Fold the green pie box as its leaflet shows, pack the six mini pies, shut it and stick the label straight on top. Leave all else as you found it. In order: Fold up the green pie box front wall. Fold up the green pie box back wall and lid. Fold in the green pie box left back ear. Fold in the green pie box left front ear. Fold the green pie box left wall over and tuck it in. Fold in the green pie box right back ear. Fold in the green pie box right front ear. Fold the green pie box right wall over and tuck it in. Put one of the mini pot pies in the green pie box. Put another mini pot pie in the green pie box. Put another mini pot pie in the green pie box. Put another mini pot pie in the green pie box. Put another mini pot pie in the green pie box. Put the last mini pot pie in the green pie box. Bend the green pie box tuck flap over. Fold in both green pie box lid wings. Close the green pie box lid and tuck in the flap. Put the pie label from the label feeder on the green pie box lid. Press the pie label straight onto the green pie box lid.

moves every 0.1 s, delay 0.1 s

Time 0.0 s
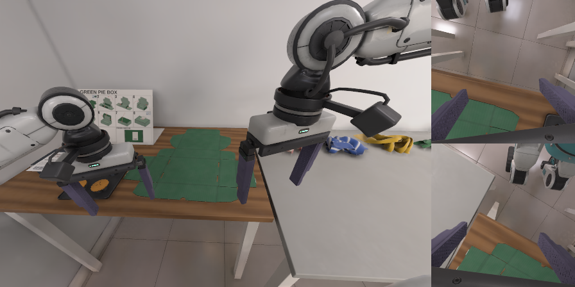C534 R531567303500600500406500465128e602487282 L439590307500600500406500465128e391547255 E480535

hold
E510504
E535513
E568525
E595535
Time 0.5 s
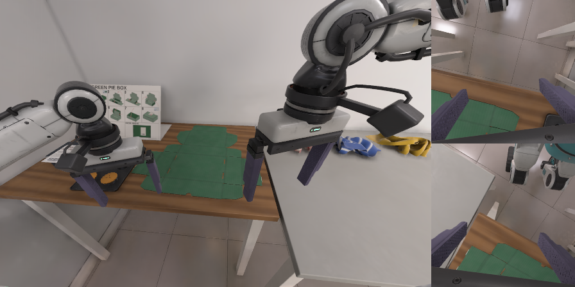C536 R537566300500600500404500473128e606486274 L446589312500600500404500473128e393546265 E485536

E605539
E594535
E565524
hold
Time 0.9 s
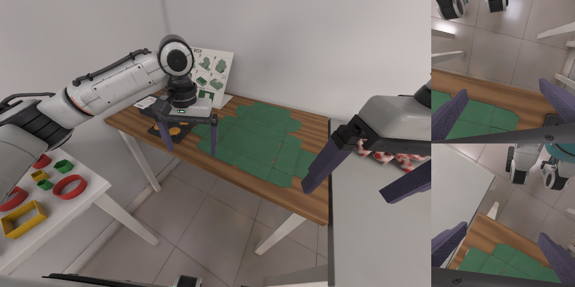C545 R565563279500600500402500518128e615483225 L489586330500600500402500518128e420543311 E511546

hold
hold
hold
hold
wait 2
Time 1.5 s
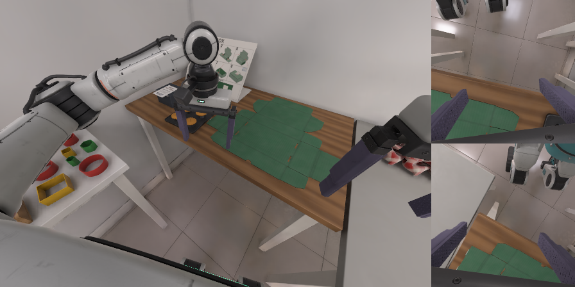C546 R567563277500600500403500523128e615482220 L493586331500600500403500523128e424542315 E514547

B500500504
B501500513
B503500524
B504500535
R499500501 L499500500 B505500545
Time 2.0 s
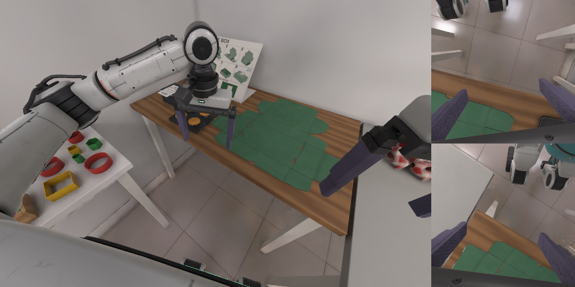C546 R567563277500600500403500523128e615482220 L493585331500600500403500523128e424542315 E514547

L499500500 B506500554
B507501561
B507501567
L499500500 B507500572
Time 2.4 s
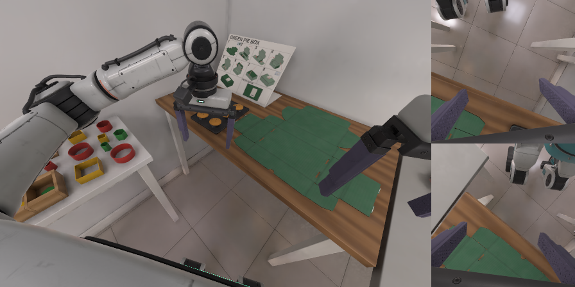C546 R567563277500600500403500523128e614482220 L493586331500600500403500523128e424542315 E514547

R500500500 B508500576
B508501577
B508501576
B508501574
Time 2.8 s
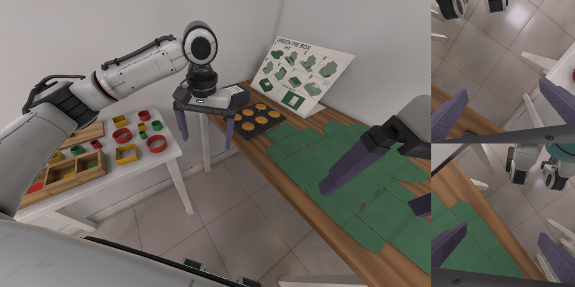C546 R567563277500600500403500523128e614482224 L493586331500600500403500523128e421542313 E514547

B507500570
B507500564
B506500557
B505500549
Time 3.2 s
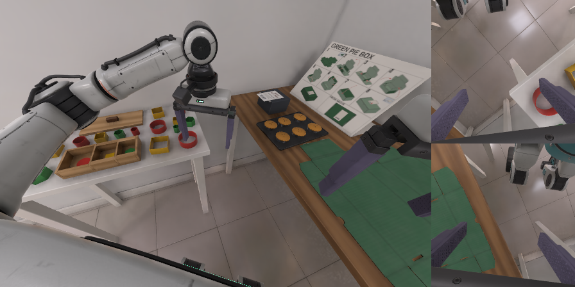C546 R567563277500600500403500523128e614482220 L493585331500600500403500523128e424543315 E514547

B504500540
B503500529
L501500500 B502500518
R501500499 L502500500 B502500506
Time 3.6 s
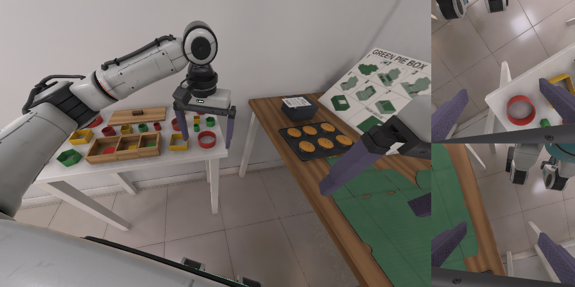C546 R567563277500600500403500523128e614482220 L493586331500600500403500523128e424543314 E514547

B506500493
B514500477
B524500462
R501501501 L501501501 B533499450
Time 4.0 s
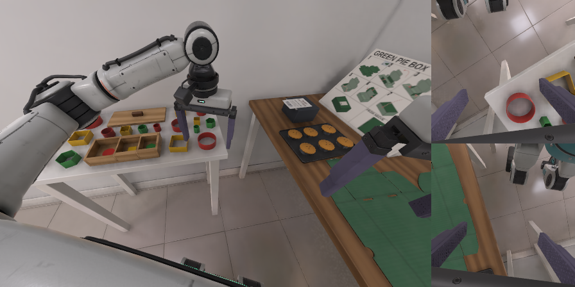C546 R567563277500600500403500523128e615482220 L494585331500600500403500523128e425543315 E514547

B539498440
B543497434
R501500499 L501500500 B545497431
B544497432
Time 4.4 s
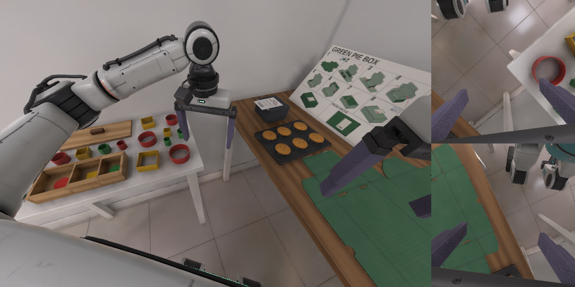C546 R567563276500600500403500523128e616482219 L494586331500600500403500523128e428542319 E514547

B541497437
B535498445
B527499456
R499499500 B518500470
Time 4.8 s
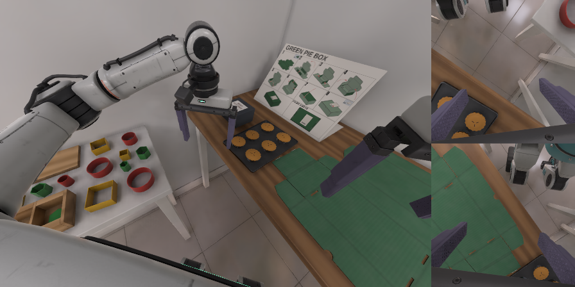C547 R567563276500600500403500523128e615482219 L494586331500600500403500523128e426542317 E514547

L499499499 B509500486
R499500500 L498499499 B501500493
B495500488
B490500476
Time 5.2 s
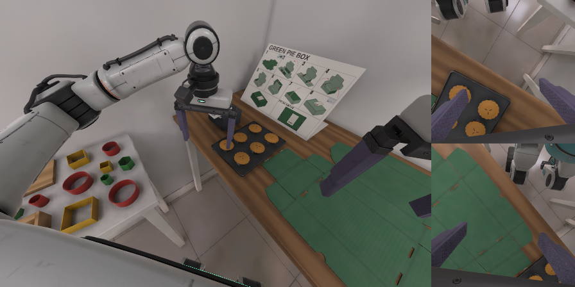C547 R567563276500600500403500523128e615482219 L494586331500600500403500523128e424542314 E514547

L501500500 B487500463
B484501452
R500500499 L501500500 B481501443
B478501436
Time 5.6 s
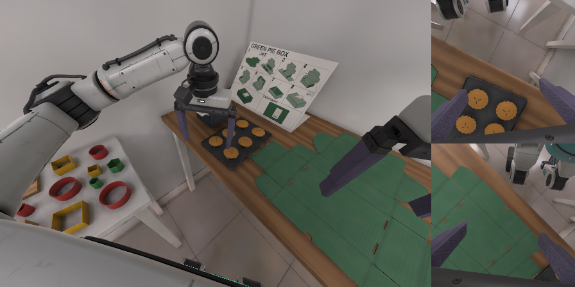C547 R567563276500600500403500523128e615482216 L494586331500600500403500523128e427542315 E514547

B476502430
R501500499 B475502426
L500500500 B475502425
B475502425
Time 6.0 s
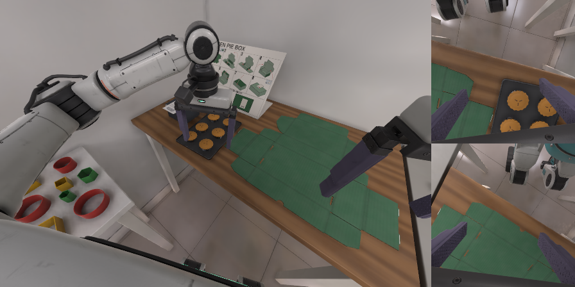C546 R567563276500600500403500523128e615482219 L494586331500600500403500523128e425542315 E514547

B475502427
B476501431
B479501438
B482501445
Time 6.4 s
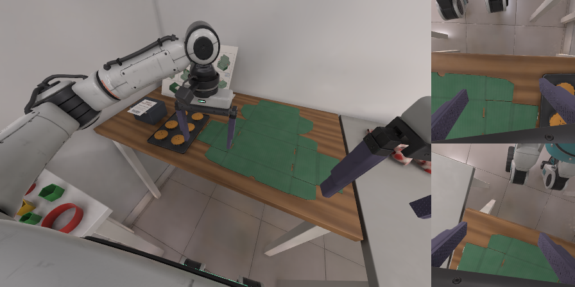C546 R567563276500600500403500523128e615483219 L494586331500600500403500523128e425542315 E514547

R499500501 B484501454
L499500500 B488500465
B492500476
R500500502 B496500488
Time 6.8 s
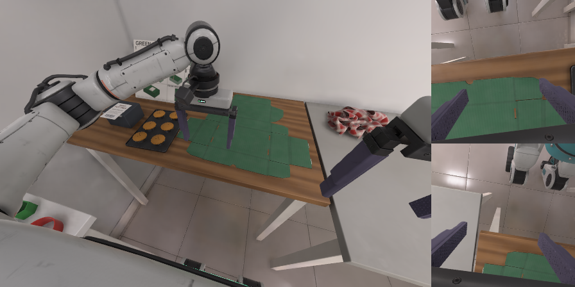C546 R567563276500600500403500523128e615483219 L494585331500600500403500523128e425542315 E514547

R499500502 L499501501
hold
hold
hold
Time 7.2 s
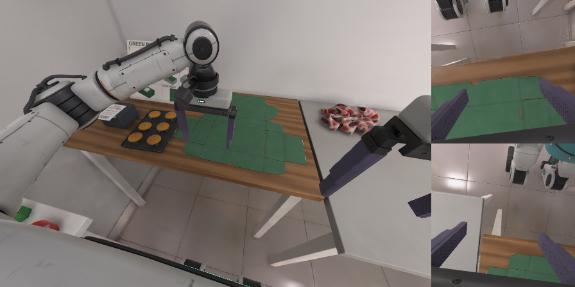C546 R567563277500600500403500523128e615482220 L494586331500600500403500523128e424543315 E514547

hold
L500500501
L502501503501500499500
L505501508503501498500
L507501513504501496500
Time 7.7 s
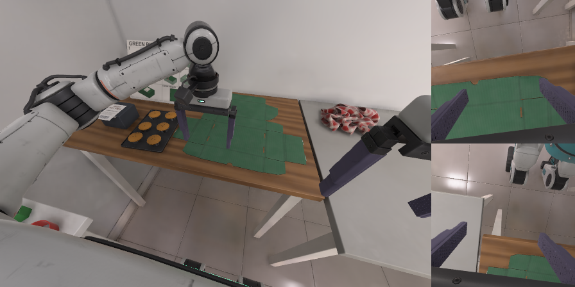C546 R567563277500600500403500523128e615482220 L494586332501600501403501523128e424543315 E514547

L510502519506502495500
L512502525508503494500
L515501531510503493500e499498500
L516499537513504492500e495498499
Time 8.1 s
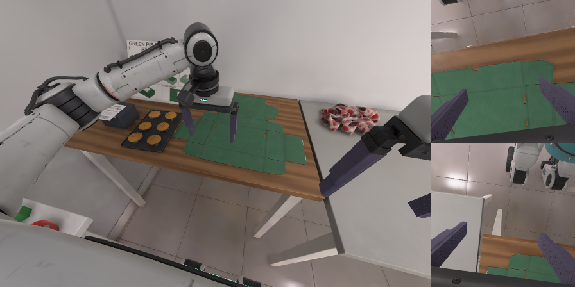C546 R567563277500600500403500523128e615482220 L498586340508599509404505526128e424543315 E514547

L516497543516506492500e496500499
L515494548518507492500e496501499
L515490554521508493500
L513484558524509494500
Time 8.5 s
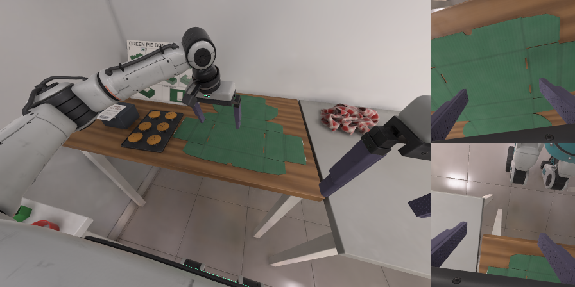C546 R567563277500600500403500523128e615482220 L505585359520593530407509536128e423543314 E514547

L511479560527511496500
L508473561530512499500
L506467560533513502500
L504462557535515504500
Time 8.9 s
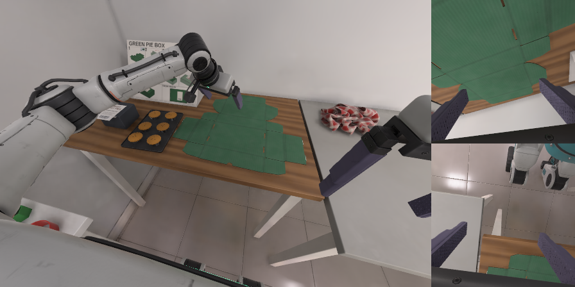C546 R567563277500600500403500523128e615482220 L509577385531575559414495552128e422544314 E514547

L503458552537516508500
L503455545539516512500
L504454536541517516500
L505456526542518520500
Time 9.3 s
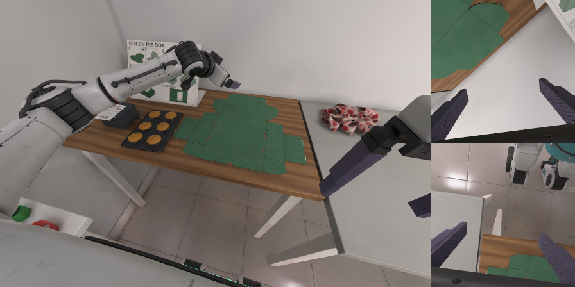C546 R567563277500600500403500523128e615482220 L510559408541541582432454557128e420544313 E514547

L507460515542518523500
L510468505542518526500
L513479495541519529500
L515491487540519532500
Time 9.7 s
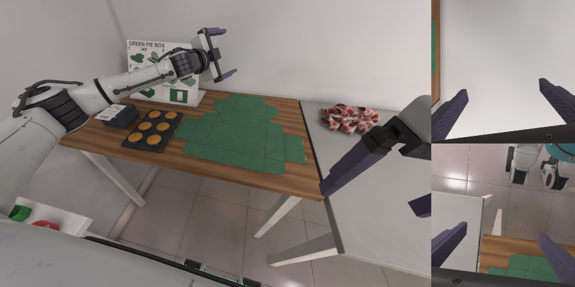C546 R567563277500600500403500523128e615482220 L513542416557505582471408526128e417544312 E514547

L518502480540520534500
L521516475539522536500
L521526471538523537500
L519531469536522537500
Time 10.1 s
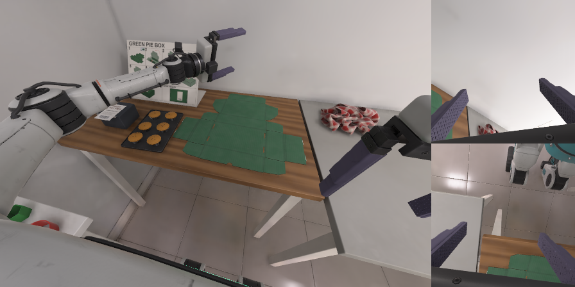C546 R567563277500600500403500523128e615482220 L521543408580499561523408468128e416545312 E514547

L515534471532521536500e507494503
L508536475528521535500
L499538481526520535500
L491537487524518534500e508487502
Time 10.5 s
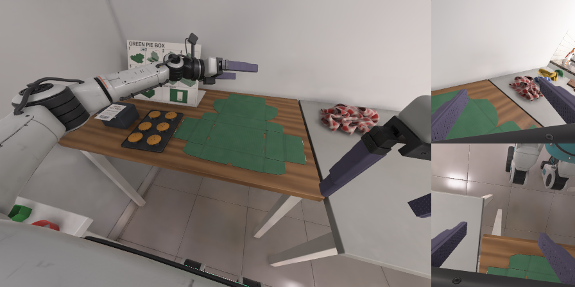C546 R567563277500600500403500523128e615482220 L528560394590528534543464417128e420540313 E514547

L483537493521516533500e508490502
L475535499519514533500e506490502
L468530504517512533500e508489503
L463525507515511531500e506489502
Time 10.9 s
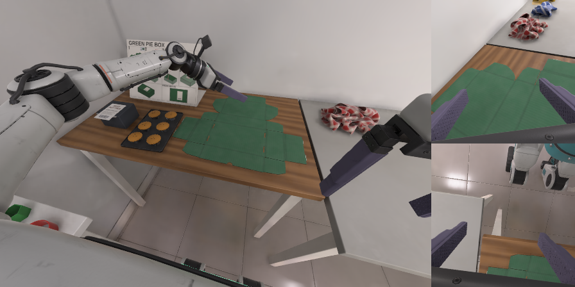C546 R567562277500600500403500523128e615482220 L519576392574561529527512404128e422536314 E514547

L460521510513509530500e505490501
L459515513511507528500e508489502
L459510513509506526500e508490502
L460505513508505524500e507491502
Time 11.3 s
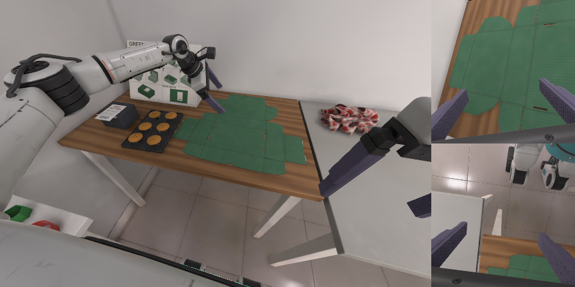C546 R567563277500600500403500523128e615482220 L504583396549581533505535407128e424532315 E514547

L463500512507503522500e506491501
L466498510506502519500e504493501
L471496509505501516500e504494501
L475496508503501513500e505496501
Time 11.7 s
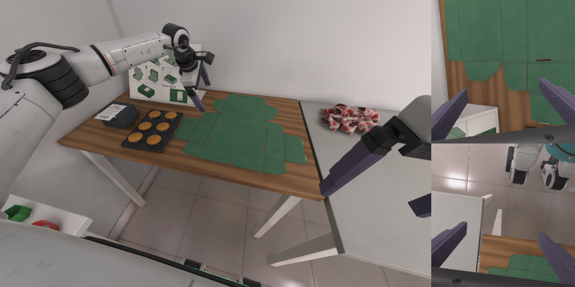C546 R567563277500600500403500523128e615482220 L487584401522589540486543411128e425529315 E514547

L481496506502501510500e503497500
L486496504502500508500e502497500
L492498502502500505500
L497499501
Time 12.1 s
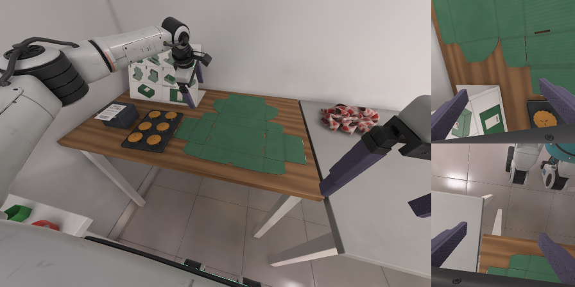C546 R567563277500600500403500523128e615482220 L477582403507590543477544413128e427528315 E514547

hold
L500500500
hold
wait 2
R502498502501502501500
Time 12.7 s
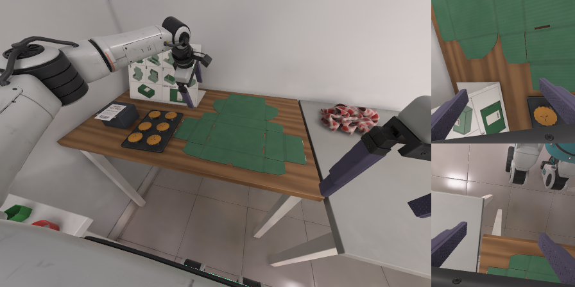C546 R567563277500600500403500523128e615482220 L477582403506590544477544413128e426528315 E514547

R506496505502505502500
R510493508503508503500
R514491511504511504500
R518489513506514505500e508509483
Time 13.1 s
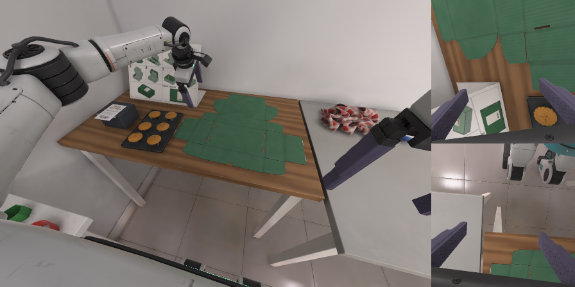C546 R569561279497600503404496529128e617484218 L477582403506590544477544413128e426528315 E514547

R522488514507517506500e509511479
R526486514507519508500e512516478
R531486514507521510500e514521478
R534487514507523511500e514525478
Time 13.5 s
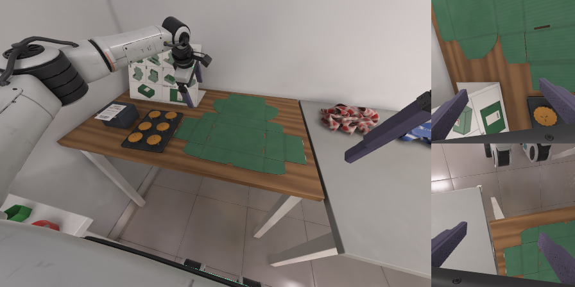C546 R581555286487598516418480554128e623492206 L477582403506590544477544413128e426528315 E514547

R537489514507524513500e514529479
R539493513506524515500e515533480
R540497512505525517500e515537483
R540503512504525519500e514542487
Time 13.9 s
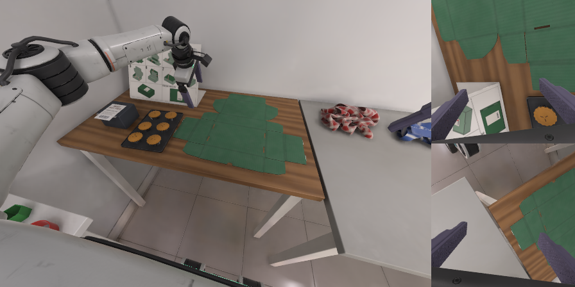C546 R595551291476592530445462574128e629503199 L477582403506590544477544413128e426527315 E514547

R537510513502524521500e513546493
R532517515500522522500e511546499
R525523518498520522500e510549507
R516528522496518523500e508551513
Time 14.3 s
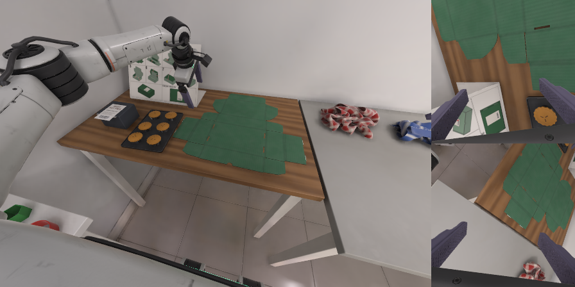C546 R612556298459579545496449586128e636529197 L477582403506590544477544413128e426527315 E514547

R507533526494515523500e505550522
R496537532492512522500e502544530
R483535538491509520500e499539538
R473535540489506518500e495535543
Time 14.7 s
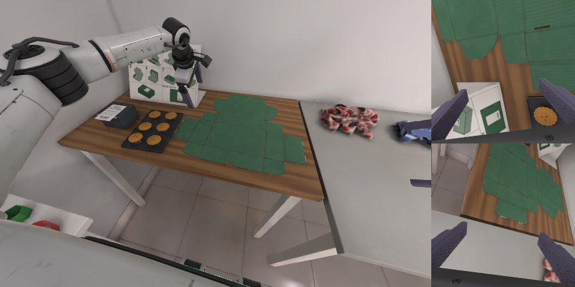C546 R613571311443567548530463588128e636549211 L477582403506590544477544413128e426528315 E514547

R463533542487504515500e492526550
R455529542486501512500e488519553
R449525541486499508500e484513555
R445521538486499504500e482504555
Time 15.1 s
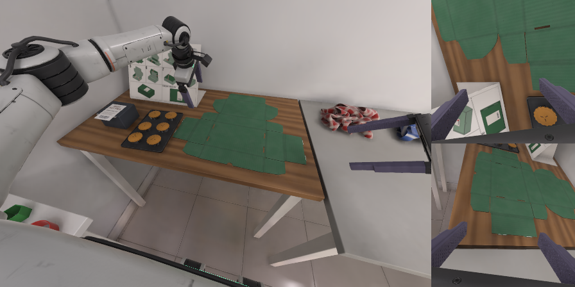C546 R598583327431562538539487591128e633558229 L477582403506590544477544413128e426527315 E514547

R444516535487498500500e479496554
R446512532488498496500e476489552
R450509528488498492500e473483549
R456507525490499489500e471479546
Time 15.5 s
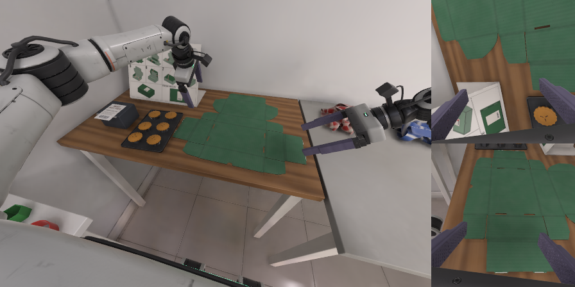C546 R570591344431570519535509593128e619554259 L477582403506590544477544413128e426527315 E514547

R466506523493500485500e472475538
R480505523497500481500e473473531
R498504525502500477500e476471525
R514501527506500475500e481471517
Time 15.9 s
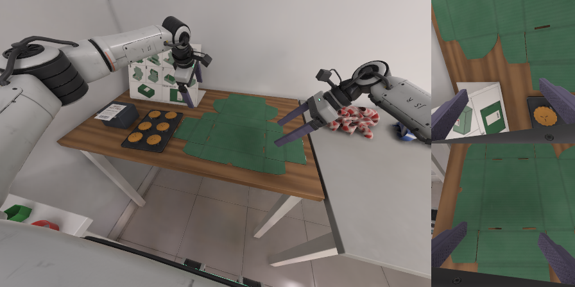C546 R558594353447584512536510593128e609546272 L477582403506590544477544413128e427527315 E514547

R527496527508500474500e484474512
R533492526509499475500e487477509
R534488525509499476500e488478507
R532484522509499479500e491480505
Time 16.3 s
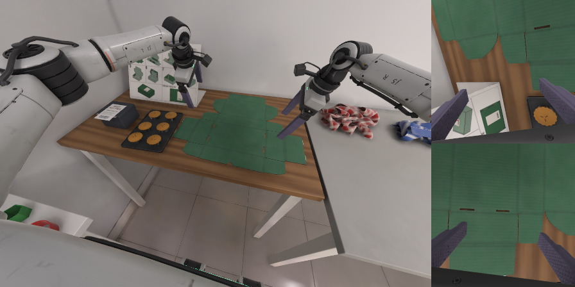C546 R568593365482596522535486593128e601534278 L477582403506590544477544413128e427528315 E514547

R528483519507499482500
R523483515506499485500
R517486511505499488500
R511490507503500492500
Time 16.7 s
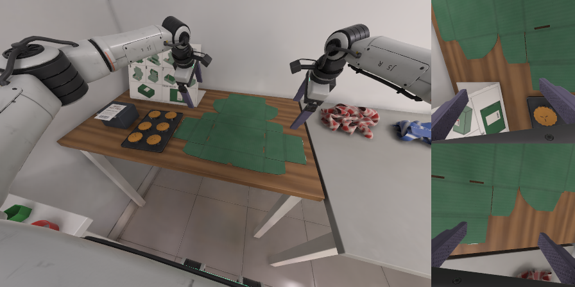C546 R580585373508594533526466590128e597527280 L477582403506590544477544413128e426527315 E514547

R506495504
R502499501501500499500
R500500500
R500500500500500500500
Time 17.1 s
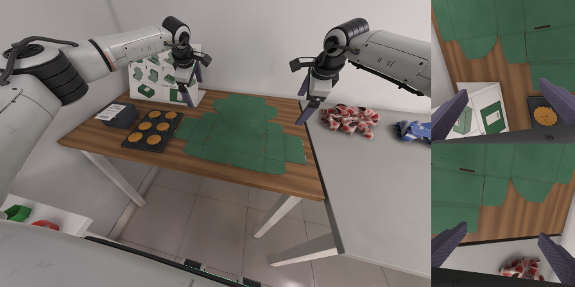C546 R583582375515592536523461589128e596525280 L477582403506590544477544413128e426527315 E514547

hold
R500501500500500500482 L500501500500500500482
R500504500 L499503500
R500507500500500500460 L499507500500500500460
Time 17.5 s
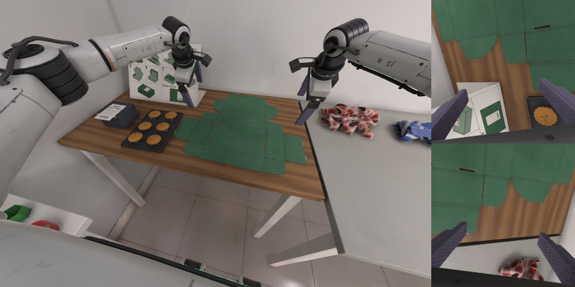C546 R583582376515592536524461589128e596525280 L477582403506590544477544413128e426528315 E514547

R500511500499500500460 L499512500499500500460
R500515500500500500460 L500515500499500501460
R500517500500500500460 L501516500500500501460
R500515499500500500460 L500515500500499500460
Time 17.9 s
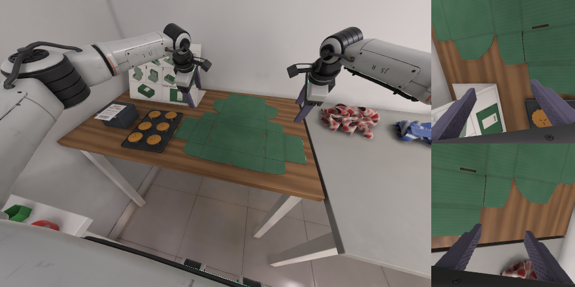C546 R583587376515592536523462589066e596528280 L477587403506590543477543413089e427530315 E514547

R499511500500500500460 L499512500500499500460
R500507500500500500473 L499507500500500500460
L500503500500500500470
hold
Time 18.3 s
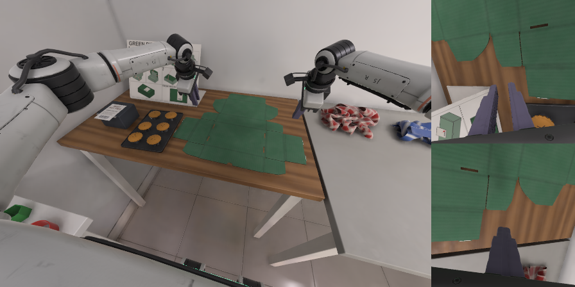C546 R583592376515592535524462589000e597530280 L476592403505590543477543413000e426532315 E514547

hold
R499518501 L501517500
R499535501 L501534500
R499538501500499500500 L500539500
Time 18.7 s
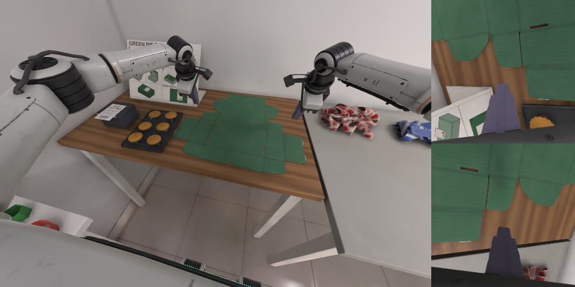C546 R583595376515592536524462589000e597531281 L477595404505590543477543413000e427533316 E514547

R500531501 L500532500
R500523500 L500523499
R500516499 L500516499
R498511498 L501511497499500500500
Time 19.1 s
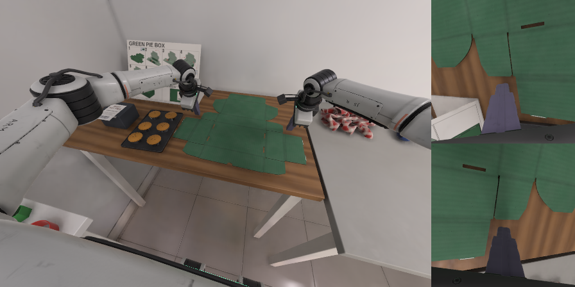C546 R583609376515592535523462590000e596538281 L477609403505590543478543413000e427540315 E514547

R496508497499500501500 L501507496498500500500
R495504496497500501500 L502504494498500500500
R494503493496500501500 L502503491497500501500
R492503487494500502500 L500503484493500502500
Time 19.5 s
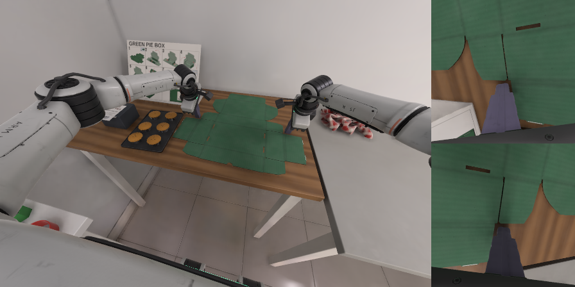C546 R582612375514593534523464590000e595540281 L477612402505591541478541412000e428541316 E514547

R492503480491499503500 L497503477489500503500
R492503473489499503500 L494504470486500504500
R492503468489499503500 L493503466486500504500
R491503464 L491503461490499503500
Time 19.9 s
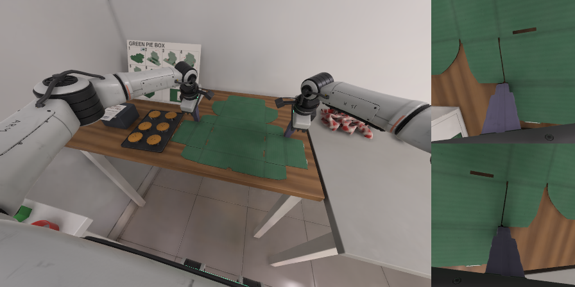C546 R579613367511597524524474594000e596539281 L476613393502596529477529407000e428540316 E514547

R491502461497499500500e527492484 L490503458
R491502458498499500500 L489502457
R491502460 L489502457498499500500
R492502463 L490502460
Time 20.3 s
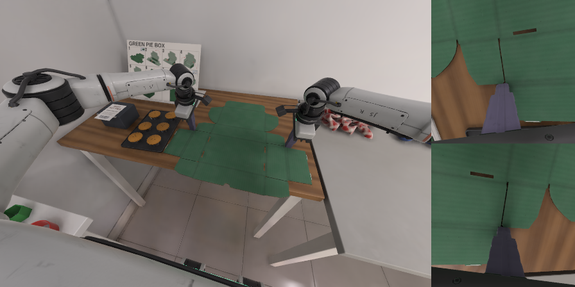C546 R576613351510598520523478595000e607536274 L473613376499598522477521405000e417538313 E514547

R492502466498499500500 L491502463498499500500
R493502471 L492502468
R495502476498499501500 L494502475
R497502486 L497502486
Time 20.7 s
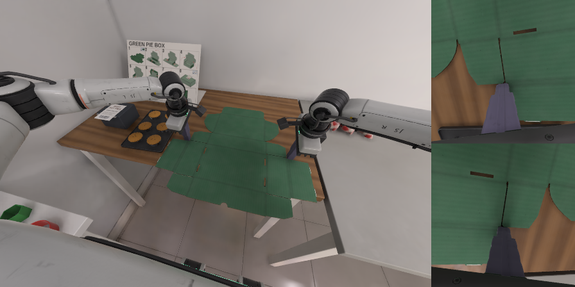C546 R572613336510598519522479595000e615535267 L469613359499598521479521405000e404538307 E514547

L499502494
hold
hold
R499494496 L500494497
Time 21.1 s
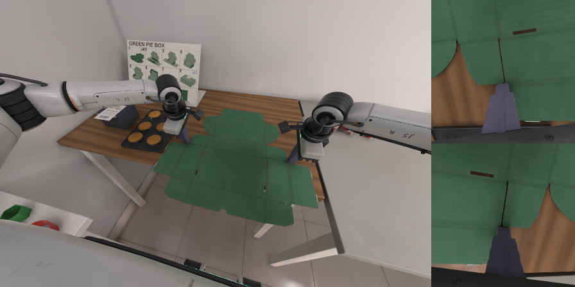C546 R572613334509598519522480596000e616535266 L468613357499598521479521405000e404538307 E514547

R497486493499501501500e501498499 L502486494498500500510e499490499
R490478488499503506500e507490491 L512477490498500496507
R482478478498505513500 L524476484496501492514
R471486470498509521500 L541482480493502487500
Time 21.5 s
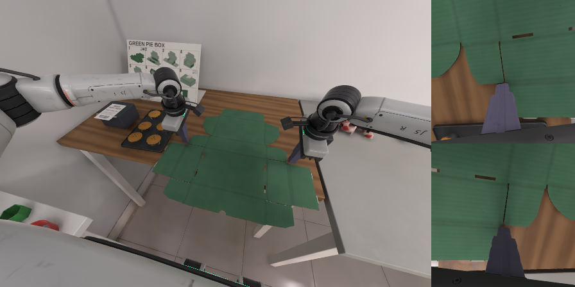C546 R569605329503599517526483595000e619531262 L472605353503598518479518404010e403534306 E514547

R462495464497512529500 L555490477491502482514e511501506
R458501460496514533500 L562496475489502480500e511507507
R456501460495514534500 L564496475489502479528
R456501461495514534500 L564497474489502479500
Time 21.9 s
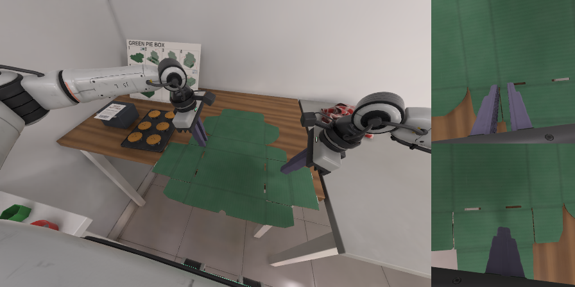C546 R555604314470594515544500590000e627537250 L493602345526596506480512403024e407536308 E514547

R457499461496514535500 L563497475490502479508
R457498461497514535500 L559499477491502480500
R459498463496514534500 L551502480491501482503
R466497469496512529500 L534507487494501487500
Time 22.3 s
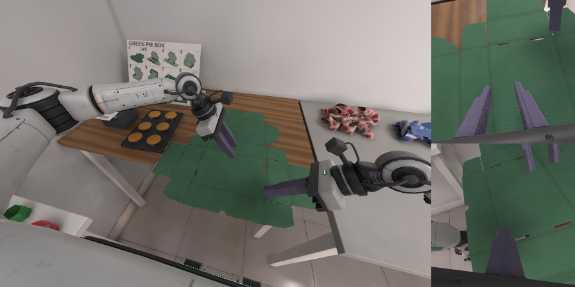C546 R536604297430569520554532578000e635546230 L520601334554584491479503402041e414545311 E514547

R473497474497510524500 L518512493497500493500
R476498476498509522500 L511514496499500496500
R480502481498509518500 L506512498499500497500
R486506486498508513500 L502509499
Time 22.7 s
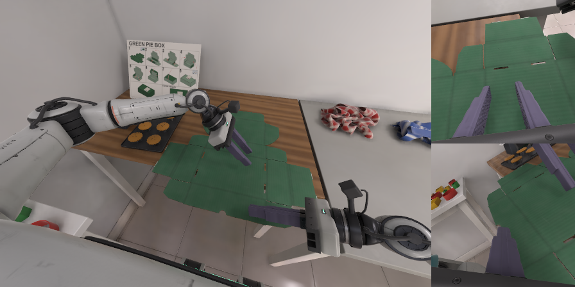C546 R523603284413539530548556567000e636553217 L531605330564575486478500402044e418552311 E514547

R487507487499506511500e494520486 L500506500
R488508486499506510500 L500506500
R492520490498508507500 L500508500
R497536495498511503500 L500510500
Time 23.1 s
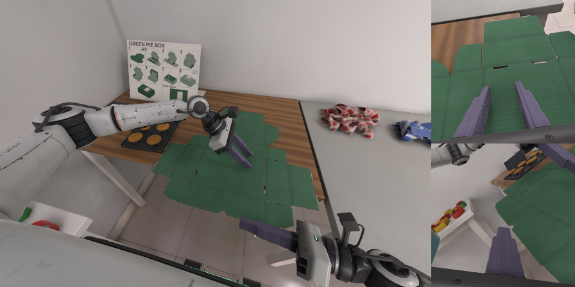C546 R517606277411524539544567560000e633562209 L532608330565574485479499402044e418555311 E514547

R503539505497515499500 L500510500
R509532517496519496500 L500509500
R511520521497518496500 L500510500
R510509519498514497500
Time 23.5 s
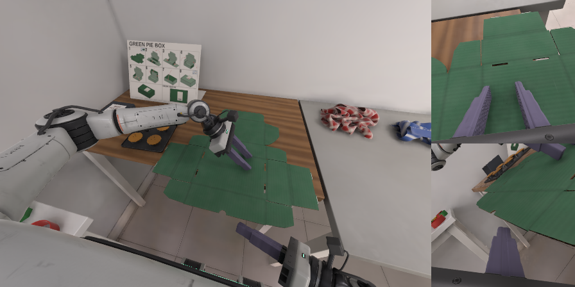C546 R518620280422526556556569546000e625576197 L532611330566574486479500402044e418556311 E514547

R507494512499507497500
R502478504501500497500
R500474500503494496500
R501477501504490494500
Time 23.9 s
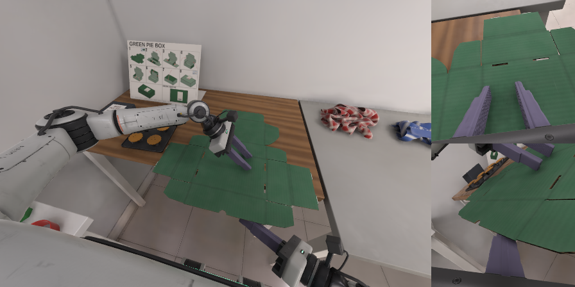C546 R521617285429530564564565540000e626575198 L532611330566573485479500402044e418557311 E514547

R501480502505489494500
R501485502505490494500
R501490502504490494500
R502493503504491495500 L499511499
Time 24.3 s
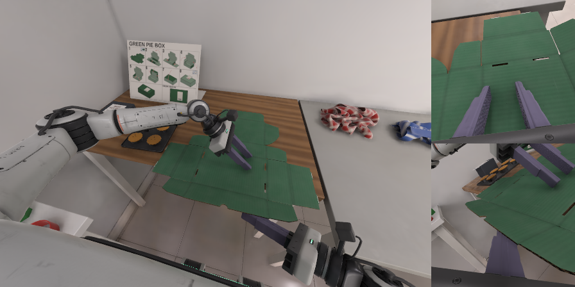C546 R521610286424532556563557553000e632565208 L532611330566573485479499402044e418557311 E514547

R502494503504491495500
R501495503504490494500
R501494503504490494500
R501494504505490494500
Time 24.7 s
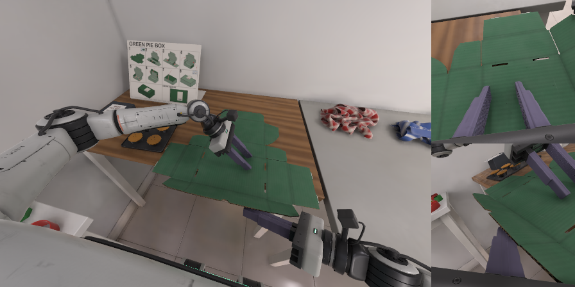C546 R522607287419536546558547566000e636552220 L532611330566573485479499402044e418557311 E514547

R502494505506489493500
R502493507507488492500
R502493508507488492500
R502494507507488492500
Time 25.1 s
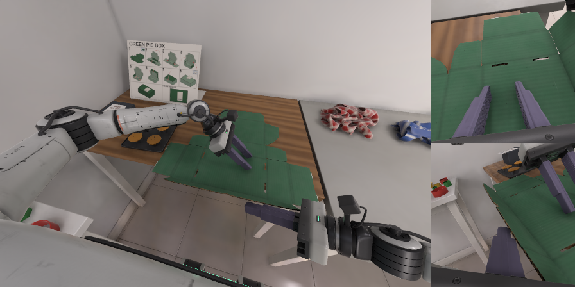C546 R523604288416539538552536577000e636543227 L532611330566573485479499402044e418557311 E514547

R504492514511484490500e494473524
R507489523516480486500
R508493528514483486500
R507496527508489491500
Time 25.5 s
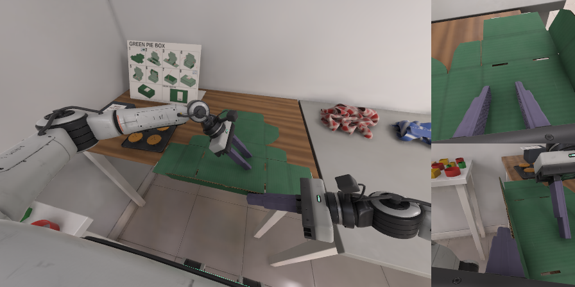C546 R524600293415547525535514592000e633531237 L532611330567573486479500402044e418557311 E514547

R506499523504493494500
R505501521503496496500
R504502519502498497500
R504503517502499497500
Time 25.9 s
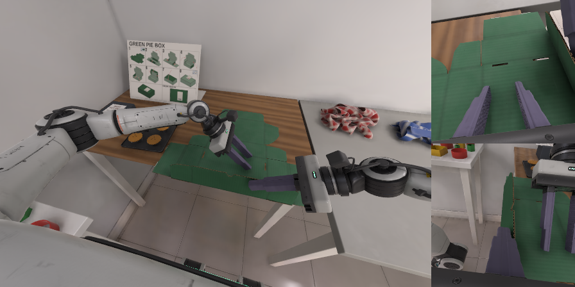C546 R526599302417553518524504597000e629525246 L532611330567573486479500402044e418557311 E514547

R503504514502499498500
R503503511502500499500
R501500503501501500500
R499497494500503502500
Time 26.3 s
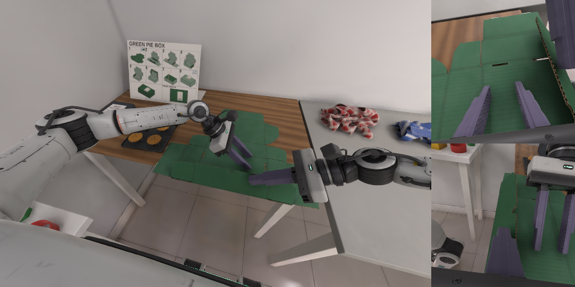C546 R527600306418555517521501598000e627524249 L532611330567573486479500402044e418557311 E514547

R496497485498505504500
R495500477497506505500
R493506471491512510500
R491512468483521515500
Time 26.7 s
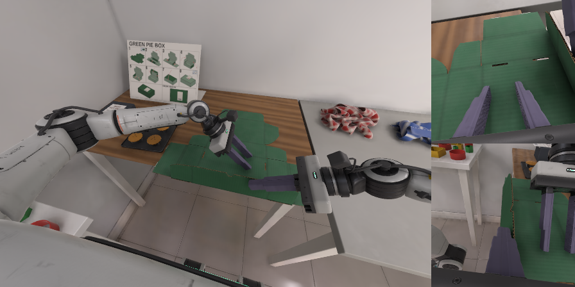C546 R526599299417552520527505596000e631526243 L532611330567573486479500402044e418557311 E514547

R496507474485518512500 L497505498
R505497484493508505510 L494499497499501501505
R516485490499501501508 L484491495499501497500
R526475490500499500519e506486456 L473483493498500491511
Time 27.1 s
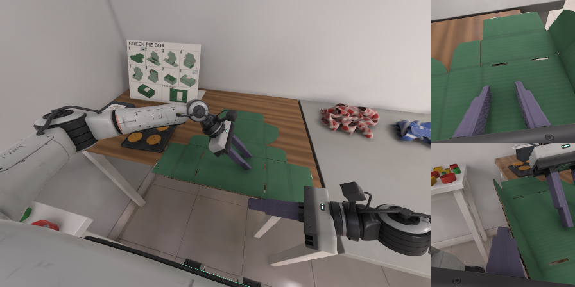C546 R526600288415543531545527585000e636532226 L530610329567573485478499402044e414556309 E514547

R533468492500499501500e505500441 L460482490497500486500
R539466497500499500526e501516440 L450487488495500483506
R542469506498500501500e497517457 L446491488495500482500
R540473514496502505525e498509480 L447493488496500482503
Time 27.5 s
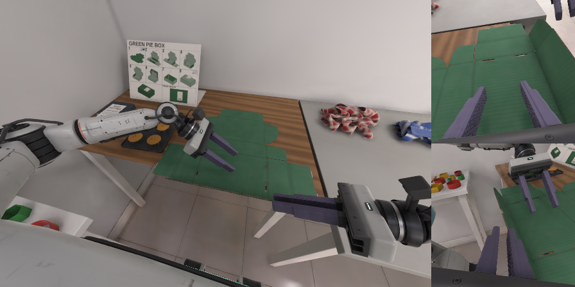C546 R539587286415542531545527585025e637535206 L514604325579559483479500402061e397559298 E514547

R535480527493503510500e501499507 L457500491496501485500e478502475
R529487539489505515516e503493529 L470509493497501489500e484503479
R524493548487507519500 L483513497498500494500
R523494553487508521517 L493513498
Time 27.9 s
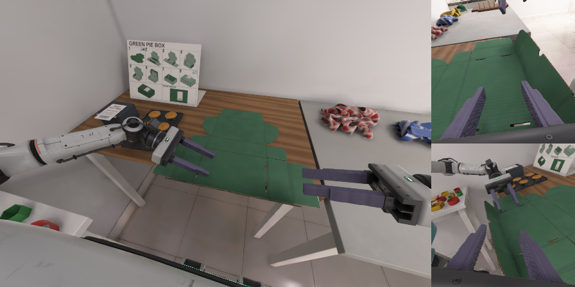C546 R554578297411534531544543579066e637535207 L496604321590540480479500402064e383560283 E514547

R523495555486509522500 L499511499
R523496556485509522516 L501511500
R523496556485509522500 L500509500
R523497556485509522515e488514543 L500508500
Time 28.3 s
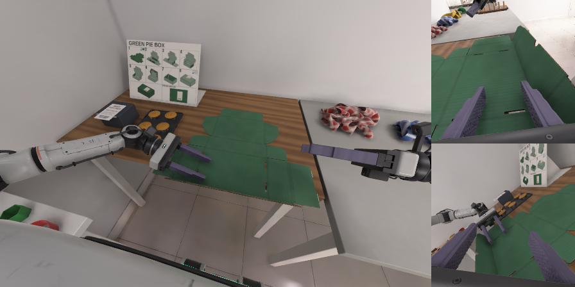C546 R565575324408509538531575558099e635538233 L494609320590538480478499402064e383563282 E514547

R523498555486509521500e485515542 L500504499505500499500
R523500555486509520507e482518540 L499504498511500498500
R521504551488508517500e480521536 L498503498515500497500
R517510546492506513500e475523535 L498503499517500497500
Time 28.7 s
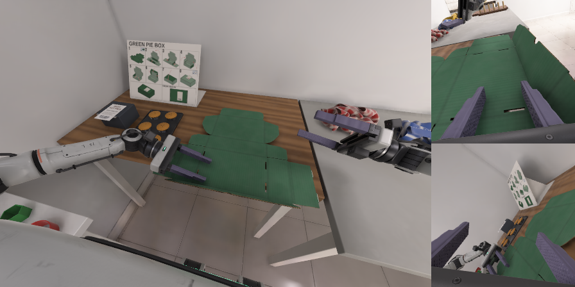C546 R574575345412492548513591539122e629544248 L494610320591537483478508403064e382563280 E514547

R512512535495504507500 L499503499517500497500
R506511522498502503500 L499503500515500497500
R503508511499502501500 L499503500510500499500
hold
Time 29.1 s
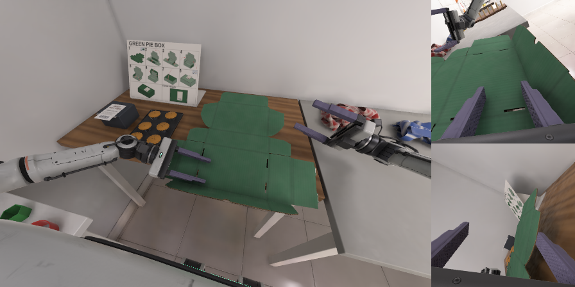C546 R579579361417485553503595531122e618554262 L494610319594534492479534408064e379563276 E514547

hold
hold
hold
hold
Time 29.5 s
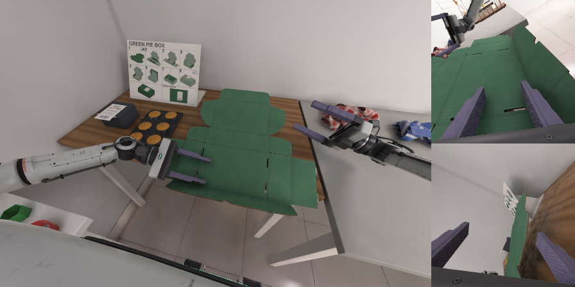C546 R579580361417486554503595530122e618553261 L494610319593535492479535409064e379563276 E514547

R500501502
hold
hold
hold
R474502509498499500500
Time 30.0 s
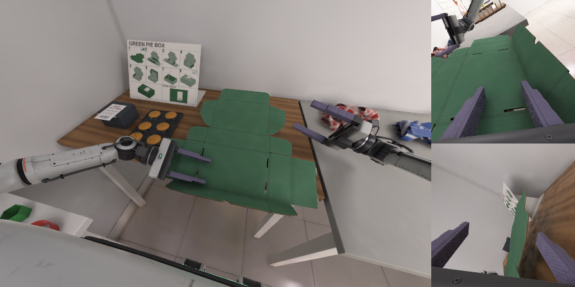C546 R579580362417486554503595530122e617554262 L494610319593535492479535409064e379563276 E514547

R448504517496498500500
R439501517e490497513
R446497512501500499500e492495511
R460487500507499498500 L501504500500498500500
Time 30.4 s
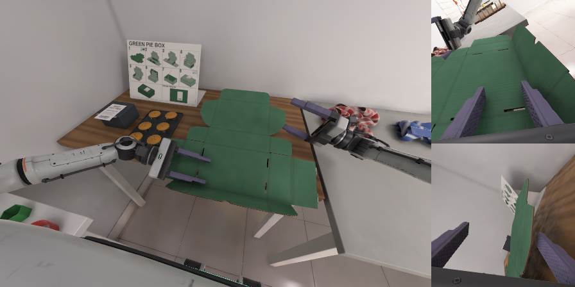C546 R561580367416487553503596527122e614553265 L494610319593535492479535409064e379563276 E514547

R475480490513498496496 L502505500498497501500
R487485487516496495500 L501506501492498503500
R492497488516495494490 L500507503485499505500
R492505486517493493500 L500508503481499506500
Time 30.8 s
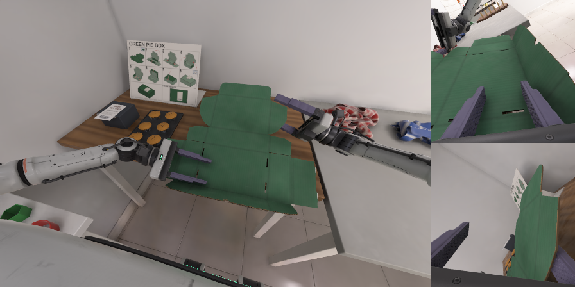C546 R549574364413483546507588546112e614552266 L495610319593535491481527406064e380563277 E514547

R491506481519491491485 L499509503480499506500
R488505475522488486500 L498509502482500506500
R486502469526486480482e501484503 L498508501485500506500
R485500465528484472500e508466500 L498508500491499505500
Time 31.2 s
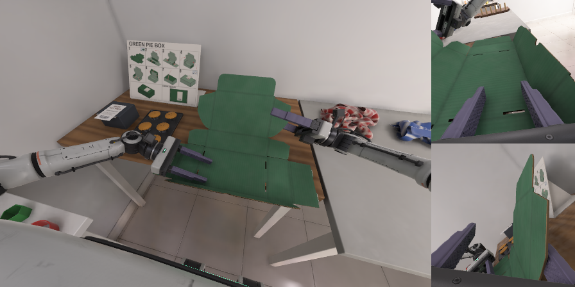C546 R545577356406485531512571569098e612553268 L495610320592535482480504402064e382564281 E514547

R486500463529484466488e515453491
R487503461528487462500e521443478
R490505461528491461500
R492509460530496470500
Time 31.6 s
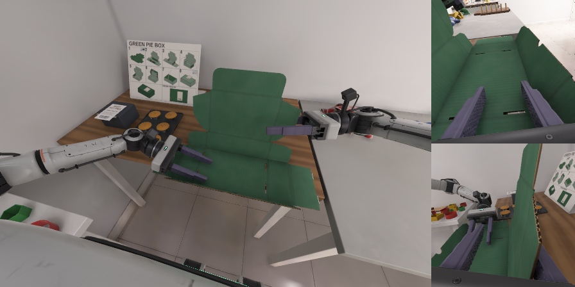C546 R539577338406531512519518597069e621528259 L495610320591536481480498402064e383564282 E514547

R491513459531498481500
R491518460532499488500
R491522464532499492500
R492525468530499494500
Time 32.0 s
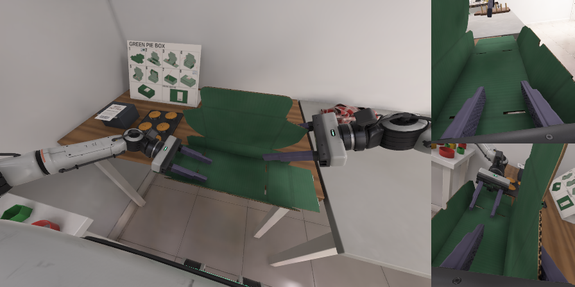C546 R536584321417545532516464592069e633529238 L495610320591536481480498402064e383564282 E514547

R493525474527499494500
R495522481521499495500
R497517488515499496500
R500504498503500499500
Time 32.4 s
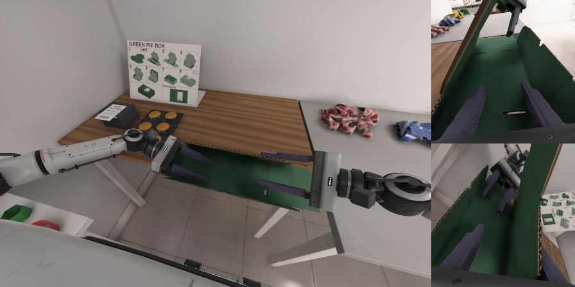C546 R534592311419536546512433574068e636541228 L495610320591536481480498402064e383564282 E514547

R502489509488500503500
R504479520476499505500
R506474530467499507500
R508474537463500507500
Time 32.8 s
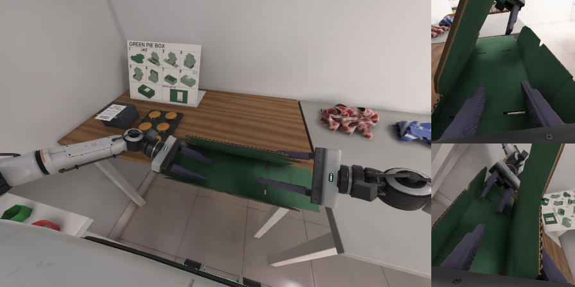C546 R534589314418540541513444581068e635536233 L495610320591536481480498402064e383564282 E514547

R508478539464500507500
R506484531472500506500
R503492516487500503500
R501498504497501501500
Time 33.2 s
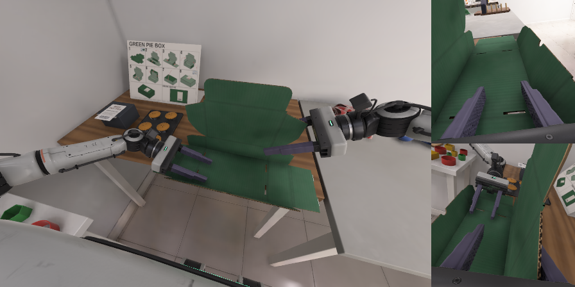C546 R538579329414547517516493598068e626525252 L495610320591536481480498402064e383564282 E514547

hold
hold
hold
hold
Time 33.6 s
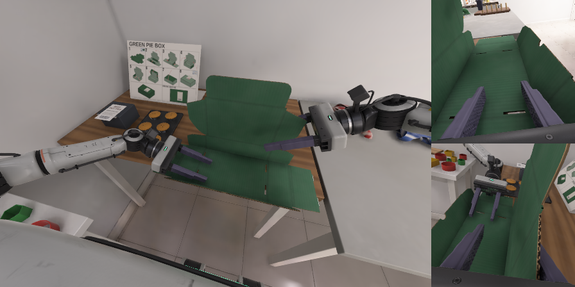C546 R538578330413547517517495598068e625524253 L495610320591536481480498402064e383564282 E514547

R500502500
hold
hold
hold
R500517500500503500500
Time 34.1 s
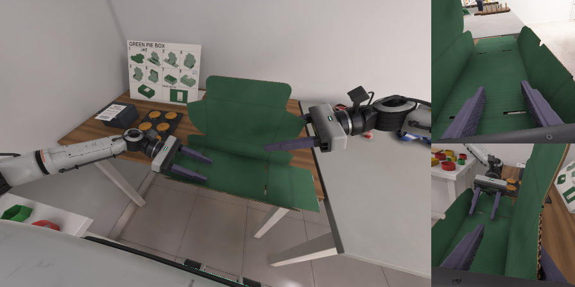C546 R538579330413547517517495598068e625525253 L495610320591536481480498402064e383564282 E514547

R500533499499506500500e503512498
R500543499499505500497e501518502
R499546500e499525506
R500545500e497526508
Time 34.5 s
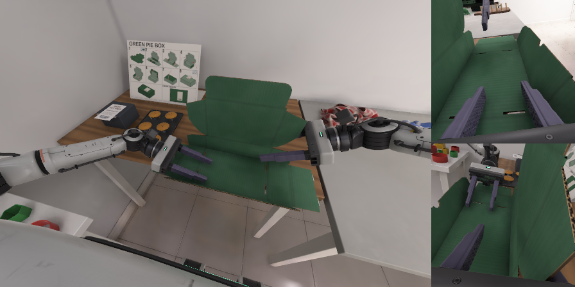C546 R538593329415547522523496597068e626529253 L495610320591536481480498402064e383564282 E514547

R500538500e496521506
R500529500e496514506
R500521500
R499517500
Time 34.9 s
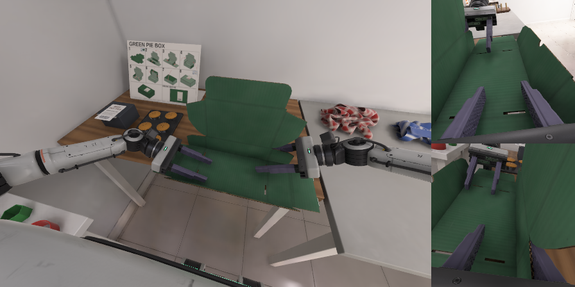C546 R538608330415547522523496597066e624539256 L495610320591536481480498402064e383564282 E514547

R500515499 L498508500498500503497
R500510499 L493504503
L485500509498500503480
L472495520499501504500
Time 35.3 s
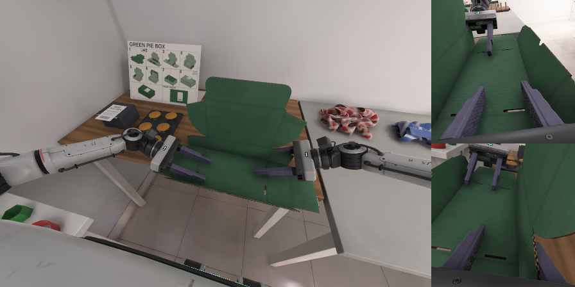C546 R537611330414546522523496597066e624542256 L493610321591537480480497402061e383564282 E514547

R501510499500500498500 L461490530501501505471
L455491538503502505500
L455495542503502505484
L462498547502501504500
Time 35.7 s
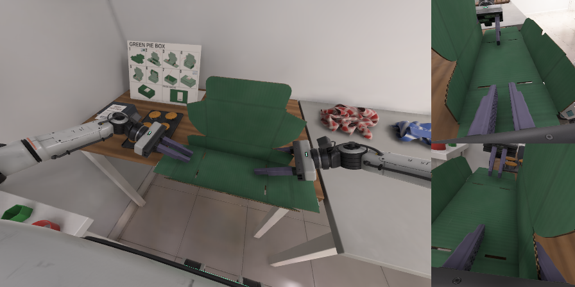C546 R537611330413545522523497597066e624543256 L475607335588543480478498402011e382560283 E514547

L473500551502501503495
L494502550
L515504544
L532504526
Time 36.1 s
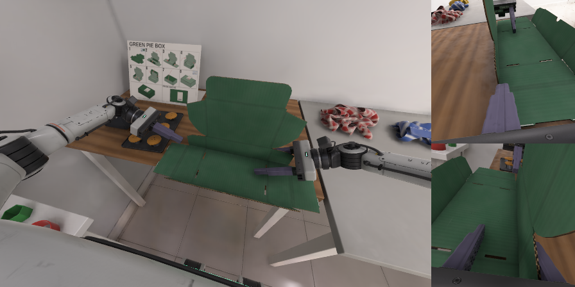C546 R537611330413545522523497597066e624543256 L467607355586546479477499403000e394562295 E514547

L540503507
L535503496
L523502491e495500499
L505502483
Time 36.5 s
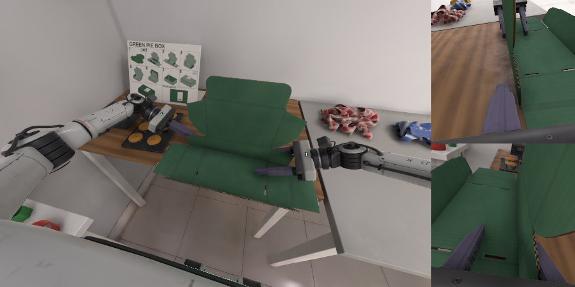C546 R537610330413545522523498597066e624543256 L482607357586547479477499403000e402563301 E514547

L491501475
L492500470500500500500
L501500470
L512500473500499500500
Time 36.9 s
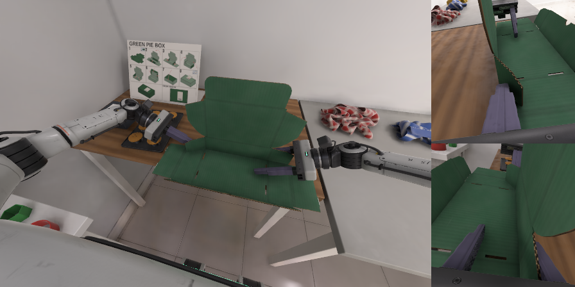C546 R537610330413545521523498597066e624542256 L480607347586547480478500403000e393562294 E514547

L519501477499497500500
L523501484499495500500
L525501491500494500500
L525500498500494499500
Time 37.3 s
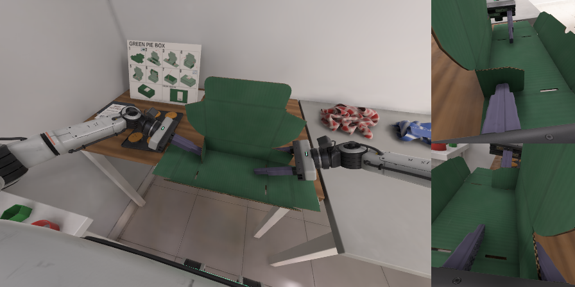C546 R537610330413545521523498597066e624542256 L489607338587548486484500401000e387561289 E514547

L523500503500494499500
L520500508500494500500
L514500509500495500500
L501500501500499500500
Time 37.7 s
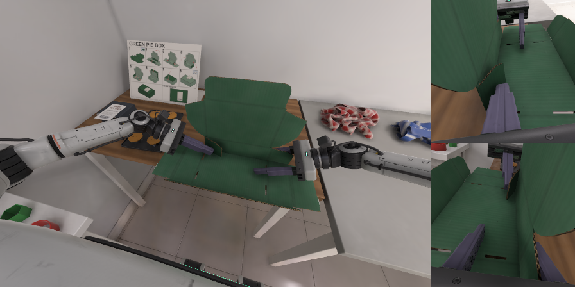C546 R537610330413545521523498597066e624542256 L498607340588547493493500400000e389562289 E514547

L487501492500503500500
L469500486500507500500
L454499482500510500510
L446498481499509500507
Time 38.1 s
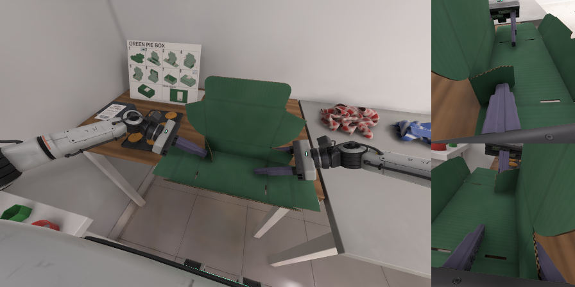C546 R537610330413545521523498597066e624542256 L486607334587548486484500401000e384560285 E514547

L443498479499507500515
L445498472500505499500
L450497464500503499528
L458498456
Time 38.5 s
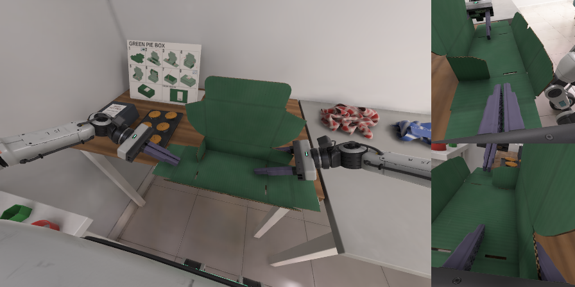C546 R537610330413545521523498597066e624542256 L462606321586547480478500403004e373550271 E514547

L468499451499501499540
L481499448499501498540
L495500449499501498540
L513500459499500498540
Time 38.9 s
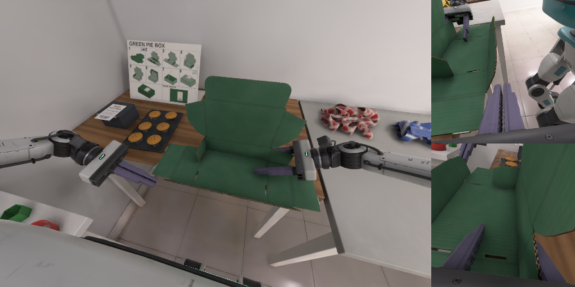C546 R537610330413545521523498597066e624543256 L454605299587545480477500403004e367533257 E514547

L526500472499500499540
L527500485499501500540
L522500497499501500524
L516501515
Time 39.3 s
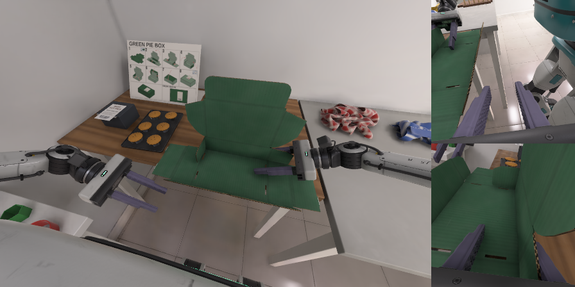C546 R537610330413545521523498597066e624542256 L465605291587544479477500403044e367533257 E514547

L512501530
L512500535
L515500534
L521501527e510521521
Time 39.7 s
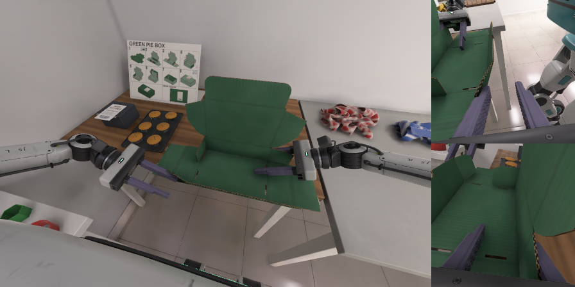C546 R537610330413545522523498597066e624542256 L470605305587544479476499403066e370545265 E514547

L526501519500499500495e510519518
L528500512e510516516
L528501505500499500472
L527501502
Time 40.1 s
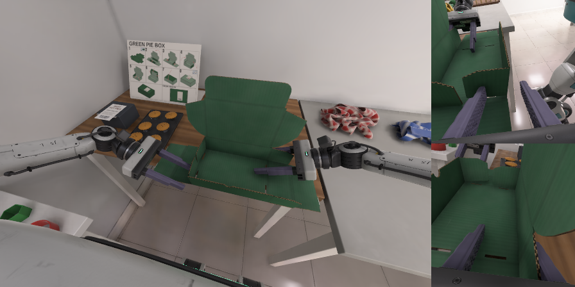C546 R537610330413545522523498597066e624542256 L480605311587544479477499403051e373551271 E514547

L526501500500500500479
L523500498
L519500496500499500490
L512500494500499500489
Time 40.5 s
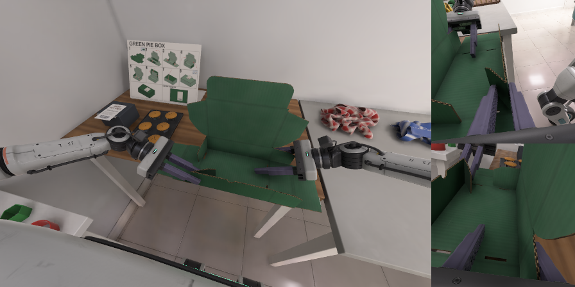C546 R538610330414545522524497597066e624542256 L490605309587544478476499403012e377556277 E514547

L508500494501499499512
hold
L501501498
hold
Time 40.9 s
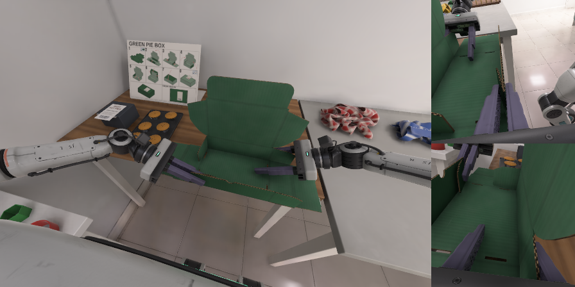C546 R538610330414545522524497597066e624542256 L492605308587544479477500403024e377556276 E514547

hold
L500500501500500500497
hold
L500500501500500500509
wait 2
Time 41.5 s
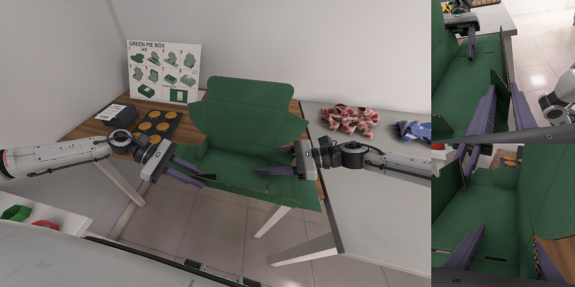C546 R538610330414545522524497597066e624542256 L493605307588544480477500403025e377556276 E514547

L498501501499500500528
L489501503
L478501505500500500517
L463500509
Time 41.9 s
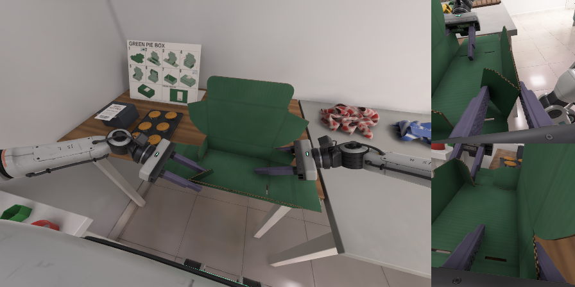C546 R538610330414545522524497597066e624542256 L489605308588544479477500403060e375554274 E514547

L455500511
L470500508
L490500503
hold
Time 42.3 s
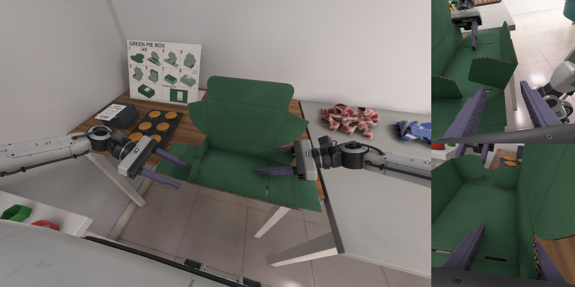C546 R538610330414545522524497597066e624542256 L475605311588544480478500403062e372550270 E514547

hold
hold
hold
L501501501
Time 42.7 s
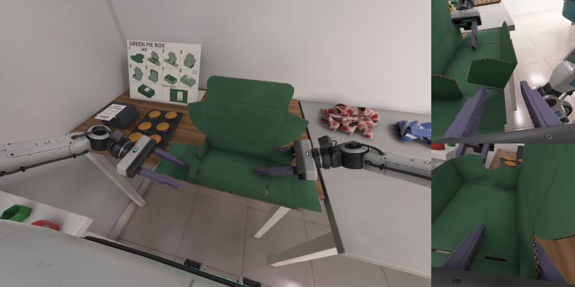C546 R538610330414545522524497597066e624542256 L475605311588544480477500403062e372550270 E514547

L501502502
hold
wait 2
R499509499 L500500502 B499500500
R500509502 L501500505 B496500500
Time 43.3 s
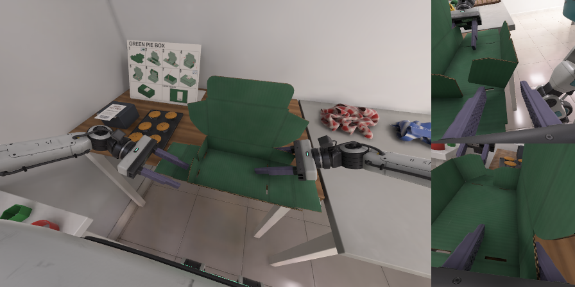C546 R538610330414545522524497597066e624542256 L475606312588544480477500403062e372550270 E514547

R501509505 L502501507 B493500500
R501509506 L502501508 B492500500
R501509505 L502500507 B493500500
R500509503 L501500505 B495500500
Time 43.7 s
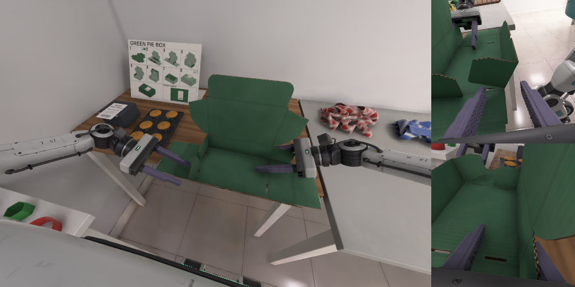C546 R539610332414545522524497597066e623543258 L476606314588544480477500403062e373552272 E514547

hold
hold
hold
R500505500500500499500 L494501495500498501503
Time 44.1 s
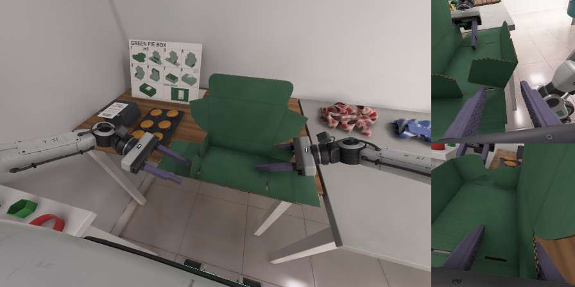C546 R539610334414545522524497597066e622543258 L476605315588544480477500403062e374552272 E514547

R500509500501499498500 L487501488500495502507
R499510499502499497500 L478504479500490503500
L472510475501487504508
L476523480501485504500
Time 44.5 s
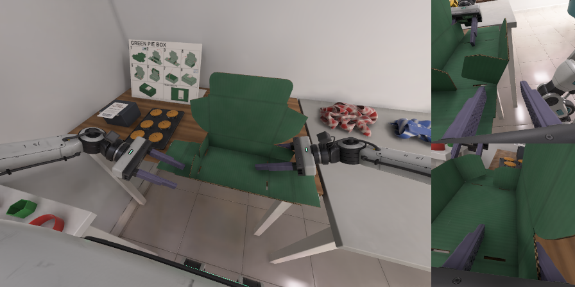C546 R539610334413545522523497597066e622543258 L470606310588546487486500401063e369544265 E514547

L484536489500484502500
L492539505499485501500
L499535518499487501500
L504523522500490500500
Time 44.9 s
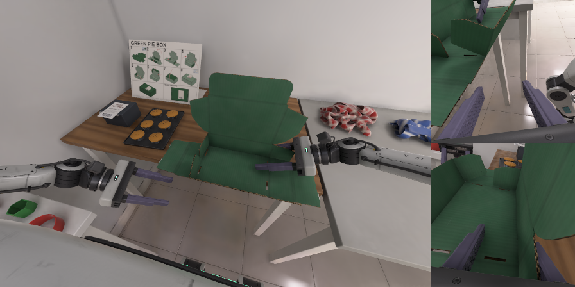C546 R539610334413545522523497597066e622543258 L463621307586550510512500401070e367538260 E514547

L504509519500494501500
L503489513499497504500
L502472508499499506508
L502465506501502510500
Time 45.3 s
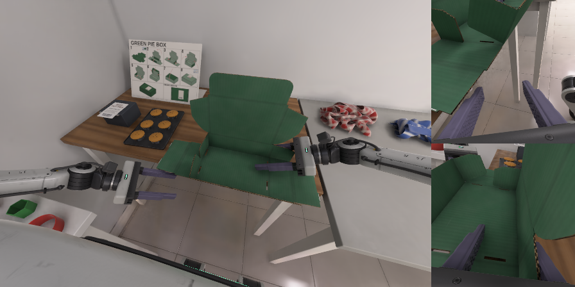C546 R539610334413545522524497597066e622543258 L464621313583553517520499402070e367537259 E514547

L504466506502504513526
L506472506505505516500
L507477506508507518540
L507481508511507518523
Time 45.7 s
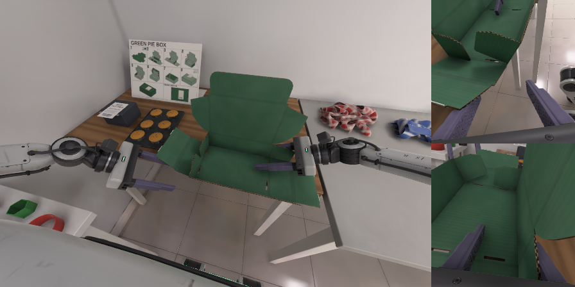C546 R539610334413545522524497597066e622543258 L466609315574566515514507401093e367533258 E514547

L507484511514507516510
L509485511514507512500
L511485509513506509505
L519484503509501511500
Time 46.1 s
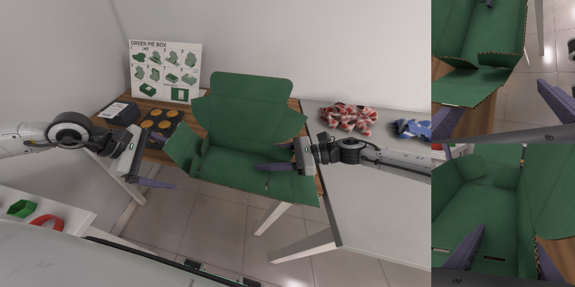C546 R539610334413545522524497597066e622543258 L470600319557579523498529404125e369540264 E514547

L528484497505494514500e534549555
L530486498504489516500e554546573
L528489501504489517500e571532576
L522493505502492514500
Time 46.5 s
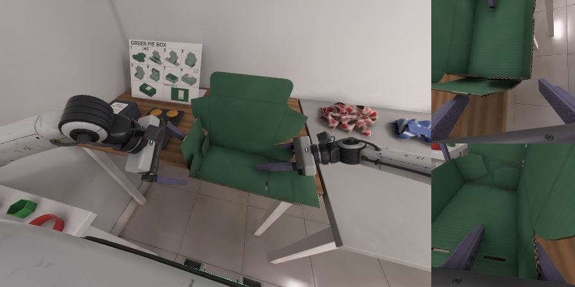C546 R539610334413545522524497597066e622543258 L479594319539586533500536407126e381556284 E514547

L515497510501496509500
L510500514500499505500
L507502515500501503500
L511502511500503504500e514497510
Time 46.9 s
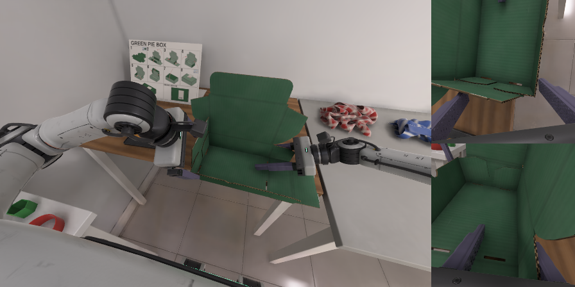C546 R539610334413545522524497597066e622543258 L487591324523590538501538408126e403559302 E514547

L517502503500504507496e525488518
L522503498499506508500e531483520
L523507495496508509486e532485517
L520511495493510510500e529483514
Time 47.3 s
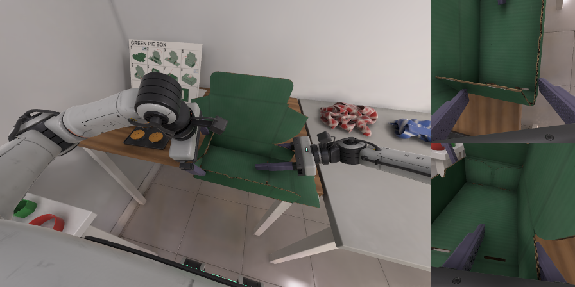C546 R539610334413545522524497597066e622543258 L492591325516592536493538408126e411555308 E514547

L517514494490512511485e524479512
L511516494487511510500e519483509
L506517496485508506507
L498514495486513504500
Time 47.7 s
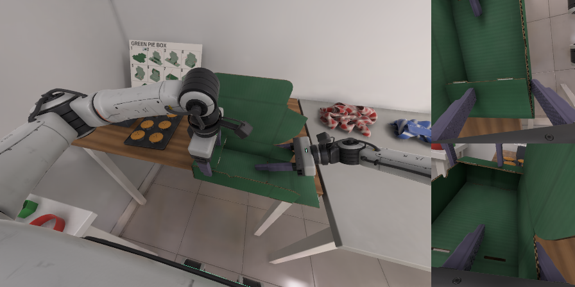C546 R539609334413545522524497597066e622543258 L499597323504598518472518406100e423547314 E514547

L489508495491523503512
L483504497495530503500
L480503500498534502509
L483502505500536502500
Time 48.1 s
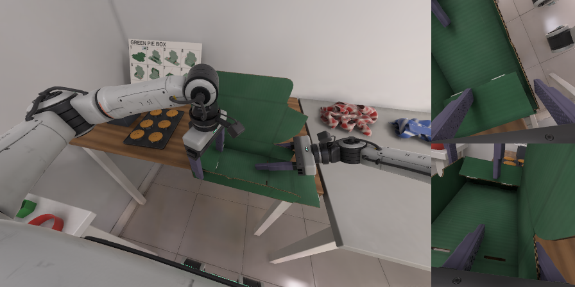C546 R539609334414545523524497597066e622543258 L494599321503600506439506421112e418547313 E514547

L486501508502536502487
L491501511503536502500
L495502514505536503473
L500502516506534502500
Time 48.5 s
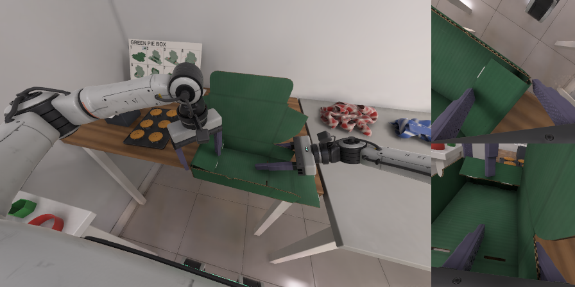C546 R539609334414545522524497597066e622543258 L489599325505600508406507466090e413546311 E514547

L504501516507532501487
L507501514507529499500
L508502511506525498500
L506501508504516499500
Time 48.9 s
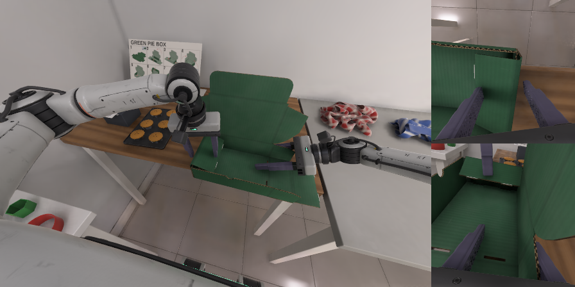C546 R539609334413545522523497597066e622543258 L491599331510598515401508513072e411546310 E514547

L503501504502506500500
hold
hold
L500509503501501505484
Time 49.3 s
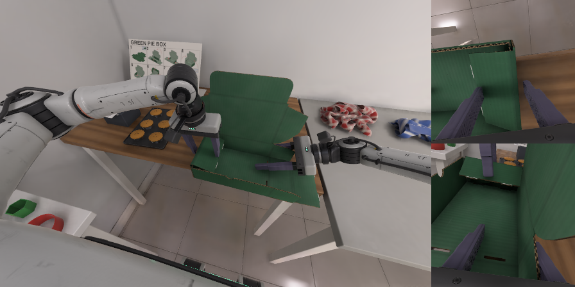C546 R539609334413545522523497597066e622543258 L492599332513598517403508523072e411546310 E514547

L499516505502502508470
L498519505502501506500
L495518504501500503464
L494516502
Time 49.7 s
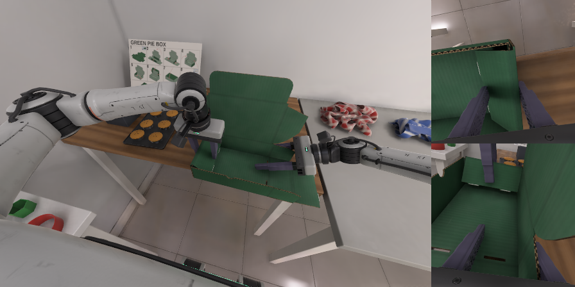C546 R539609334414545522524497597066e622543258 L491605334504598519403499525035e414547311 E514547

L498516501499501499481
L496511501
L494511502500500501490
L493509502500500502490
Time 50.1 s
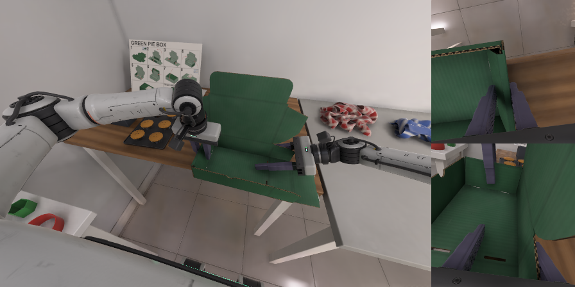C546 R539609334414545523524497597066e622543259 L490607334507598518403502525024e412548310 E514547

L493507502500500503490
L493506503500500503490
L492504503500500503490
L492503503
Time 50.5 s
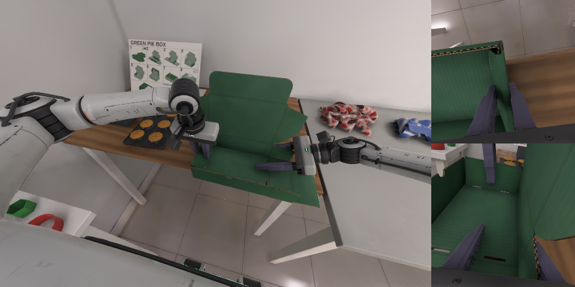C546 R538609334413545522524497597066e622543259 L489607334508598518403503525021e410548310 E514547

L494502502501500503490
L494501502501500503491
L495500502500500503492
L495500502500500503492
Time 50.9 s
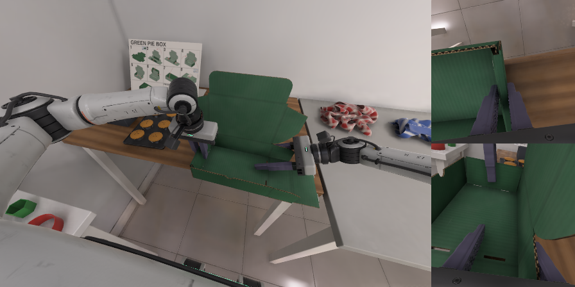C546 R538609334413545522523497597066e622543258 L488606334507598518403502526016e409547309 E514547

L497500502501500502493
L497500502501500502493
L497500502500499502493
L499500501500499501495
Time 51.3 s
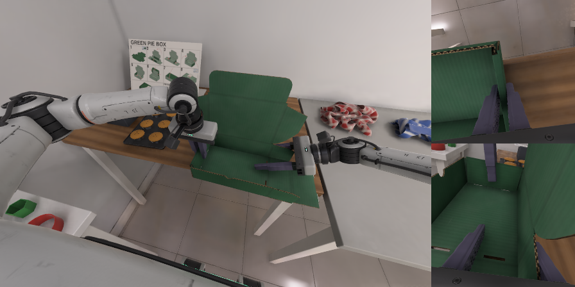C546 R538609334413545522523497597066e622543258 L487606334506598518403501526010e410547309 E514547

L499500501500500501495
L499500501500500501495
hold
hold
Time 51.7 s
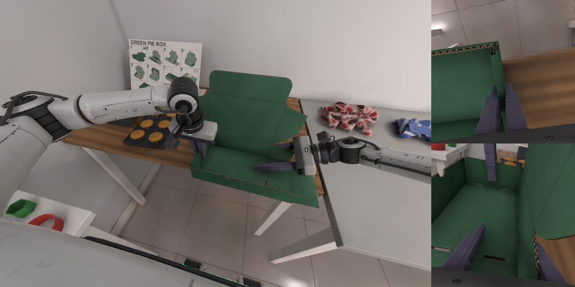C546 R538609334413545522523497597066e622543258 L487606334505598518403500526009e410547309 E514547

L500505501
L500509501500500500505
L500510501
hold
hold
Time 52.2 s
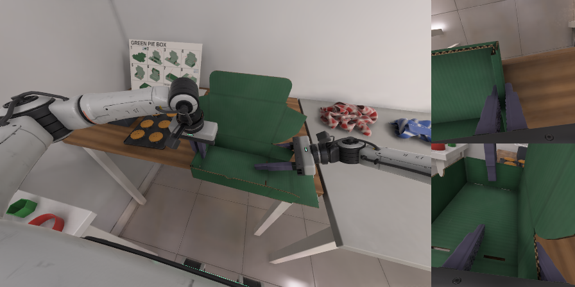C546 R538609334413545522523497597066e622543259 L487606335505598519403500526009e410548310 E514547

L500508501500499500513
hold
L501498501500500500500
L502483499
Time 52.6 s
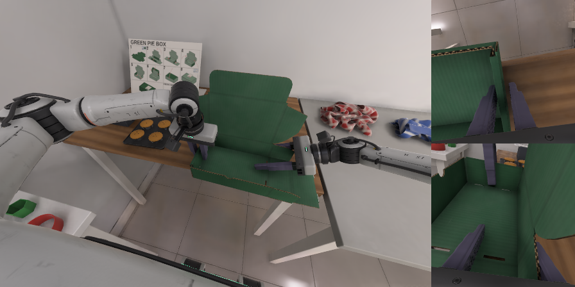C546 R538609334413545522523497597066e622543258 L487608334505598519403500525022e410548309 E514547

L503468500
L501462501
L498465501500500501500
L494479502502500508500
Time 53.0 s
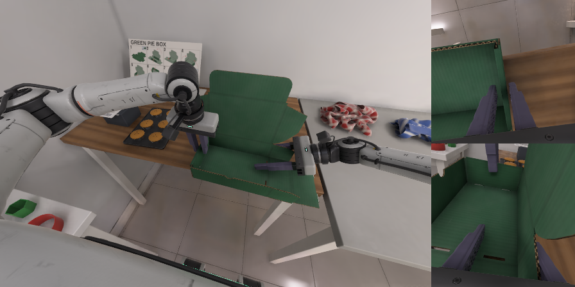C546 R538609334413545522523497597066e622543258 L488596334505598519403500525022e411543310 E514547

L492493503504500515500e521480509
L495505503503500511500e515485506
L498511502501500504500e504494500
L499514501e500501500
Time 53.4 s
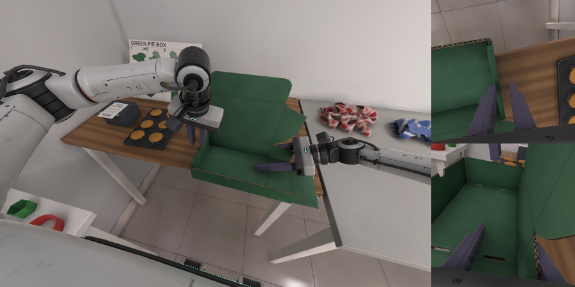C546 R538610334413545522523497597066e622544259 L485592335491597523404485525022e417537313 E514547

L500514501
L499514501
hold
L498505501
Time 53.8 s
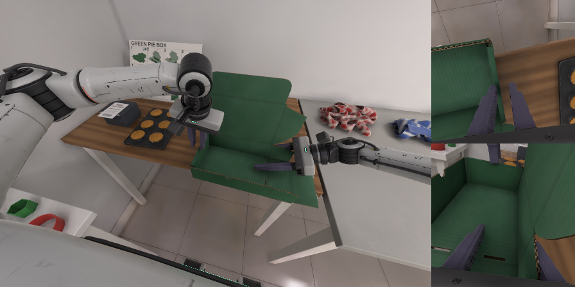C546 R538610334413545522523497597066e622544259 L485594335491597523404485525022e417536313 E514547

L498497501
L499488501
L501481501e502486500
L501487501e502488500
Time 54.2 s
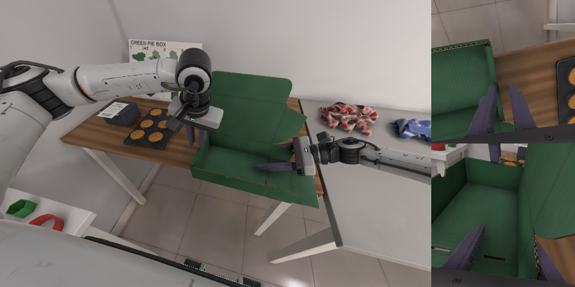C546 R538610334413545522523497597066e622543258 L485590335490597522404485525022e417532313 E514547

Le501495500
hold
hold
L502500495498497495500
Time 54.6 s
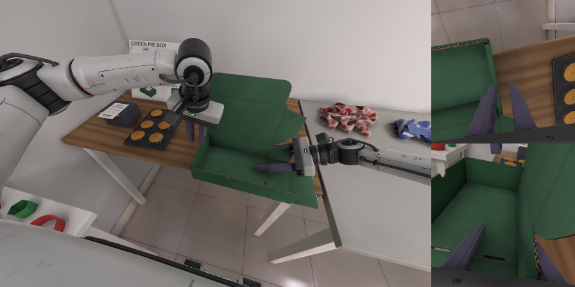C546 R538611334413545522523497597066e622544259 L485589335490597522404484525022e417532313 E514547

L504500488495492490504
L506500484492481486500
L508499483489470484506
L509499485487460486500
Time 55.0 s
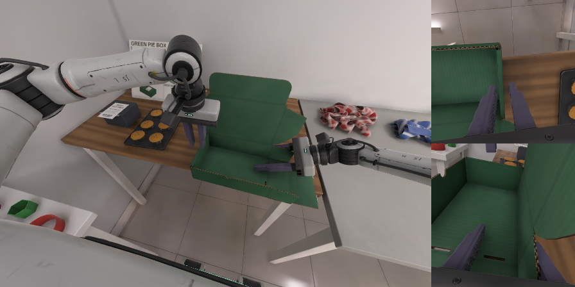C546 R538611334413545522523497597066e622544259 L486588330501599516401499511026e412534311 E514547

L511500487485454488503
L513500488484451489500
Re500500500 L512499489484451490500e489504495
L512499490484451490500e485503493
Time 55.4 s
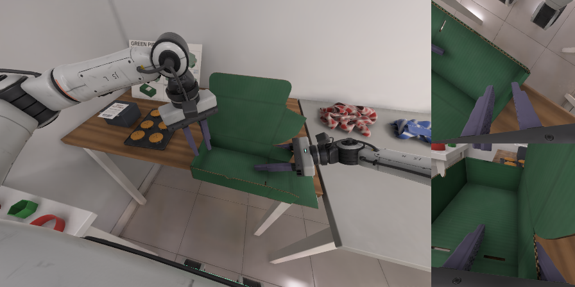C546 R538611334413545522523497597066e622544259 L492588323518598499423513437031e407538309 E514547

L513500492485451489506
L515504496488451488500
L516509501491451488505
L518516507496452487500
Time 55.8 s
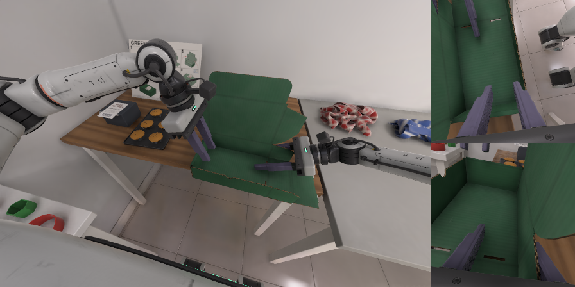C546 R538610334413545522523497597066e622543259 L497587321534594498480506402037e402540306 E514547

L519522513500453488504
L517526515501461490500
L517528516502471493503
L515530515502483496500
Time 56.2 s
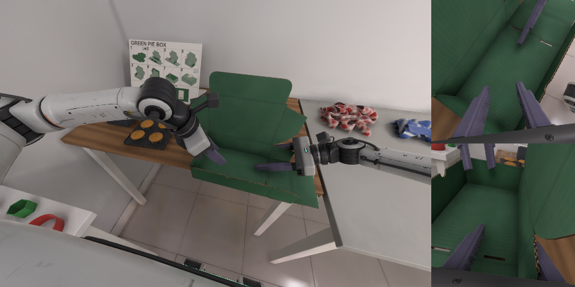C546 R538610334413545522523497597066e622543259 L505598326543586526551500414049e403548305 E514547

L512529514501493498500
L508523511
R502509499 L505516508
R509505498 L502511504
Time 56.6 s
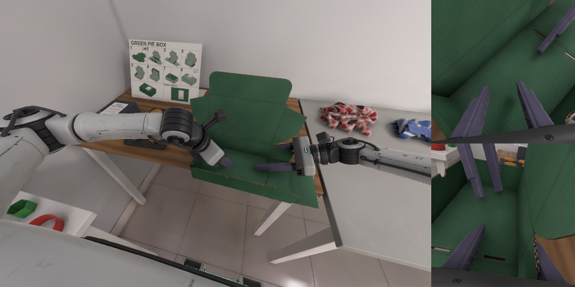C546 R538610334413545522523497597066e622543259 L510608331542585532560500420049e406554306 E514547

R518500497500500497500 L501510501
R535495494499501498500 L501510500
R547492491498502499503 L500510500
R544494491498502500503 L500511500
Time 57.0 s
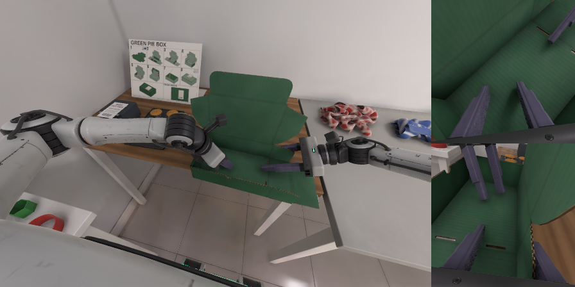C546 R549608332414547522524498597065e627541252 L511611332543584532560500420049e407556306 E514547

R531499493499501501503e507496487
R514501489499500500503
R500500483
R489500479500500500500
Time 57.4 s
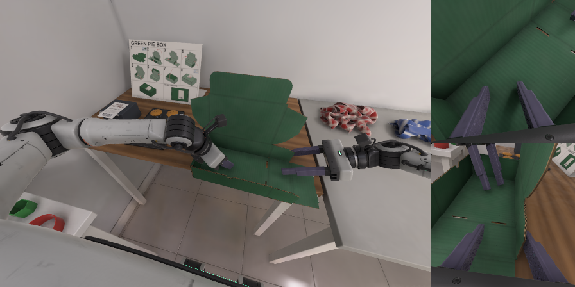C546 R560608328415547523526500597068e629539248 L511611332543584532560500420049e406556306 E514547

R482501479
R477501485500501500500
R473501492500502500500
R471500500499504501500
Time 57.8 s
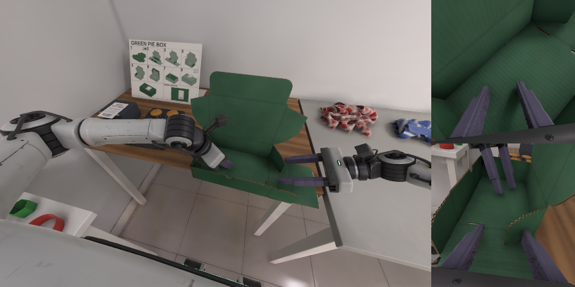C546 R553608319415547524527499596069e632539242 L511611332543584532560500420049e406556306 E514547

R472500507499506501500
R475501513500507500500
R479501517500507500500
R486501519500507500500
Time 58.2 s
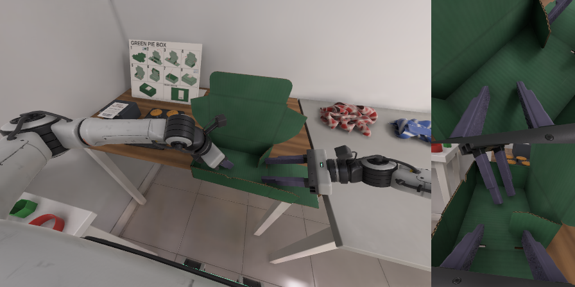C546 R541607321417547531535500594068e631539244 L511611332543584532560500420049e406556306 E514547

R491500518500506500486
R500500506500501500500e498499504
R511501491500496500460e503497494
R527500479500492501460e509496481
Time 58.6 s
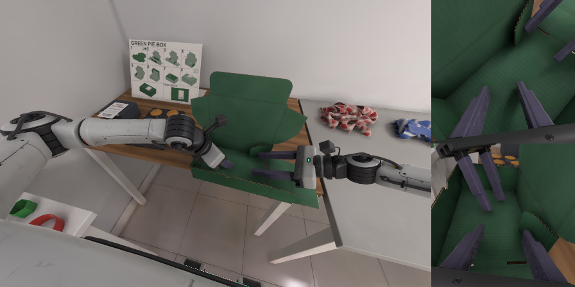C546 R537607326420547536541500591068e629539248 L511611332543584532560500420049e407556306 E514547

R540500471500490501460e512497471
R546499466500491500500
R546500461500493500500
R538500454499495500500
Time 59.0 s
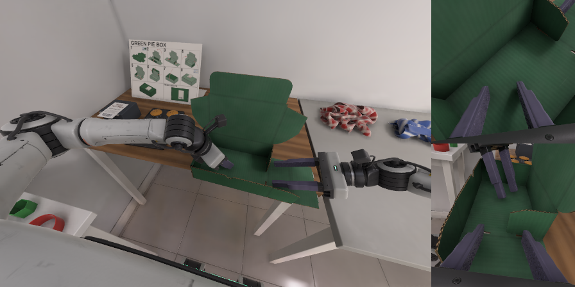C546 R555607313416547526529499596063e635538232 L511611332543584532560500420049e406556306 E514547

R528500449499497500460
R511501450499498500470
R493502457
R475502477
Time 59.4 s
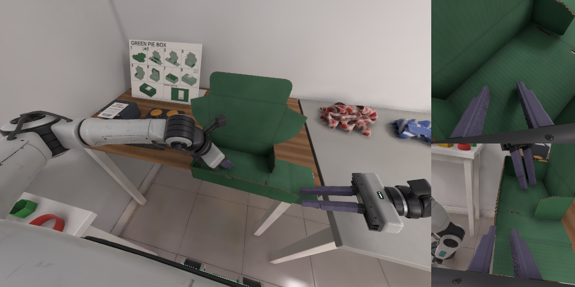C546 R564607292415547523526500597005e638538211 L511611332543584532560500420049e406556306 E514547

R464502496
R467502507
R478502511500500500500
R496501519
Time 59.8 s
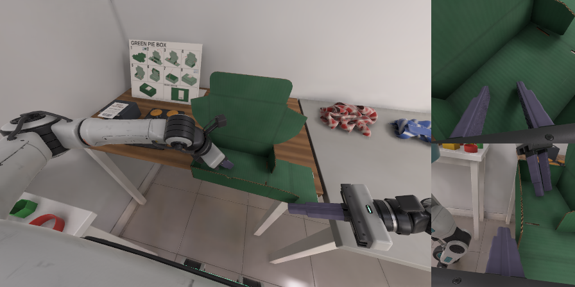C546 R551607290415547522525500597000e638539217 L511611332543584532560500420049e407556306 E514547

R510501527
R509501531
R501501532
R492501530
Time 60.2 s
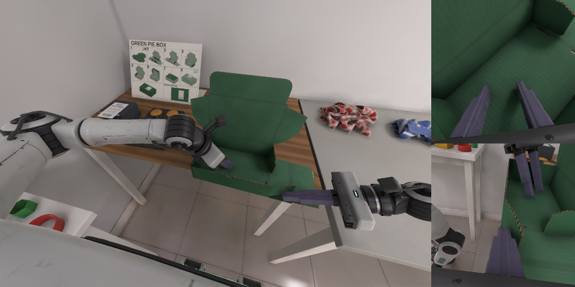C546 R552608299415547522525500597000e637539225 L511611332543584533560500420049e406556306 E514547

R484500526
R478500518
R476501511
R476501504e495499515
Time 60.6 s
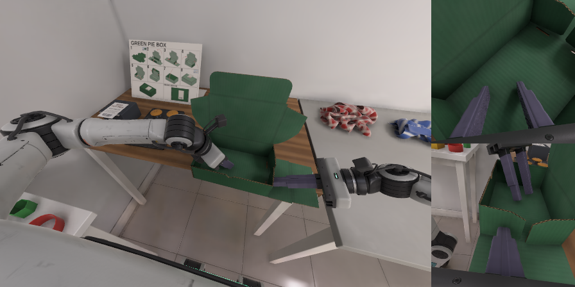C546 R545607309415547522525500597000e634540236 L511611332543584533560500420049e406556306 E514547

R478501499e497496510
R481500495
R485500493
R498500498
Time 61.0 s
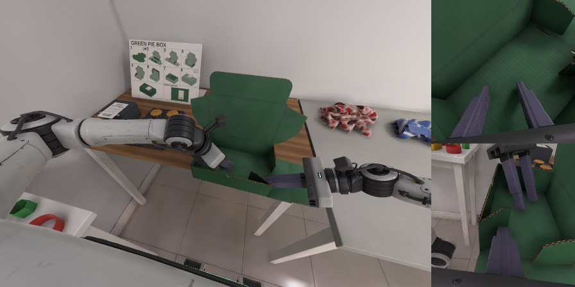C546 R535607309415547523526500597000e632539241 L511611332543584533560500420049e407556306 E514547

R512501505
R529500505
R542498498
R543498485499505498500
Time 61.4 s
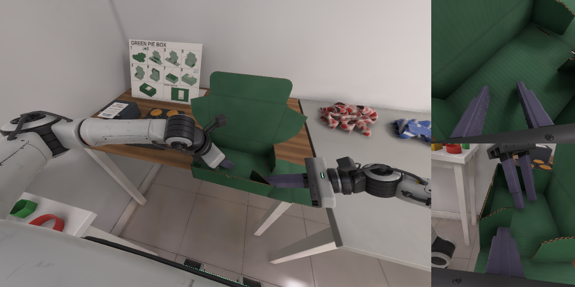C546 R540607309415547523526500597000e633539238 L511611332543584533560500420049e407556306 E514547

R536499473497511496500
R522500471496514494500
R511502476496516493500
R505503479496516493500
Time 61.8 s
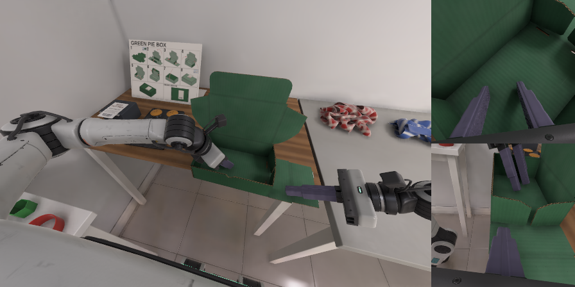C546 R556606300422553533539501592000e637537217 L511611332543584533560500420049e406556306 E514547

R504505481496515494500
R503511486496514495500
R503516490496513495500
R504518491496512495500
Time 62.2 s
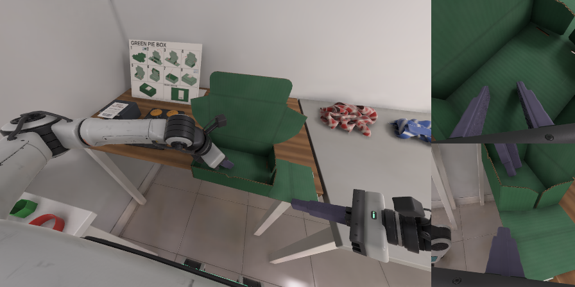C546 R558610291438562548562501579000e636539199 L511611332543584533560500420049e406556306 E514547

R505521498496511495500
R506530510496510496500e504502525 Le502503499
R505530518497508498500
R504525522498506499500
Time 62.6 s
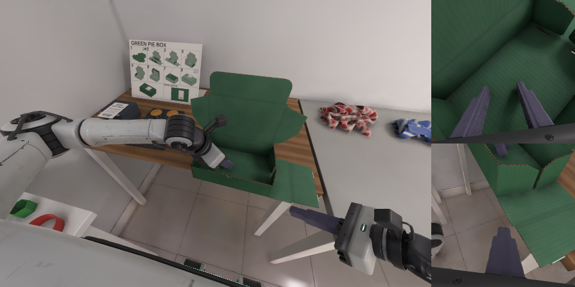C546 R560618290449568553572500570000e637539202 L511611332543584533560500420049e407556306 E514547

R502511518
R503502509
hold
hold
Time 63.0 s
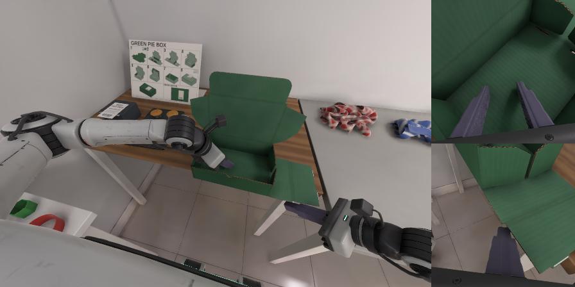C546 R561624297452569554575500566000e637542212 L511611332543584533560500420049e407556306 E514547

R506489505500499500500
R509476508500497499500
R508470508502492497500
R505469508504485494500
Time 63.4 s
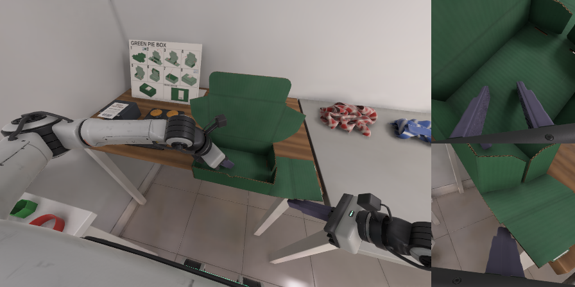C546 R563619298452570554574499567000e637540209 L511611333543584533561500420049e407556306 E514547

R502469512508475490500
R500469515510467486510
R498472515510466484507
R496477514509469485510
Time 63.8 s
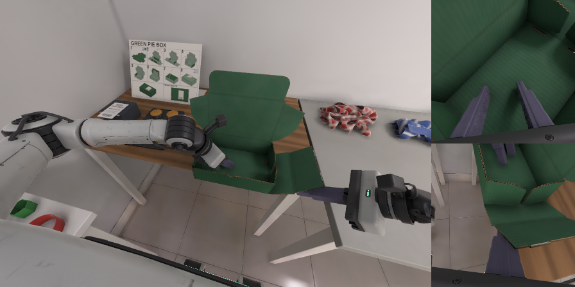C546 R564604303445573541539479590000e637536214 L511611333544584533561500420049e406556306 E514547

R495481513507472486500
R496482513507473487508e496486532
R495483511507473487500e494485532
R493485509507474487507e493487530
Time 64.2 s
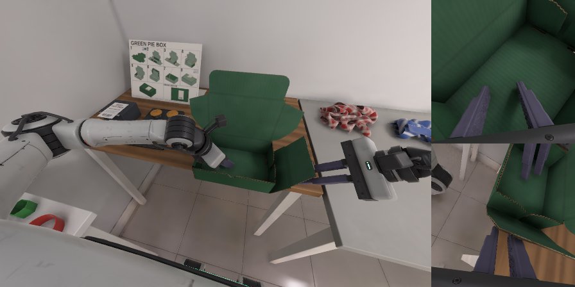C546 R562597308446580528498466594018e636532225 L511611333544583534561500420049e406556306 E514547

R492486509507475488500e491488530
R492486509507475488518e490486528
R490486510508469485500
R486485512509460481512
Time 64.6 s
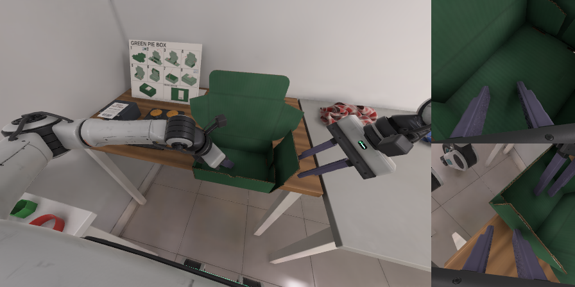C546 R559590312454587517455461580042e632526238 L511611333544583534561500420049e406556306 E514547

R483490513509458481500
R482497512508464485504e476486535
R482505509505476490500
R481513508502488492508
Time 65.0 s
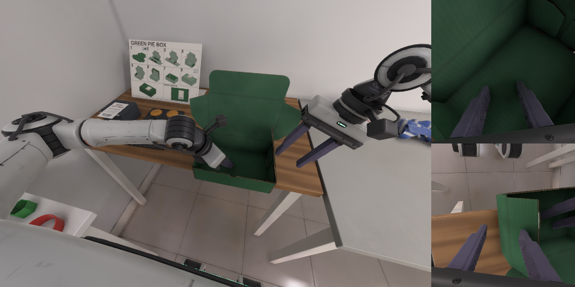C546 R553586317471596507411471535058e622519256 L511611333544583533561500420049e407556306 E514547

R481520507506497491500
R484522508515502489504
R488522506514503488500
R492523503504501488500
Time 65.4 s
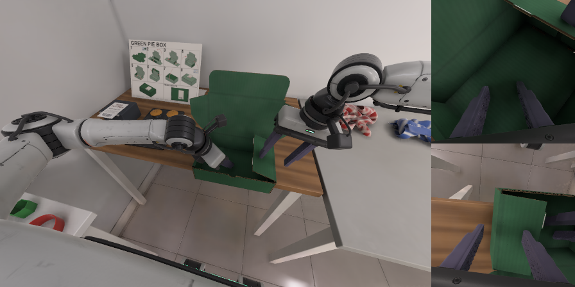C546 R544593320488597520404484523069e612515266 L511611333544584533560500420049e406556306 E514547

R496519502498500491500
hold
hold
hold
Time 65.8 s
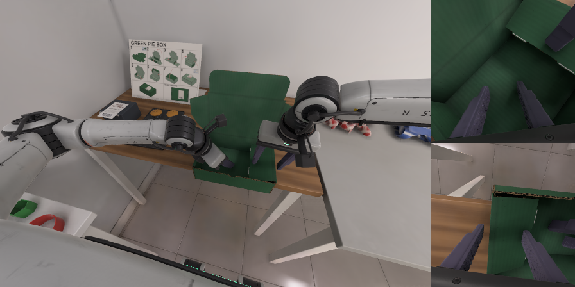C546 R543599321499598520403494524069e607515271 L511611332544583533560500420049e407556306 E514547

hold
R501503501500500499487
R502511504499498496500
R504518507498496494473e488502510
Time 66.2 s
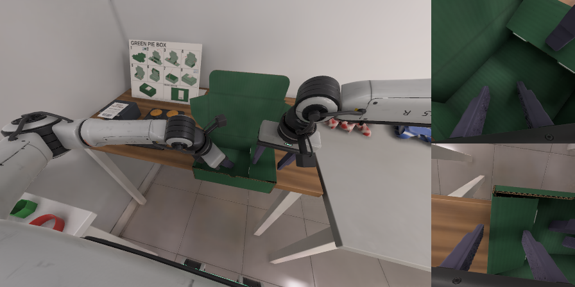C546 R543600321499598520403495523069e606516272 L511611333544583533560500420049e406556306 E514547

R506521505498497496500
R507519502499499498460
R508516499500500499500
R504513500501500500490
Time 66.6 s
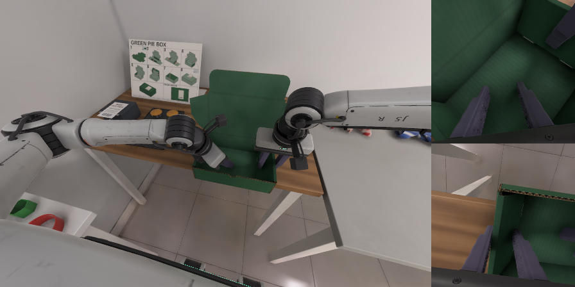C546 R545606322504598518402500520028e604517273 L511611333544584533560500420049e406556306 E514547

R506511499500500500483
R508510499499500500490
R509509498499500498490
R509507498499500497490
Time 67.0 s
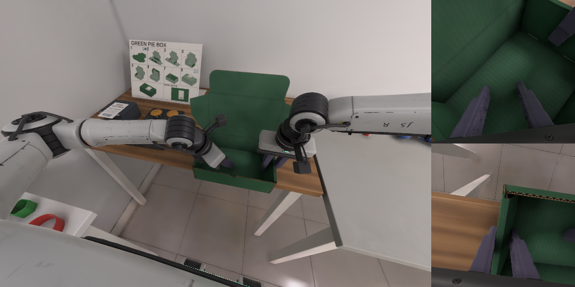C546 R547607322501598520402497520022e607518272 L511611333544583534560500420049e407556306 E514547

R509505498499500497490
R510504498498500497490
R509502499498500496490
R508501499499500496491
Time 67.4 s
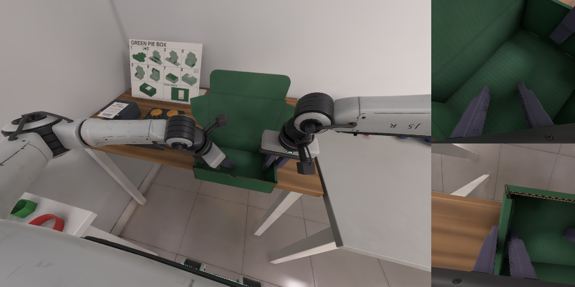C546 R548607322501598519402497520016e608518271 L511611332544583533560500420049e407556306 E514547

R506500499499500497493
R505500500499500498494
R504499500500500498495
R504499500500500499495
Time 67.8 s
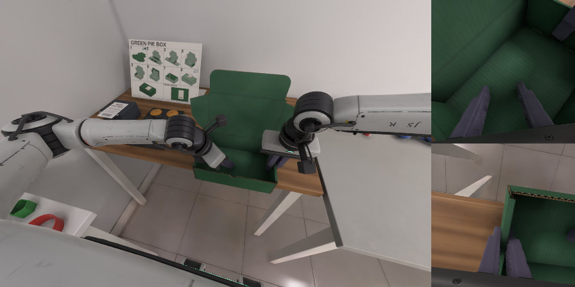C546 R548607321503598519402499520010e607518271 L511611332544583533560500420049e407556306 E514547

R504499500500500499495
hold
hold
R502505501
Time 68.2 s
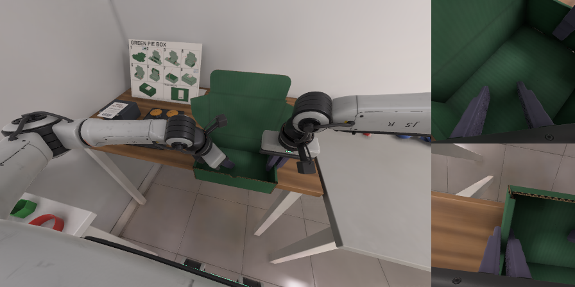C546 R548607321504598519402500520009e607518271 L512611332544583533560500420049e407556306 E514547

R501509501500500500505
R501510501
L497509499498499503500
L498497500498496503500
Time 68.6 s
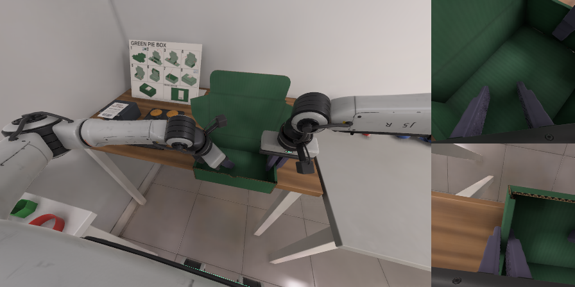C546 R548607322504598519402500520010e607518272 L511611332544584533561500420049e407556306 E514547

R501507501 L499482500498494502503
R501505501 L495463494
R501503502 L485454485499498501511
R501502505 L473450487497499503500
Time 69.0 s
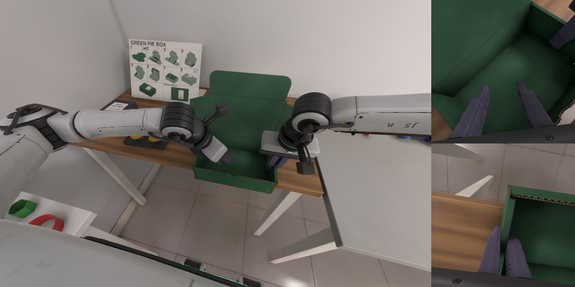C546 R548607322504598519402500520009e607518271 L508597329540585534565500424061e406550307 E514547

R501502509 L467453493495500506500
R501502515500501500500 L470472503
R502502520 L475493514498500502503
R502502523500501500500 L467504527498499502500
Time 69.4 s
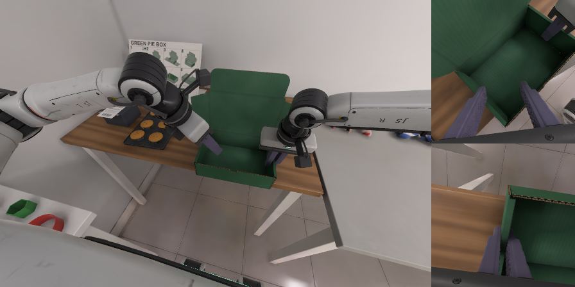C546 R549607326504598519402500520009e606519273 L496584328536588531565500424063e400542305 E514547

R502502522500502500500 L455506536499498502503e468497476
R502502517 L447506542499498501500e468496473
R502502511500501500513 L446506546499498501500
R501502506 L450507550499498502500
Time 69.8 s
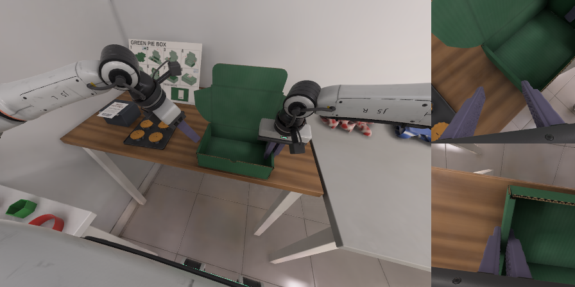C546 R550607334504598519402500522009e602520275 L476586344533589530567499426066e388541295 E514547

L457507554
R500502501 L466507561500498501500
L474507565
L479507565500499501500
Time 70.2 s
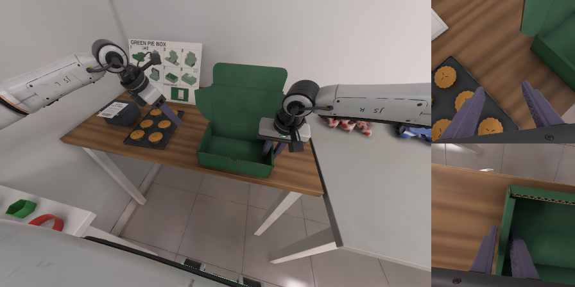C546 R550608335504598519403500522022e602521276 L456590373532590529569499428066e389543296 E514547

R500499500 L481507563
R500488500 L482511557
R500473500e500484496 L484516550
R501465500 L489516534
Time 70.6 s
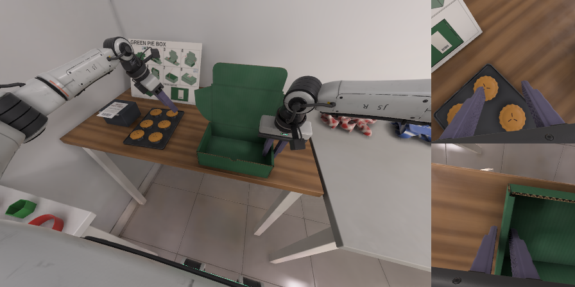C546 R550604335504598519403500522022e602520275 L448594395532591528569498428066e401543304 E514547

R502464500 L494514519
R506476498498500493500 L497509509501499502500
R509490498496500485500
R506503498497500487500
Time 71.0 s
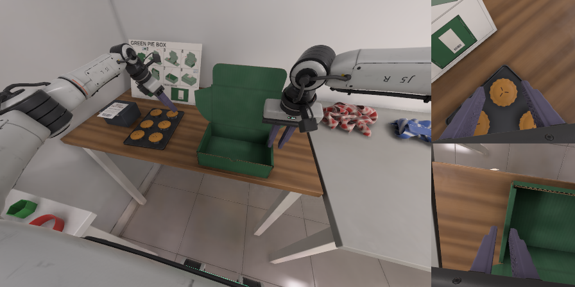C546 R552592335515598516403511522022e597512275 L445599402530591529570500428066e410544310 E514547

R503510499
R501513500
R501514500
R501515500499500500500
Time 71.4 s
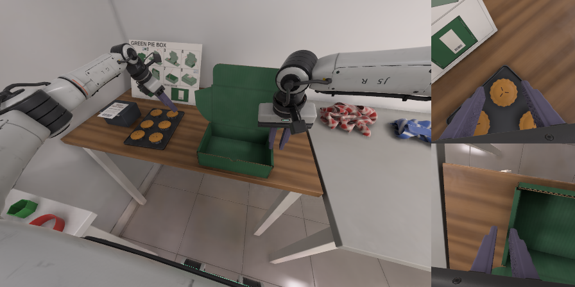C546 R552594335519597517404515522022e596512277 L445599403530591529570500428066e410544310 E514547

R502513500
R502507500
R502499500
R501490500
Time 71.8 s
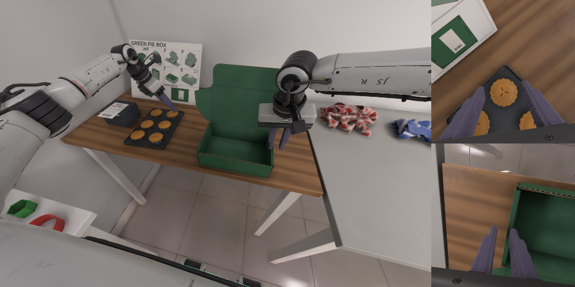C546 R552594335519597515404515522022e596512277 L445599403530591529570500428066e410544310 E514547

R501481500
R500484500
hold
hold
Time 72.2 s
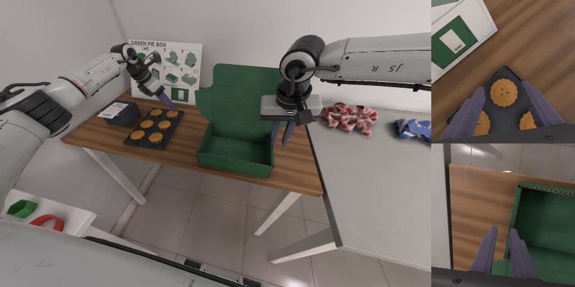C546 R553588335519597515404515522022e596510276 L445599403530591529570500428066e410544310 E514547

hold
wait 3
R500500499 L500500499
hold
hold
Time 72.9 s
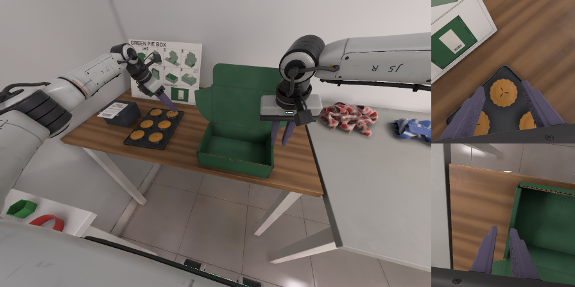C546 R553588334519597515404516522022e596510276 L445599402530591529570500428066e410544309 E514547

hold
L500512502
L501523503
L502525502
L500521501
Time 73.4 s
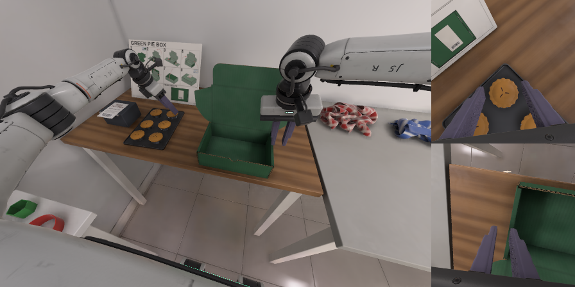C546 R553588334519597515404516522022e596510276 L446604403530591529570500428066e411546310 E514547

L500514500
L500508500500500500497
L500504500
hold
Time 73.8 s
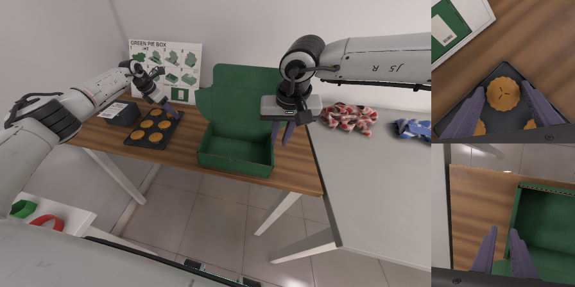C546 R553588334519597515404516522022e596510276 L446611403530591529570500428066e412549310 E514547

L500500500500500500497
hold
L500500500500500500497
hold
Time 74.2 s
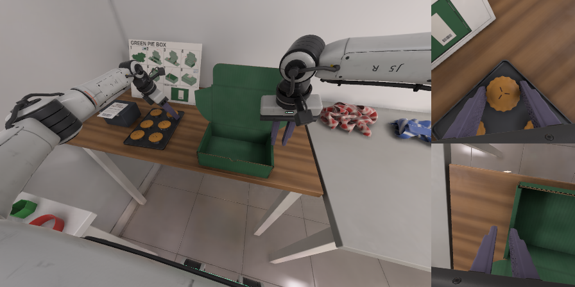C546 R553588334519597515404516522022e596510276 L446611403530591529570500428058e412549310 E514547

L500500500500500500497
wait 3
L500500500500500500497
hold
hold
R501499500 L500499500
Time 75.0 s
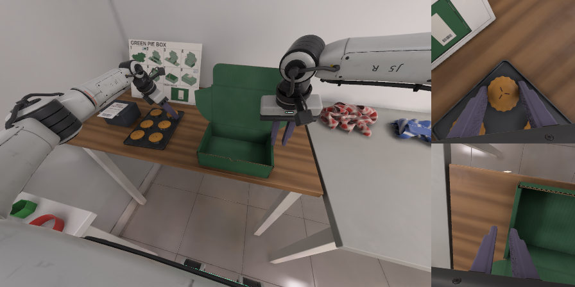C546 R553588334519597515404516522022e596510276 L446611403530591529570500428054e412549310 E514547

R505494498 L501490499500500500497
R511488495 L502478496
R520480492500501501500e515488484 L505465487
R527474490499502502500 L509459477
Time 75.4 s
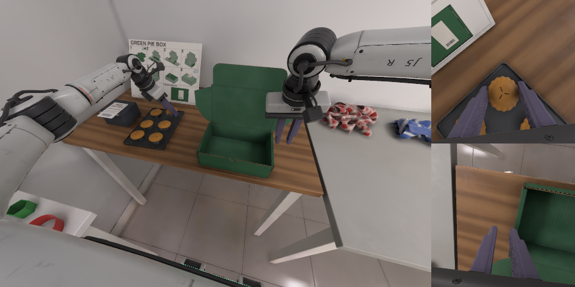C546 R556584333519597515404515522022e598508274 L447605402530591529570500428053e410547309 E514547

R523474491496505506500 L513467464
R517479495494509510503 L516479452500500499497
R510483499492513514500 L518488442
R505485502490517519500 L520491435
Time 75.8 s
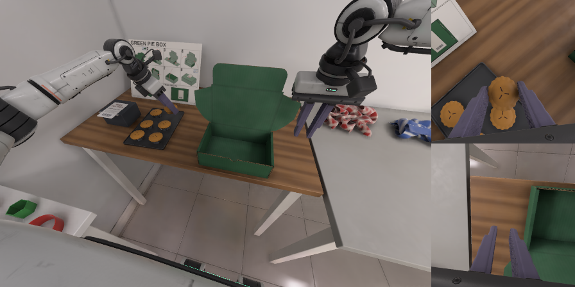C546 R566574330509599508405506531022e606505266 L453592384530591530570501429052e397544302 E514547

R502486504489519521500 L525493435e476495479
R502486505489520521500 L530494439e487493488
R501486505489520521500 L541496453
R501485506489520522500 L554499469
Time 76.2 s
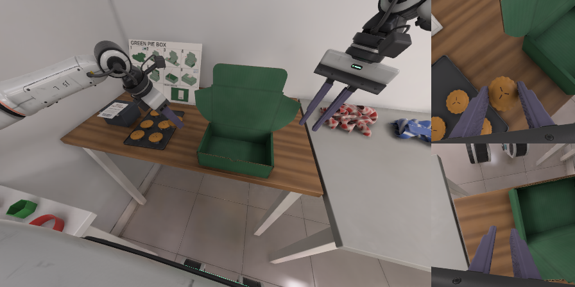C546 R567566332472596491423483562025e609512268 L468588356530590531570501429051e387542294 E514547

R502484507489520522500 L566500481
R502484508489520522503 L571500488
R502483508489520522500 L572500491
R502482508489519521504 L572500492
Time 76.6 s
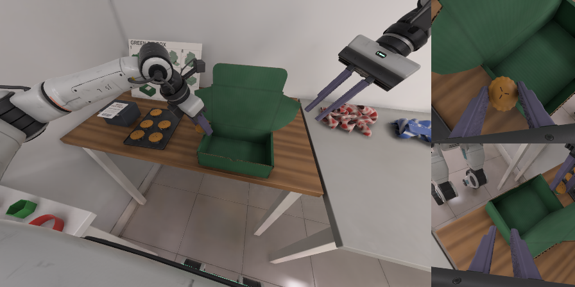C546 R567560335443581489449476583025e610517268 L494588350530591529570500428051e401543305 E514547

R503482509489519521500 L570501492e562496522
R503482509489520522506 L568503492
R503481510489520522500 L561506494
R504481511489520522500 L551509495
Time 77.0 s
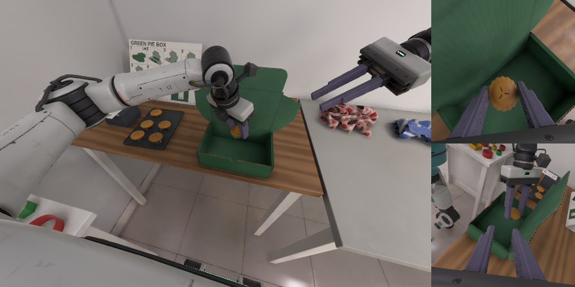C546 R568551340415553500489482598031e615525266 L528590347530591529570500428051e435542316 E514547

R505481511489519521500 L536509497
R506482510490517520500 L523507499
R504486508493514516500 L511504500
R503491506495510511500
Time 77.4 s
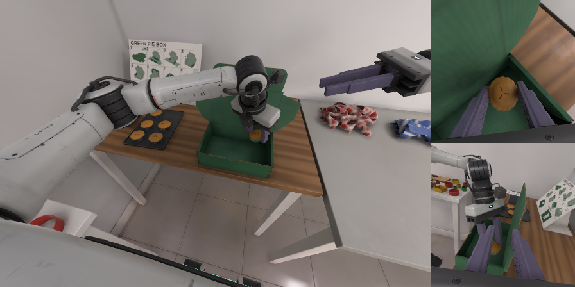C546 R570543344406528517518499598031e622532259 L539593346530591529570500428051e445543317 E514547

R501495503497505506500
hold
hold
hold
L500514501
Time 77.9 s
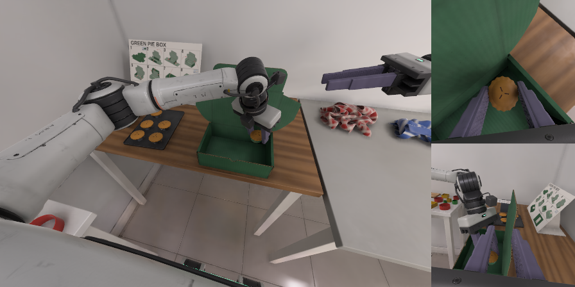C546 R571542345405524521522502598031e623533257 L539593346530591529570500428051e445544317 E514547

L500529501
L499534501
L499530500
L500523500
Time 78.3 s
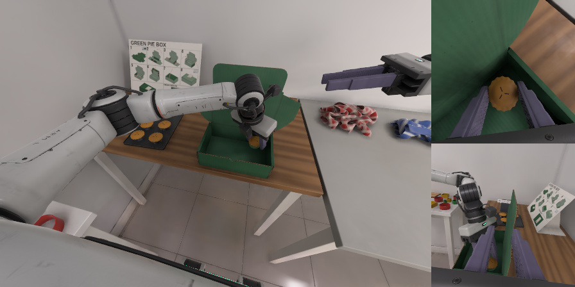C546 R571542345405524521522502598031e623533257 L539603347530591529570500428051e445549316 E514547

L500516500
L500509500
L499505500500500500511
hold
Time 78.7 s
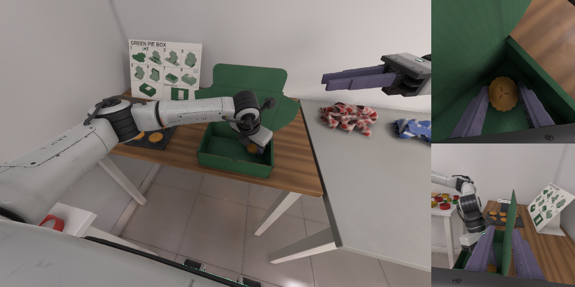C546 R571542345405524521522502598031e623533257 L539611347530591529570500428051e444553315 E514547

hold
hold
hold
hold
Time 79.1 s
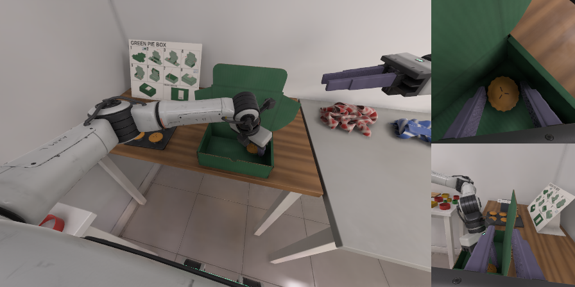C546 R571542345405524521522502598031e623533257 L539612347531591529570500428062e444553315 E514547

L500499500
L500494500
L500486500
L500472499
L497461498
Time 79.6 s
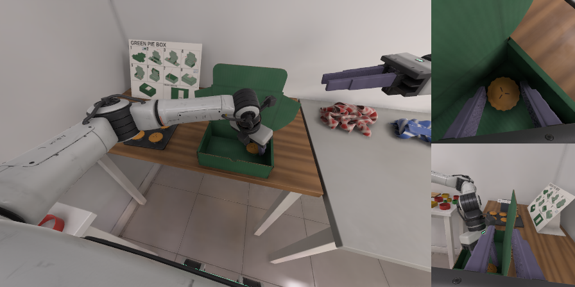C546 R571542345405524521522502598031e623533257 L539609347531591529570500428062e444551316 E514547

L487458498
L474464499500500501503
R500500500 L457477502
L443489506
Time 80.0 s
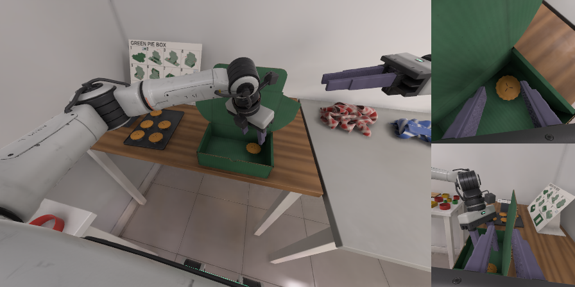C546 R571542345405524521522502598031e623533257 L533592346530591530570500428062e439543317 E514547

L435496508
L432500509
L431501509
L431501509
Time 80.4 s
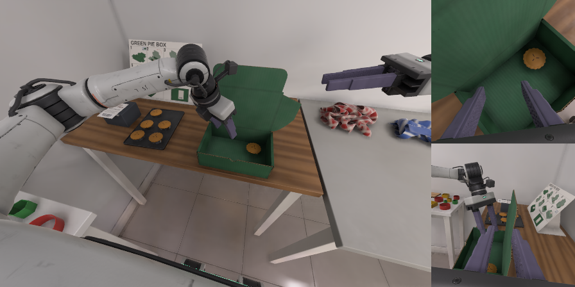C546 R571542345405524521522502598031e623533257 L506588349530590530570500428065e414543311 E514547

L431501509
L432501511499500500503e452495465
Re500496499 L437501518
L442502527
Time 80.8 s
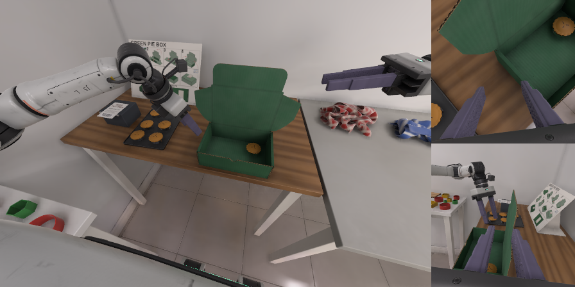C546 R571542345405524521522502598031e623533257 L475588352531590529570500428065e390543297 E514547

L449504539
L455505548
L459505553
L460505555
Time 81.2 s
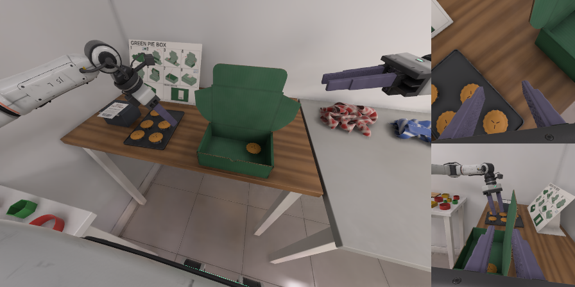C546 R571542345405524521522502598031e623532257 L449590371531591529569499428068e386543293 E514547

L462505553
L465506550
L470509543
L476512536
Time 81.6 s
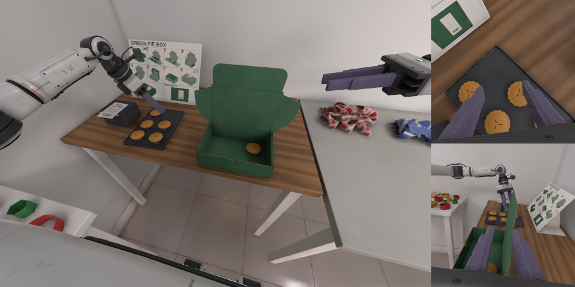C546 R571542345405524521522502598031e623532257 L433593393532591528569498428068e398543303 E514547

L482514528
L489514519
L494511511
hold
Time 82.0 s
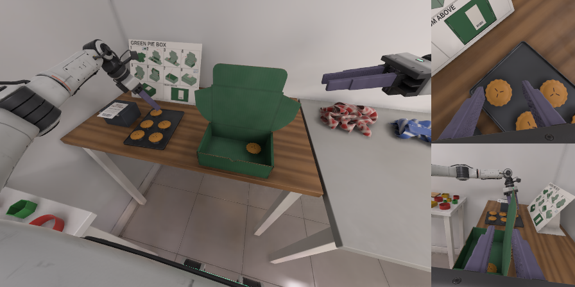C546 R571542345405524521522502598031e623532257 L425598403531591529569499428068e409542309 E514547

L500501502
hold
hold
hold
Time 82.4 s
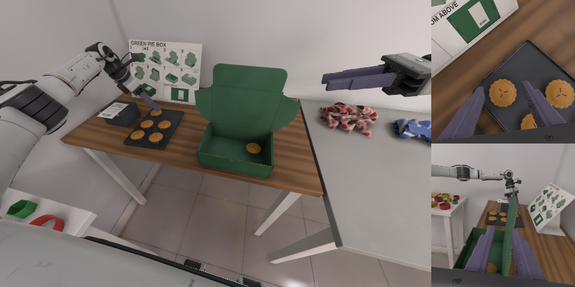C546 R571542345405524521522502598031e623532257 L425599404531591529570500428068e410542310 E514547

L500512502
L499523504
L500525503
L500520501
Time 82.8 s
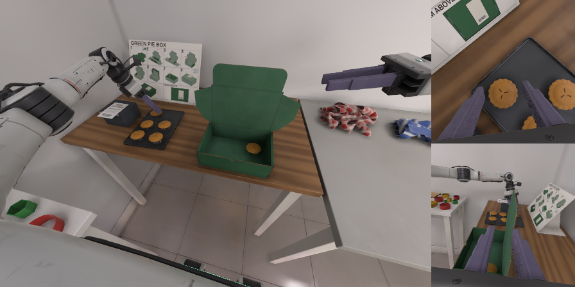C546 R571542345405524521522502598031e623532257 L425606405531591529570499428068e413544311 E514547

L500514500
L500509501500500500497
hold
hold
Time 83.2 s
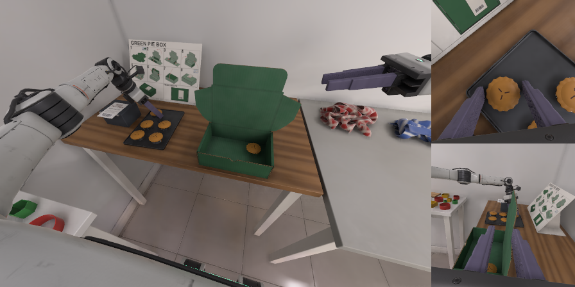C546 R571542345405524521522502598031e623532257 L425611405531591529570499428068e415546311 E514547

L500500500500500501497
hold
L500500500500500500497
L499500500
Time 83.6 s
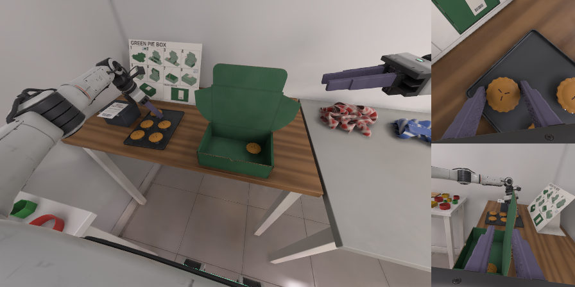C546 R571542345405524521522502598031e623532257 L425611405530591529570500428063e415546311 E514547

L500500500500500500497
hold
L500500500500500500497
hold
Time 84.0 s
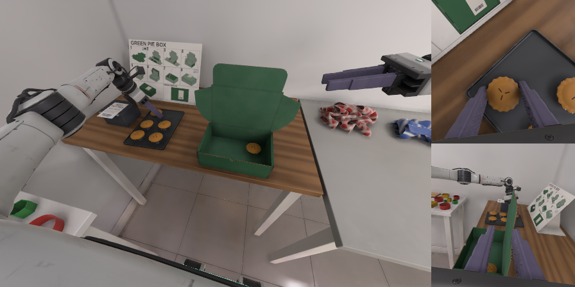C546 R571542345405524521522502598031e623532257 L425611405530591529570500428057e415546311 E514547

hold
L500498499500500500497
L501490498
L502480496
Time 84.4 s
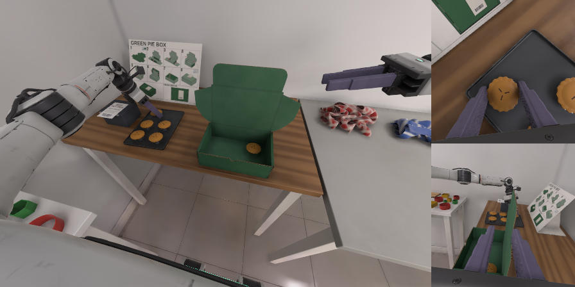C546 R571542345405524521522502598031e623532257 L425611405530591529570500428055e414546311 E514547

L507467490
L512461482500500500497
L519468473
L525481466
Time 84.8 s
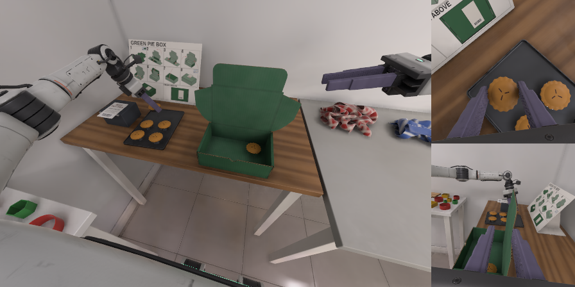C546 R571542345405524521522502598031e623532257 L429596399529591530570501428053e400543304 E514547

L530489458
L536492450
L540493444499500499497
L542494442
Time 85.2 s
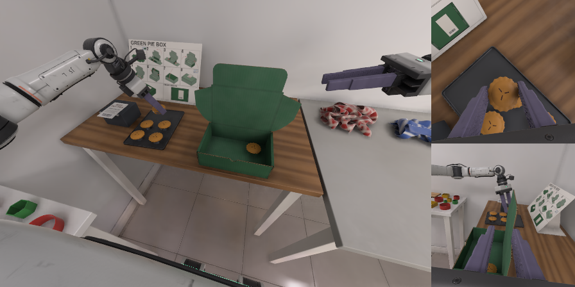C546 R571542345405524521522502598031e623532257 L441591383529591530570501429052e390543296 E514547

L544494445499501499500
L547496451e498495499
L552497461e510496511
L560498474
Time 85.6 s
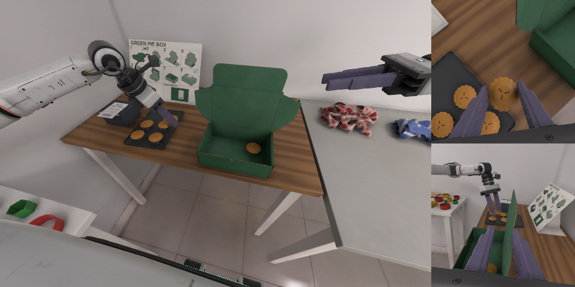C546 R571541345405524521522502598031e623532257 L461588360529591530570501429051e385541291 E514547

L566500485
L569501492
L569501495
L567502495
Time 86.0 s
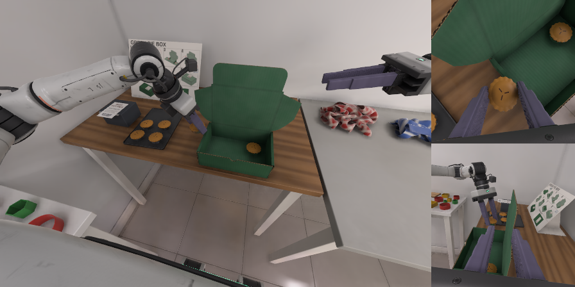C546 R571542345405524521522502598031e623532257 L489588352530591529570500428051e401542305 E514547

L561504496
L551508497
L539509497
L525508498
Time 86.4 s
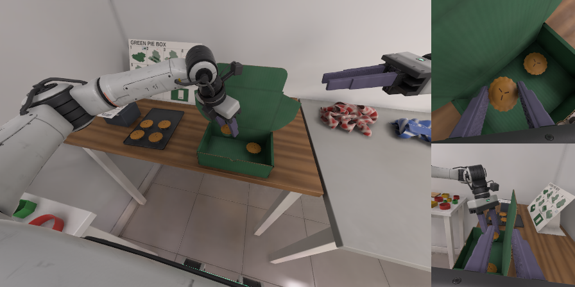C546 R571542345405524521522502598031e623532257 L515590351530591529570500428051e424543314 E514547

L513505500
L505502500
hold
L500500500
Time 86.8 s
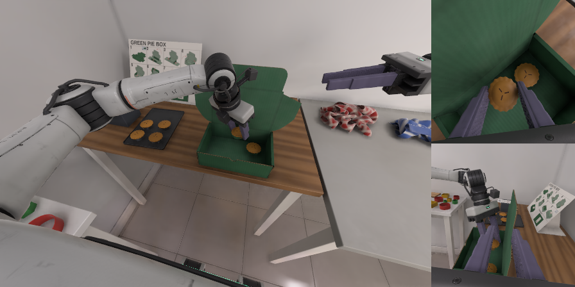C546 R571541345405524521522502598031e623532257 L523593350530591529570500428051e430544316 E514547

hold
L500506500
L500520501
L499530501
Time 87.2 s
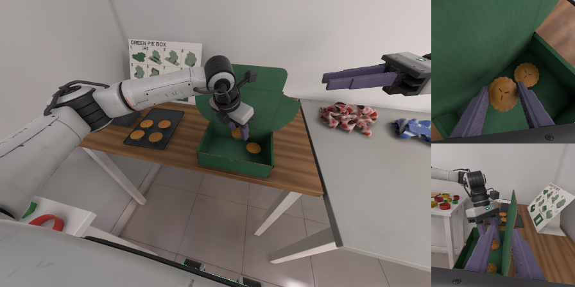C546 R571541345405524521522502598031e623532257 L523597351530591529570500428051e430547315 E514547

L499533500
L500528500
L500520500
L500512500
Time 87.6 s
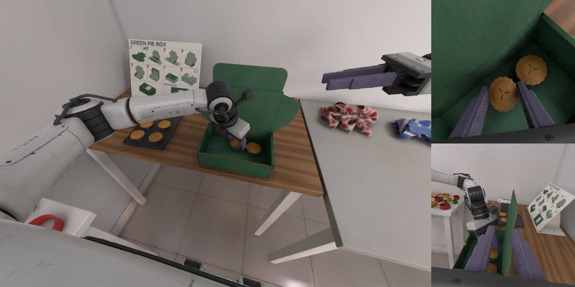C546 R571542345405524521522502598031e623532257 L523608351530591529570500428051e429552314 E514547

L499508500
L499506500500499500511
hold
hold
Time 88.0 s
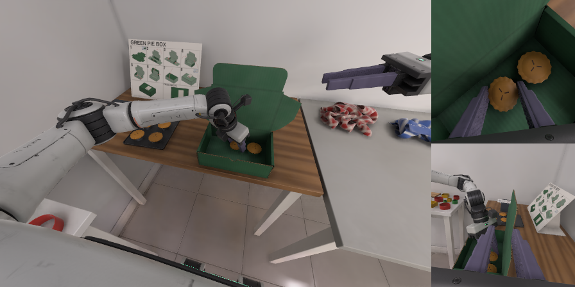C546 R571542345405524521522502598031e623532257 L523611351530591529570500429051e429554314 E514547

hold
L500497500
L500491500e500490502
L500479500e501485503
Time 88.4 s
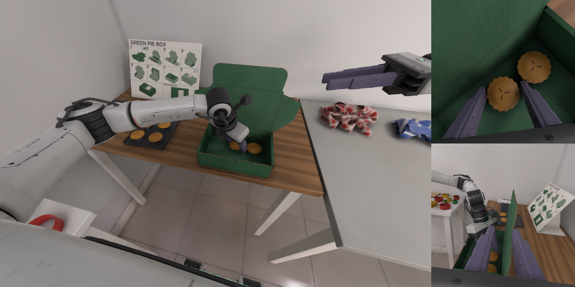C546 R571542345405524521522502598031e623532257 L523610351530591529570500429062e429553314 E514547

L499464499500501500500e500483503
L492457497500505502500
L480459497501512506500
L466470498502521511503
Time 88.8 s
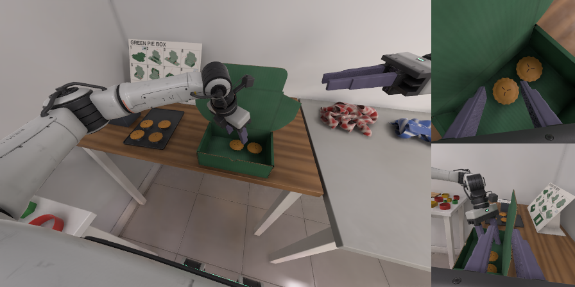C546 R571542345405524521522502598031e623532257 L520595350530591528566502425062e428546315 E514547

L450485501503531516500
L439495504503538520504
L435499506503541521500
L434500506503542522504
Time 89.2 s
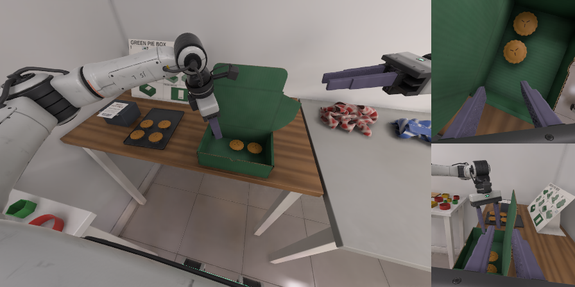C546 R571541345405524521522502598031e623532257 L497588350518596521520517404066e417538313 E514547

L433500506503542522500
L433500510503540521500
L434502515503536519500
L435503522503530517500
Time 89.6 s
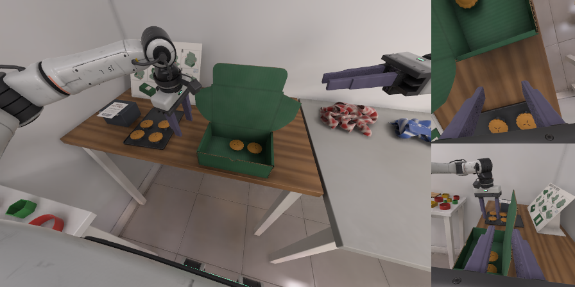C546 R571541345405524521522502598031e623532257 L468588354500598520455518413067e404535307 E514547

L436505530502523514500
L438506536501518512500
L439508538501516512500e487499490
L443510538502514510500e491498492
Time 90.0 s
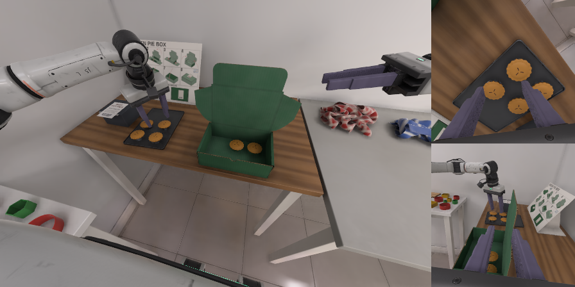C546 R571542345405524521522502598031e623532257 L436592369486596525423506436067e393535299 E514547

L452515534502511508500
L466517527501508506500
L481515518501504503500
L492511510
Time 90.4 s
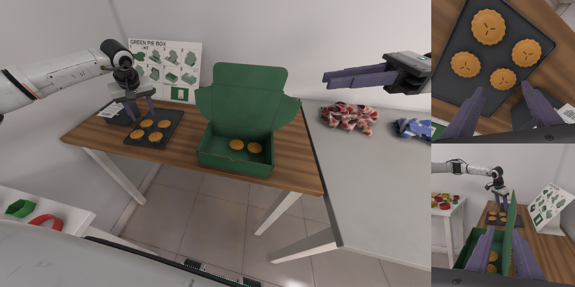C546 R571541345405524521522502598031e623531257 L420596380482594528416500446067e391535298 E514547

hold
L501501501
hold
hold
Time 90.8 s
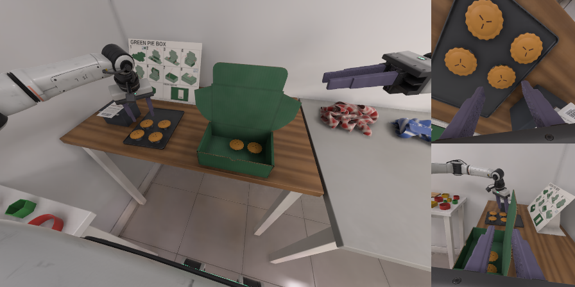C546 R571541345405524521522502598031e623531257 L419598381482594528416500446067e392536298 E514547

L500512502
L499523503
L499525502
L500520500
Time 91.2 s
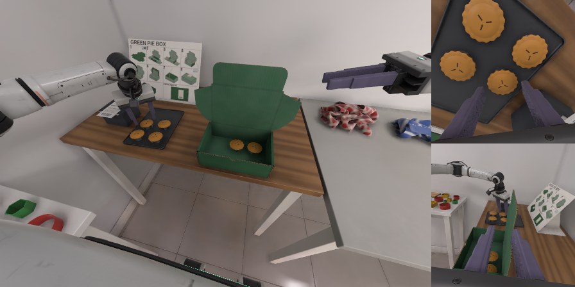C546 R571541345405524521522502598031e623531257 L419606382482594528416500446067e392539299 E514547

L500514499
L500509500500500500497
hold
hold
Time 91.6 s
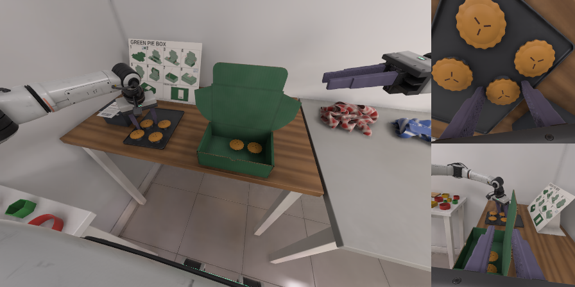C546 R571541345405524521522502598031e623531257 L419610382481594528416500446067e393540299 E514547

L500500500500500500497
hold
L500500500500500500497
hold
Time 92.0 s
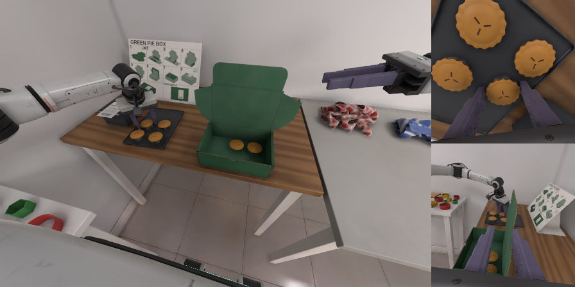C546 R571541345405524521522502598031e623531257 L419610382481594528416500446058e393540299 E514547

L500500500500500500497
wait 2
L500498500500500500497
L501490499
L503479497
L509467491500501500500
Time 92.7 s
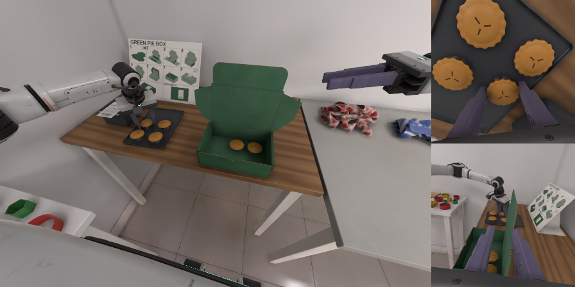C546 R571541345405524521522502598031e623531257 L419609382481594528416500446055e393540299 E514547

L518460484500501500497
L532466476500502500500
L546477469500503500500
L554486464500504500500
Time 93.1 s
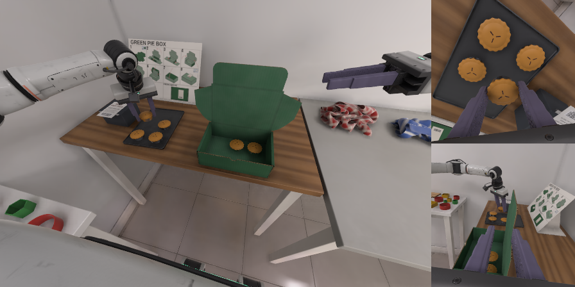C546 R571541345405524521522502598031e623531257 L430592373482594530414500449053e392534299 E514547

L558491462499504500497
L561493465499505500500
L563494469499505500500e531493520
L566497479499505500500e541494523
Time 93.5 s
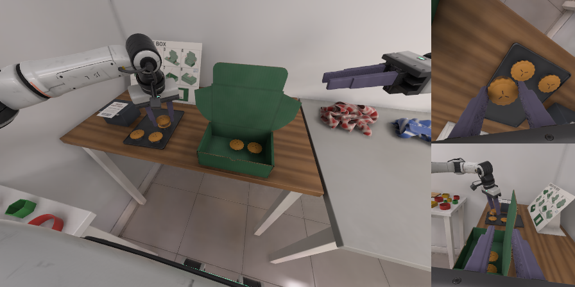C546 R571541345405524521522502598031e623531257 L453588360484594531411500454052e398533303 E514547

L568500489499506500500e549495523
L568503496499506499500e554497520
L565504500500506499497e553499515
L556507500e548502510
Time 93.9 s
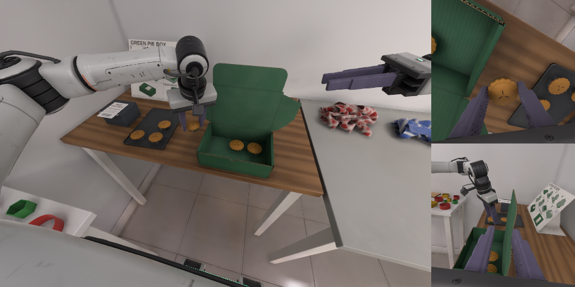C546 R571542345405524521522502598031e623532257 L486589354487594531407499462051e425531315 E514547

L546510499501502500500e542505506
L531509499
L518506499500501499500
L508503500
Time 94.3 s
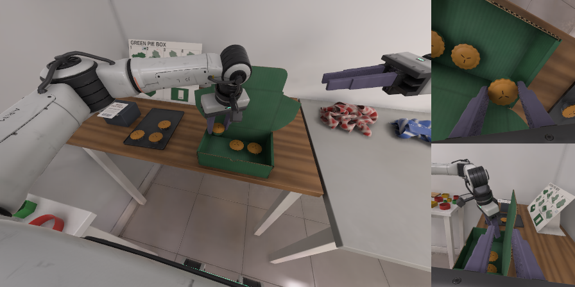C546 R571542345405524521522502598031e623532257 L504593354487594532406499465051e439533317 E514547

hold
hold
hold
hold
hold
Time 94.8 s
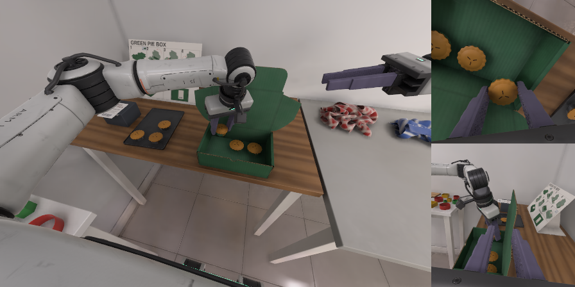C546 R571542345405524521522502598031e623532257 L505593354488594532406500465050e440533317 E514547

L501514500
L502529500500501500500
L501534500
L500530500
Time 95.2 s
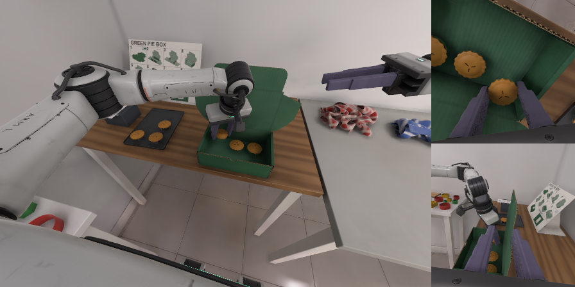C546 R571542345405524521522502598031e623532257 L505603354488594532406500466050e440538317 E514547

L500523500
L500516500
L500509500
L500504500500500500512
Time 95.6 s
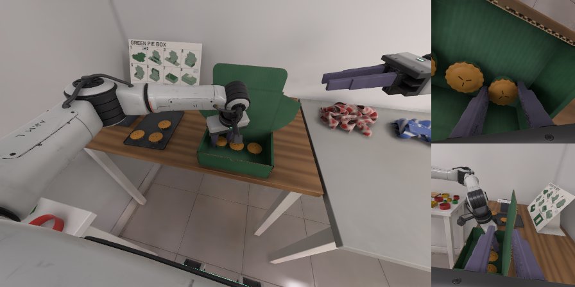C546 R571542345405524521522502598031e623532257 L505611354488594532406500466050e440542317 E514547

L500501500
hold
hold
hold
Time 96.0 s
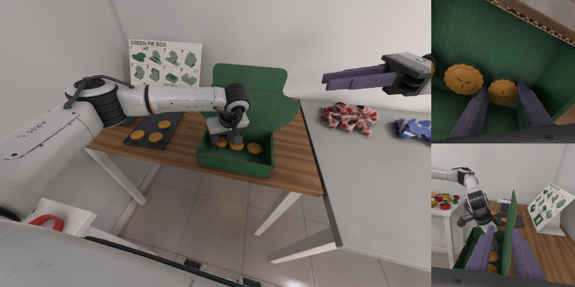C546 R571542345405524521522502598031e623532257 L505611354488594532406500466061e440542317 E514547

hold
L500499500
L500494500
L500486500
L500472499
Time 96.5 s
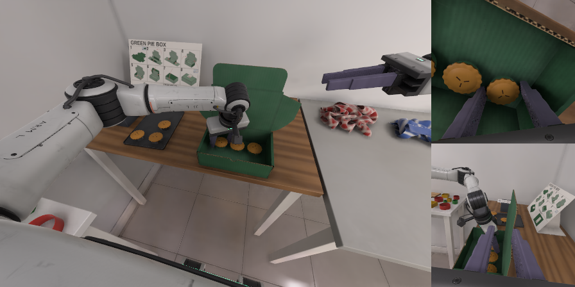C546 R571542345405524521522502598031e623532257 L505609354488594532406500466062e440540317 E514547

L497461497
L486458497498499499500
L473464497495497498503
L456477499493495497500
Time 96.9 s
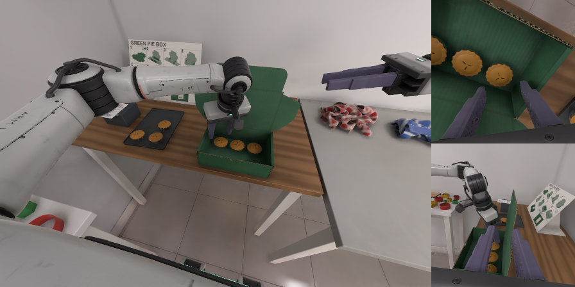C546 R571542345405524521522502598031e623532257 L501593353489595530406500465062e433532316 E514547

L442489501491494496505
L435497503489493495500
L434500506489493496503
L439502515490494496500
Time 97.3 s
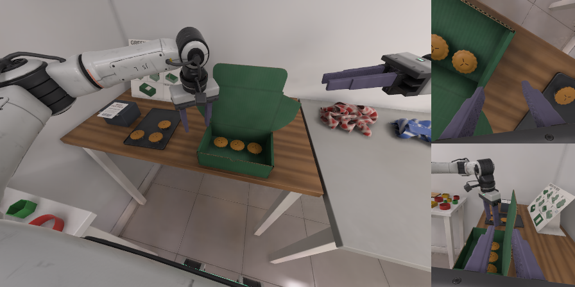C546 R571542345405524521522502598031e623532257 L479588353493598518409502458067e415533312 E514547

L445504526491494497500
L451508538493495498500
L457511545495497498500
L464515543497498499500
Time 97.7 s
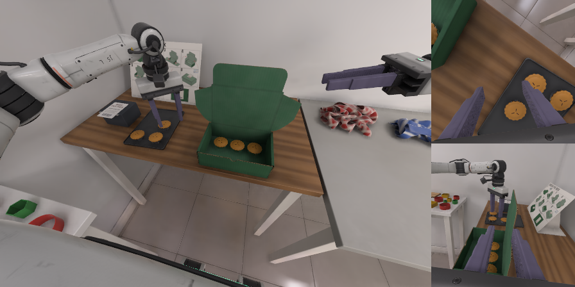C546 R571542345405524521522502598031e623532257 L454590364498600504414501450068e404535307 E514547

L472518537498498500500
L483517525
L492514514
L497508507
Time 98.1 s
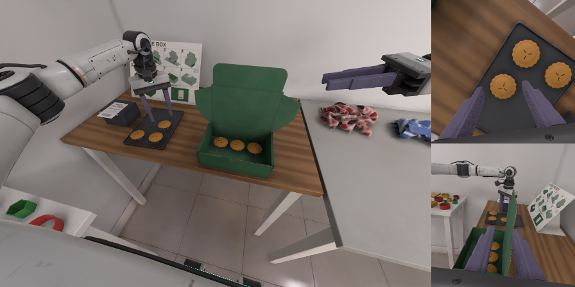C546 R571542345405524521522502598031e623532257 L441597379501600499415500447068e411536310 E514547

hold
hold
hold
L501511500
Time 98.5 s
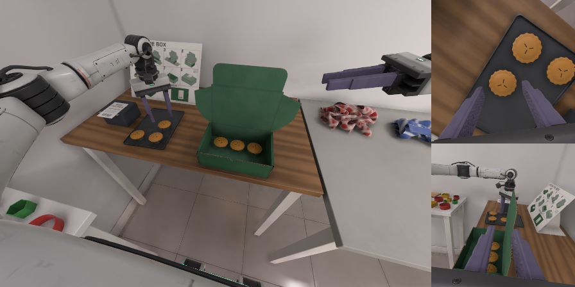C546 R571542345405524521522502598031e623532257 L440599381500600500415500448068e412537311 E514547

L501523500
L500525500
L501520500
L501514499
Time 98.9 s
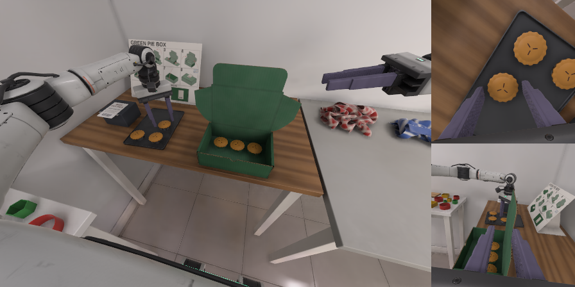C546 R571542345405524521522502598031e623532257 L440607380500600500415500447068e412540311 E514547

L500509500500500500497
hold
hold
hold
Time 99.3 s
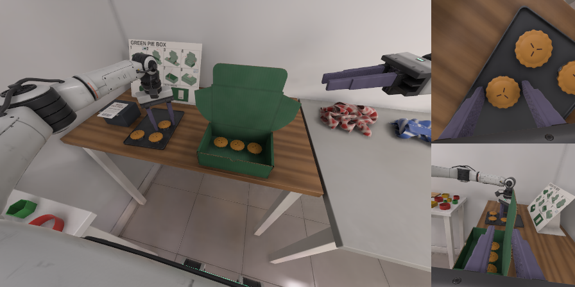C546 R571542345405524521522502598031e623532257 L440611380500600500415500448068e413542311 E514547

L500500500500500500497
L500500500
L500500500500500500497
hold
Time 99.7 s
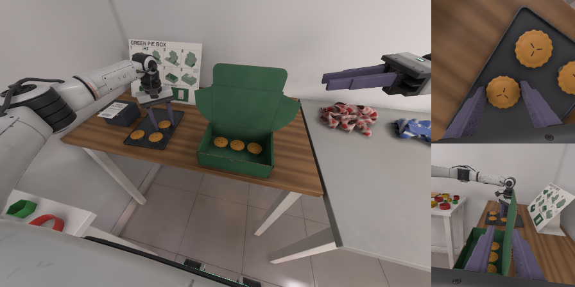C546 R571542345405524521522502598031e623532257 L440611380500600500415500448062e413542311 E514547

L500500500500500500497
hold
L500498500500500500497
L501490499
L503479496
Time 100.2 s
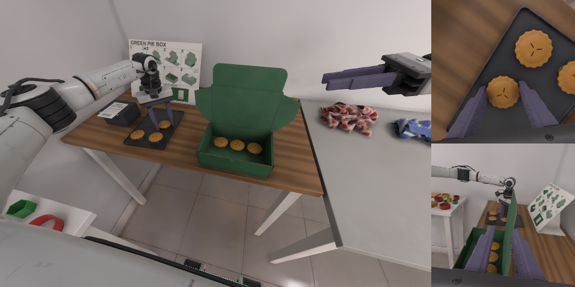C546 R571542345405524521522502598031e623532257 L440611380499600500415499448056e413542311 E514547

L508466489500500500497
L515458481
L525464468
L535475457
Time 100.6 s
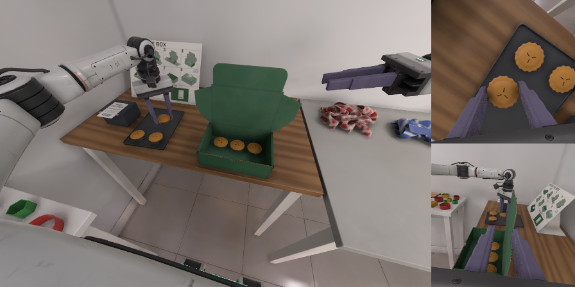C546 R571542345405524521522502598031e623532257 L446595374500600500415500447054e408536309 E514547

L542484452499500499497
L548490452
L556494458
L562497465499500500500
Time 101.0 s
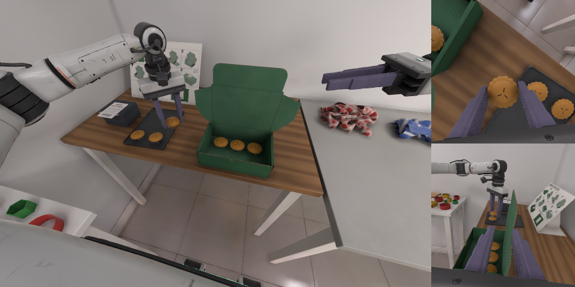C546 R571542345405524521522502598031e623532257 L466588354500600501415500448053e409535309 E514547

L566500471e540497515
L567501473499500500497e547494514
L567500474e550495511
L567501475e554500508
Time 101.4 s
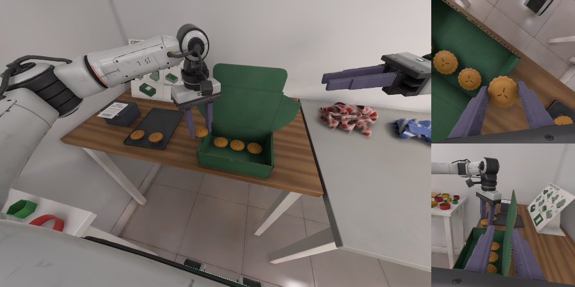C546 R571541345405524521522502598031e623531257 L495588342499600500415499447052e429532316 E514547

L565502476e555501504
L562504478e554501499
L554508485e547501495
Re500500500 L545509491
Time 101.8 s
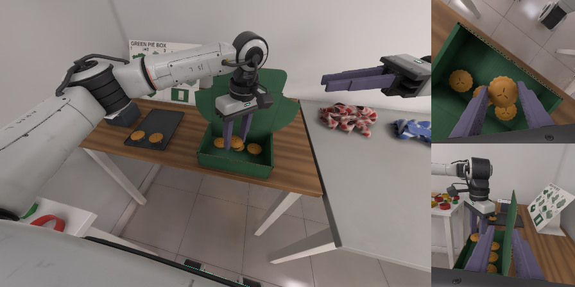C546 R571542345405524521522502598031e623532257 L520590333499600499415499447051e448534317 E514547

L531508496
L518506498
L507505500
hold
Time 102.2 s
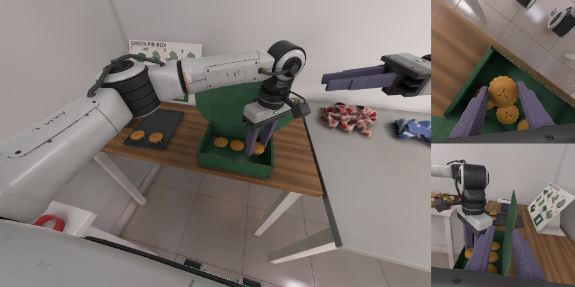C546 R571542345405524521522502598031e623532257 L534593330499600499415499447051e462533315 E514547

hold
hold
L499515500500499499500
L498529499
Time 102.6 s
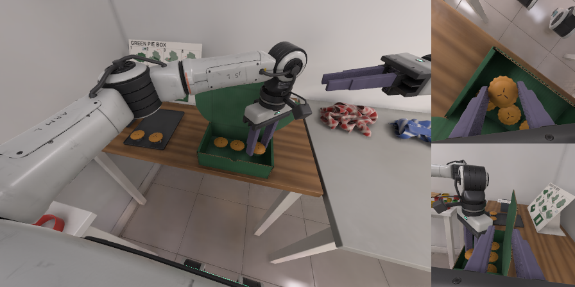C546 R571542345405524521522502598031e623532257 L535593330500600500415499447051e462533314 E514547

L498533499
L499530500
L500524500
L500516500
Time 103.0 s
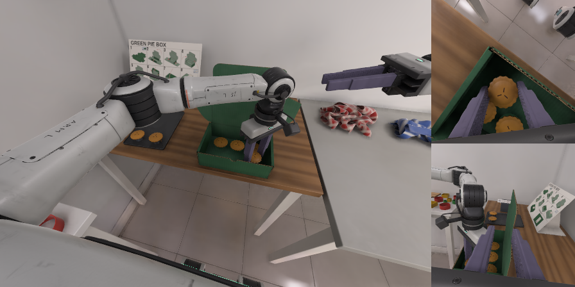C546 R571542345405524521522502598031e623532257 L534608330500600499415500447051e461541315 E514547

L500509500
L500504500500500500511
hold
L500500500
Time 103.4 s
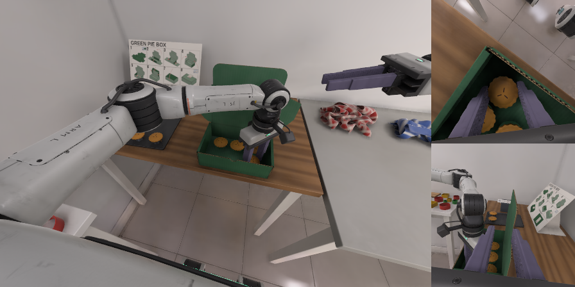C546 R571542345405524521522502598031e623532257 L534611330500600499415500447051e461543315 E514547

hold
hold
hold
L500499500
L500493500e500501500
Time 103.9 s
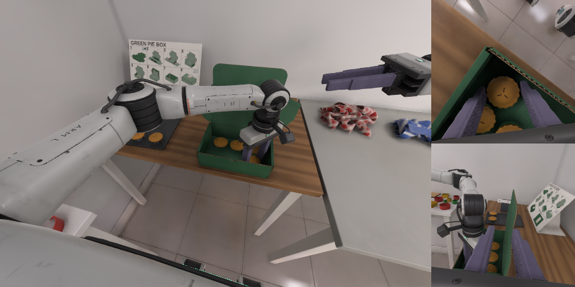C546 R571542345405524521522502598031e623532257 L534611330500600499415500447062e461543315 E514547

L500484500
L498470499
L495457499
L483457501
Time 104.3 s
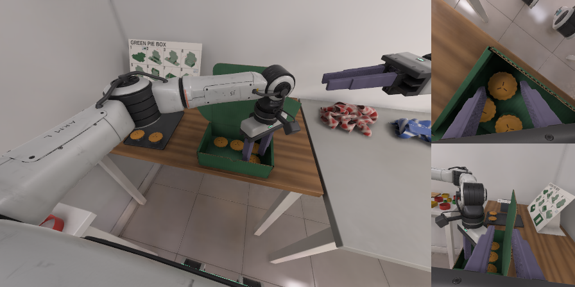C546 R571542345405524521522502598031e623532257 L534601330500600500415500447062e460540315 E514547

L468465506500500501503
L451480515
L438493521
L432499524
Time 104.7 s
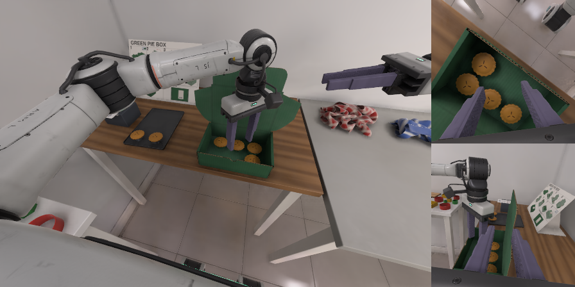C546 R571542345405524521522502598031e623532257 L517588334500600500415500447065e448533317 E514547

L431499524
L431500524
L431500524500500500503
L431501524
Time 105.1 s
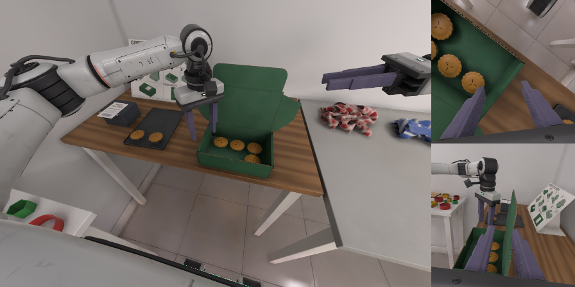C546 R571542345405524521522502598031e623532257 L486588344500600500415500447068e421534314 E514547

L430502523
L430505520
L432509517
L441516516
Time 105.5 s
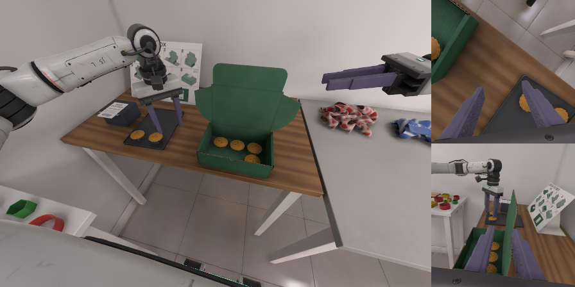C546 R571542345405524521522502598031e623532257 L455590353501600500415501447068e401536305 E514547

L454521516
L471520512
L486514509
L495507505
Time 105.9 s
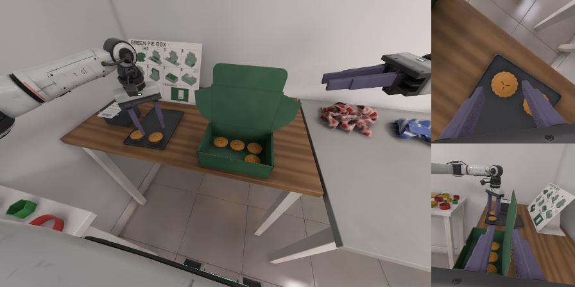C546 R571542345405524521522502598031e623532257 L437598359501600500415501447068e392539299 E514547

L500502502500500501500
L501500500
hold
hold
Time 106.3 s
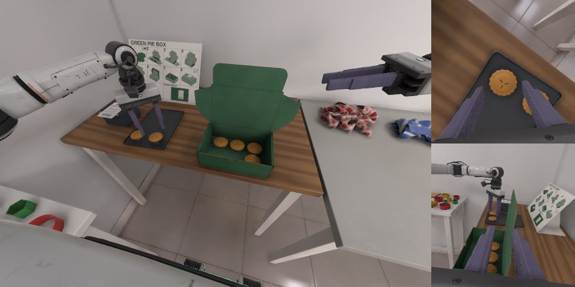C546 R571542345405524521522502598031e623532257 L437599360500600500415500447068e393539299 E514547

hold
L500511499
L500523499
L500525499
L500521500
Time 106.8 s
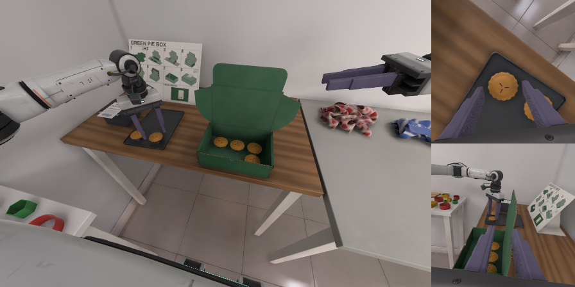C546 R571542345405524521522502598031e623532257 L437605359500600500415500447068e393541299 E514547

L500515500
L500508500500500500497
L501504500
hold
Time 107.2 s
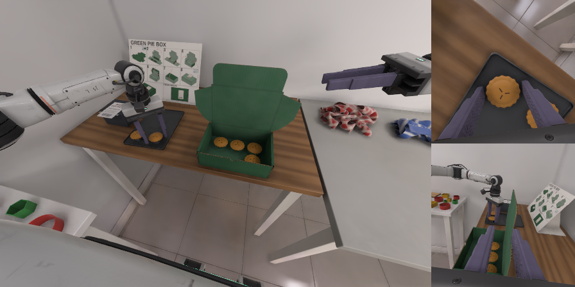C546 R571542345405524521522502598031e623532257 L437611359500600500415500447067e393543299 E514547

L500500500500500500497
hold
L500499500500500500497
hold
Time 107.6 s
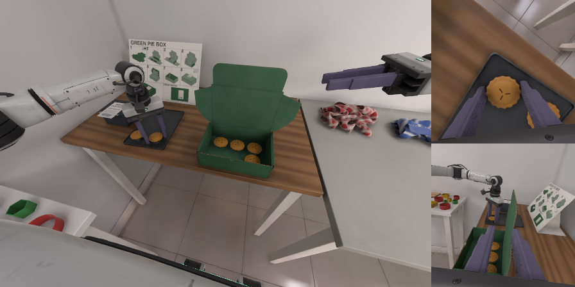C546 R571542345405524521522502598031e623532257 L437611359500600500415500447059e393543299 E514547

L500500500500500500497
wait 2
L500500500500500500497
hold
L500499499
L501489498500500500497
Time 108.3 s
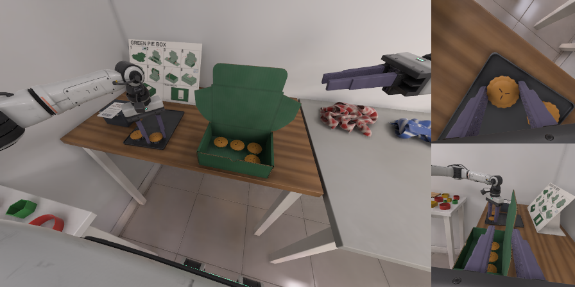C546 R571542345405524521522502598031e623532257 L437611359500600500415500447055e393543299 E514547

L504476497e499489500
L513463494e502483503
L524456490e507483507
L542463487500500500497
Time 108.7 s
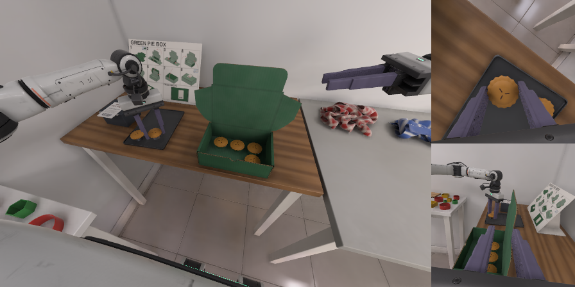C546 R571541345405524521522502598031e623531257 L439601358500600500415500447053e393538299 E514547

L559475484
L567486481
L570492477
L570497473
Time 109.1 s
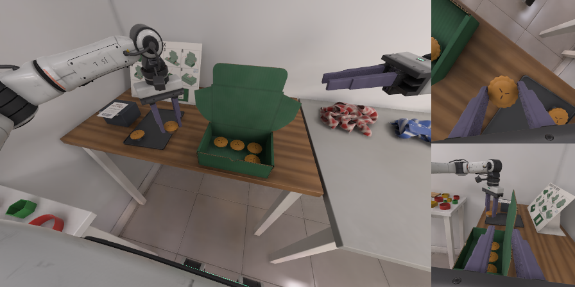C546 R571542345405524521522502598031e623532257 L463589351500600500415500447052e404535307 E514547

L569500472500500500497
L568502473
L566503475
L558506481
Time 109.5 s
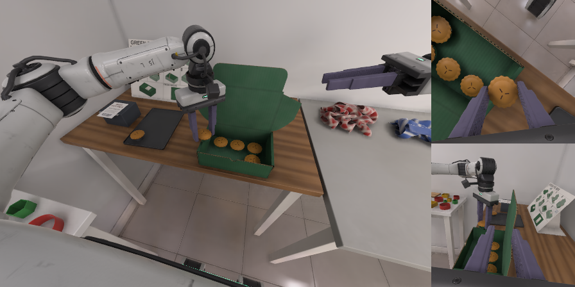C546 R571542345405524521522502598031e623532257 L498589338499600500415499447051e431534316 E514547

L549510488
L534510494
L520507498
L509503500
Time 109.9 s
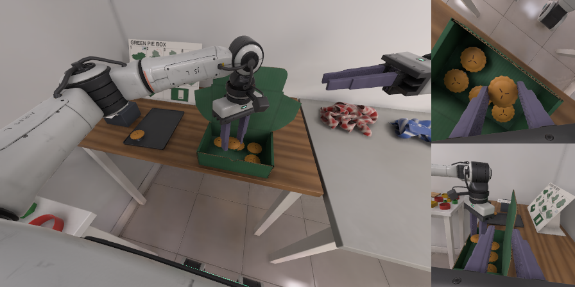C546 R571542345405524521522502598031e623532257 L516592334499600500415499447050e444535317 E514547

hold
L500500500500500499500
hold
L500503500
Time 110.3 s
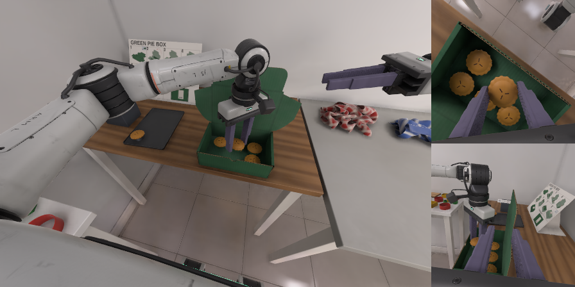C546 R571541345405524521522502598031e623532257 L518593334500600500415500447050e446536317 E514547

L499515501
L499527501
L499532500
L500530500
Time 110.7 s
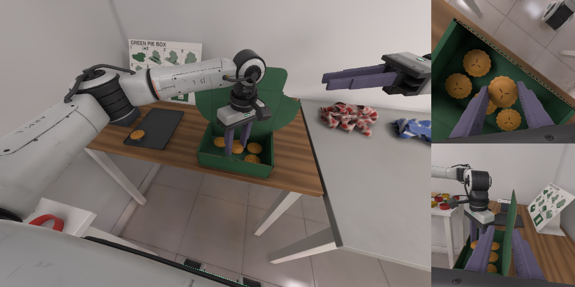C546 R571542345405524521522502598031e623532257 L518601334500600500415500447050e445541317 E514547

L500523500
L500516500
L500509500
L500504500500500500512
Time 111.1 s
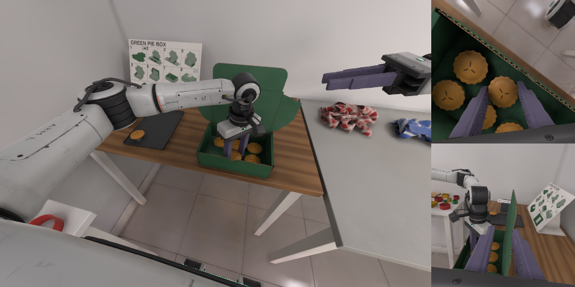C546 R571542345405524521522502598031e623532257 L518610334500600500415500447050e445544317 E514547

L500502500
L500501500
hold
hold
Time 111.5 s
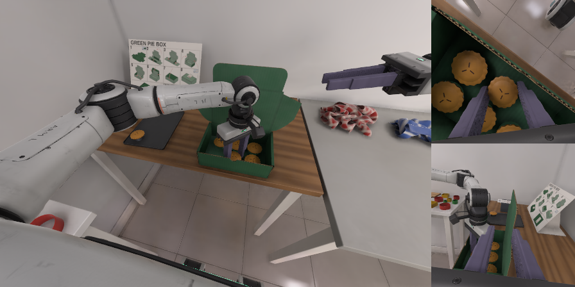C546 R571541345405524521522502598031e623532257 L518611334500600500415500447062e445545317 E514547

hold
L500499500
L500494500
L500486500
L499472499
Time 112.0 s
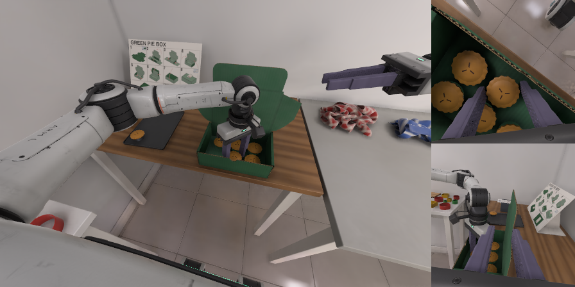C546 R571542345405524521522502598031e623532257 L518610334500600500415500447062e445544317 E514547

L497461498
L488459501
L476463504
L460476512
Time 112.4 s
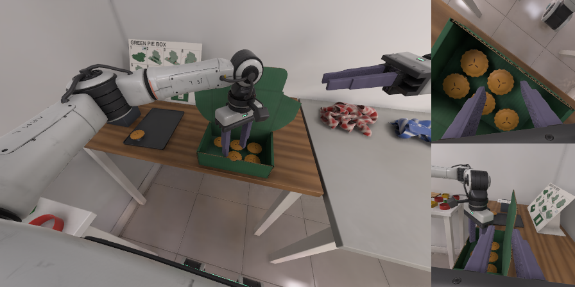C546 R571542345405524521522502598031e623532257 L514593334500600500415500447062e440535317 E514547

L447488519500500500503
L440496522
L437499524500500500505
L436500524499500501500
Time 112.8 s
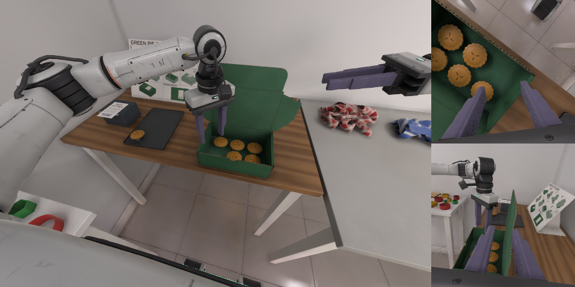C546 R571541345405524521522502598031e623532257 L494588341501600500415501447062e424534315 E514547

L436500524
L436501522
L435503519e463497480
L434505516e464499478
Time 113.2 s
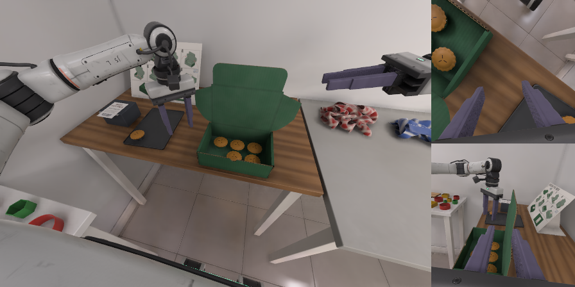C546 R571542345405524521522502598031e623532257 L465588351500600499415500447067e405535308 E514547

L434506514
L434507513
L437509513
L447513513
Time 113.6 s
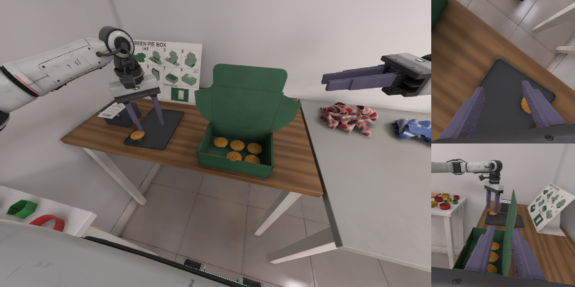C546 R571542345405524521522502598031e623532257 L432592357500600499415500447067e389537296 E514547

L459516513
L476516511
L489513509
L496507504
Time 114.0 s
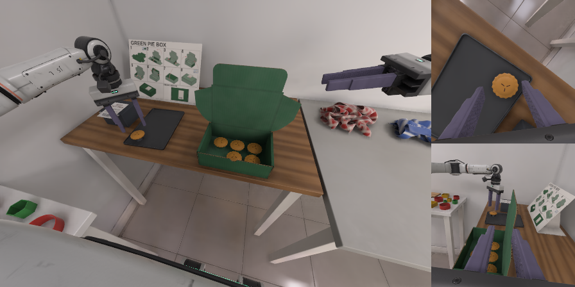C546 R571542345405524521522502598031e623532257 L417597362500600499415500447067e387538294 E514547

hold
hold
hold
hold
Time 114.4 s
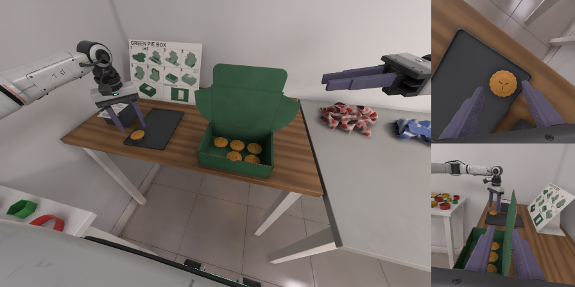C546 R571542345405524521522502598031e623532257 L416599363500600500415499447067e387539294 E514547

hold
L500511500
L499523500
L499525500
L500521500
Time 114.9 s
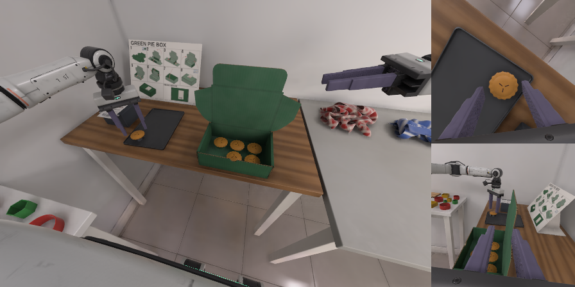C546 R571542345405524521522502598031e623532257 L416604363500600500415499447067e387540294 E514547

L500515500
L500508500500500500497
L500504500
hold
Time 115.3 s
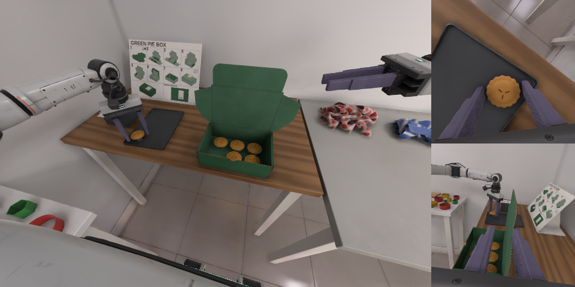C546 R571542345405524521522502598031e623532257 L416611363500600499415499447067e387542294 E514547

L500500500500500500497
hold
L500499500501500500497
hold
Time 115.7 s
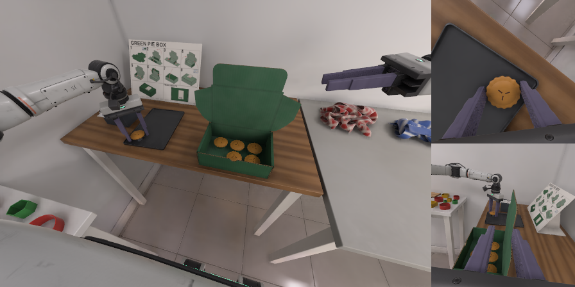C546 R571542345405524521522502598031e623532257 L416611363500600500415500447058e387542293 E514547

L500500500500500500497
hold
hold
R499500501 L500499500
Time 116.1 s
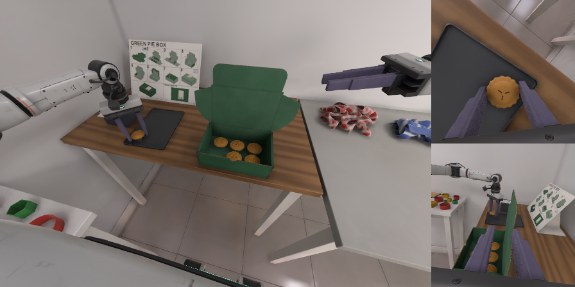C546 R571542345405524521522502598031e623532257 L416611363500600500415500447057e387542294 E514547

R496499505 L501491499500500500497
R491498510 L503480497
R484497516 L509468494
R480496521 L518460492
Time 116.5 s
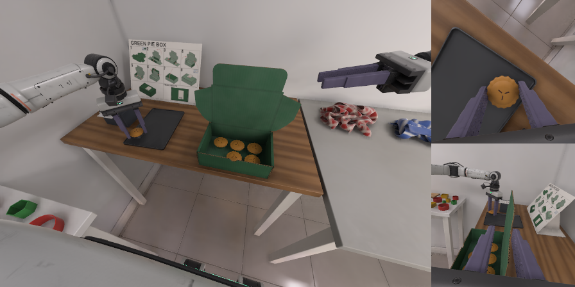C546 R568541348405524521522502598031e622532259 L417605362500600500416500446055e387541293 E514547

R482496518 L535465490500500500497e507488508
R488497513 L551476488e514491514
R495498507 L561485486499500500500e522495518
L565490486e526497521
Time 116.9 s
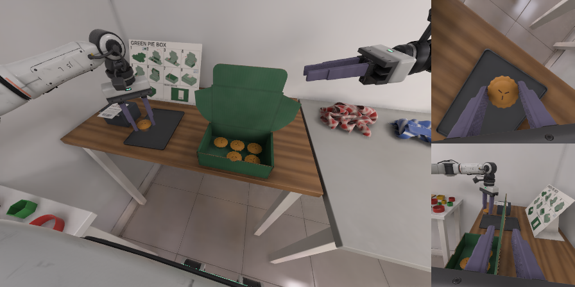C546 R561540355405524520521502598031e615531266 L435592357500600501416500446053e390537296 E514547

R500500500 L566493484e530496521
L566494481500500499497
L565497477
L563499474
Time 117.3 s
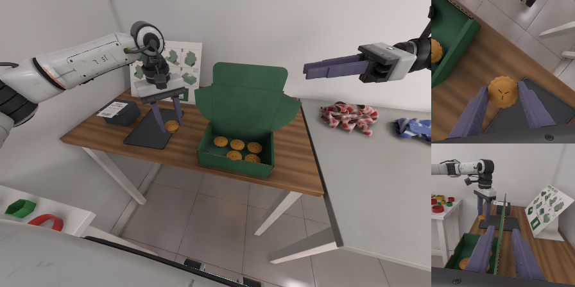C546 R561539355405524521522502598031e615530267 L464588350500600500416500446052e402534306 E514547

L560502473
L556504475
L549507482
L541510489
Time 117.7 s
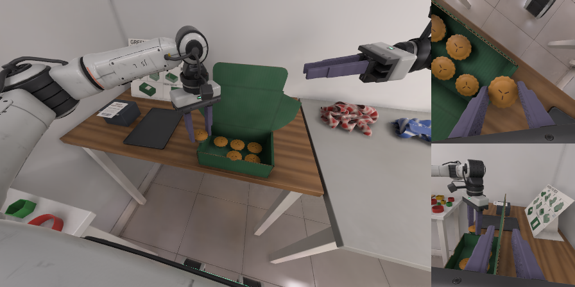C546 R561539355405524521522502598031e615530267 L492589339500600500416500446051e423534314 E514547

L529509495500500500497
L517506499
L508503500
hold
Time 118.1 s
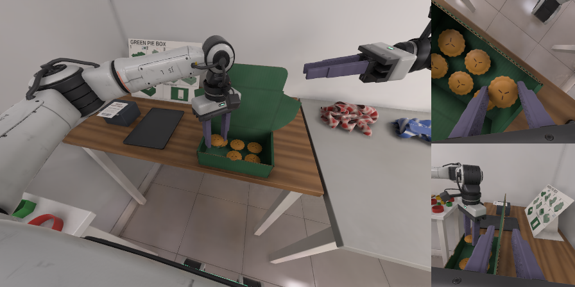C546 R561539355405524521522502598031e615530267 L501592338499600500416499446051e431536316 E514547

L500500500500500499500
hold
hold
hold
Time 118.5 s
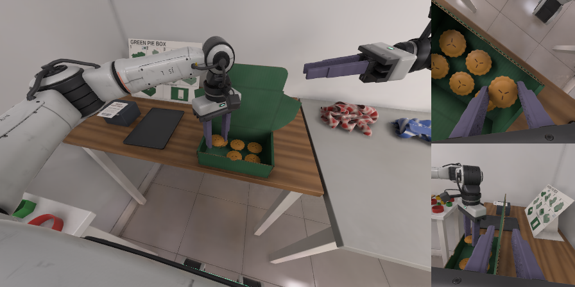C546 R561539355405524521522502598031e615530267 L501592338500600500416500446050e430536316 E514547

L500514499
L500528499
L500533500
L500531500
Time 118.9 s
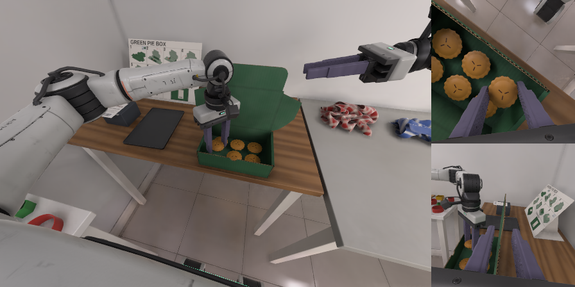C546 R561539355405524521522502598031e615530267 L502600337500600500416500446050e430539316 E514547

L500524500
L500516500
L500509500
L500504500500500500512
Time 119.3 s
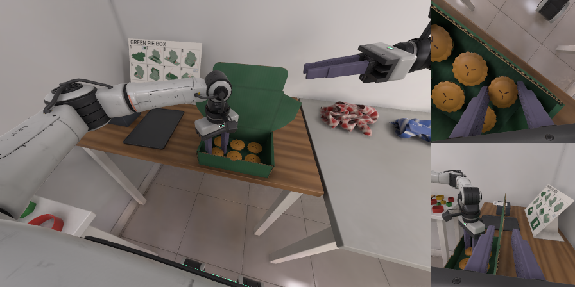C546 R561539355405524521522502598031e615530267 L502610337500600500416500446050e430544316 E514547

hold
hold
hold
hold
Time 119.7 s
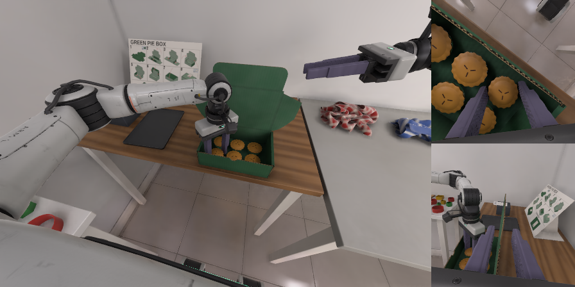C546 R561539355405524521522502598031e615530267 L502611337500600500416500446062e430544316 E514547

hold
L500499500
L500494500
L500486500
L499471499
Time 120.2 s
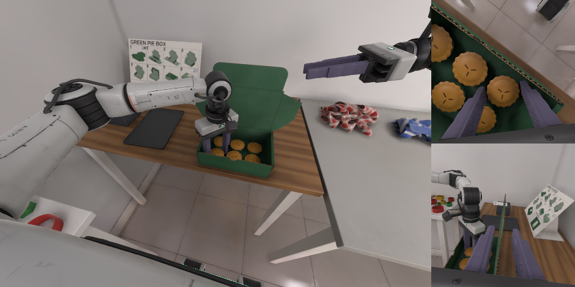C546 R561539355405524521522502598031e615530267 L502609337500600500416500446062e430544316 E514547

L498459498500499499497
L491455497499493496500
L483456499497486491500
L473464503495476485500
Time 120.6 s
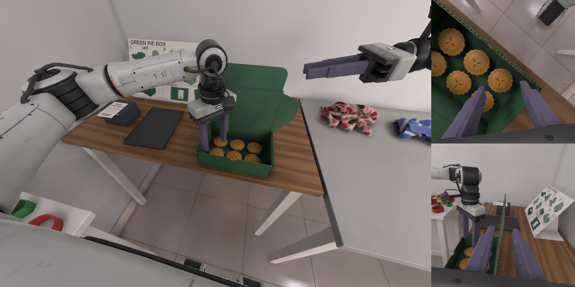C546 R561539355405524521522502598031e615530267 L498589337507600499422505437059e422536314 E514547

L464472507494468480497e435500477
L461476511493467478500
L462477518492469478497
L469478530489477481500
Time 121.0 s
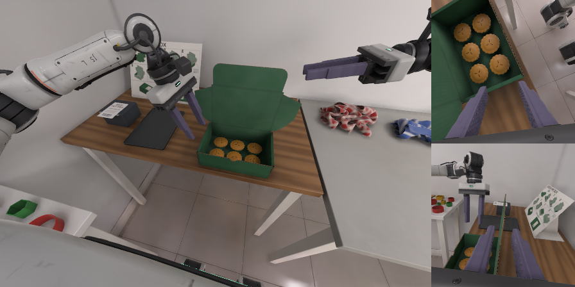C546 R561540355405524521522502598031e615531267 L481578342539592502465516408053e395538301 E514547

L476478540488486484497
L484480543489495487500
L490483542491499490497
L496484539492501492500
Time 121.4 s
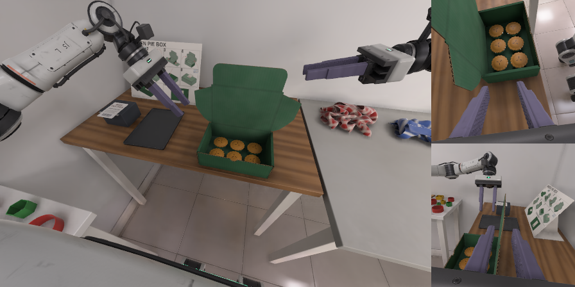C546 R561540355405524521522502598031e615531267 L473568359558581493479506402047e398539303 E514547

L507485535493501493497
L517487528495501494500
L521491515498501497497
L519496505500500500500
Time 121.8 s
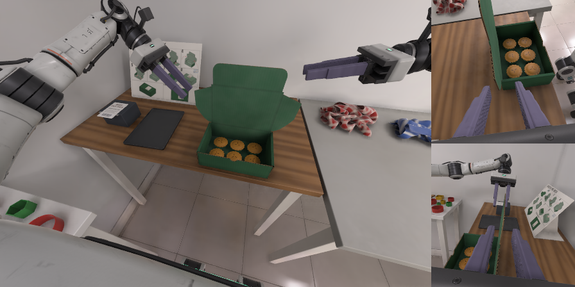C546 R561540355405524521522502598031e615531266 L477563371566574485478499402041e414534312 E514547

L511499502501499501497
hold
L500500500500500500497
hold
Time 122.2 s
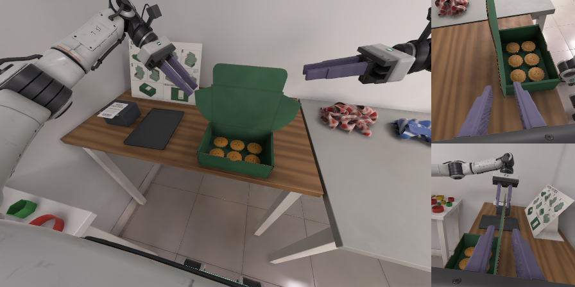C546 R561540355405524521522502598031e615531267 L480562372566574485479500402035e416534312 E514547

L501500500500500500497
hold
hold
R491503503
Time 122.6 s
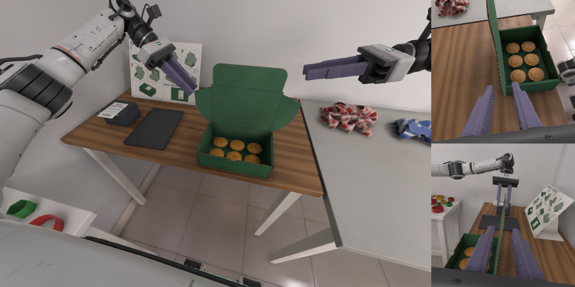C546 R561540355405524521522502598031e615531267 L480562372566574485479500402032e416534312 E514547

R478506506499500500497
R468508507498500500500
R466508508
R473507506
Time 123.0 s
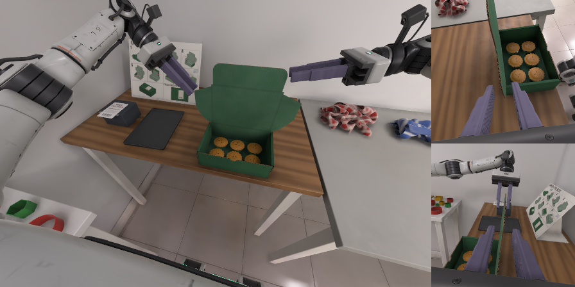C546 R549543358405524520522504598028e613532269 L480562372566574485479500402032e416534312 E514547

R484505504500500500472
R494502502
hold
hold
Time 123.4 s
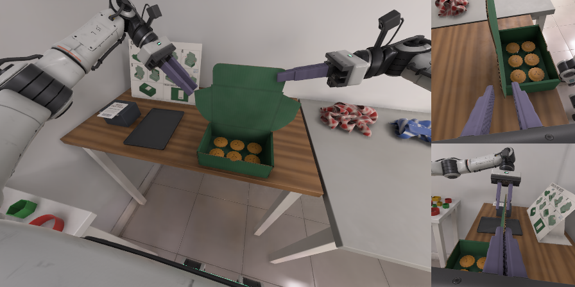C546 R544544359405525520522504598002e611533270 L480562372566574485479500402032e416534312 E514547

hold
R499501497507500499500
R498502493517500496500e516500483
R497504488530500493500
R496507485541500490500
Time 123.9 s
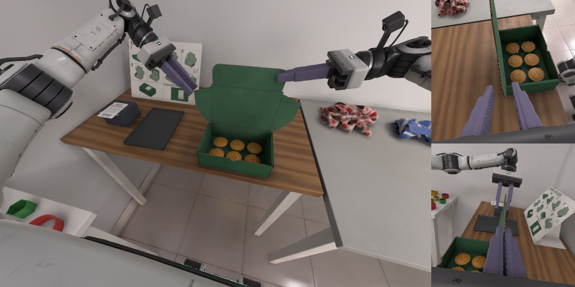C546 R544544356406524525522485596002e618533264 L480562372566574485479500402032e416534313 E514547

R496511484548500489500 L500500500
R497515485551499488500
R498518488552499487500e512534474
R498520491551499487500
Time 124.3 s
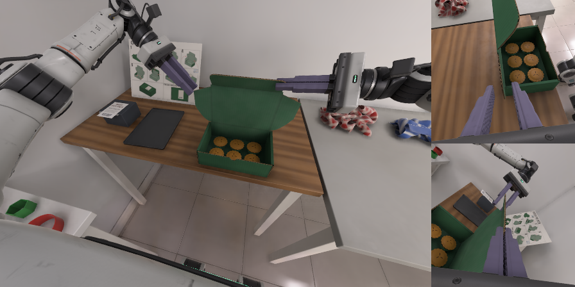C546 R542547350409516539516428568002e626542253 L480562372566574485479500402032e416534313 E514547

R499519495543499489500
R500515498532500491500e492539494
R500513500527500492500e487543496
R499512501524500493500e478551499
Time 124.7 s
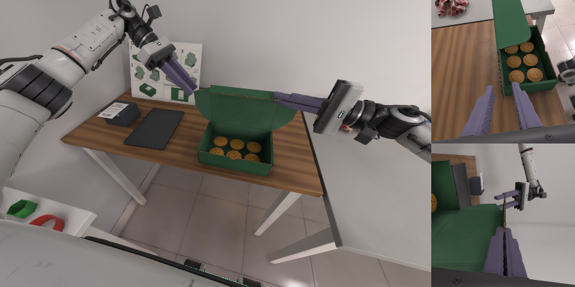C546 R542554347411502545503400509002e626559246 L480562372566574485479500402032e416534312 E514547

R499509501521500495500e465559502
R501508502515501496500e463551503
R503506503e478527502
R502500503493501502500
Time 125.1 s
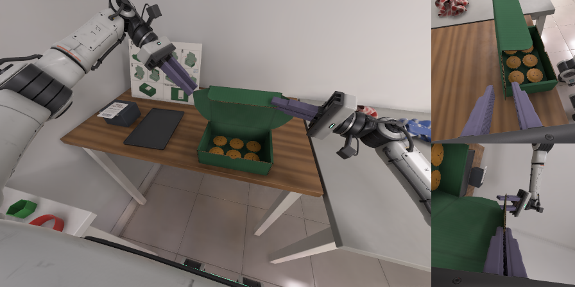C546 R541558347410495543495403478002e614581246 L480562372566574485479500402032e416534312 E514547

R501491501474501506500
R501485501459500509500
R502482503453500511500
R502484504459500510500
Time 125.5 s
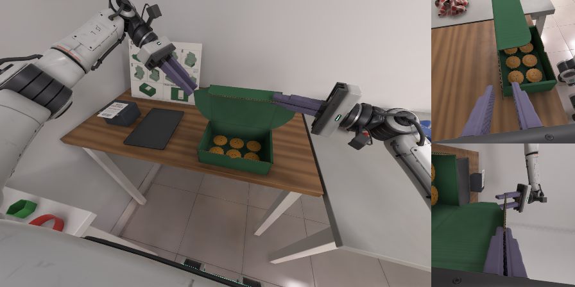C546 R542553348410505544505402521002e619571249 L480562372566574485479500402032e416534313 E514547

R502490504473500507500
R501495502486500504528
hold
R500499500
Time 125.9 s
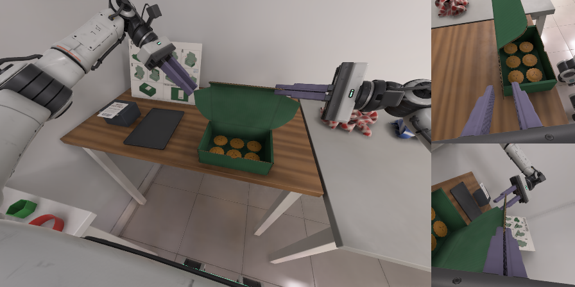C546 R542549349410514541512417555002e620564252 L480562372566574485479500402032e416534312 E514547

R500499500500500500500
R500500500
hold
R506499497
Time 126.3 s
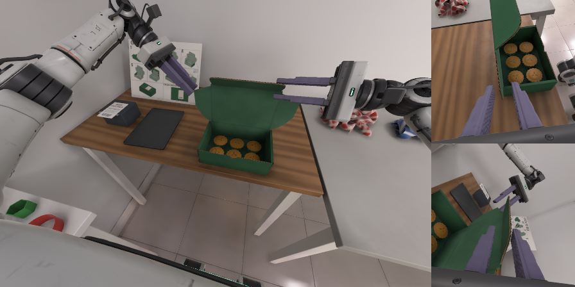C546 R542549349410514541512417555030e620564253 L480562372566574485479500402032e416534312 E514547

R518497492
R530496486
R538494482500500500503
R535496486497501499500
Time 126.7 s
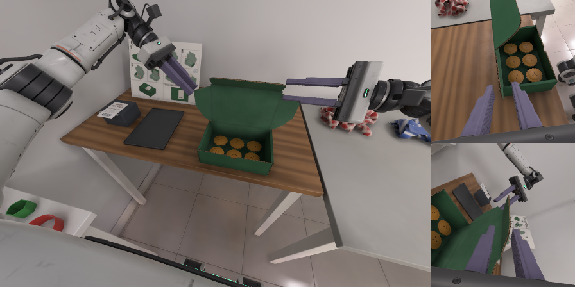C546 R550548345410514541512417555030e623564248 L480562372566574485479500402032e416534312 E514547

R522501496491502497500
R515507506480504494500
R519513512467508490500
R525515514460511488500
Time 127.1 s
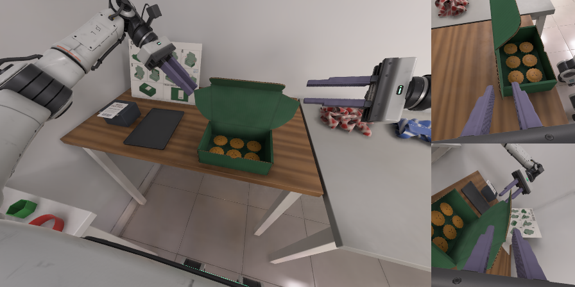C546 R562549344413529540510431572033e627554248 L480562372566574485479500402032e416534312 E514547

R526515514458511487500
R523515512459511487500
R512517511465510488500
R499519510474507491500
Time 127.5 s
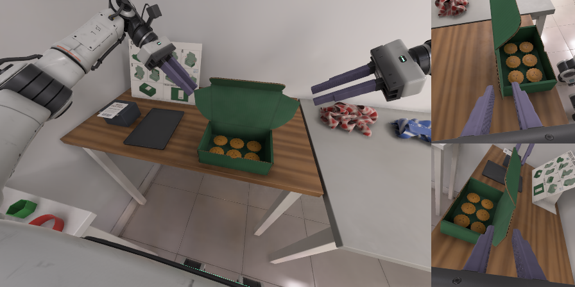C546 R572555349426563526514477596033e620540262 L480562372566574486479500402032e416534312 E514547

R490517508486504495500
R487513505495502497500
R493507502
R497502501500500500500
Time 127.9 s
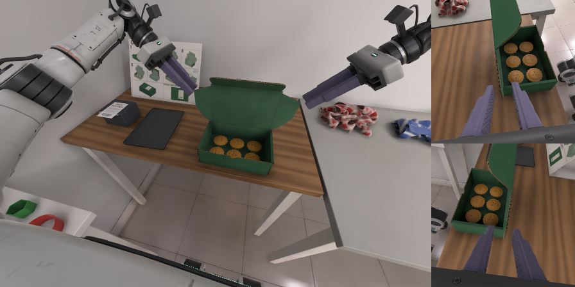C546 R569562352435574513520500598033e610534272 L480562372566574485479500402032e416534312 E514547

hold
hold
R489513508500500500497 L511513503500501500497
R478525515 L521525505500501500494
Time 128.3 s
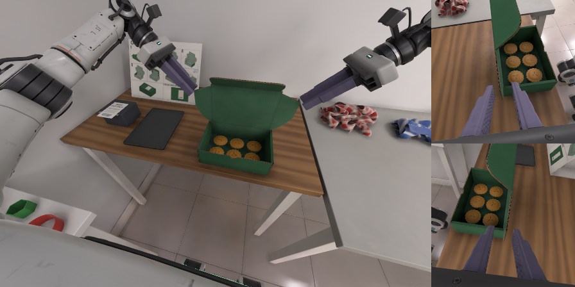C546 R569562353434574513520500598033e609534272 L480562372566574485479500402032e416534312 E514547

R477527514 L523527503
R482521507501501500469 L518521498500500500468
R489511502 L510511496
L504503499
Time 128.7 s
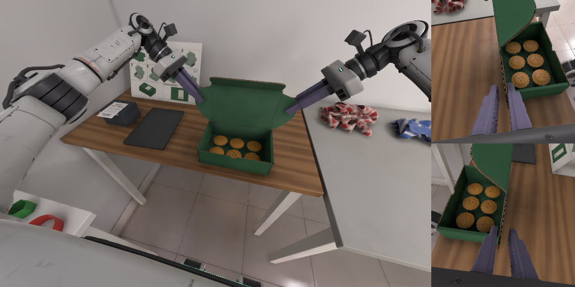C546 R559572357434574513520500598009e605539275 L489572372565574484478499403005e420539314 E514547

hold
R499501501500501500500 L502503500500498501500
R498502500500510500500 L502503498500489501500
R497502497500520500500e532506471 L502503496500480501500
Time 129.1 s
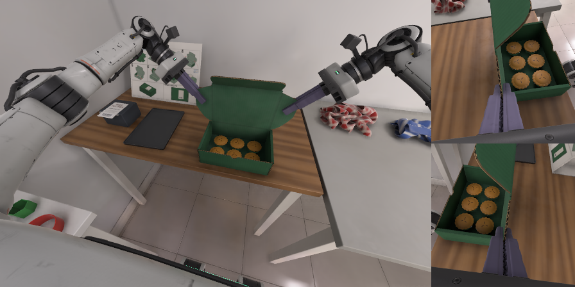C546 R559573357435574515523501597003e609540273 L490573372566574487481500402002e416540312 E514547

R497502495501525500500 L502503493501475501500
R496502495500529500500 L502503493500471501500
R494502495499533500500 L503503492499467501500
R494502494499535500500 L504504491499465501500e475491484
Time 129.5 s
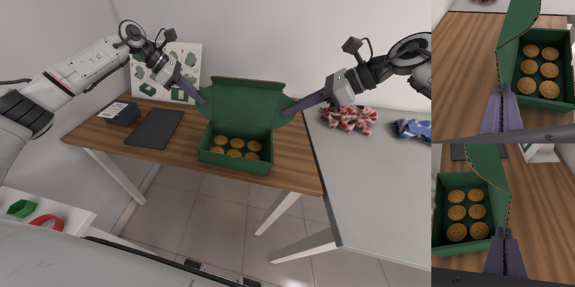C546 R558573355447574541561500580003e622540259 L490573370566574515522500403002e398543303 E514547

R492502495499535500500e506491492 L505504492499465501500e490493493
R492503496498534500500e495501507 L506504493499465501500e500492500
R492503498498533500500e486511519 L506504493498466501500e512496508
R491503499498535500500e476507530 L507504495498465501500e527500519
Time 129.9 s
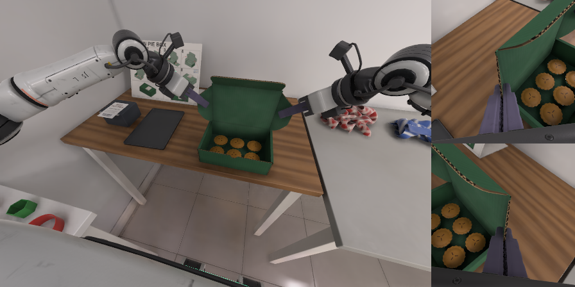C546 R555573353472574561591500542003e624539257 L491573367551574545565501424002e394540300 E514547

R491503500498537500500 L508504496498463501500
R492502501499530500500 L506503497499470501500
R495502501499518500500 L504503499499482501500
R500503501498496500500 L499504502498504501500
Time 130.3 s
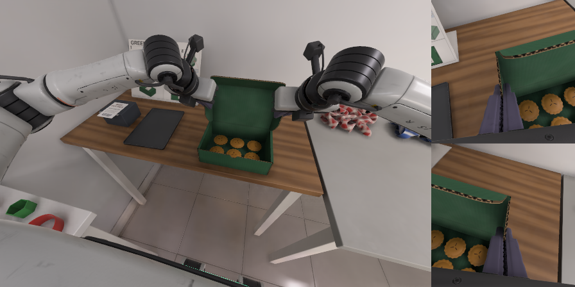C546 R552573352506573568600500491003e611540270 L494572365522573564594500467002e407539309 E514547

R505503501498474500500 L494505503498525501500
R507504501499464500500 L493505504498535500500
R507504501499463500500 L493505504499536501500
R506503503499468500500 L495505505499531501500
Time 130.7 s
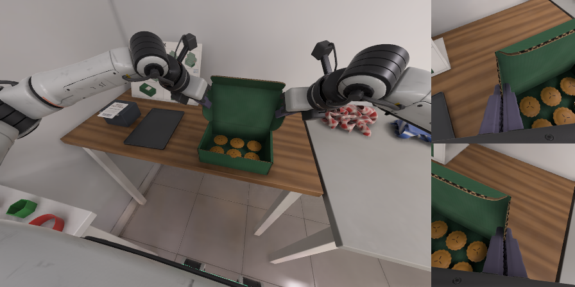C546 R554573353487574566598500519003e619541263 L493572366539574555582500442002e398541304 E514547

R505503503499474500520 L496505505499525501520
R503503503500484500500 L498504503500516500500
hold
L500504500500501501500
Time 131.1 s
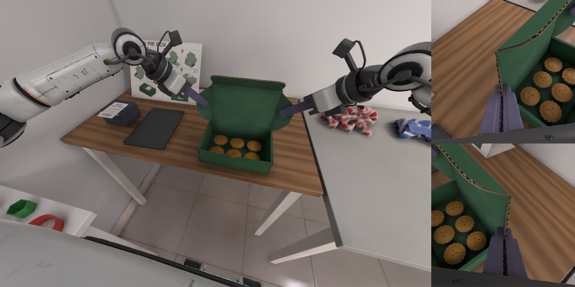C546 R556572353462574556583500556003e623543257 L491572368557574536553500415003e394542300 E514547

L500502501
hold
R501499500500500500518 L500499500500500500518
R505493496500495499500 L494494498500504500500
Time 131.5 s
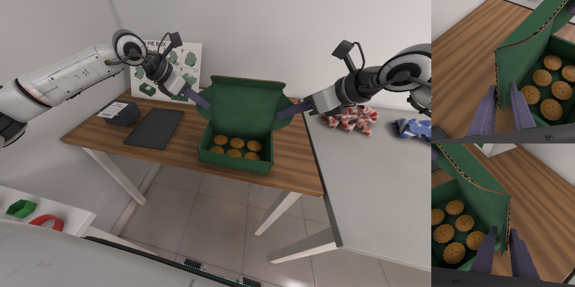C546 R556573354462574556583500556023e623543257 L491573367557574535553500415022e394542300 E514547

R511485491500490499516 L486485496500510500516
R519477489500483500500 L478477499500517500500
R526472490500476500500 L473473503499524500500
R520479494500480500500 L480479503500520500500
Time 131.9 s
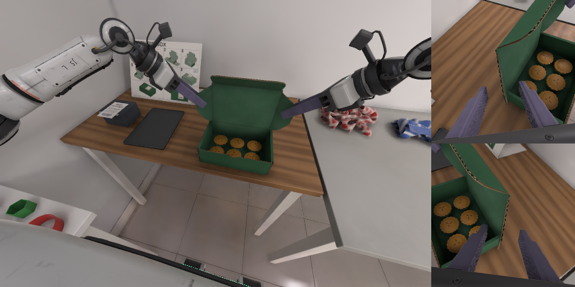C546 R562565350453574547570500571057e625541255 L484566367562575523535500406057e394540300 E514547

R507492497500491500500 L492491501500509500500
R500498499500498500500
hold
R500501501500500500494 L501500500500500500494
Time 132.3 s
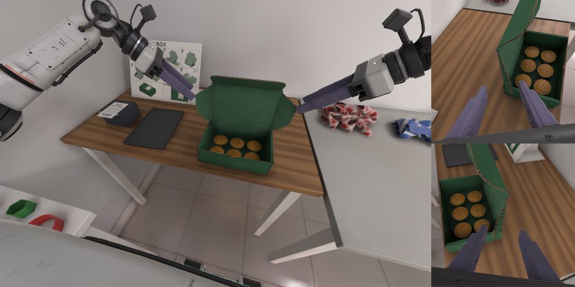C546 R566561349446574540560500580057e624540256 L480562367565574515522500402057e395539301 E514547

R501502502501496503500 L501502503500504497500
R504504505503491507481 L500504506500509492481
R506506507505487510500 L499506510500514489500
R507506508506484512500 L498506512500517487500
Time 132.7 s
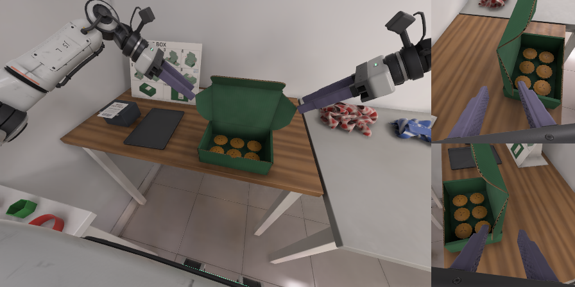C546 R567563350438569537552501585038e623544257 L480563369572569508513498401037e398542303 E514547

R507507509506483512500 L498506512500518486500
R507507508506484512494 L498506512501517486494
R506505506506487510500 L498506510501513489500
R505504505505490507500 L499504507500510491500
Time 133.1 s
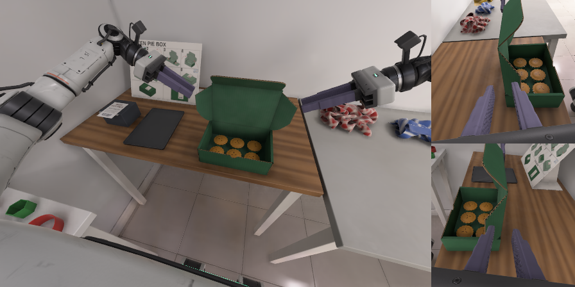C546 R570565353418552524529501596032e615548265 L479565374584552488486499401032e412544310 E514547

R494506504503494504500 L507506501500507495500
R483510505 L517510497
R483509503500500500500 L516510495
R488505501500500500511 L510506495500499500511
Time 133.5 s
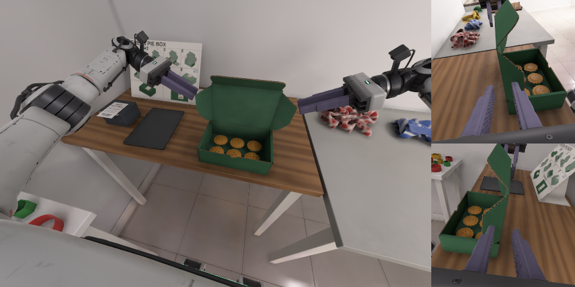C546 R567568355414547520522499598032e611549269 L482568374586547480477501403032e419545313 E514547

R489502498 L509502494
R485501496500500500516 L512501490500500500516
R483501497500497500500 L514500489500503500500
R481500499500494500514 L516500490500506500500
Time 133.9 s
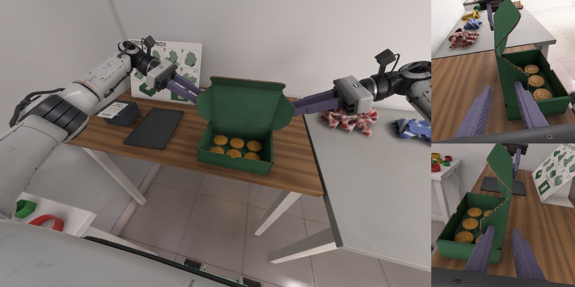C546 R560569354414547519521499598040e611552268 L488570370586547480477500403047e416549311 E514547

R480500501500492500500 L518500493500508500500
R481500502500492499495 L518500493501509501495
R484501501501491498500 L515501493502509501500
R487501499504490498500 L511501493505510500500
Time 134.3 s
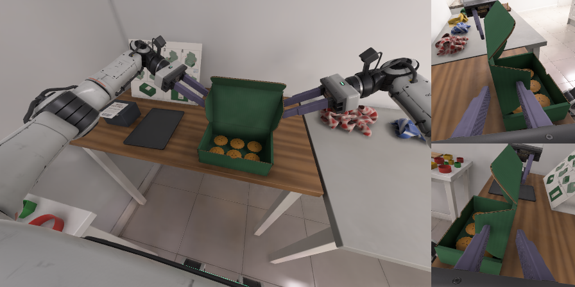C546 R552569354412548509509499600043e603548276 L495569367583548470465501406047e426546315 E514547

R489503493511489496500 L505503489512511499500
R491506486518488493500 L501506484519512498500
R493509482523490490500 L498509481524510498500
R493511481525492490500 L497511480527508497500e453515482
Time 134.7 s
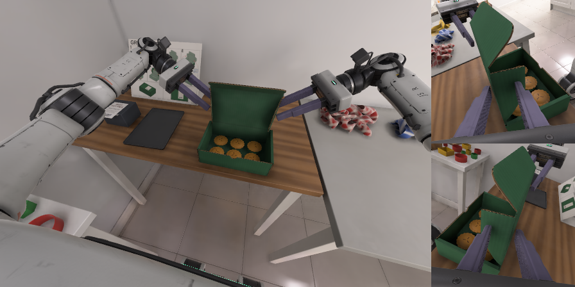C546 R548571350416553504491478597043e607551272 L497571361578554467450521416043e419549312 E514547

R494514480527495491500 L496515479528505496500
R494517480528498492500 L496518479528503494500
R495518482527499493500 L497519481527501494500
R496517485525499494500 L497519485524501494500
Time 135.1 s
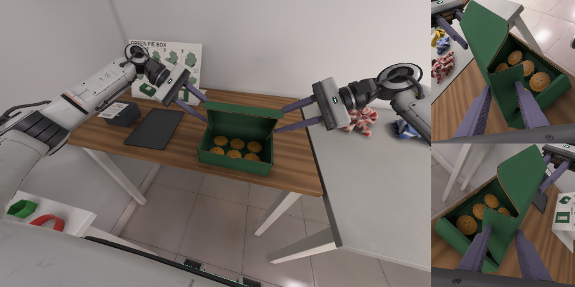C546 R546578342423559524480442579043e621560254 L495578353580559488448558437043e397557299 E514547

R496515489520499496500 L498516488520501495500
R497512492515499497500 L499513491515501496500
R498507496509499498500 L500508495509501498500
hold
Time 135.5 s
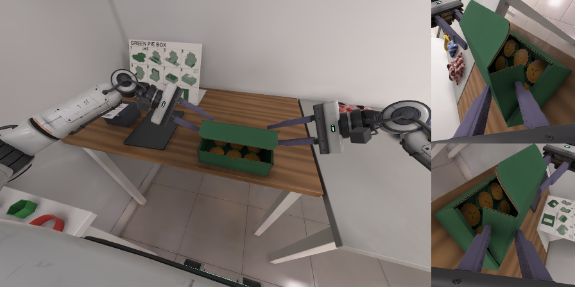C546 R545583337426555539476424561043e625564244 L495583349584555504452576455043e389559291 E514547

R499501500
L501501499
R499500500500500500504
R502500498500501501500
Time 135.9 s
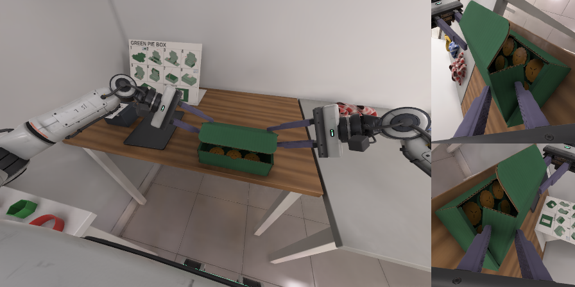C546 R545584337426554540475423559043e625565243 L495584348584554505453577458043e388560290 E514547

R507499495500502503509e507496488
R512496493500502504500e508496485
R514492492501502504504 L500500500500500500507
R518487490501502504500 L497498501498502505500
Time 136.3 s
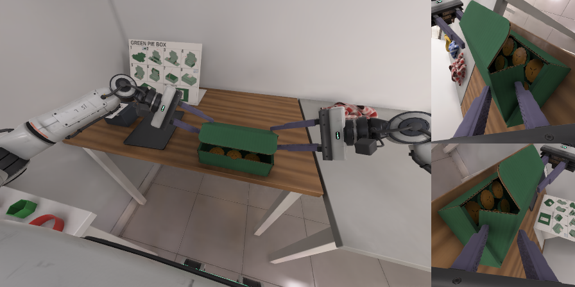C546 R548583335426552542479422559052e628563239 L495584348584554505452577458043e388560290 E514547

R524484487500501503503 L493495502495505512530
R521485489498501502500 L493496500491502507500
R512489493496502502510 L496501497488496496500
R501488498488504503500 L497503497491495493500
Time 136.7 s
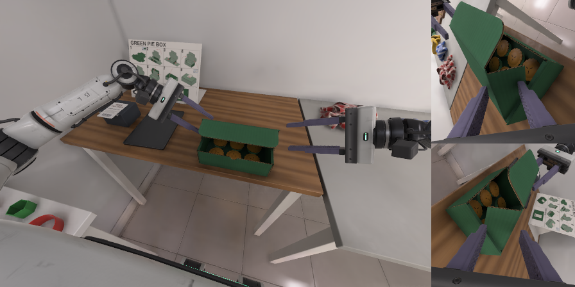C546 R557577330424548544484421560059e631560231 L492582348578562497444569454064e391557294 E514547

R494484502477507504511
R485483506467509505500 L500501500499499499500
R476482509461510505511
R471481511457511505500 L502501498498496495500
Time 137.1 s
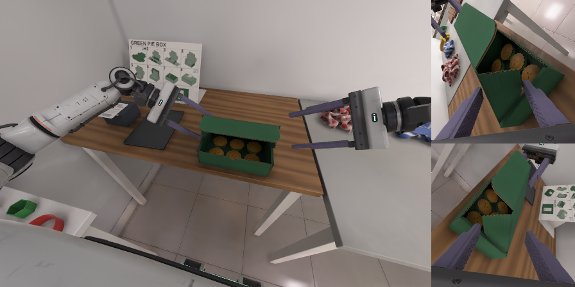C546 R554571331425557534495444583080e629556241 L492583347582556497451568446073e390559292 E514547

R470480511456512505510 L506501496496490487495
R469481510459512504500 L507500495496486483500
R468482509462511504500 L508498496496485482479
R466489509471508503500 L506497498497490488500
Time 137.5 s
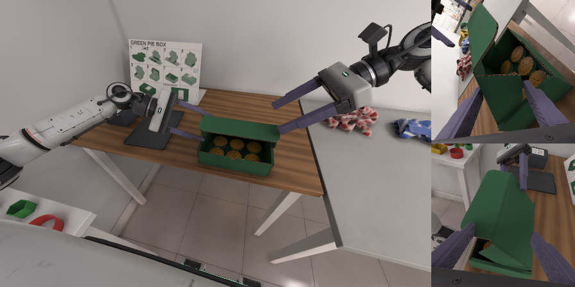C546 R541562335425566505513507599101e615546266 L494583346590542506470572437073e385562285 E514547

R463498508482505502500 L502498500499496495500
R462506507491503501500
R463510505498502500503
R470509504
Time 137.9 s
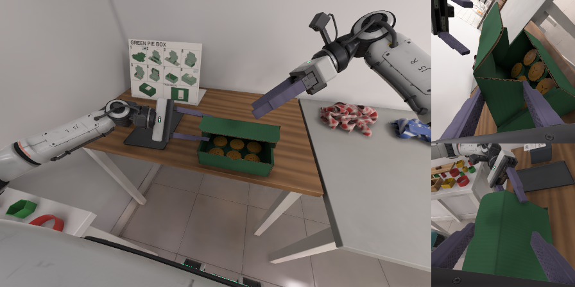C546 R525560338423563490520538590101e601542278 L496583346594532514485573433065e382564280 E514547

R480506503
R490504502
hold
hold
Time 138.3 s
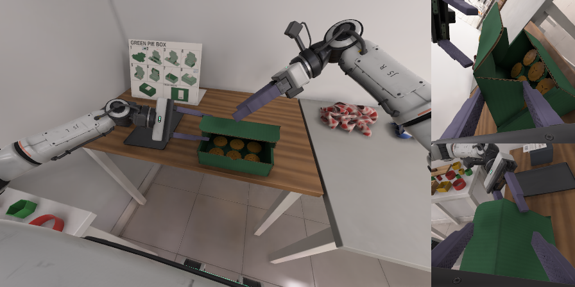C546 R515563339423563491521538590104e597543280 L496583346594532514485573433065e382564280 E514547

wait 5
L500499500
hold
hold
R493505498499499501500
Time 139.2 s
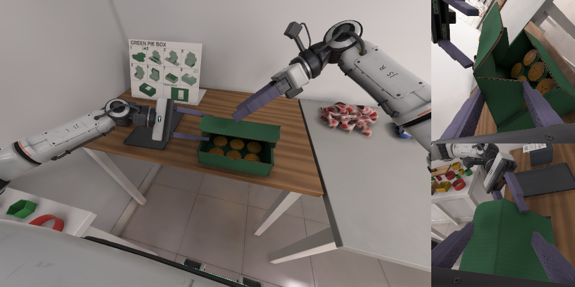C546 R515563339423563491521538590104e597543280 L496582346594532514485573433065e382564280 E514547

R486510496498498501497
R485513496
R487512497501500500500
R492511497507500498493 L499499500
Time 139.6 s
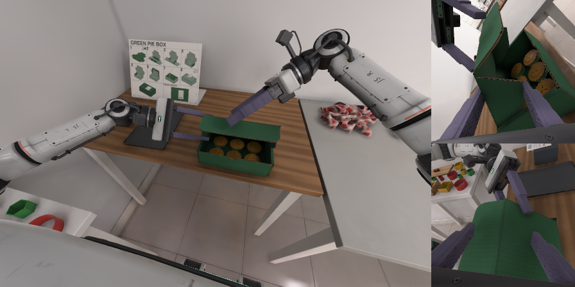C546 R511567338423562489519540590101e595546281 L496582346594532514485573433065e382564280 E514547

R498509499513499495485
R500509500516499493500 L500499500
R500509502517500494489e515498491
R501508503518500495500 L500499501500500500500
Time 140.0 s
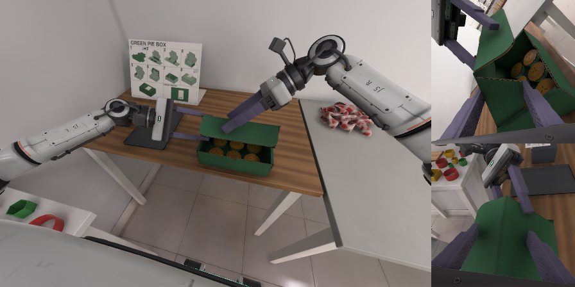C546 R509572338427569502520519596078e601547277 L495583346594532514485573433065e382564280 E514547

R502508503517500495491
R502507504515500496500
R501507504513500497492
R502506504510500497494
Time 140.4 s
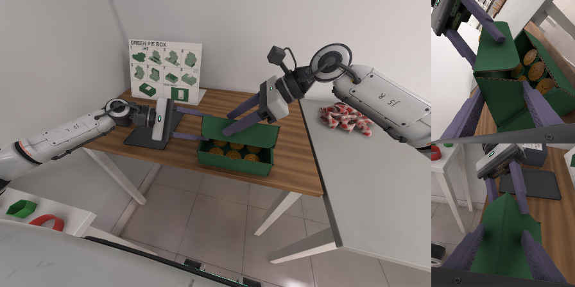C546 R509573339431570517521496598067e605547274 L496583346594532514485573433065e382564281 E514547

R502505503507500498500 L500499499500500500510
R501504503504500499500 L500499499500500500507
hold
R501502501
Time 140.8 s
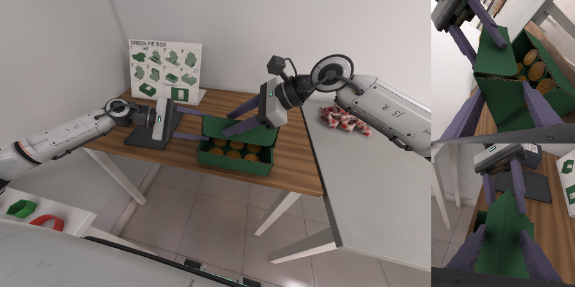C546 R509575340432569526520484597061e607548273 L496582346594532514485573433075e382563281 E514547

L498501500
L491498499e494493496
L481494498e489488491
L472491497e485485485
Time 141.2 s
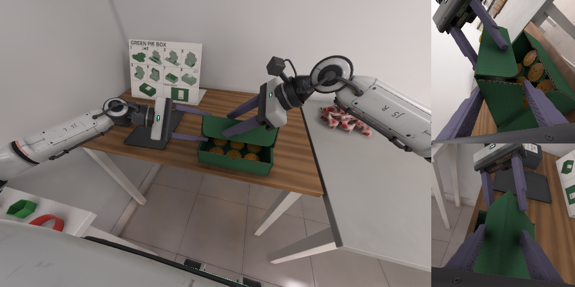C546 R509575340432569526520484597062e607548273 L494581345594532514485573433072e381562280 E514547

R501503501501501499500 L466489496
R500508497507500499500 L468490498
R499514494512500498500 L471493502502501501496
R499517492515500498500 L466496506507500506500
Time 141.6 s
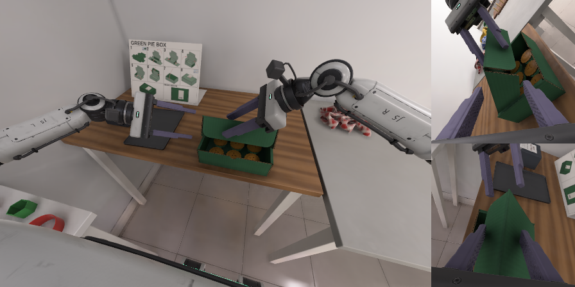C546 R509577339433567531520477595062e610550270 L479577344594532514485573433072e374554272 E514547

R499517492515499499500 L459498508513500512485
R500516494514499499500 L463505511523500520500
R500513495511499499500 L471512514531499527488
R500508497506499500500 L477514514534499530500
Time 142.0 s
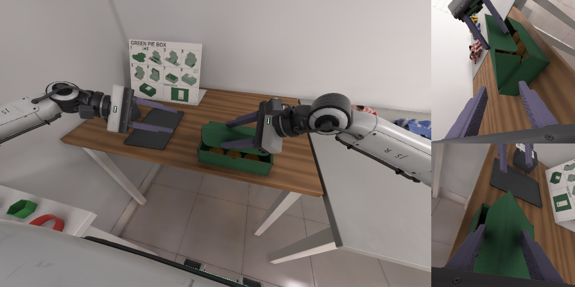C546 R509583336433560544519457588062e615555264 L464577347586545522470581450057e370545266 E514547

L478513514534499530489
L481510513529499526500
R501501500499500499500 L485507510524499521500
L486506509522499519500
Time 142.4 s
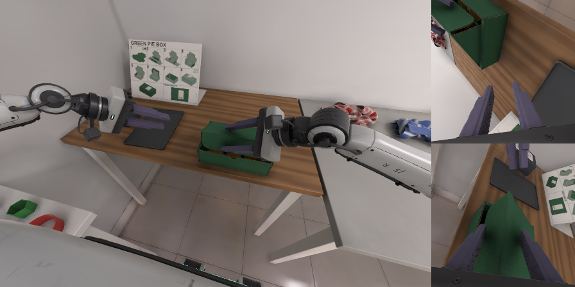C546 R508585335433558546519452586062e616557262 L454583354559561553432573492034e367532259 E514547

L488505508519499517496
L490503507516500514500
L493501506511500509500
L497501503505499504500
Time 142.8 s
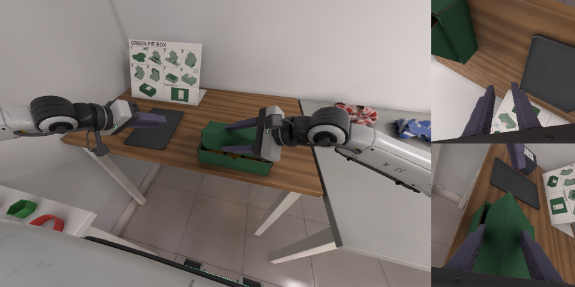C546 R508585335433558546518453586062e616557263 L449585356545557569417555509030e367530258 E514547

hold
hold
hold
R500502503500501500500 L489500500499498497500
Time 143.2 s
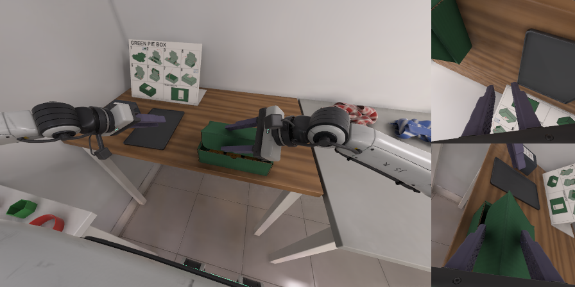C546 R508585335433558546518453586062e616557263 L449585357543556571416553509030e367531258 E514547

R500503504500502500503 L475500500498495493500
R500506501502501499500 L456501499497490487500
R500509498501500499505 L441502499495486482497
R499508497490501500500 L432503498494484480500
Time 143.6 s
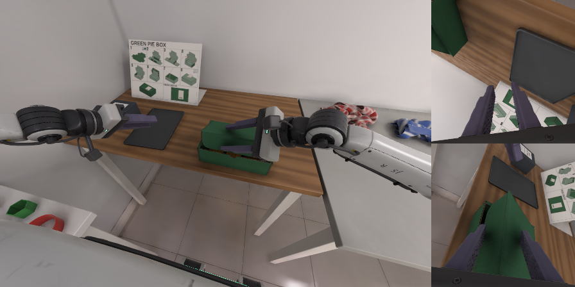C546 R508586336434557548519451585063e615558262 L434585356543552574424565498030e368517248 E514547

R499505496477502501506 L429503499494483479500
R498505496474502502500 L429503500495483478500
R498507495476501502503 L430503502496483478500
R498507495479500503500 L434504508498485476500
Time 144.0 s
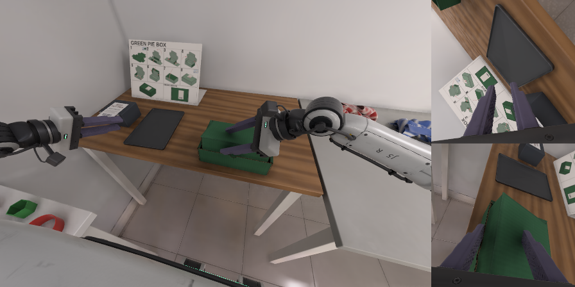C546 R508588334434568531522478595072e611555268 L403586355539544581453585476027e370508244 E514547

R497506496481499504504 L441505515501487475497
R497507497483499504500 L457506516502490479500
R498507498486500504500 L474504514503494486500
R499506499491500503500 L489501509502497493500
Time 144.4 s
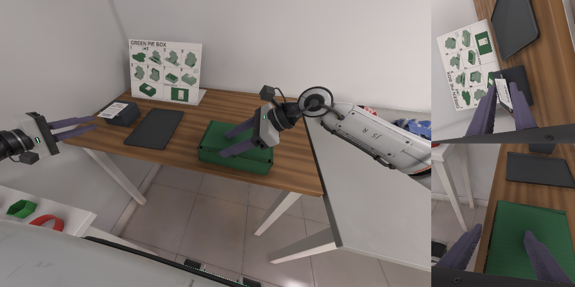C546 R508590333431571514522503597076e607556271 L382588359538532587486595472024e369514249 E514547

R499507499495500501500 L497500503
hold
R499501499
R499494499
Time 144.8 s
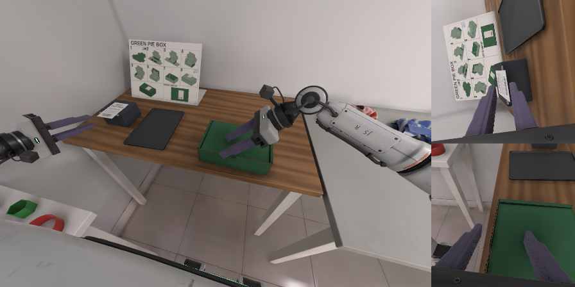C546 R508592333429570508522511597076e605557272 L378588362538527588493596473024e368517250 E514547

R500486500500500499495
R506484505501500499500
R515486511502499498481
R529484520504499495500
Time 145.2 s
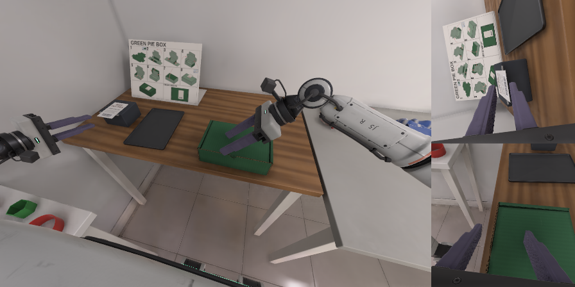C546 R510587334430571509523510597073e606553273 L378589362538528588493596473024e368517250 E514547

R540479526505500493473
R549481524505500494500
R556486519504500495474
R559492511
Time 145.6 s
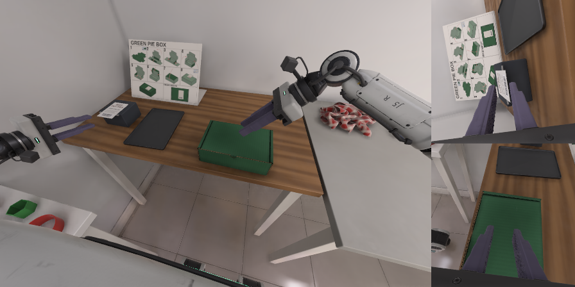C546 R529579344436576513522502597025e609546272 L378589361538528588493596473024e368517250 E514547

R555497504501500499486
R542500501
R526500501
R512501501
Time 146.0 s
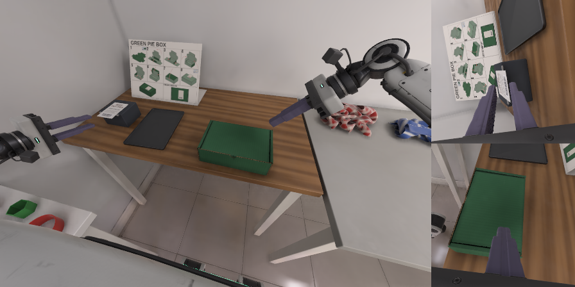C546 R550578347437576515522500597000e614545267 L378588362538528588493596473024e368517250 E514547

R504501500
hold
hold
L502507518501497499497
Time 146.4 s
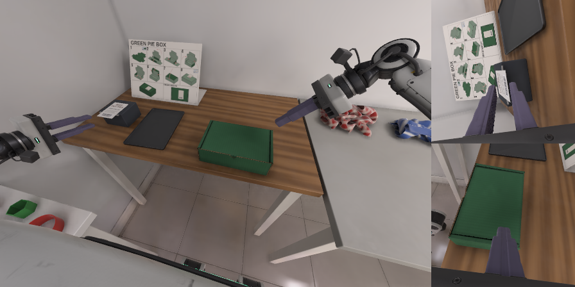C546 R552578347437576515522500597000e614545267 L378589361538528588493596473024e368517250 E514547

L504514535502496499500
L505514534502497499500
L504509525502498500500
L503504517
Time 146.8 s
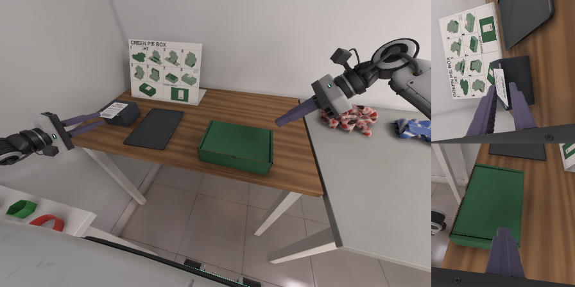C547 R552578347437577515522500597000e614545267 L380593372535525590495597475021e367527255 E514547

L502502510500499500479
L501501505500500500500
hold
hold
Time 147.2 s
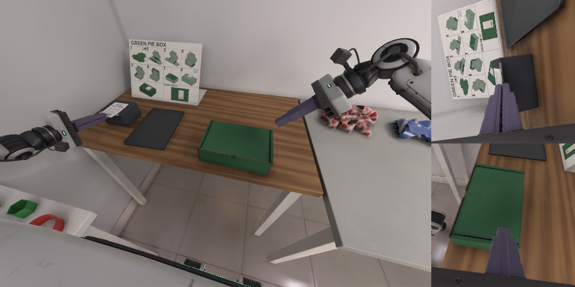C546 R552578347437577515522500597000e614545267 L381593378534523591495597477001e367532258 E514547

L500504501
L500501501
L500497500
L500490498497500501500
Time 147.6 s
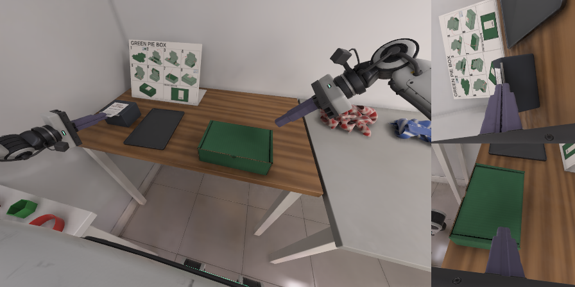C546 R552578347437577515522500597000e614545267 L381593377534523591495597477000e367532257 E514547

L499483496496500501500
L500481494496500501500
L504479493496500501500
L516473488494501501500
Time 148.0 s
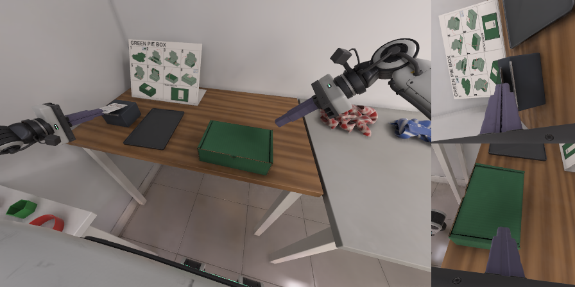C546 R552578347437577515522500597000e614545267 L381586376534529590494596471000e367522253 E514547

L529468482493503501500e507462483
L545468477495504500500e508466480
L557473475496505500500e509471480
Re501496500 L564480478496504501500
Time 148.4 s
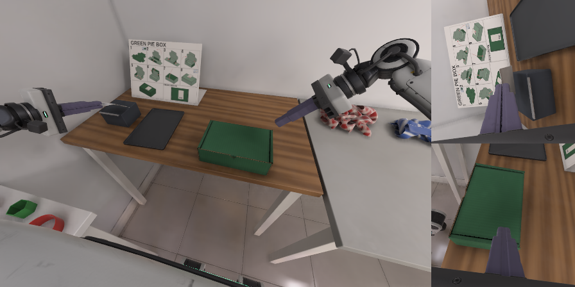C546 R552578347437577515522500597000e614545267 L396573367537537585492593464000e371507245 E514547

L566486482496503501500
L568492487496501502500
L570498492497499503500
L569500495497498504500e489557533
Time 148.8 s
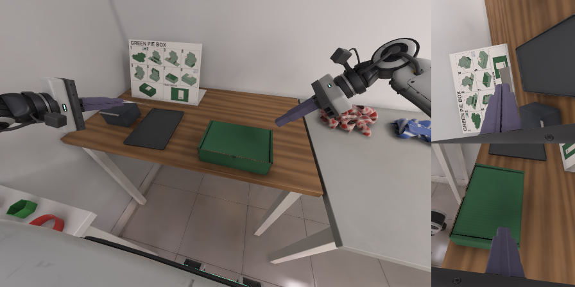C546 R552578347437577515522500597000e614544267 L422567361538542582489590459000e369510242 E514547

L566501496497498505500
L562502496497497505500
L558500496498497504500e525565569
L559501496497497504500e540548574
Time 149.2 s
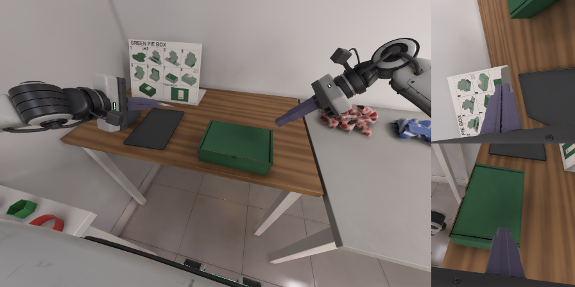C546 R552578347437577515522500597000e615544267 L455567359532549581484587454000e371544270 E514547

L564500496497497504500e554525577
L566501493498497504500e565515571
L566504488e569515557
L565509480501500499500
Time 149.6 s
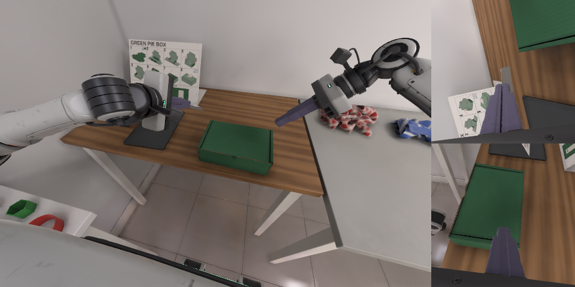C546 R552578347437577515522500597000e614544267 L480567358526553581481585450000e390552295 E514547

L562513471504501496500
L557514467505502494500e552510520
L549513469505503493500e541486518
L542512473504503494500e538460519
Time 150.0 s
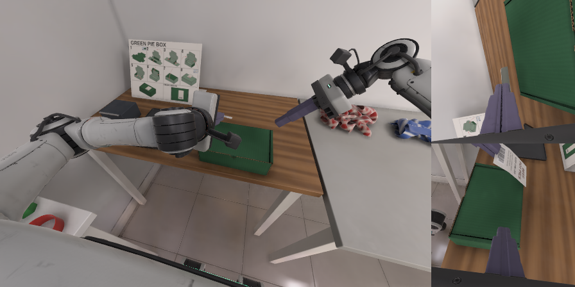C546 R552578347437577515522500597000e615544267 L507572347529548583485588454000e418558310 E514547

L533510478503502496500e536455516
L523508485502502497500e530466508
L512505492e516482503
hold
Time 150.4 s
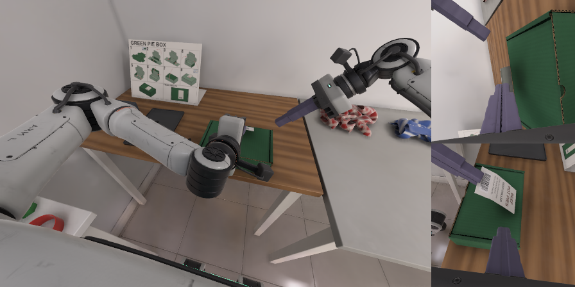C546 R552578347437577515522500597000e614544267 L523577337535540585490592461000e435541317 E514547

L500501499
hold
hold
hold
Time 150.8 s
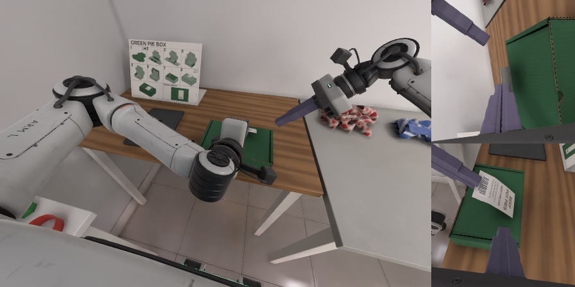C546 R552578347437577515522500597000e615544267 L523577337535541584490591460000e435541317 E514547

hold
L500501500
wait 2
R492501503 L500509498501500499500e507484501
R482502506 L500517497502500499500e516468501
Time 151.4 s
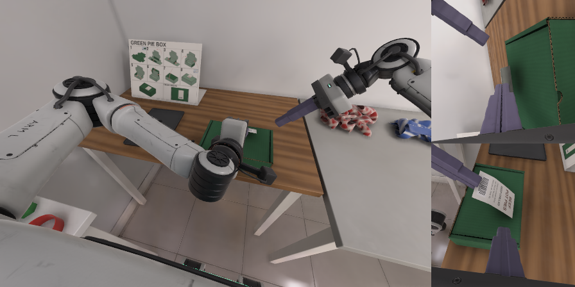C546 R552578347437577515522500597000e615544267 L523577337535541584490591460000e435541317 E514547

R468505510500501500500 L499517496503500499500e527462498
R458508513 L498516494504500499500e533463496
R456515513500501500500 L498515494504500499500e535468494
R460520511 L498515495504500499500e536477492
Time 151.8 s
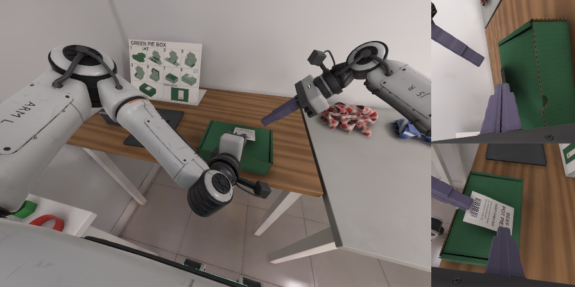C546 R536581351437577515523500597000e605546274 L523586334536535587492594466000e449523316 E514547

R472519507 L499514496504499500500e536484491
R484516504 L499512498503499500500e531490491
R494516502 L500507499e519495493
R498516500 L500502499500500500500
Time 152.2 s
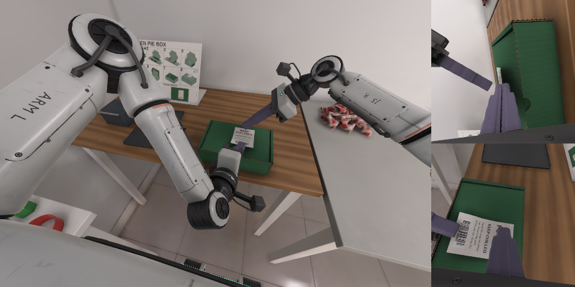C546 R525589354438577515524500597000e600549277 L522591333536529589493596471000e462518312 E514547

R500513500 L500499499499500500500
R501508500 L500498499498500500514
hold
hold
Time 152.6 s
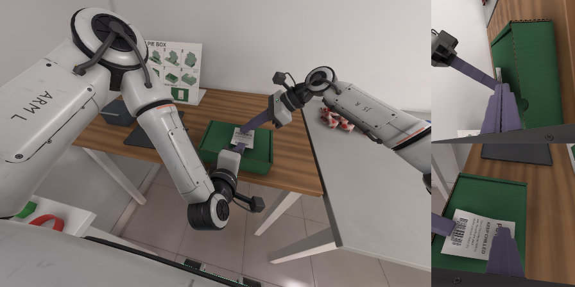C546 R525593354437576516524500597000e601551277 L523591333536530588493595470000e461517312 E514547

hold
L500499499
L499498496499500501500
L497496493498500501504
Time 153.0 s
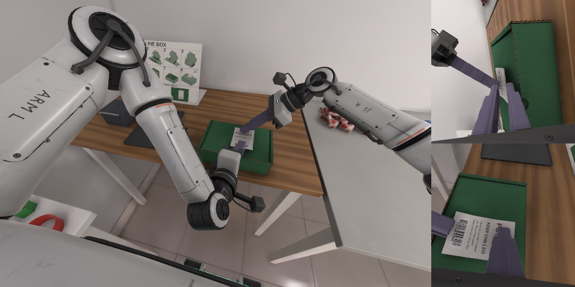C546 R525593354437576516524499597000e601551277 L523590333536531588493595470014e461517312 E514547

R500498499 L497493491496500501500
R499491496 L497490491494500501500
R496486484 L496489497491500502500
R493489473 L494489504488500504507
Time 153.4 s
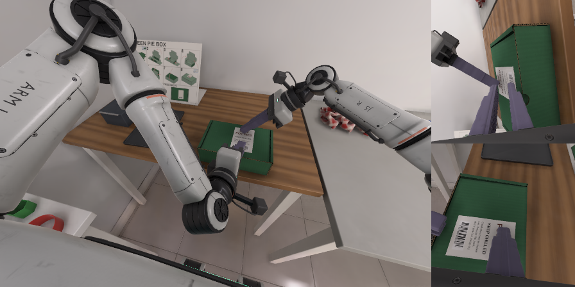C546 R525591353437576515524500597000e601550276 L521587328536537586491593464018e458513312 E514547

R495502479 L486486511484499505500
R498514490 L478483518481499505507
R498515497 L470484524483500504500
R499511499 L463486528487501503508e430486478
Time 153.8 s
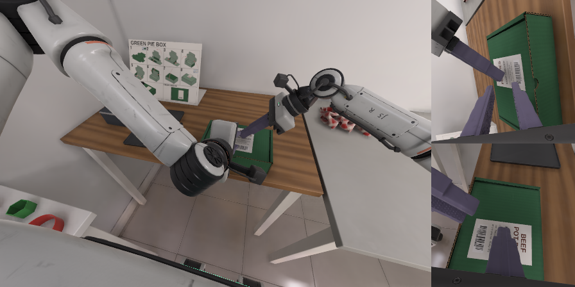C546 R523592345438577516524500597000e607552272 L514580334531560573486579441032e428500306 E514547

L459488530489501502500e437493475
R500504500 L459489531490500502507e445502477
R500497499 L460491531491500503500e453514482
R499490496 L463492528492500503503e463515485
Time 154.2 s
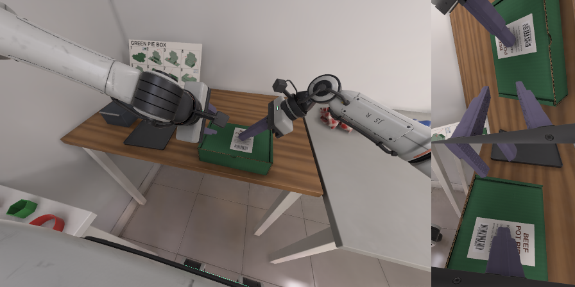C546 R523593345437576516524499597000e607552272 L498575346530571563483569430047e408499298 E514547

R496488483 L472493521494500502500
R494493472 L482495513497500501500
R495504479 L492498506499500501500
R497512491
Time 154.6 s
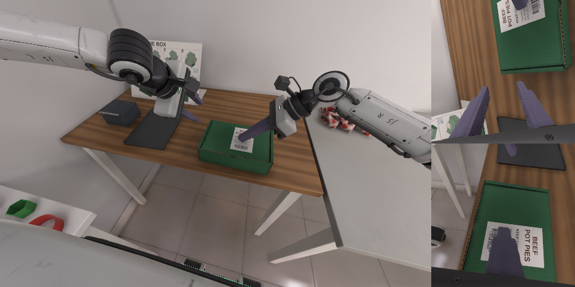C546 R521590337438577516524499597000e611551269 L485572355529578556482562424050e396504292 E514547

R499513497
R500510499
R500505500
R500504500
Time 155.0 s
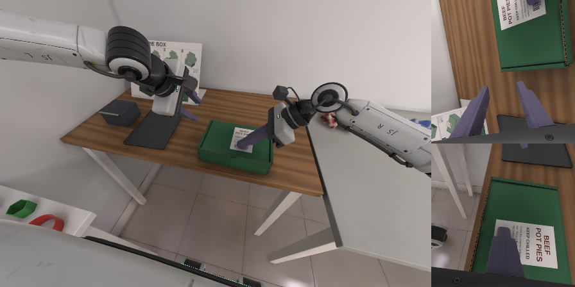C546 R521593336437576516524499597000e611553268 L484572356528578556481562424050e396504293 E514547

R500497500
R501489500499500499510
R504483500500500500507
R510482498500500500515
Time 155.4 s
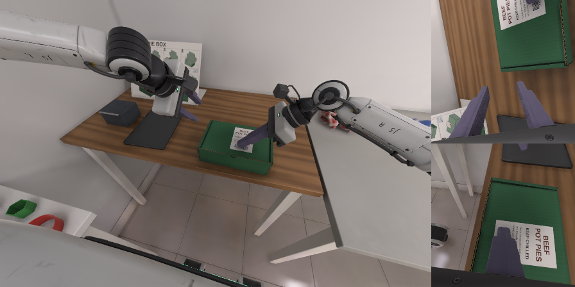C546 R521591335438577515524500597000e611552268 L484572355528578556481562424050e396504292 E514547

R520478496
R531473494500500500527
R540473492
R546476491500499500515
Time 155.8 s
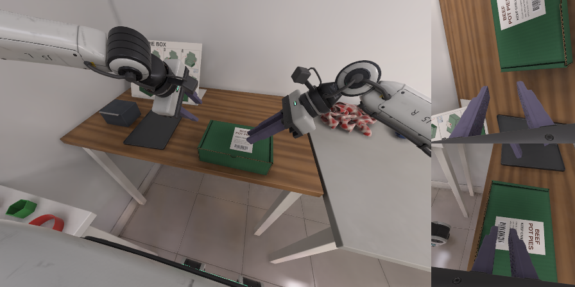C546 R532580333438576516524500597031e618546263 L484572355528578556481562424050e396504292 E514547

R547480491
R543484491499500500505
R532488493
R520493496
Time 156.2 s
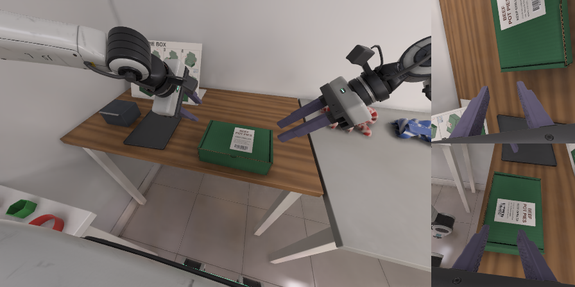C546 R550572330437576515524500597050e624544256 L484572355528578556481562424050e396504292 E514547

R509497498
R503499500
R500500500
hold
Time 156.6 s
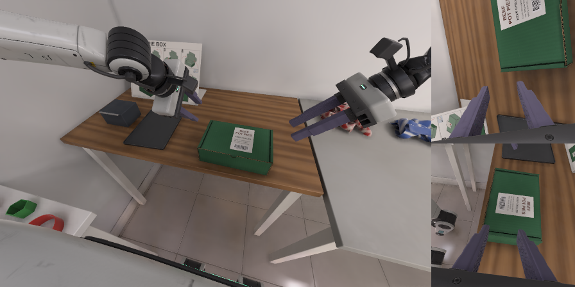C546 R555570329437577515524500597050e625543254 L484572355528578556481562424050e396504292 E514547

hold
hold
hold
hold
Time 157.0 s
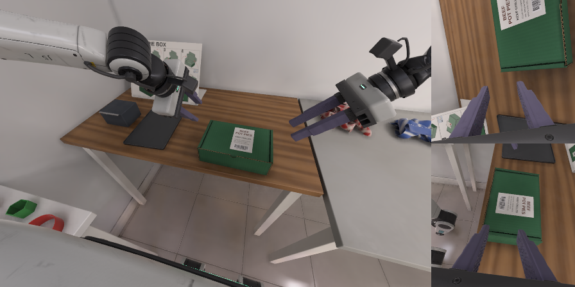C546 R555570329438577515524500597050e625543254 L484572355528578556481562424050e396504292 E514547

hold
hold
hold
hold
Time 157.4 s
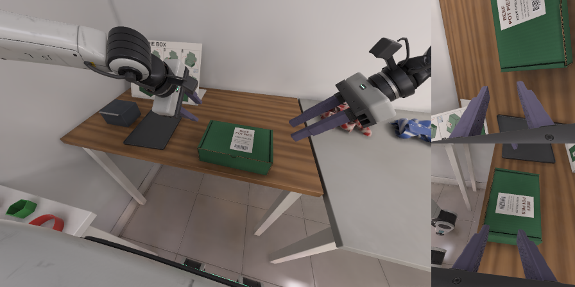C546 R555570329438577515524500597050e625543254 L484572355528578556481562424050e396504292 E514547

done
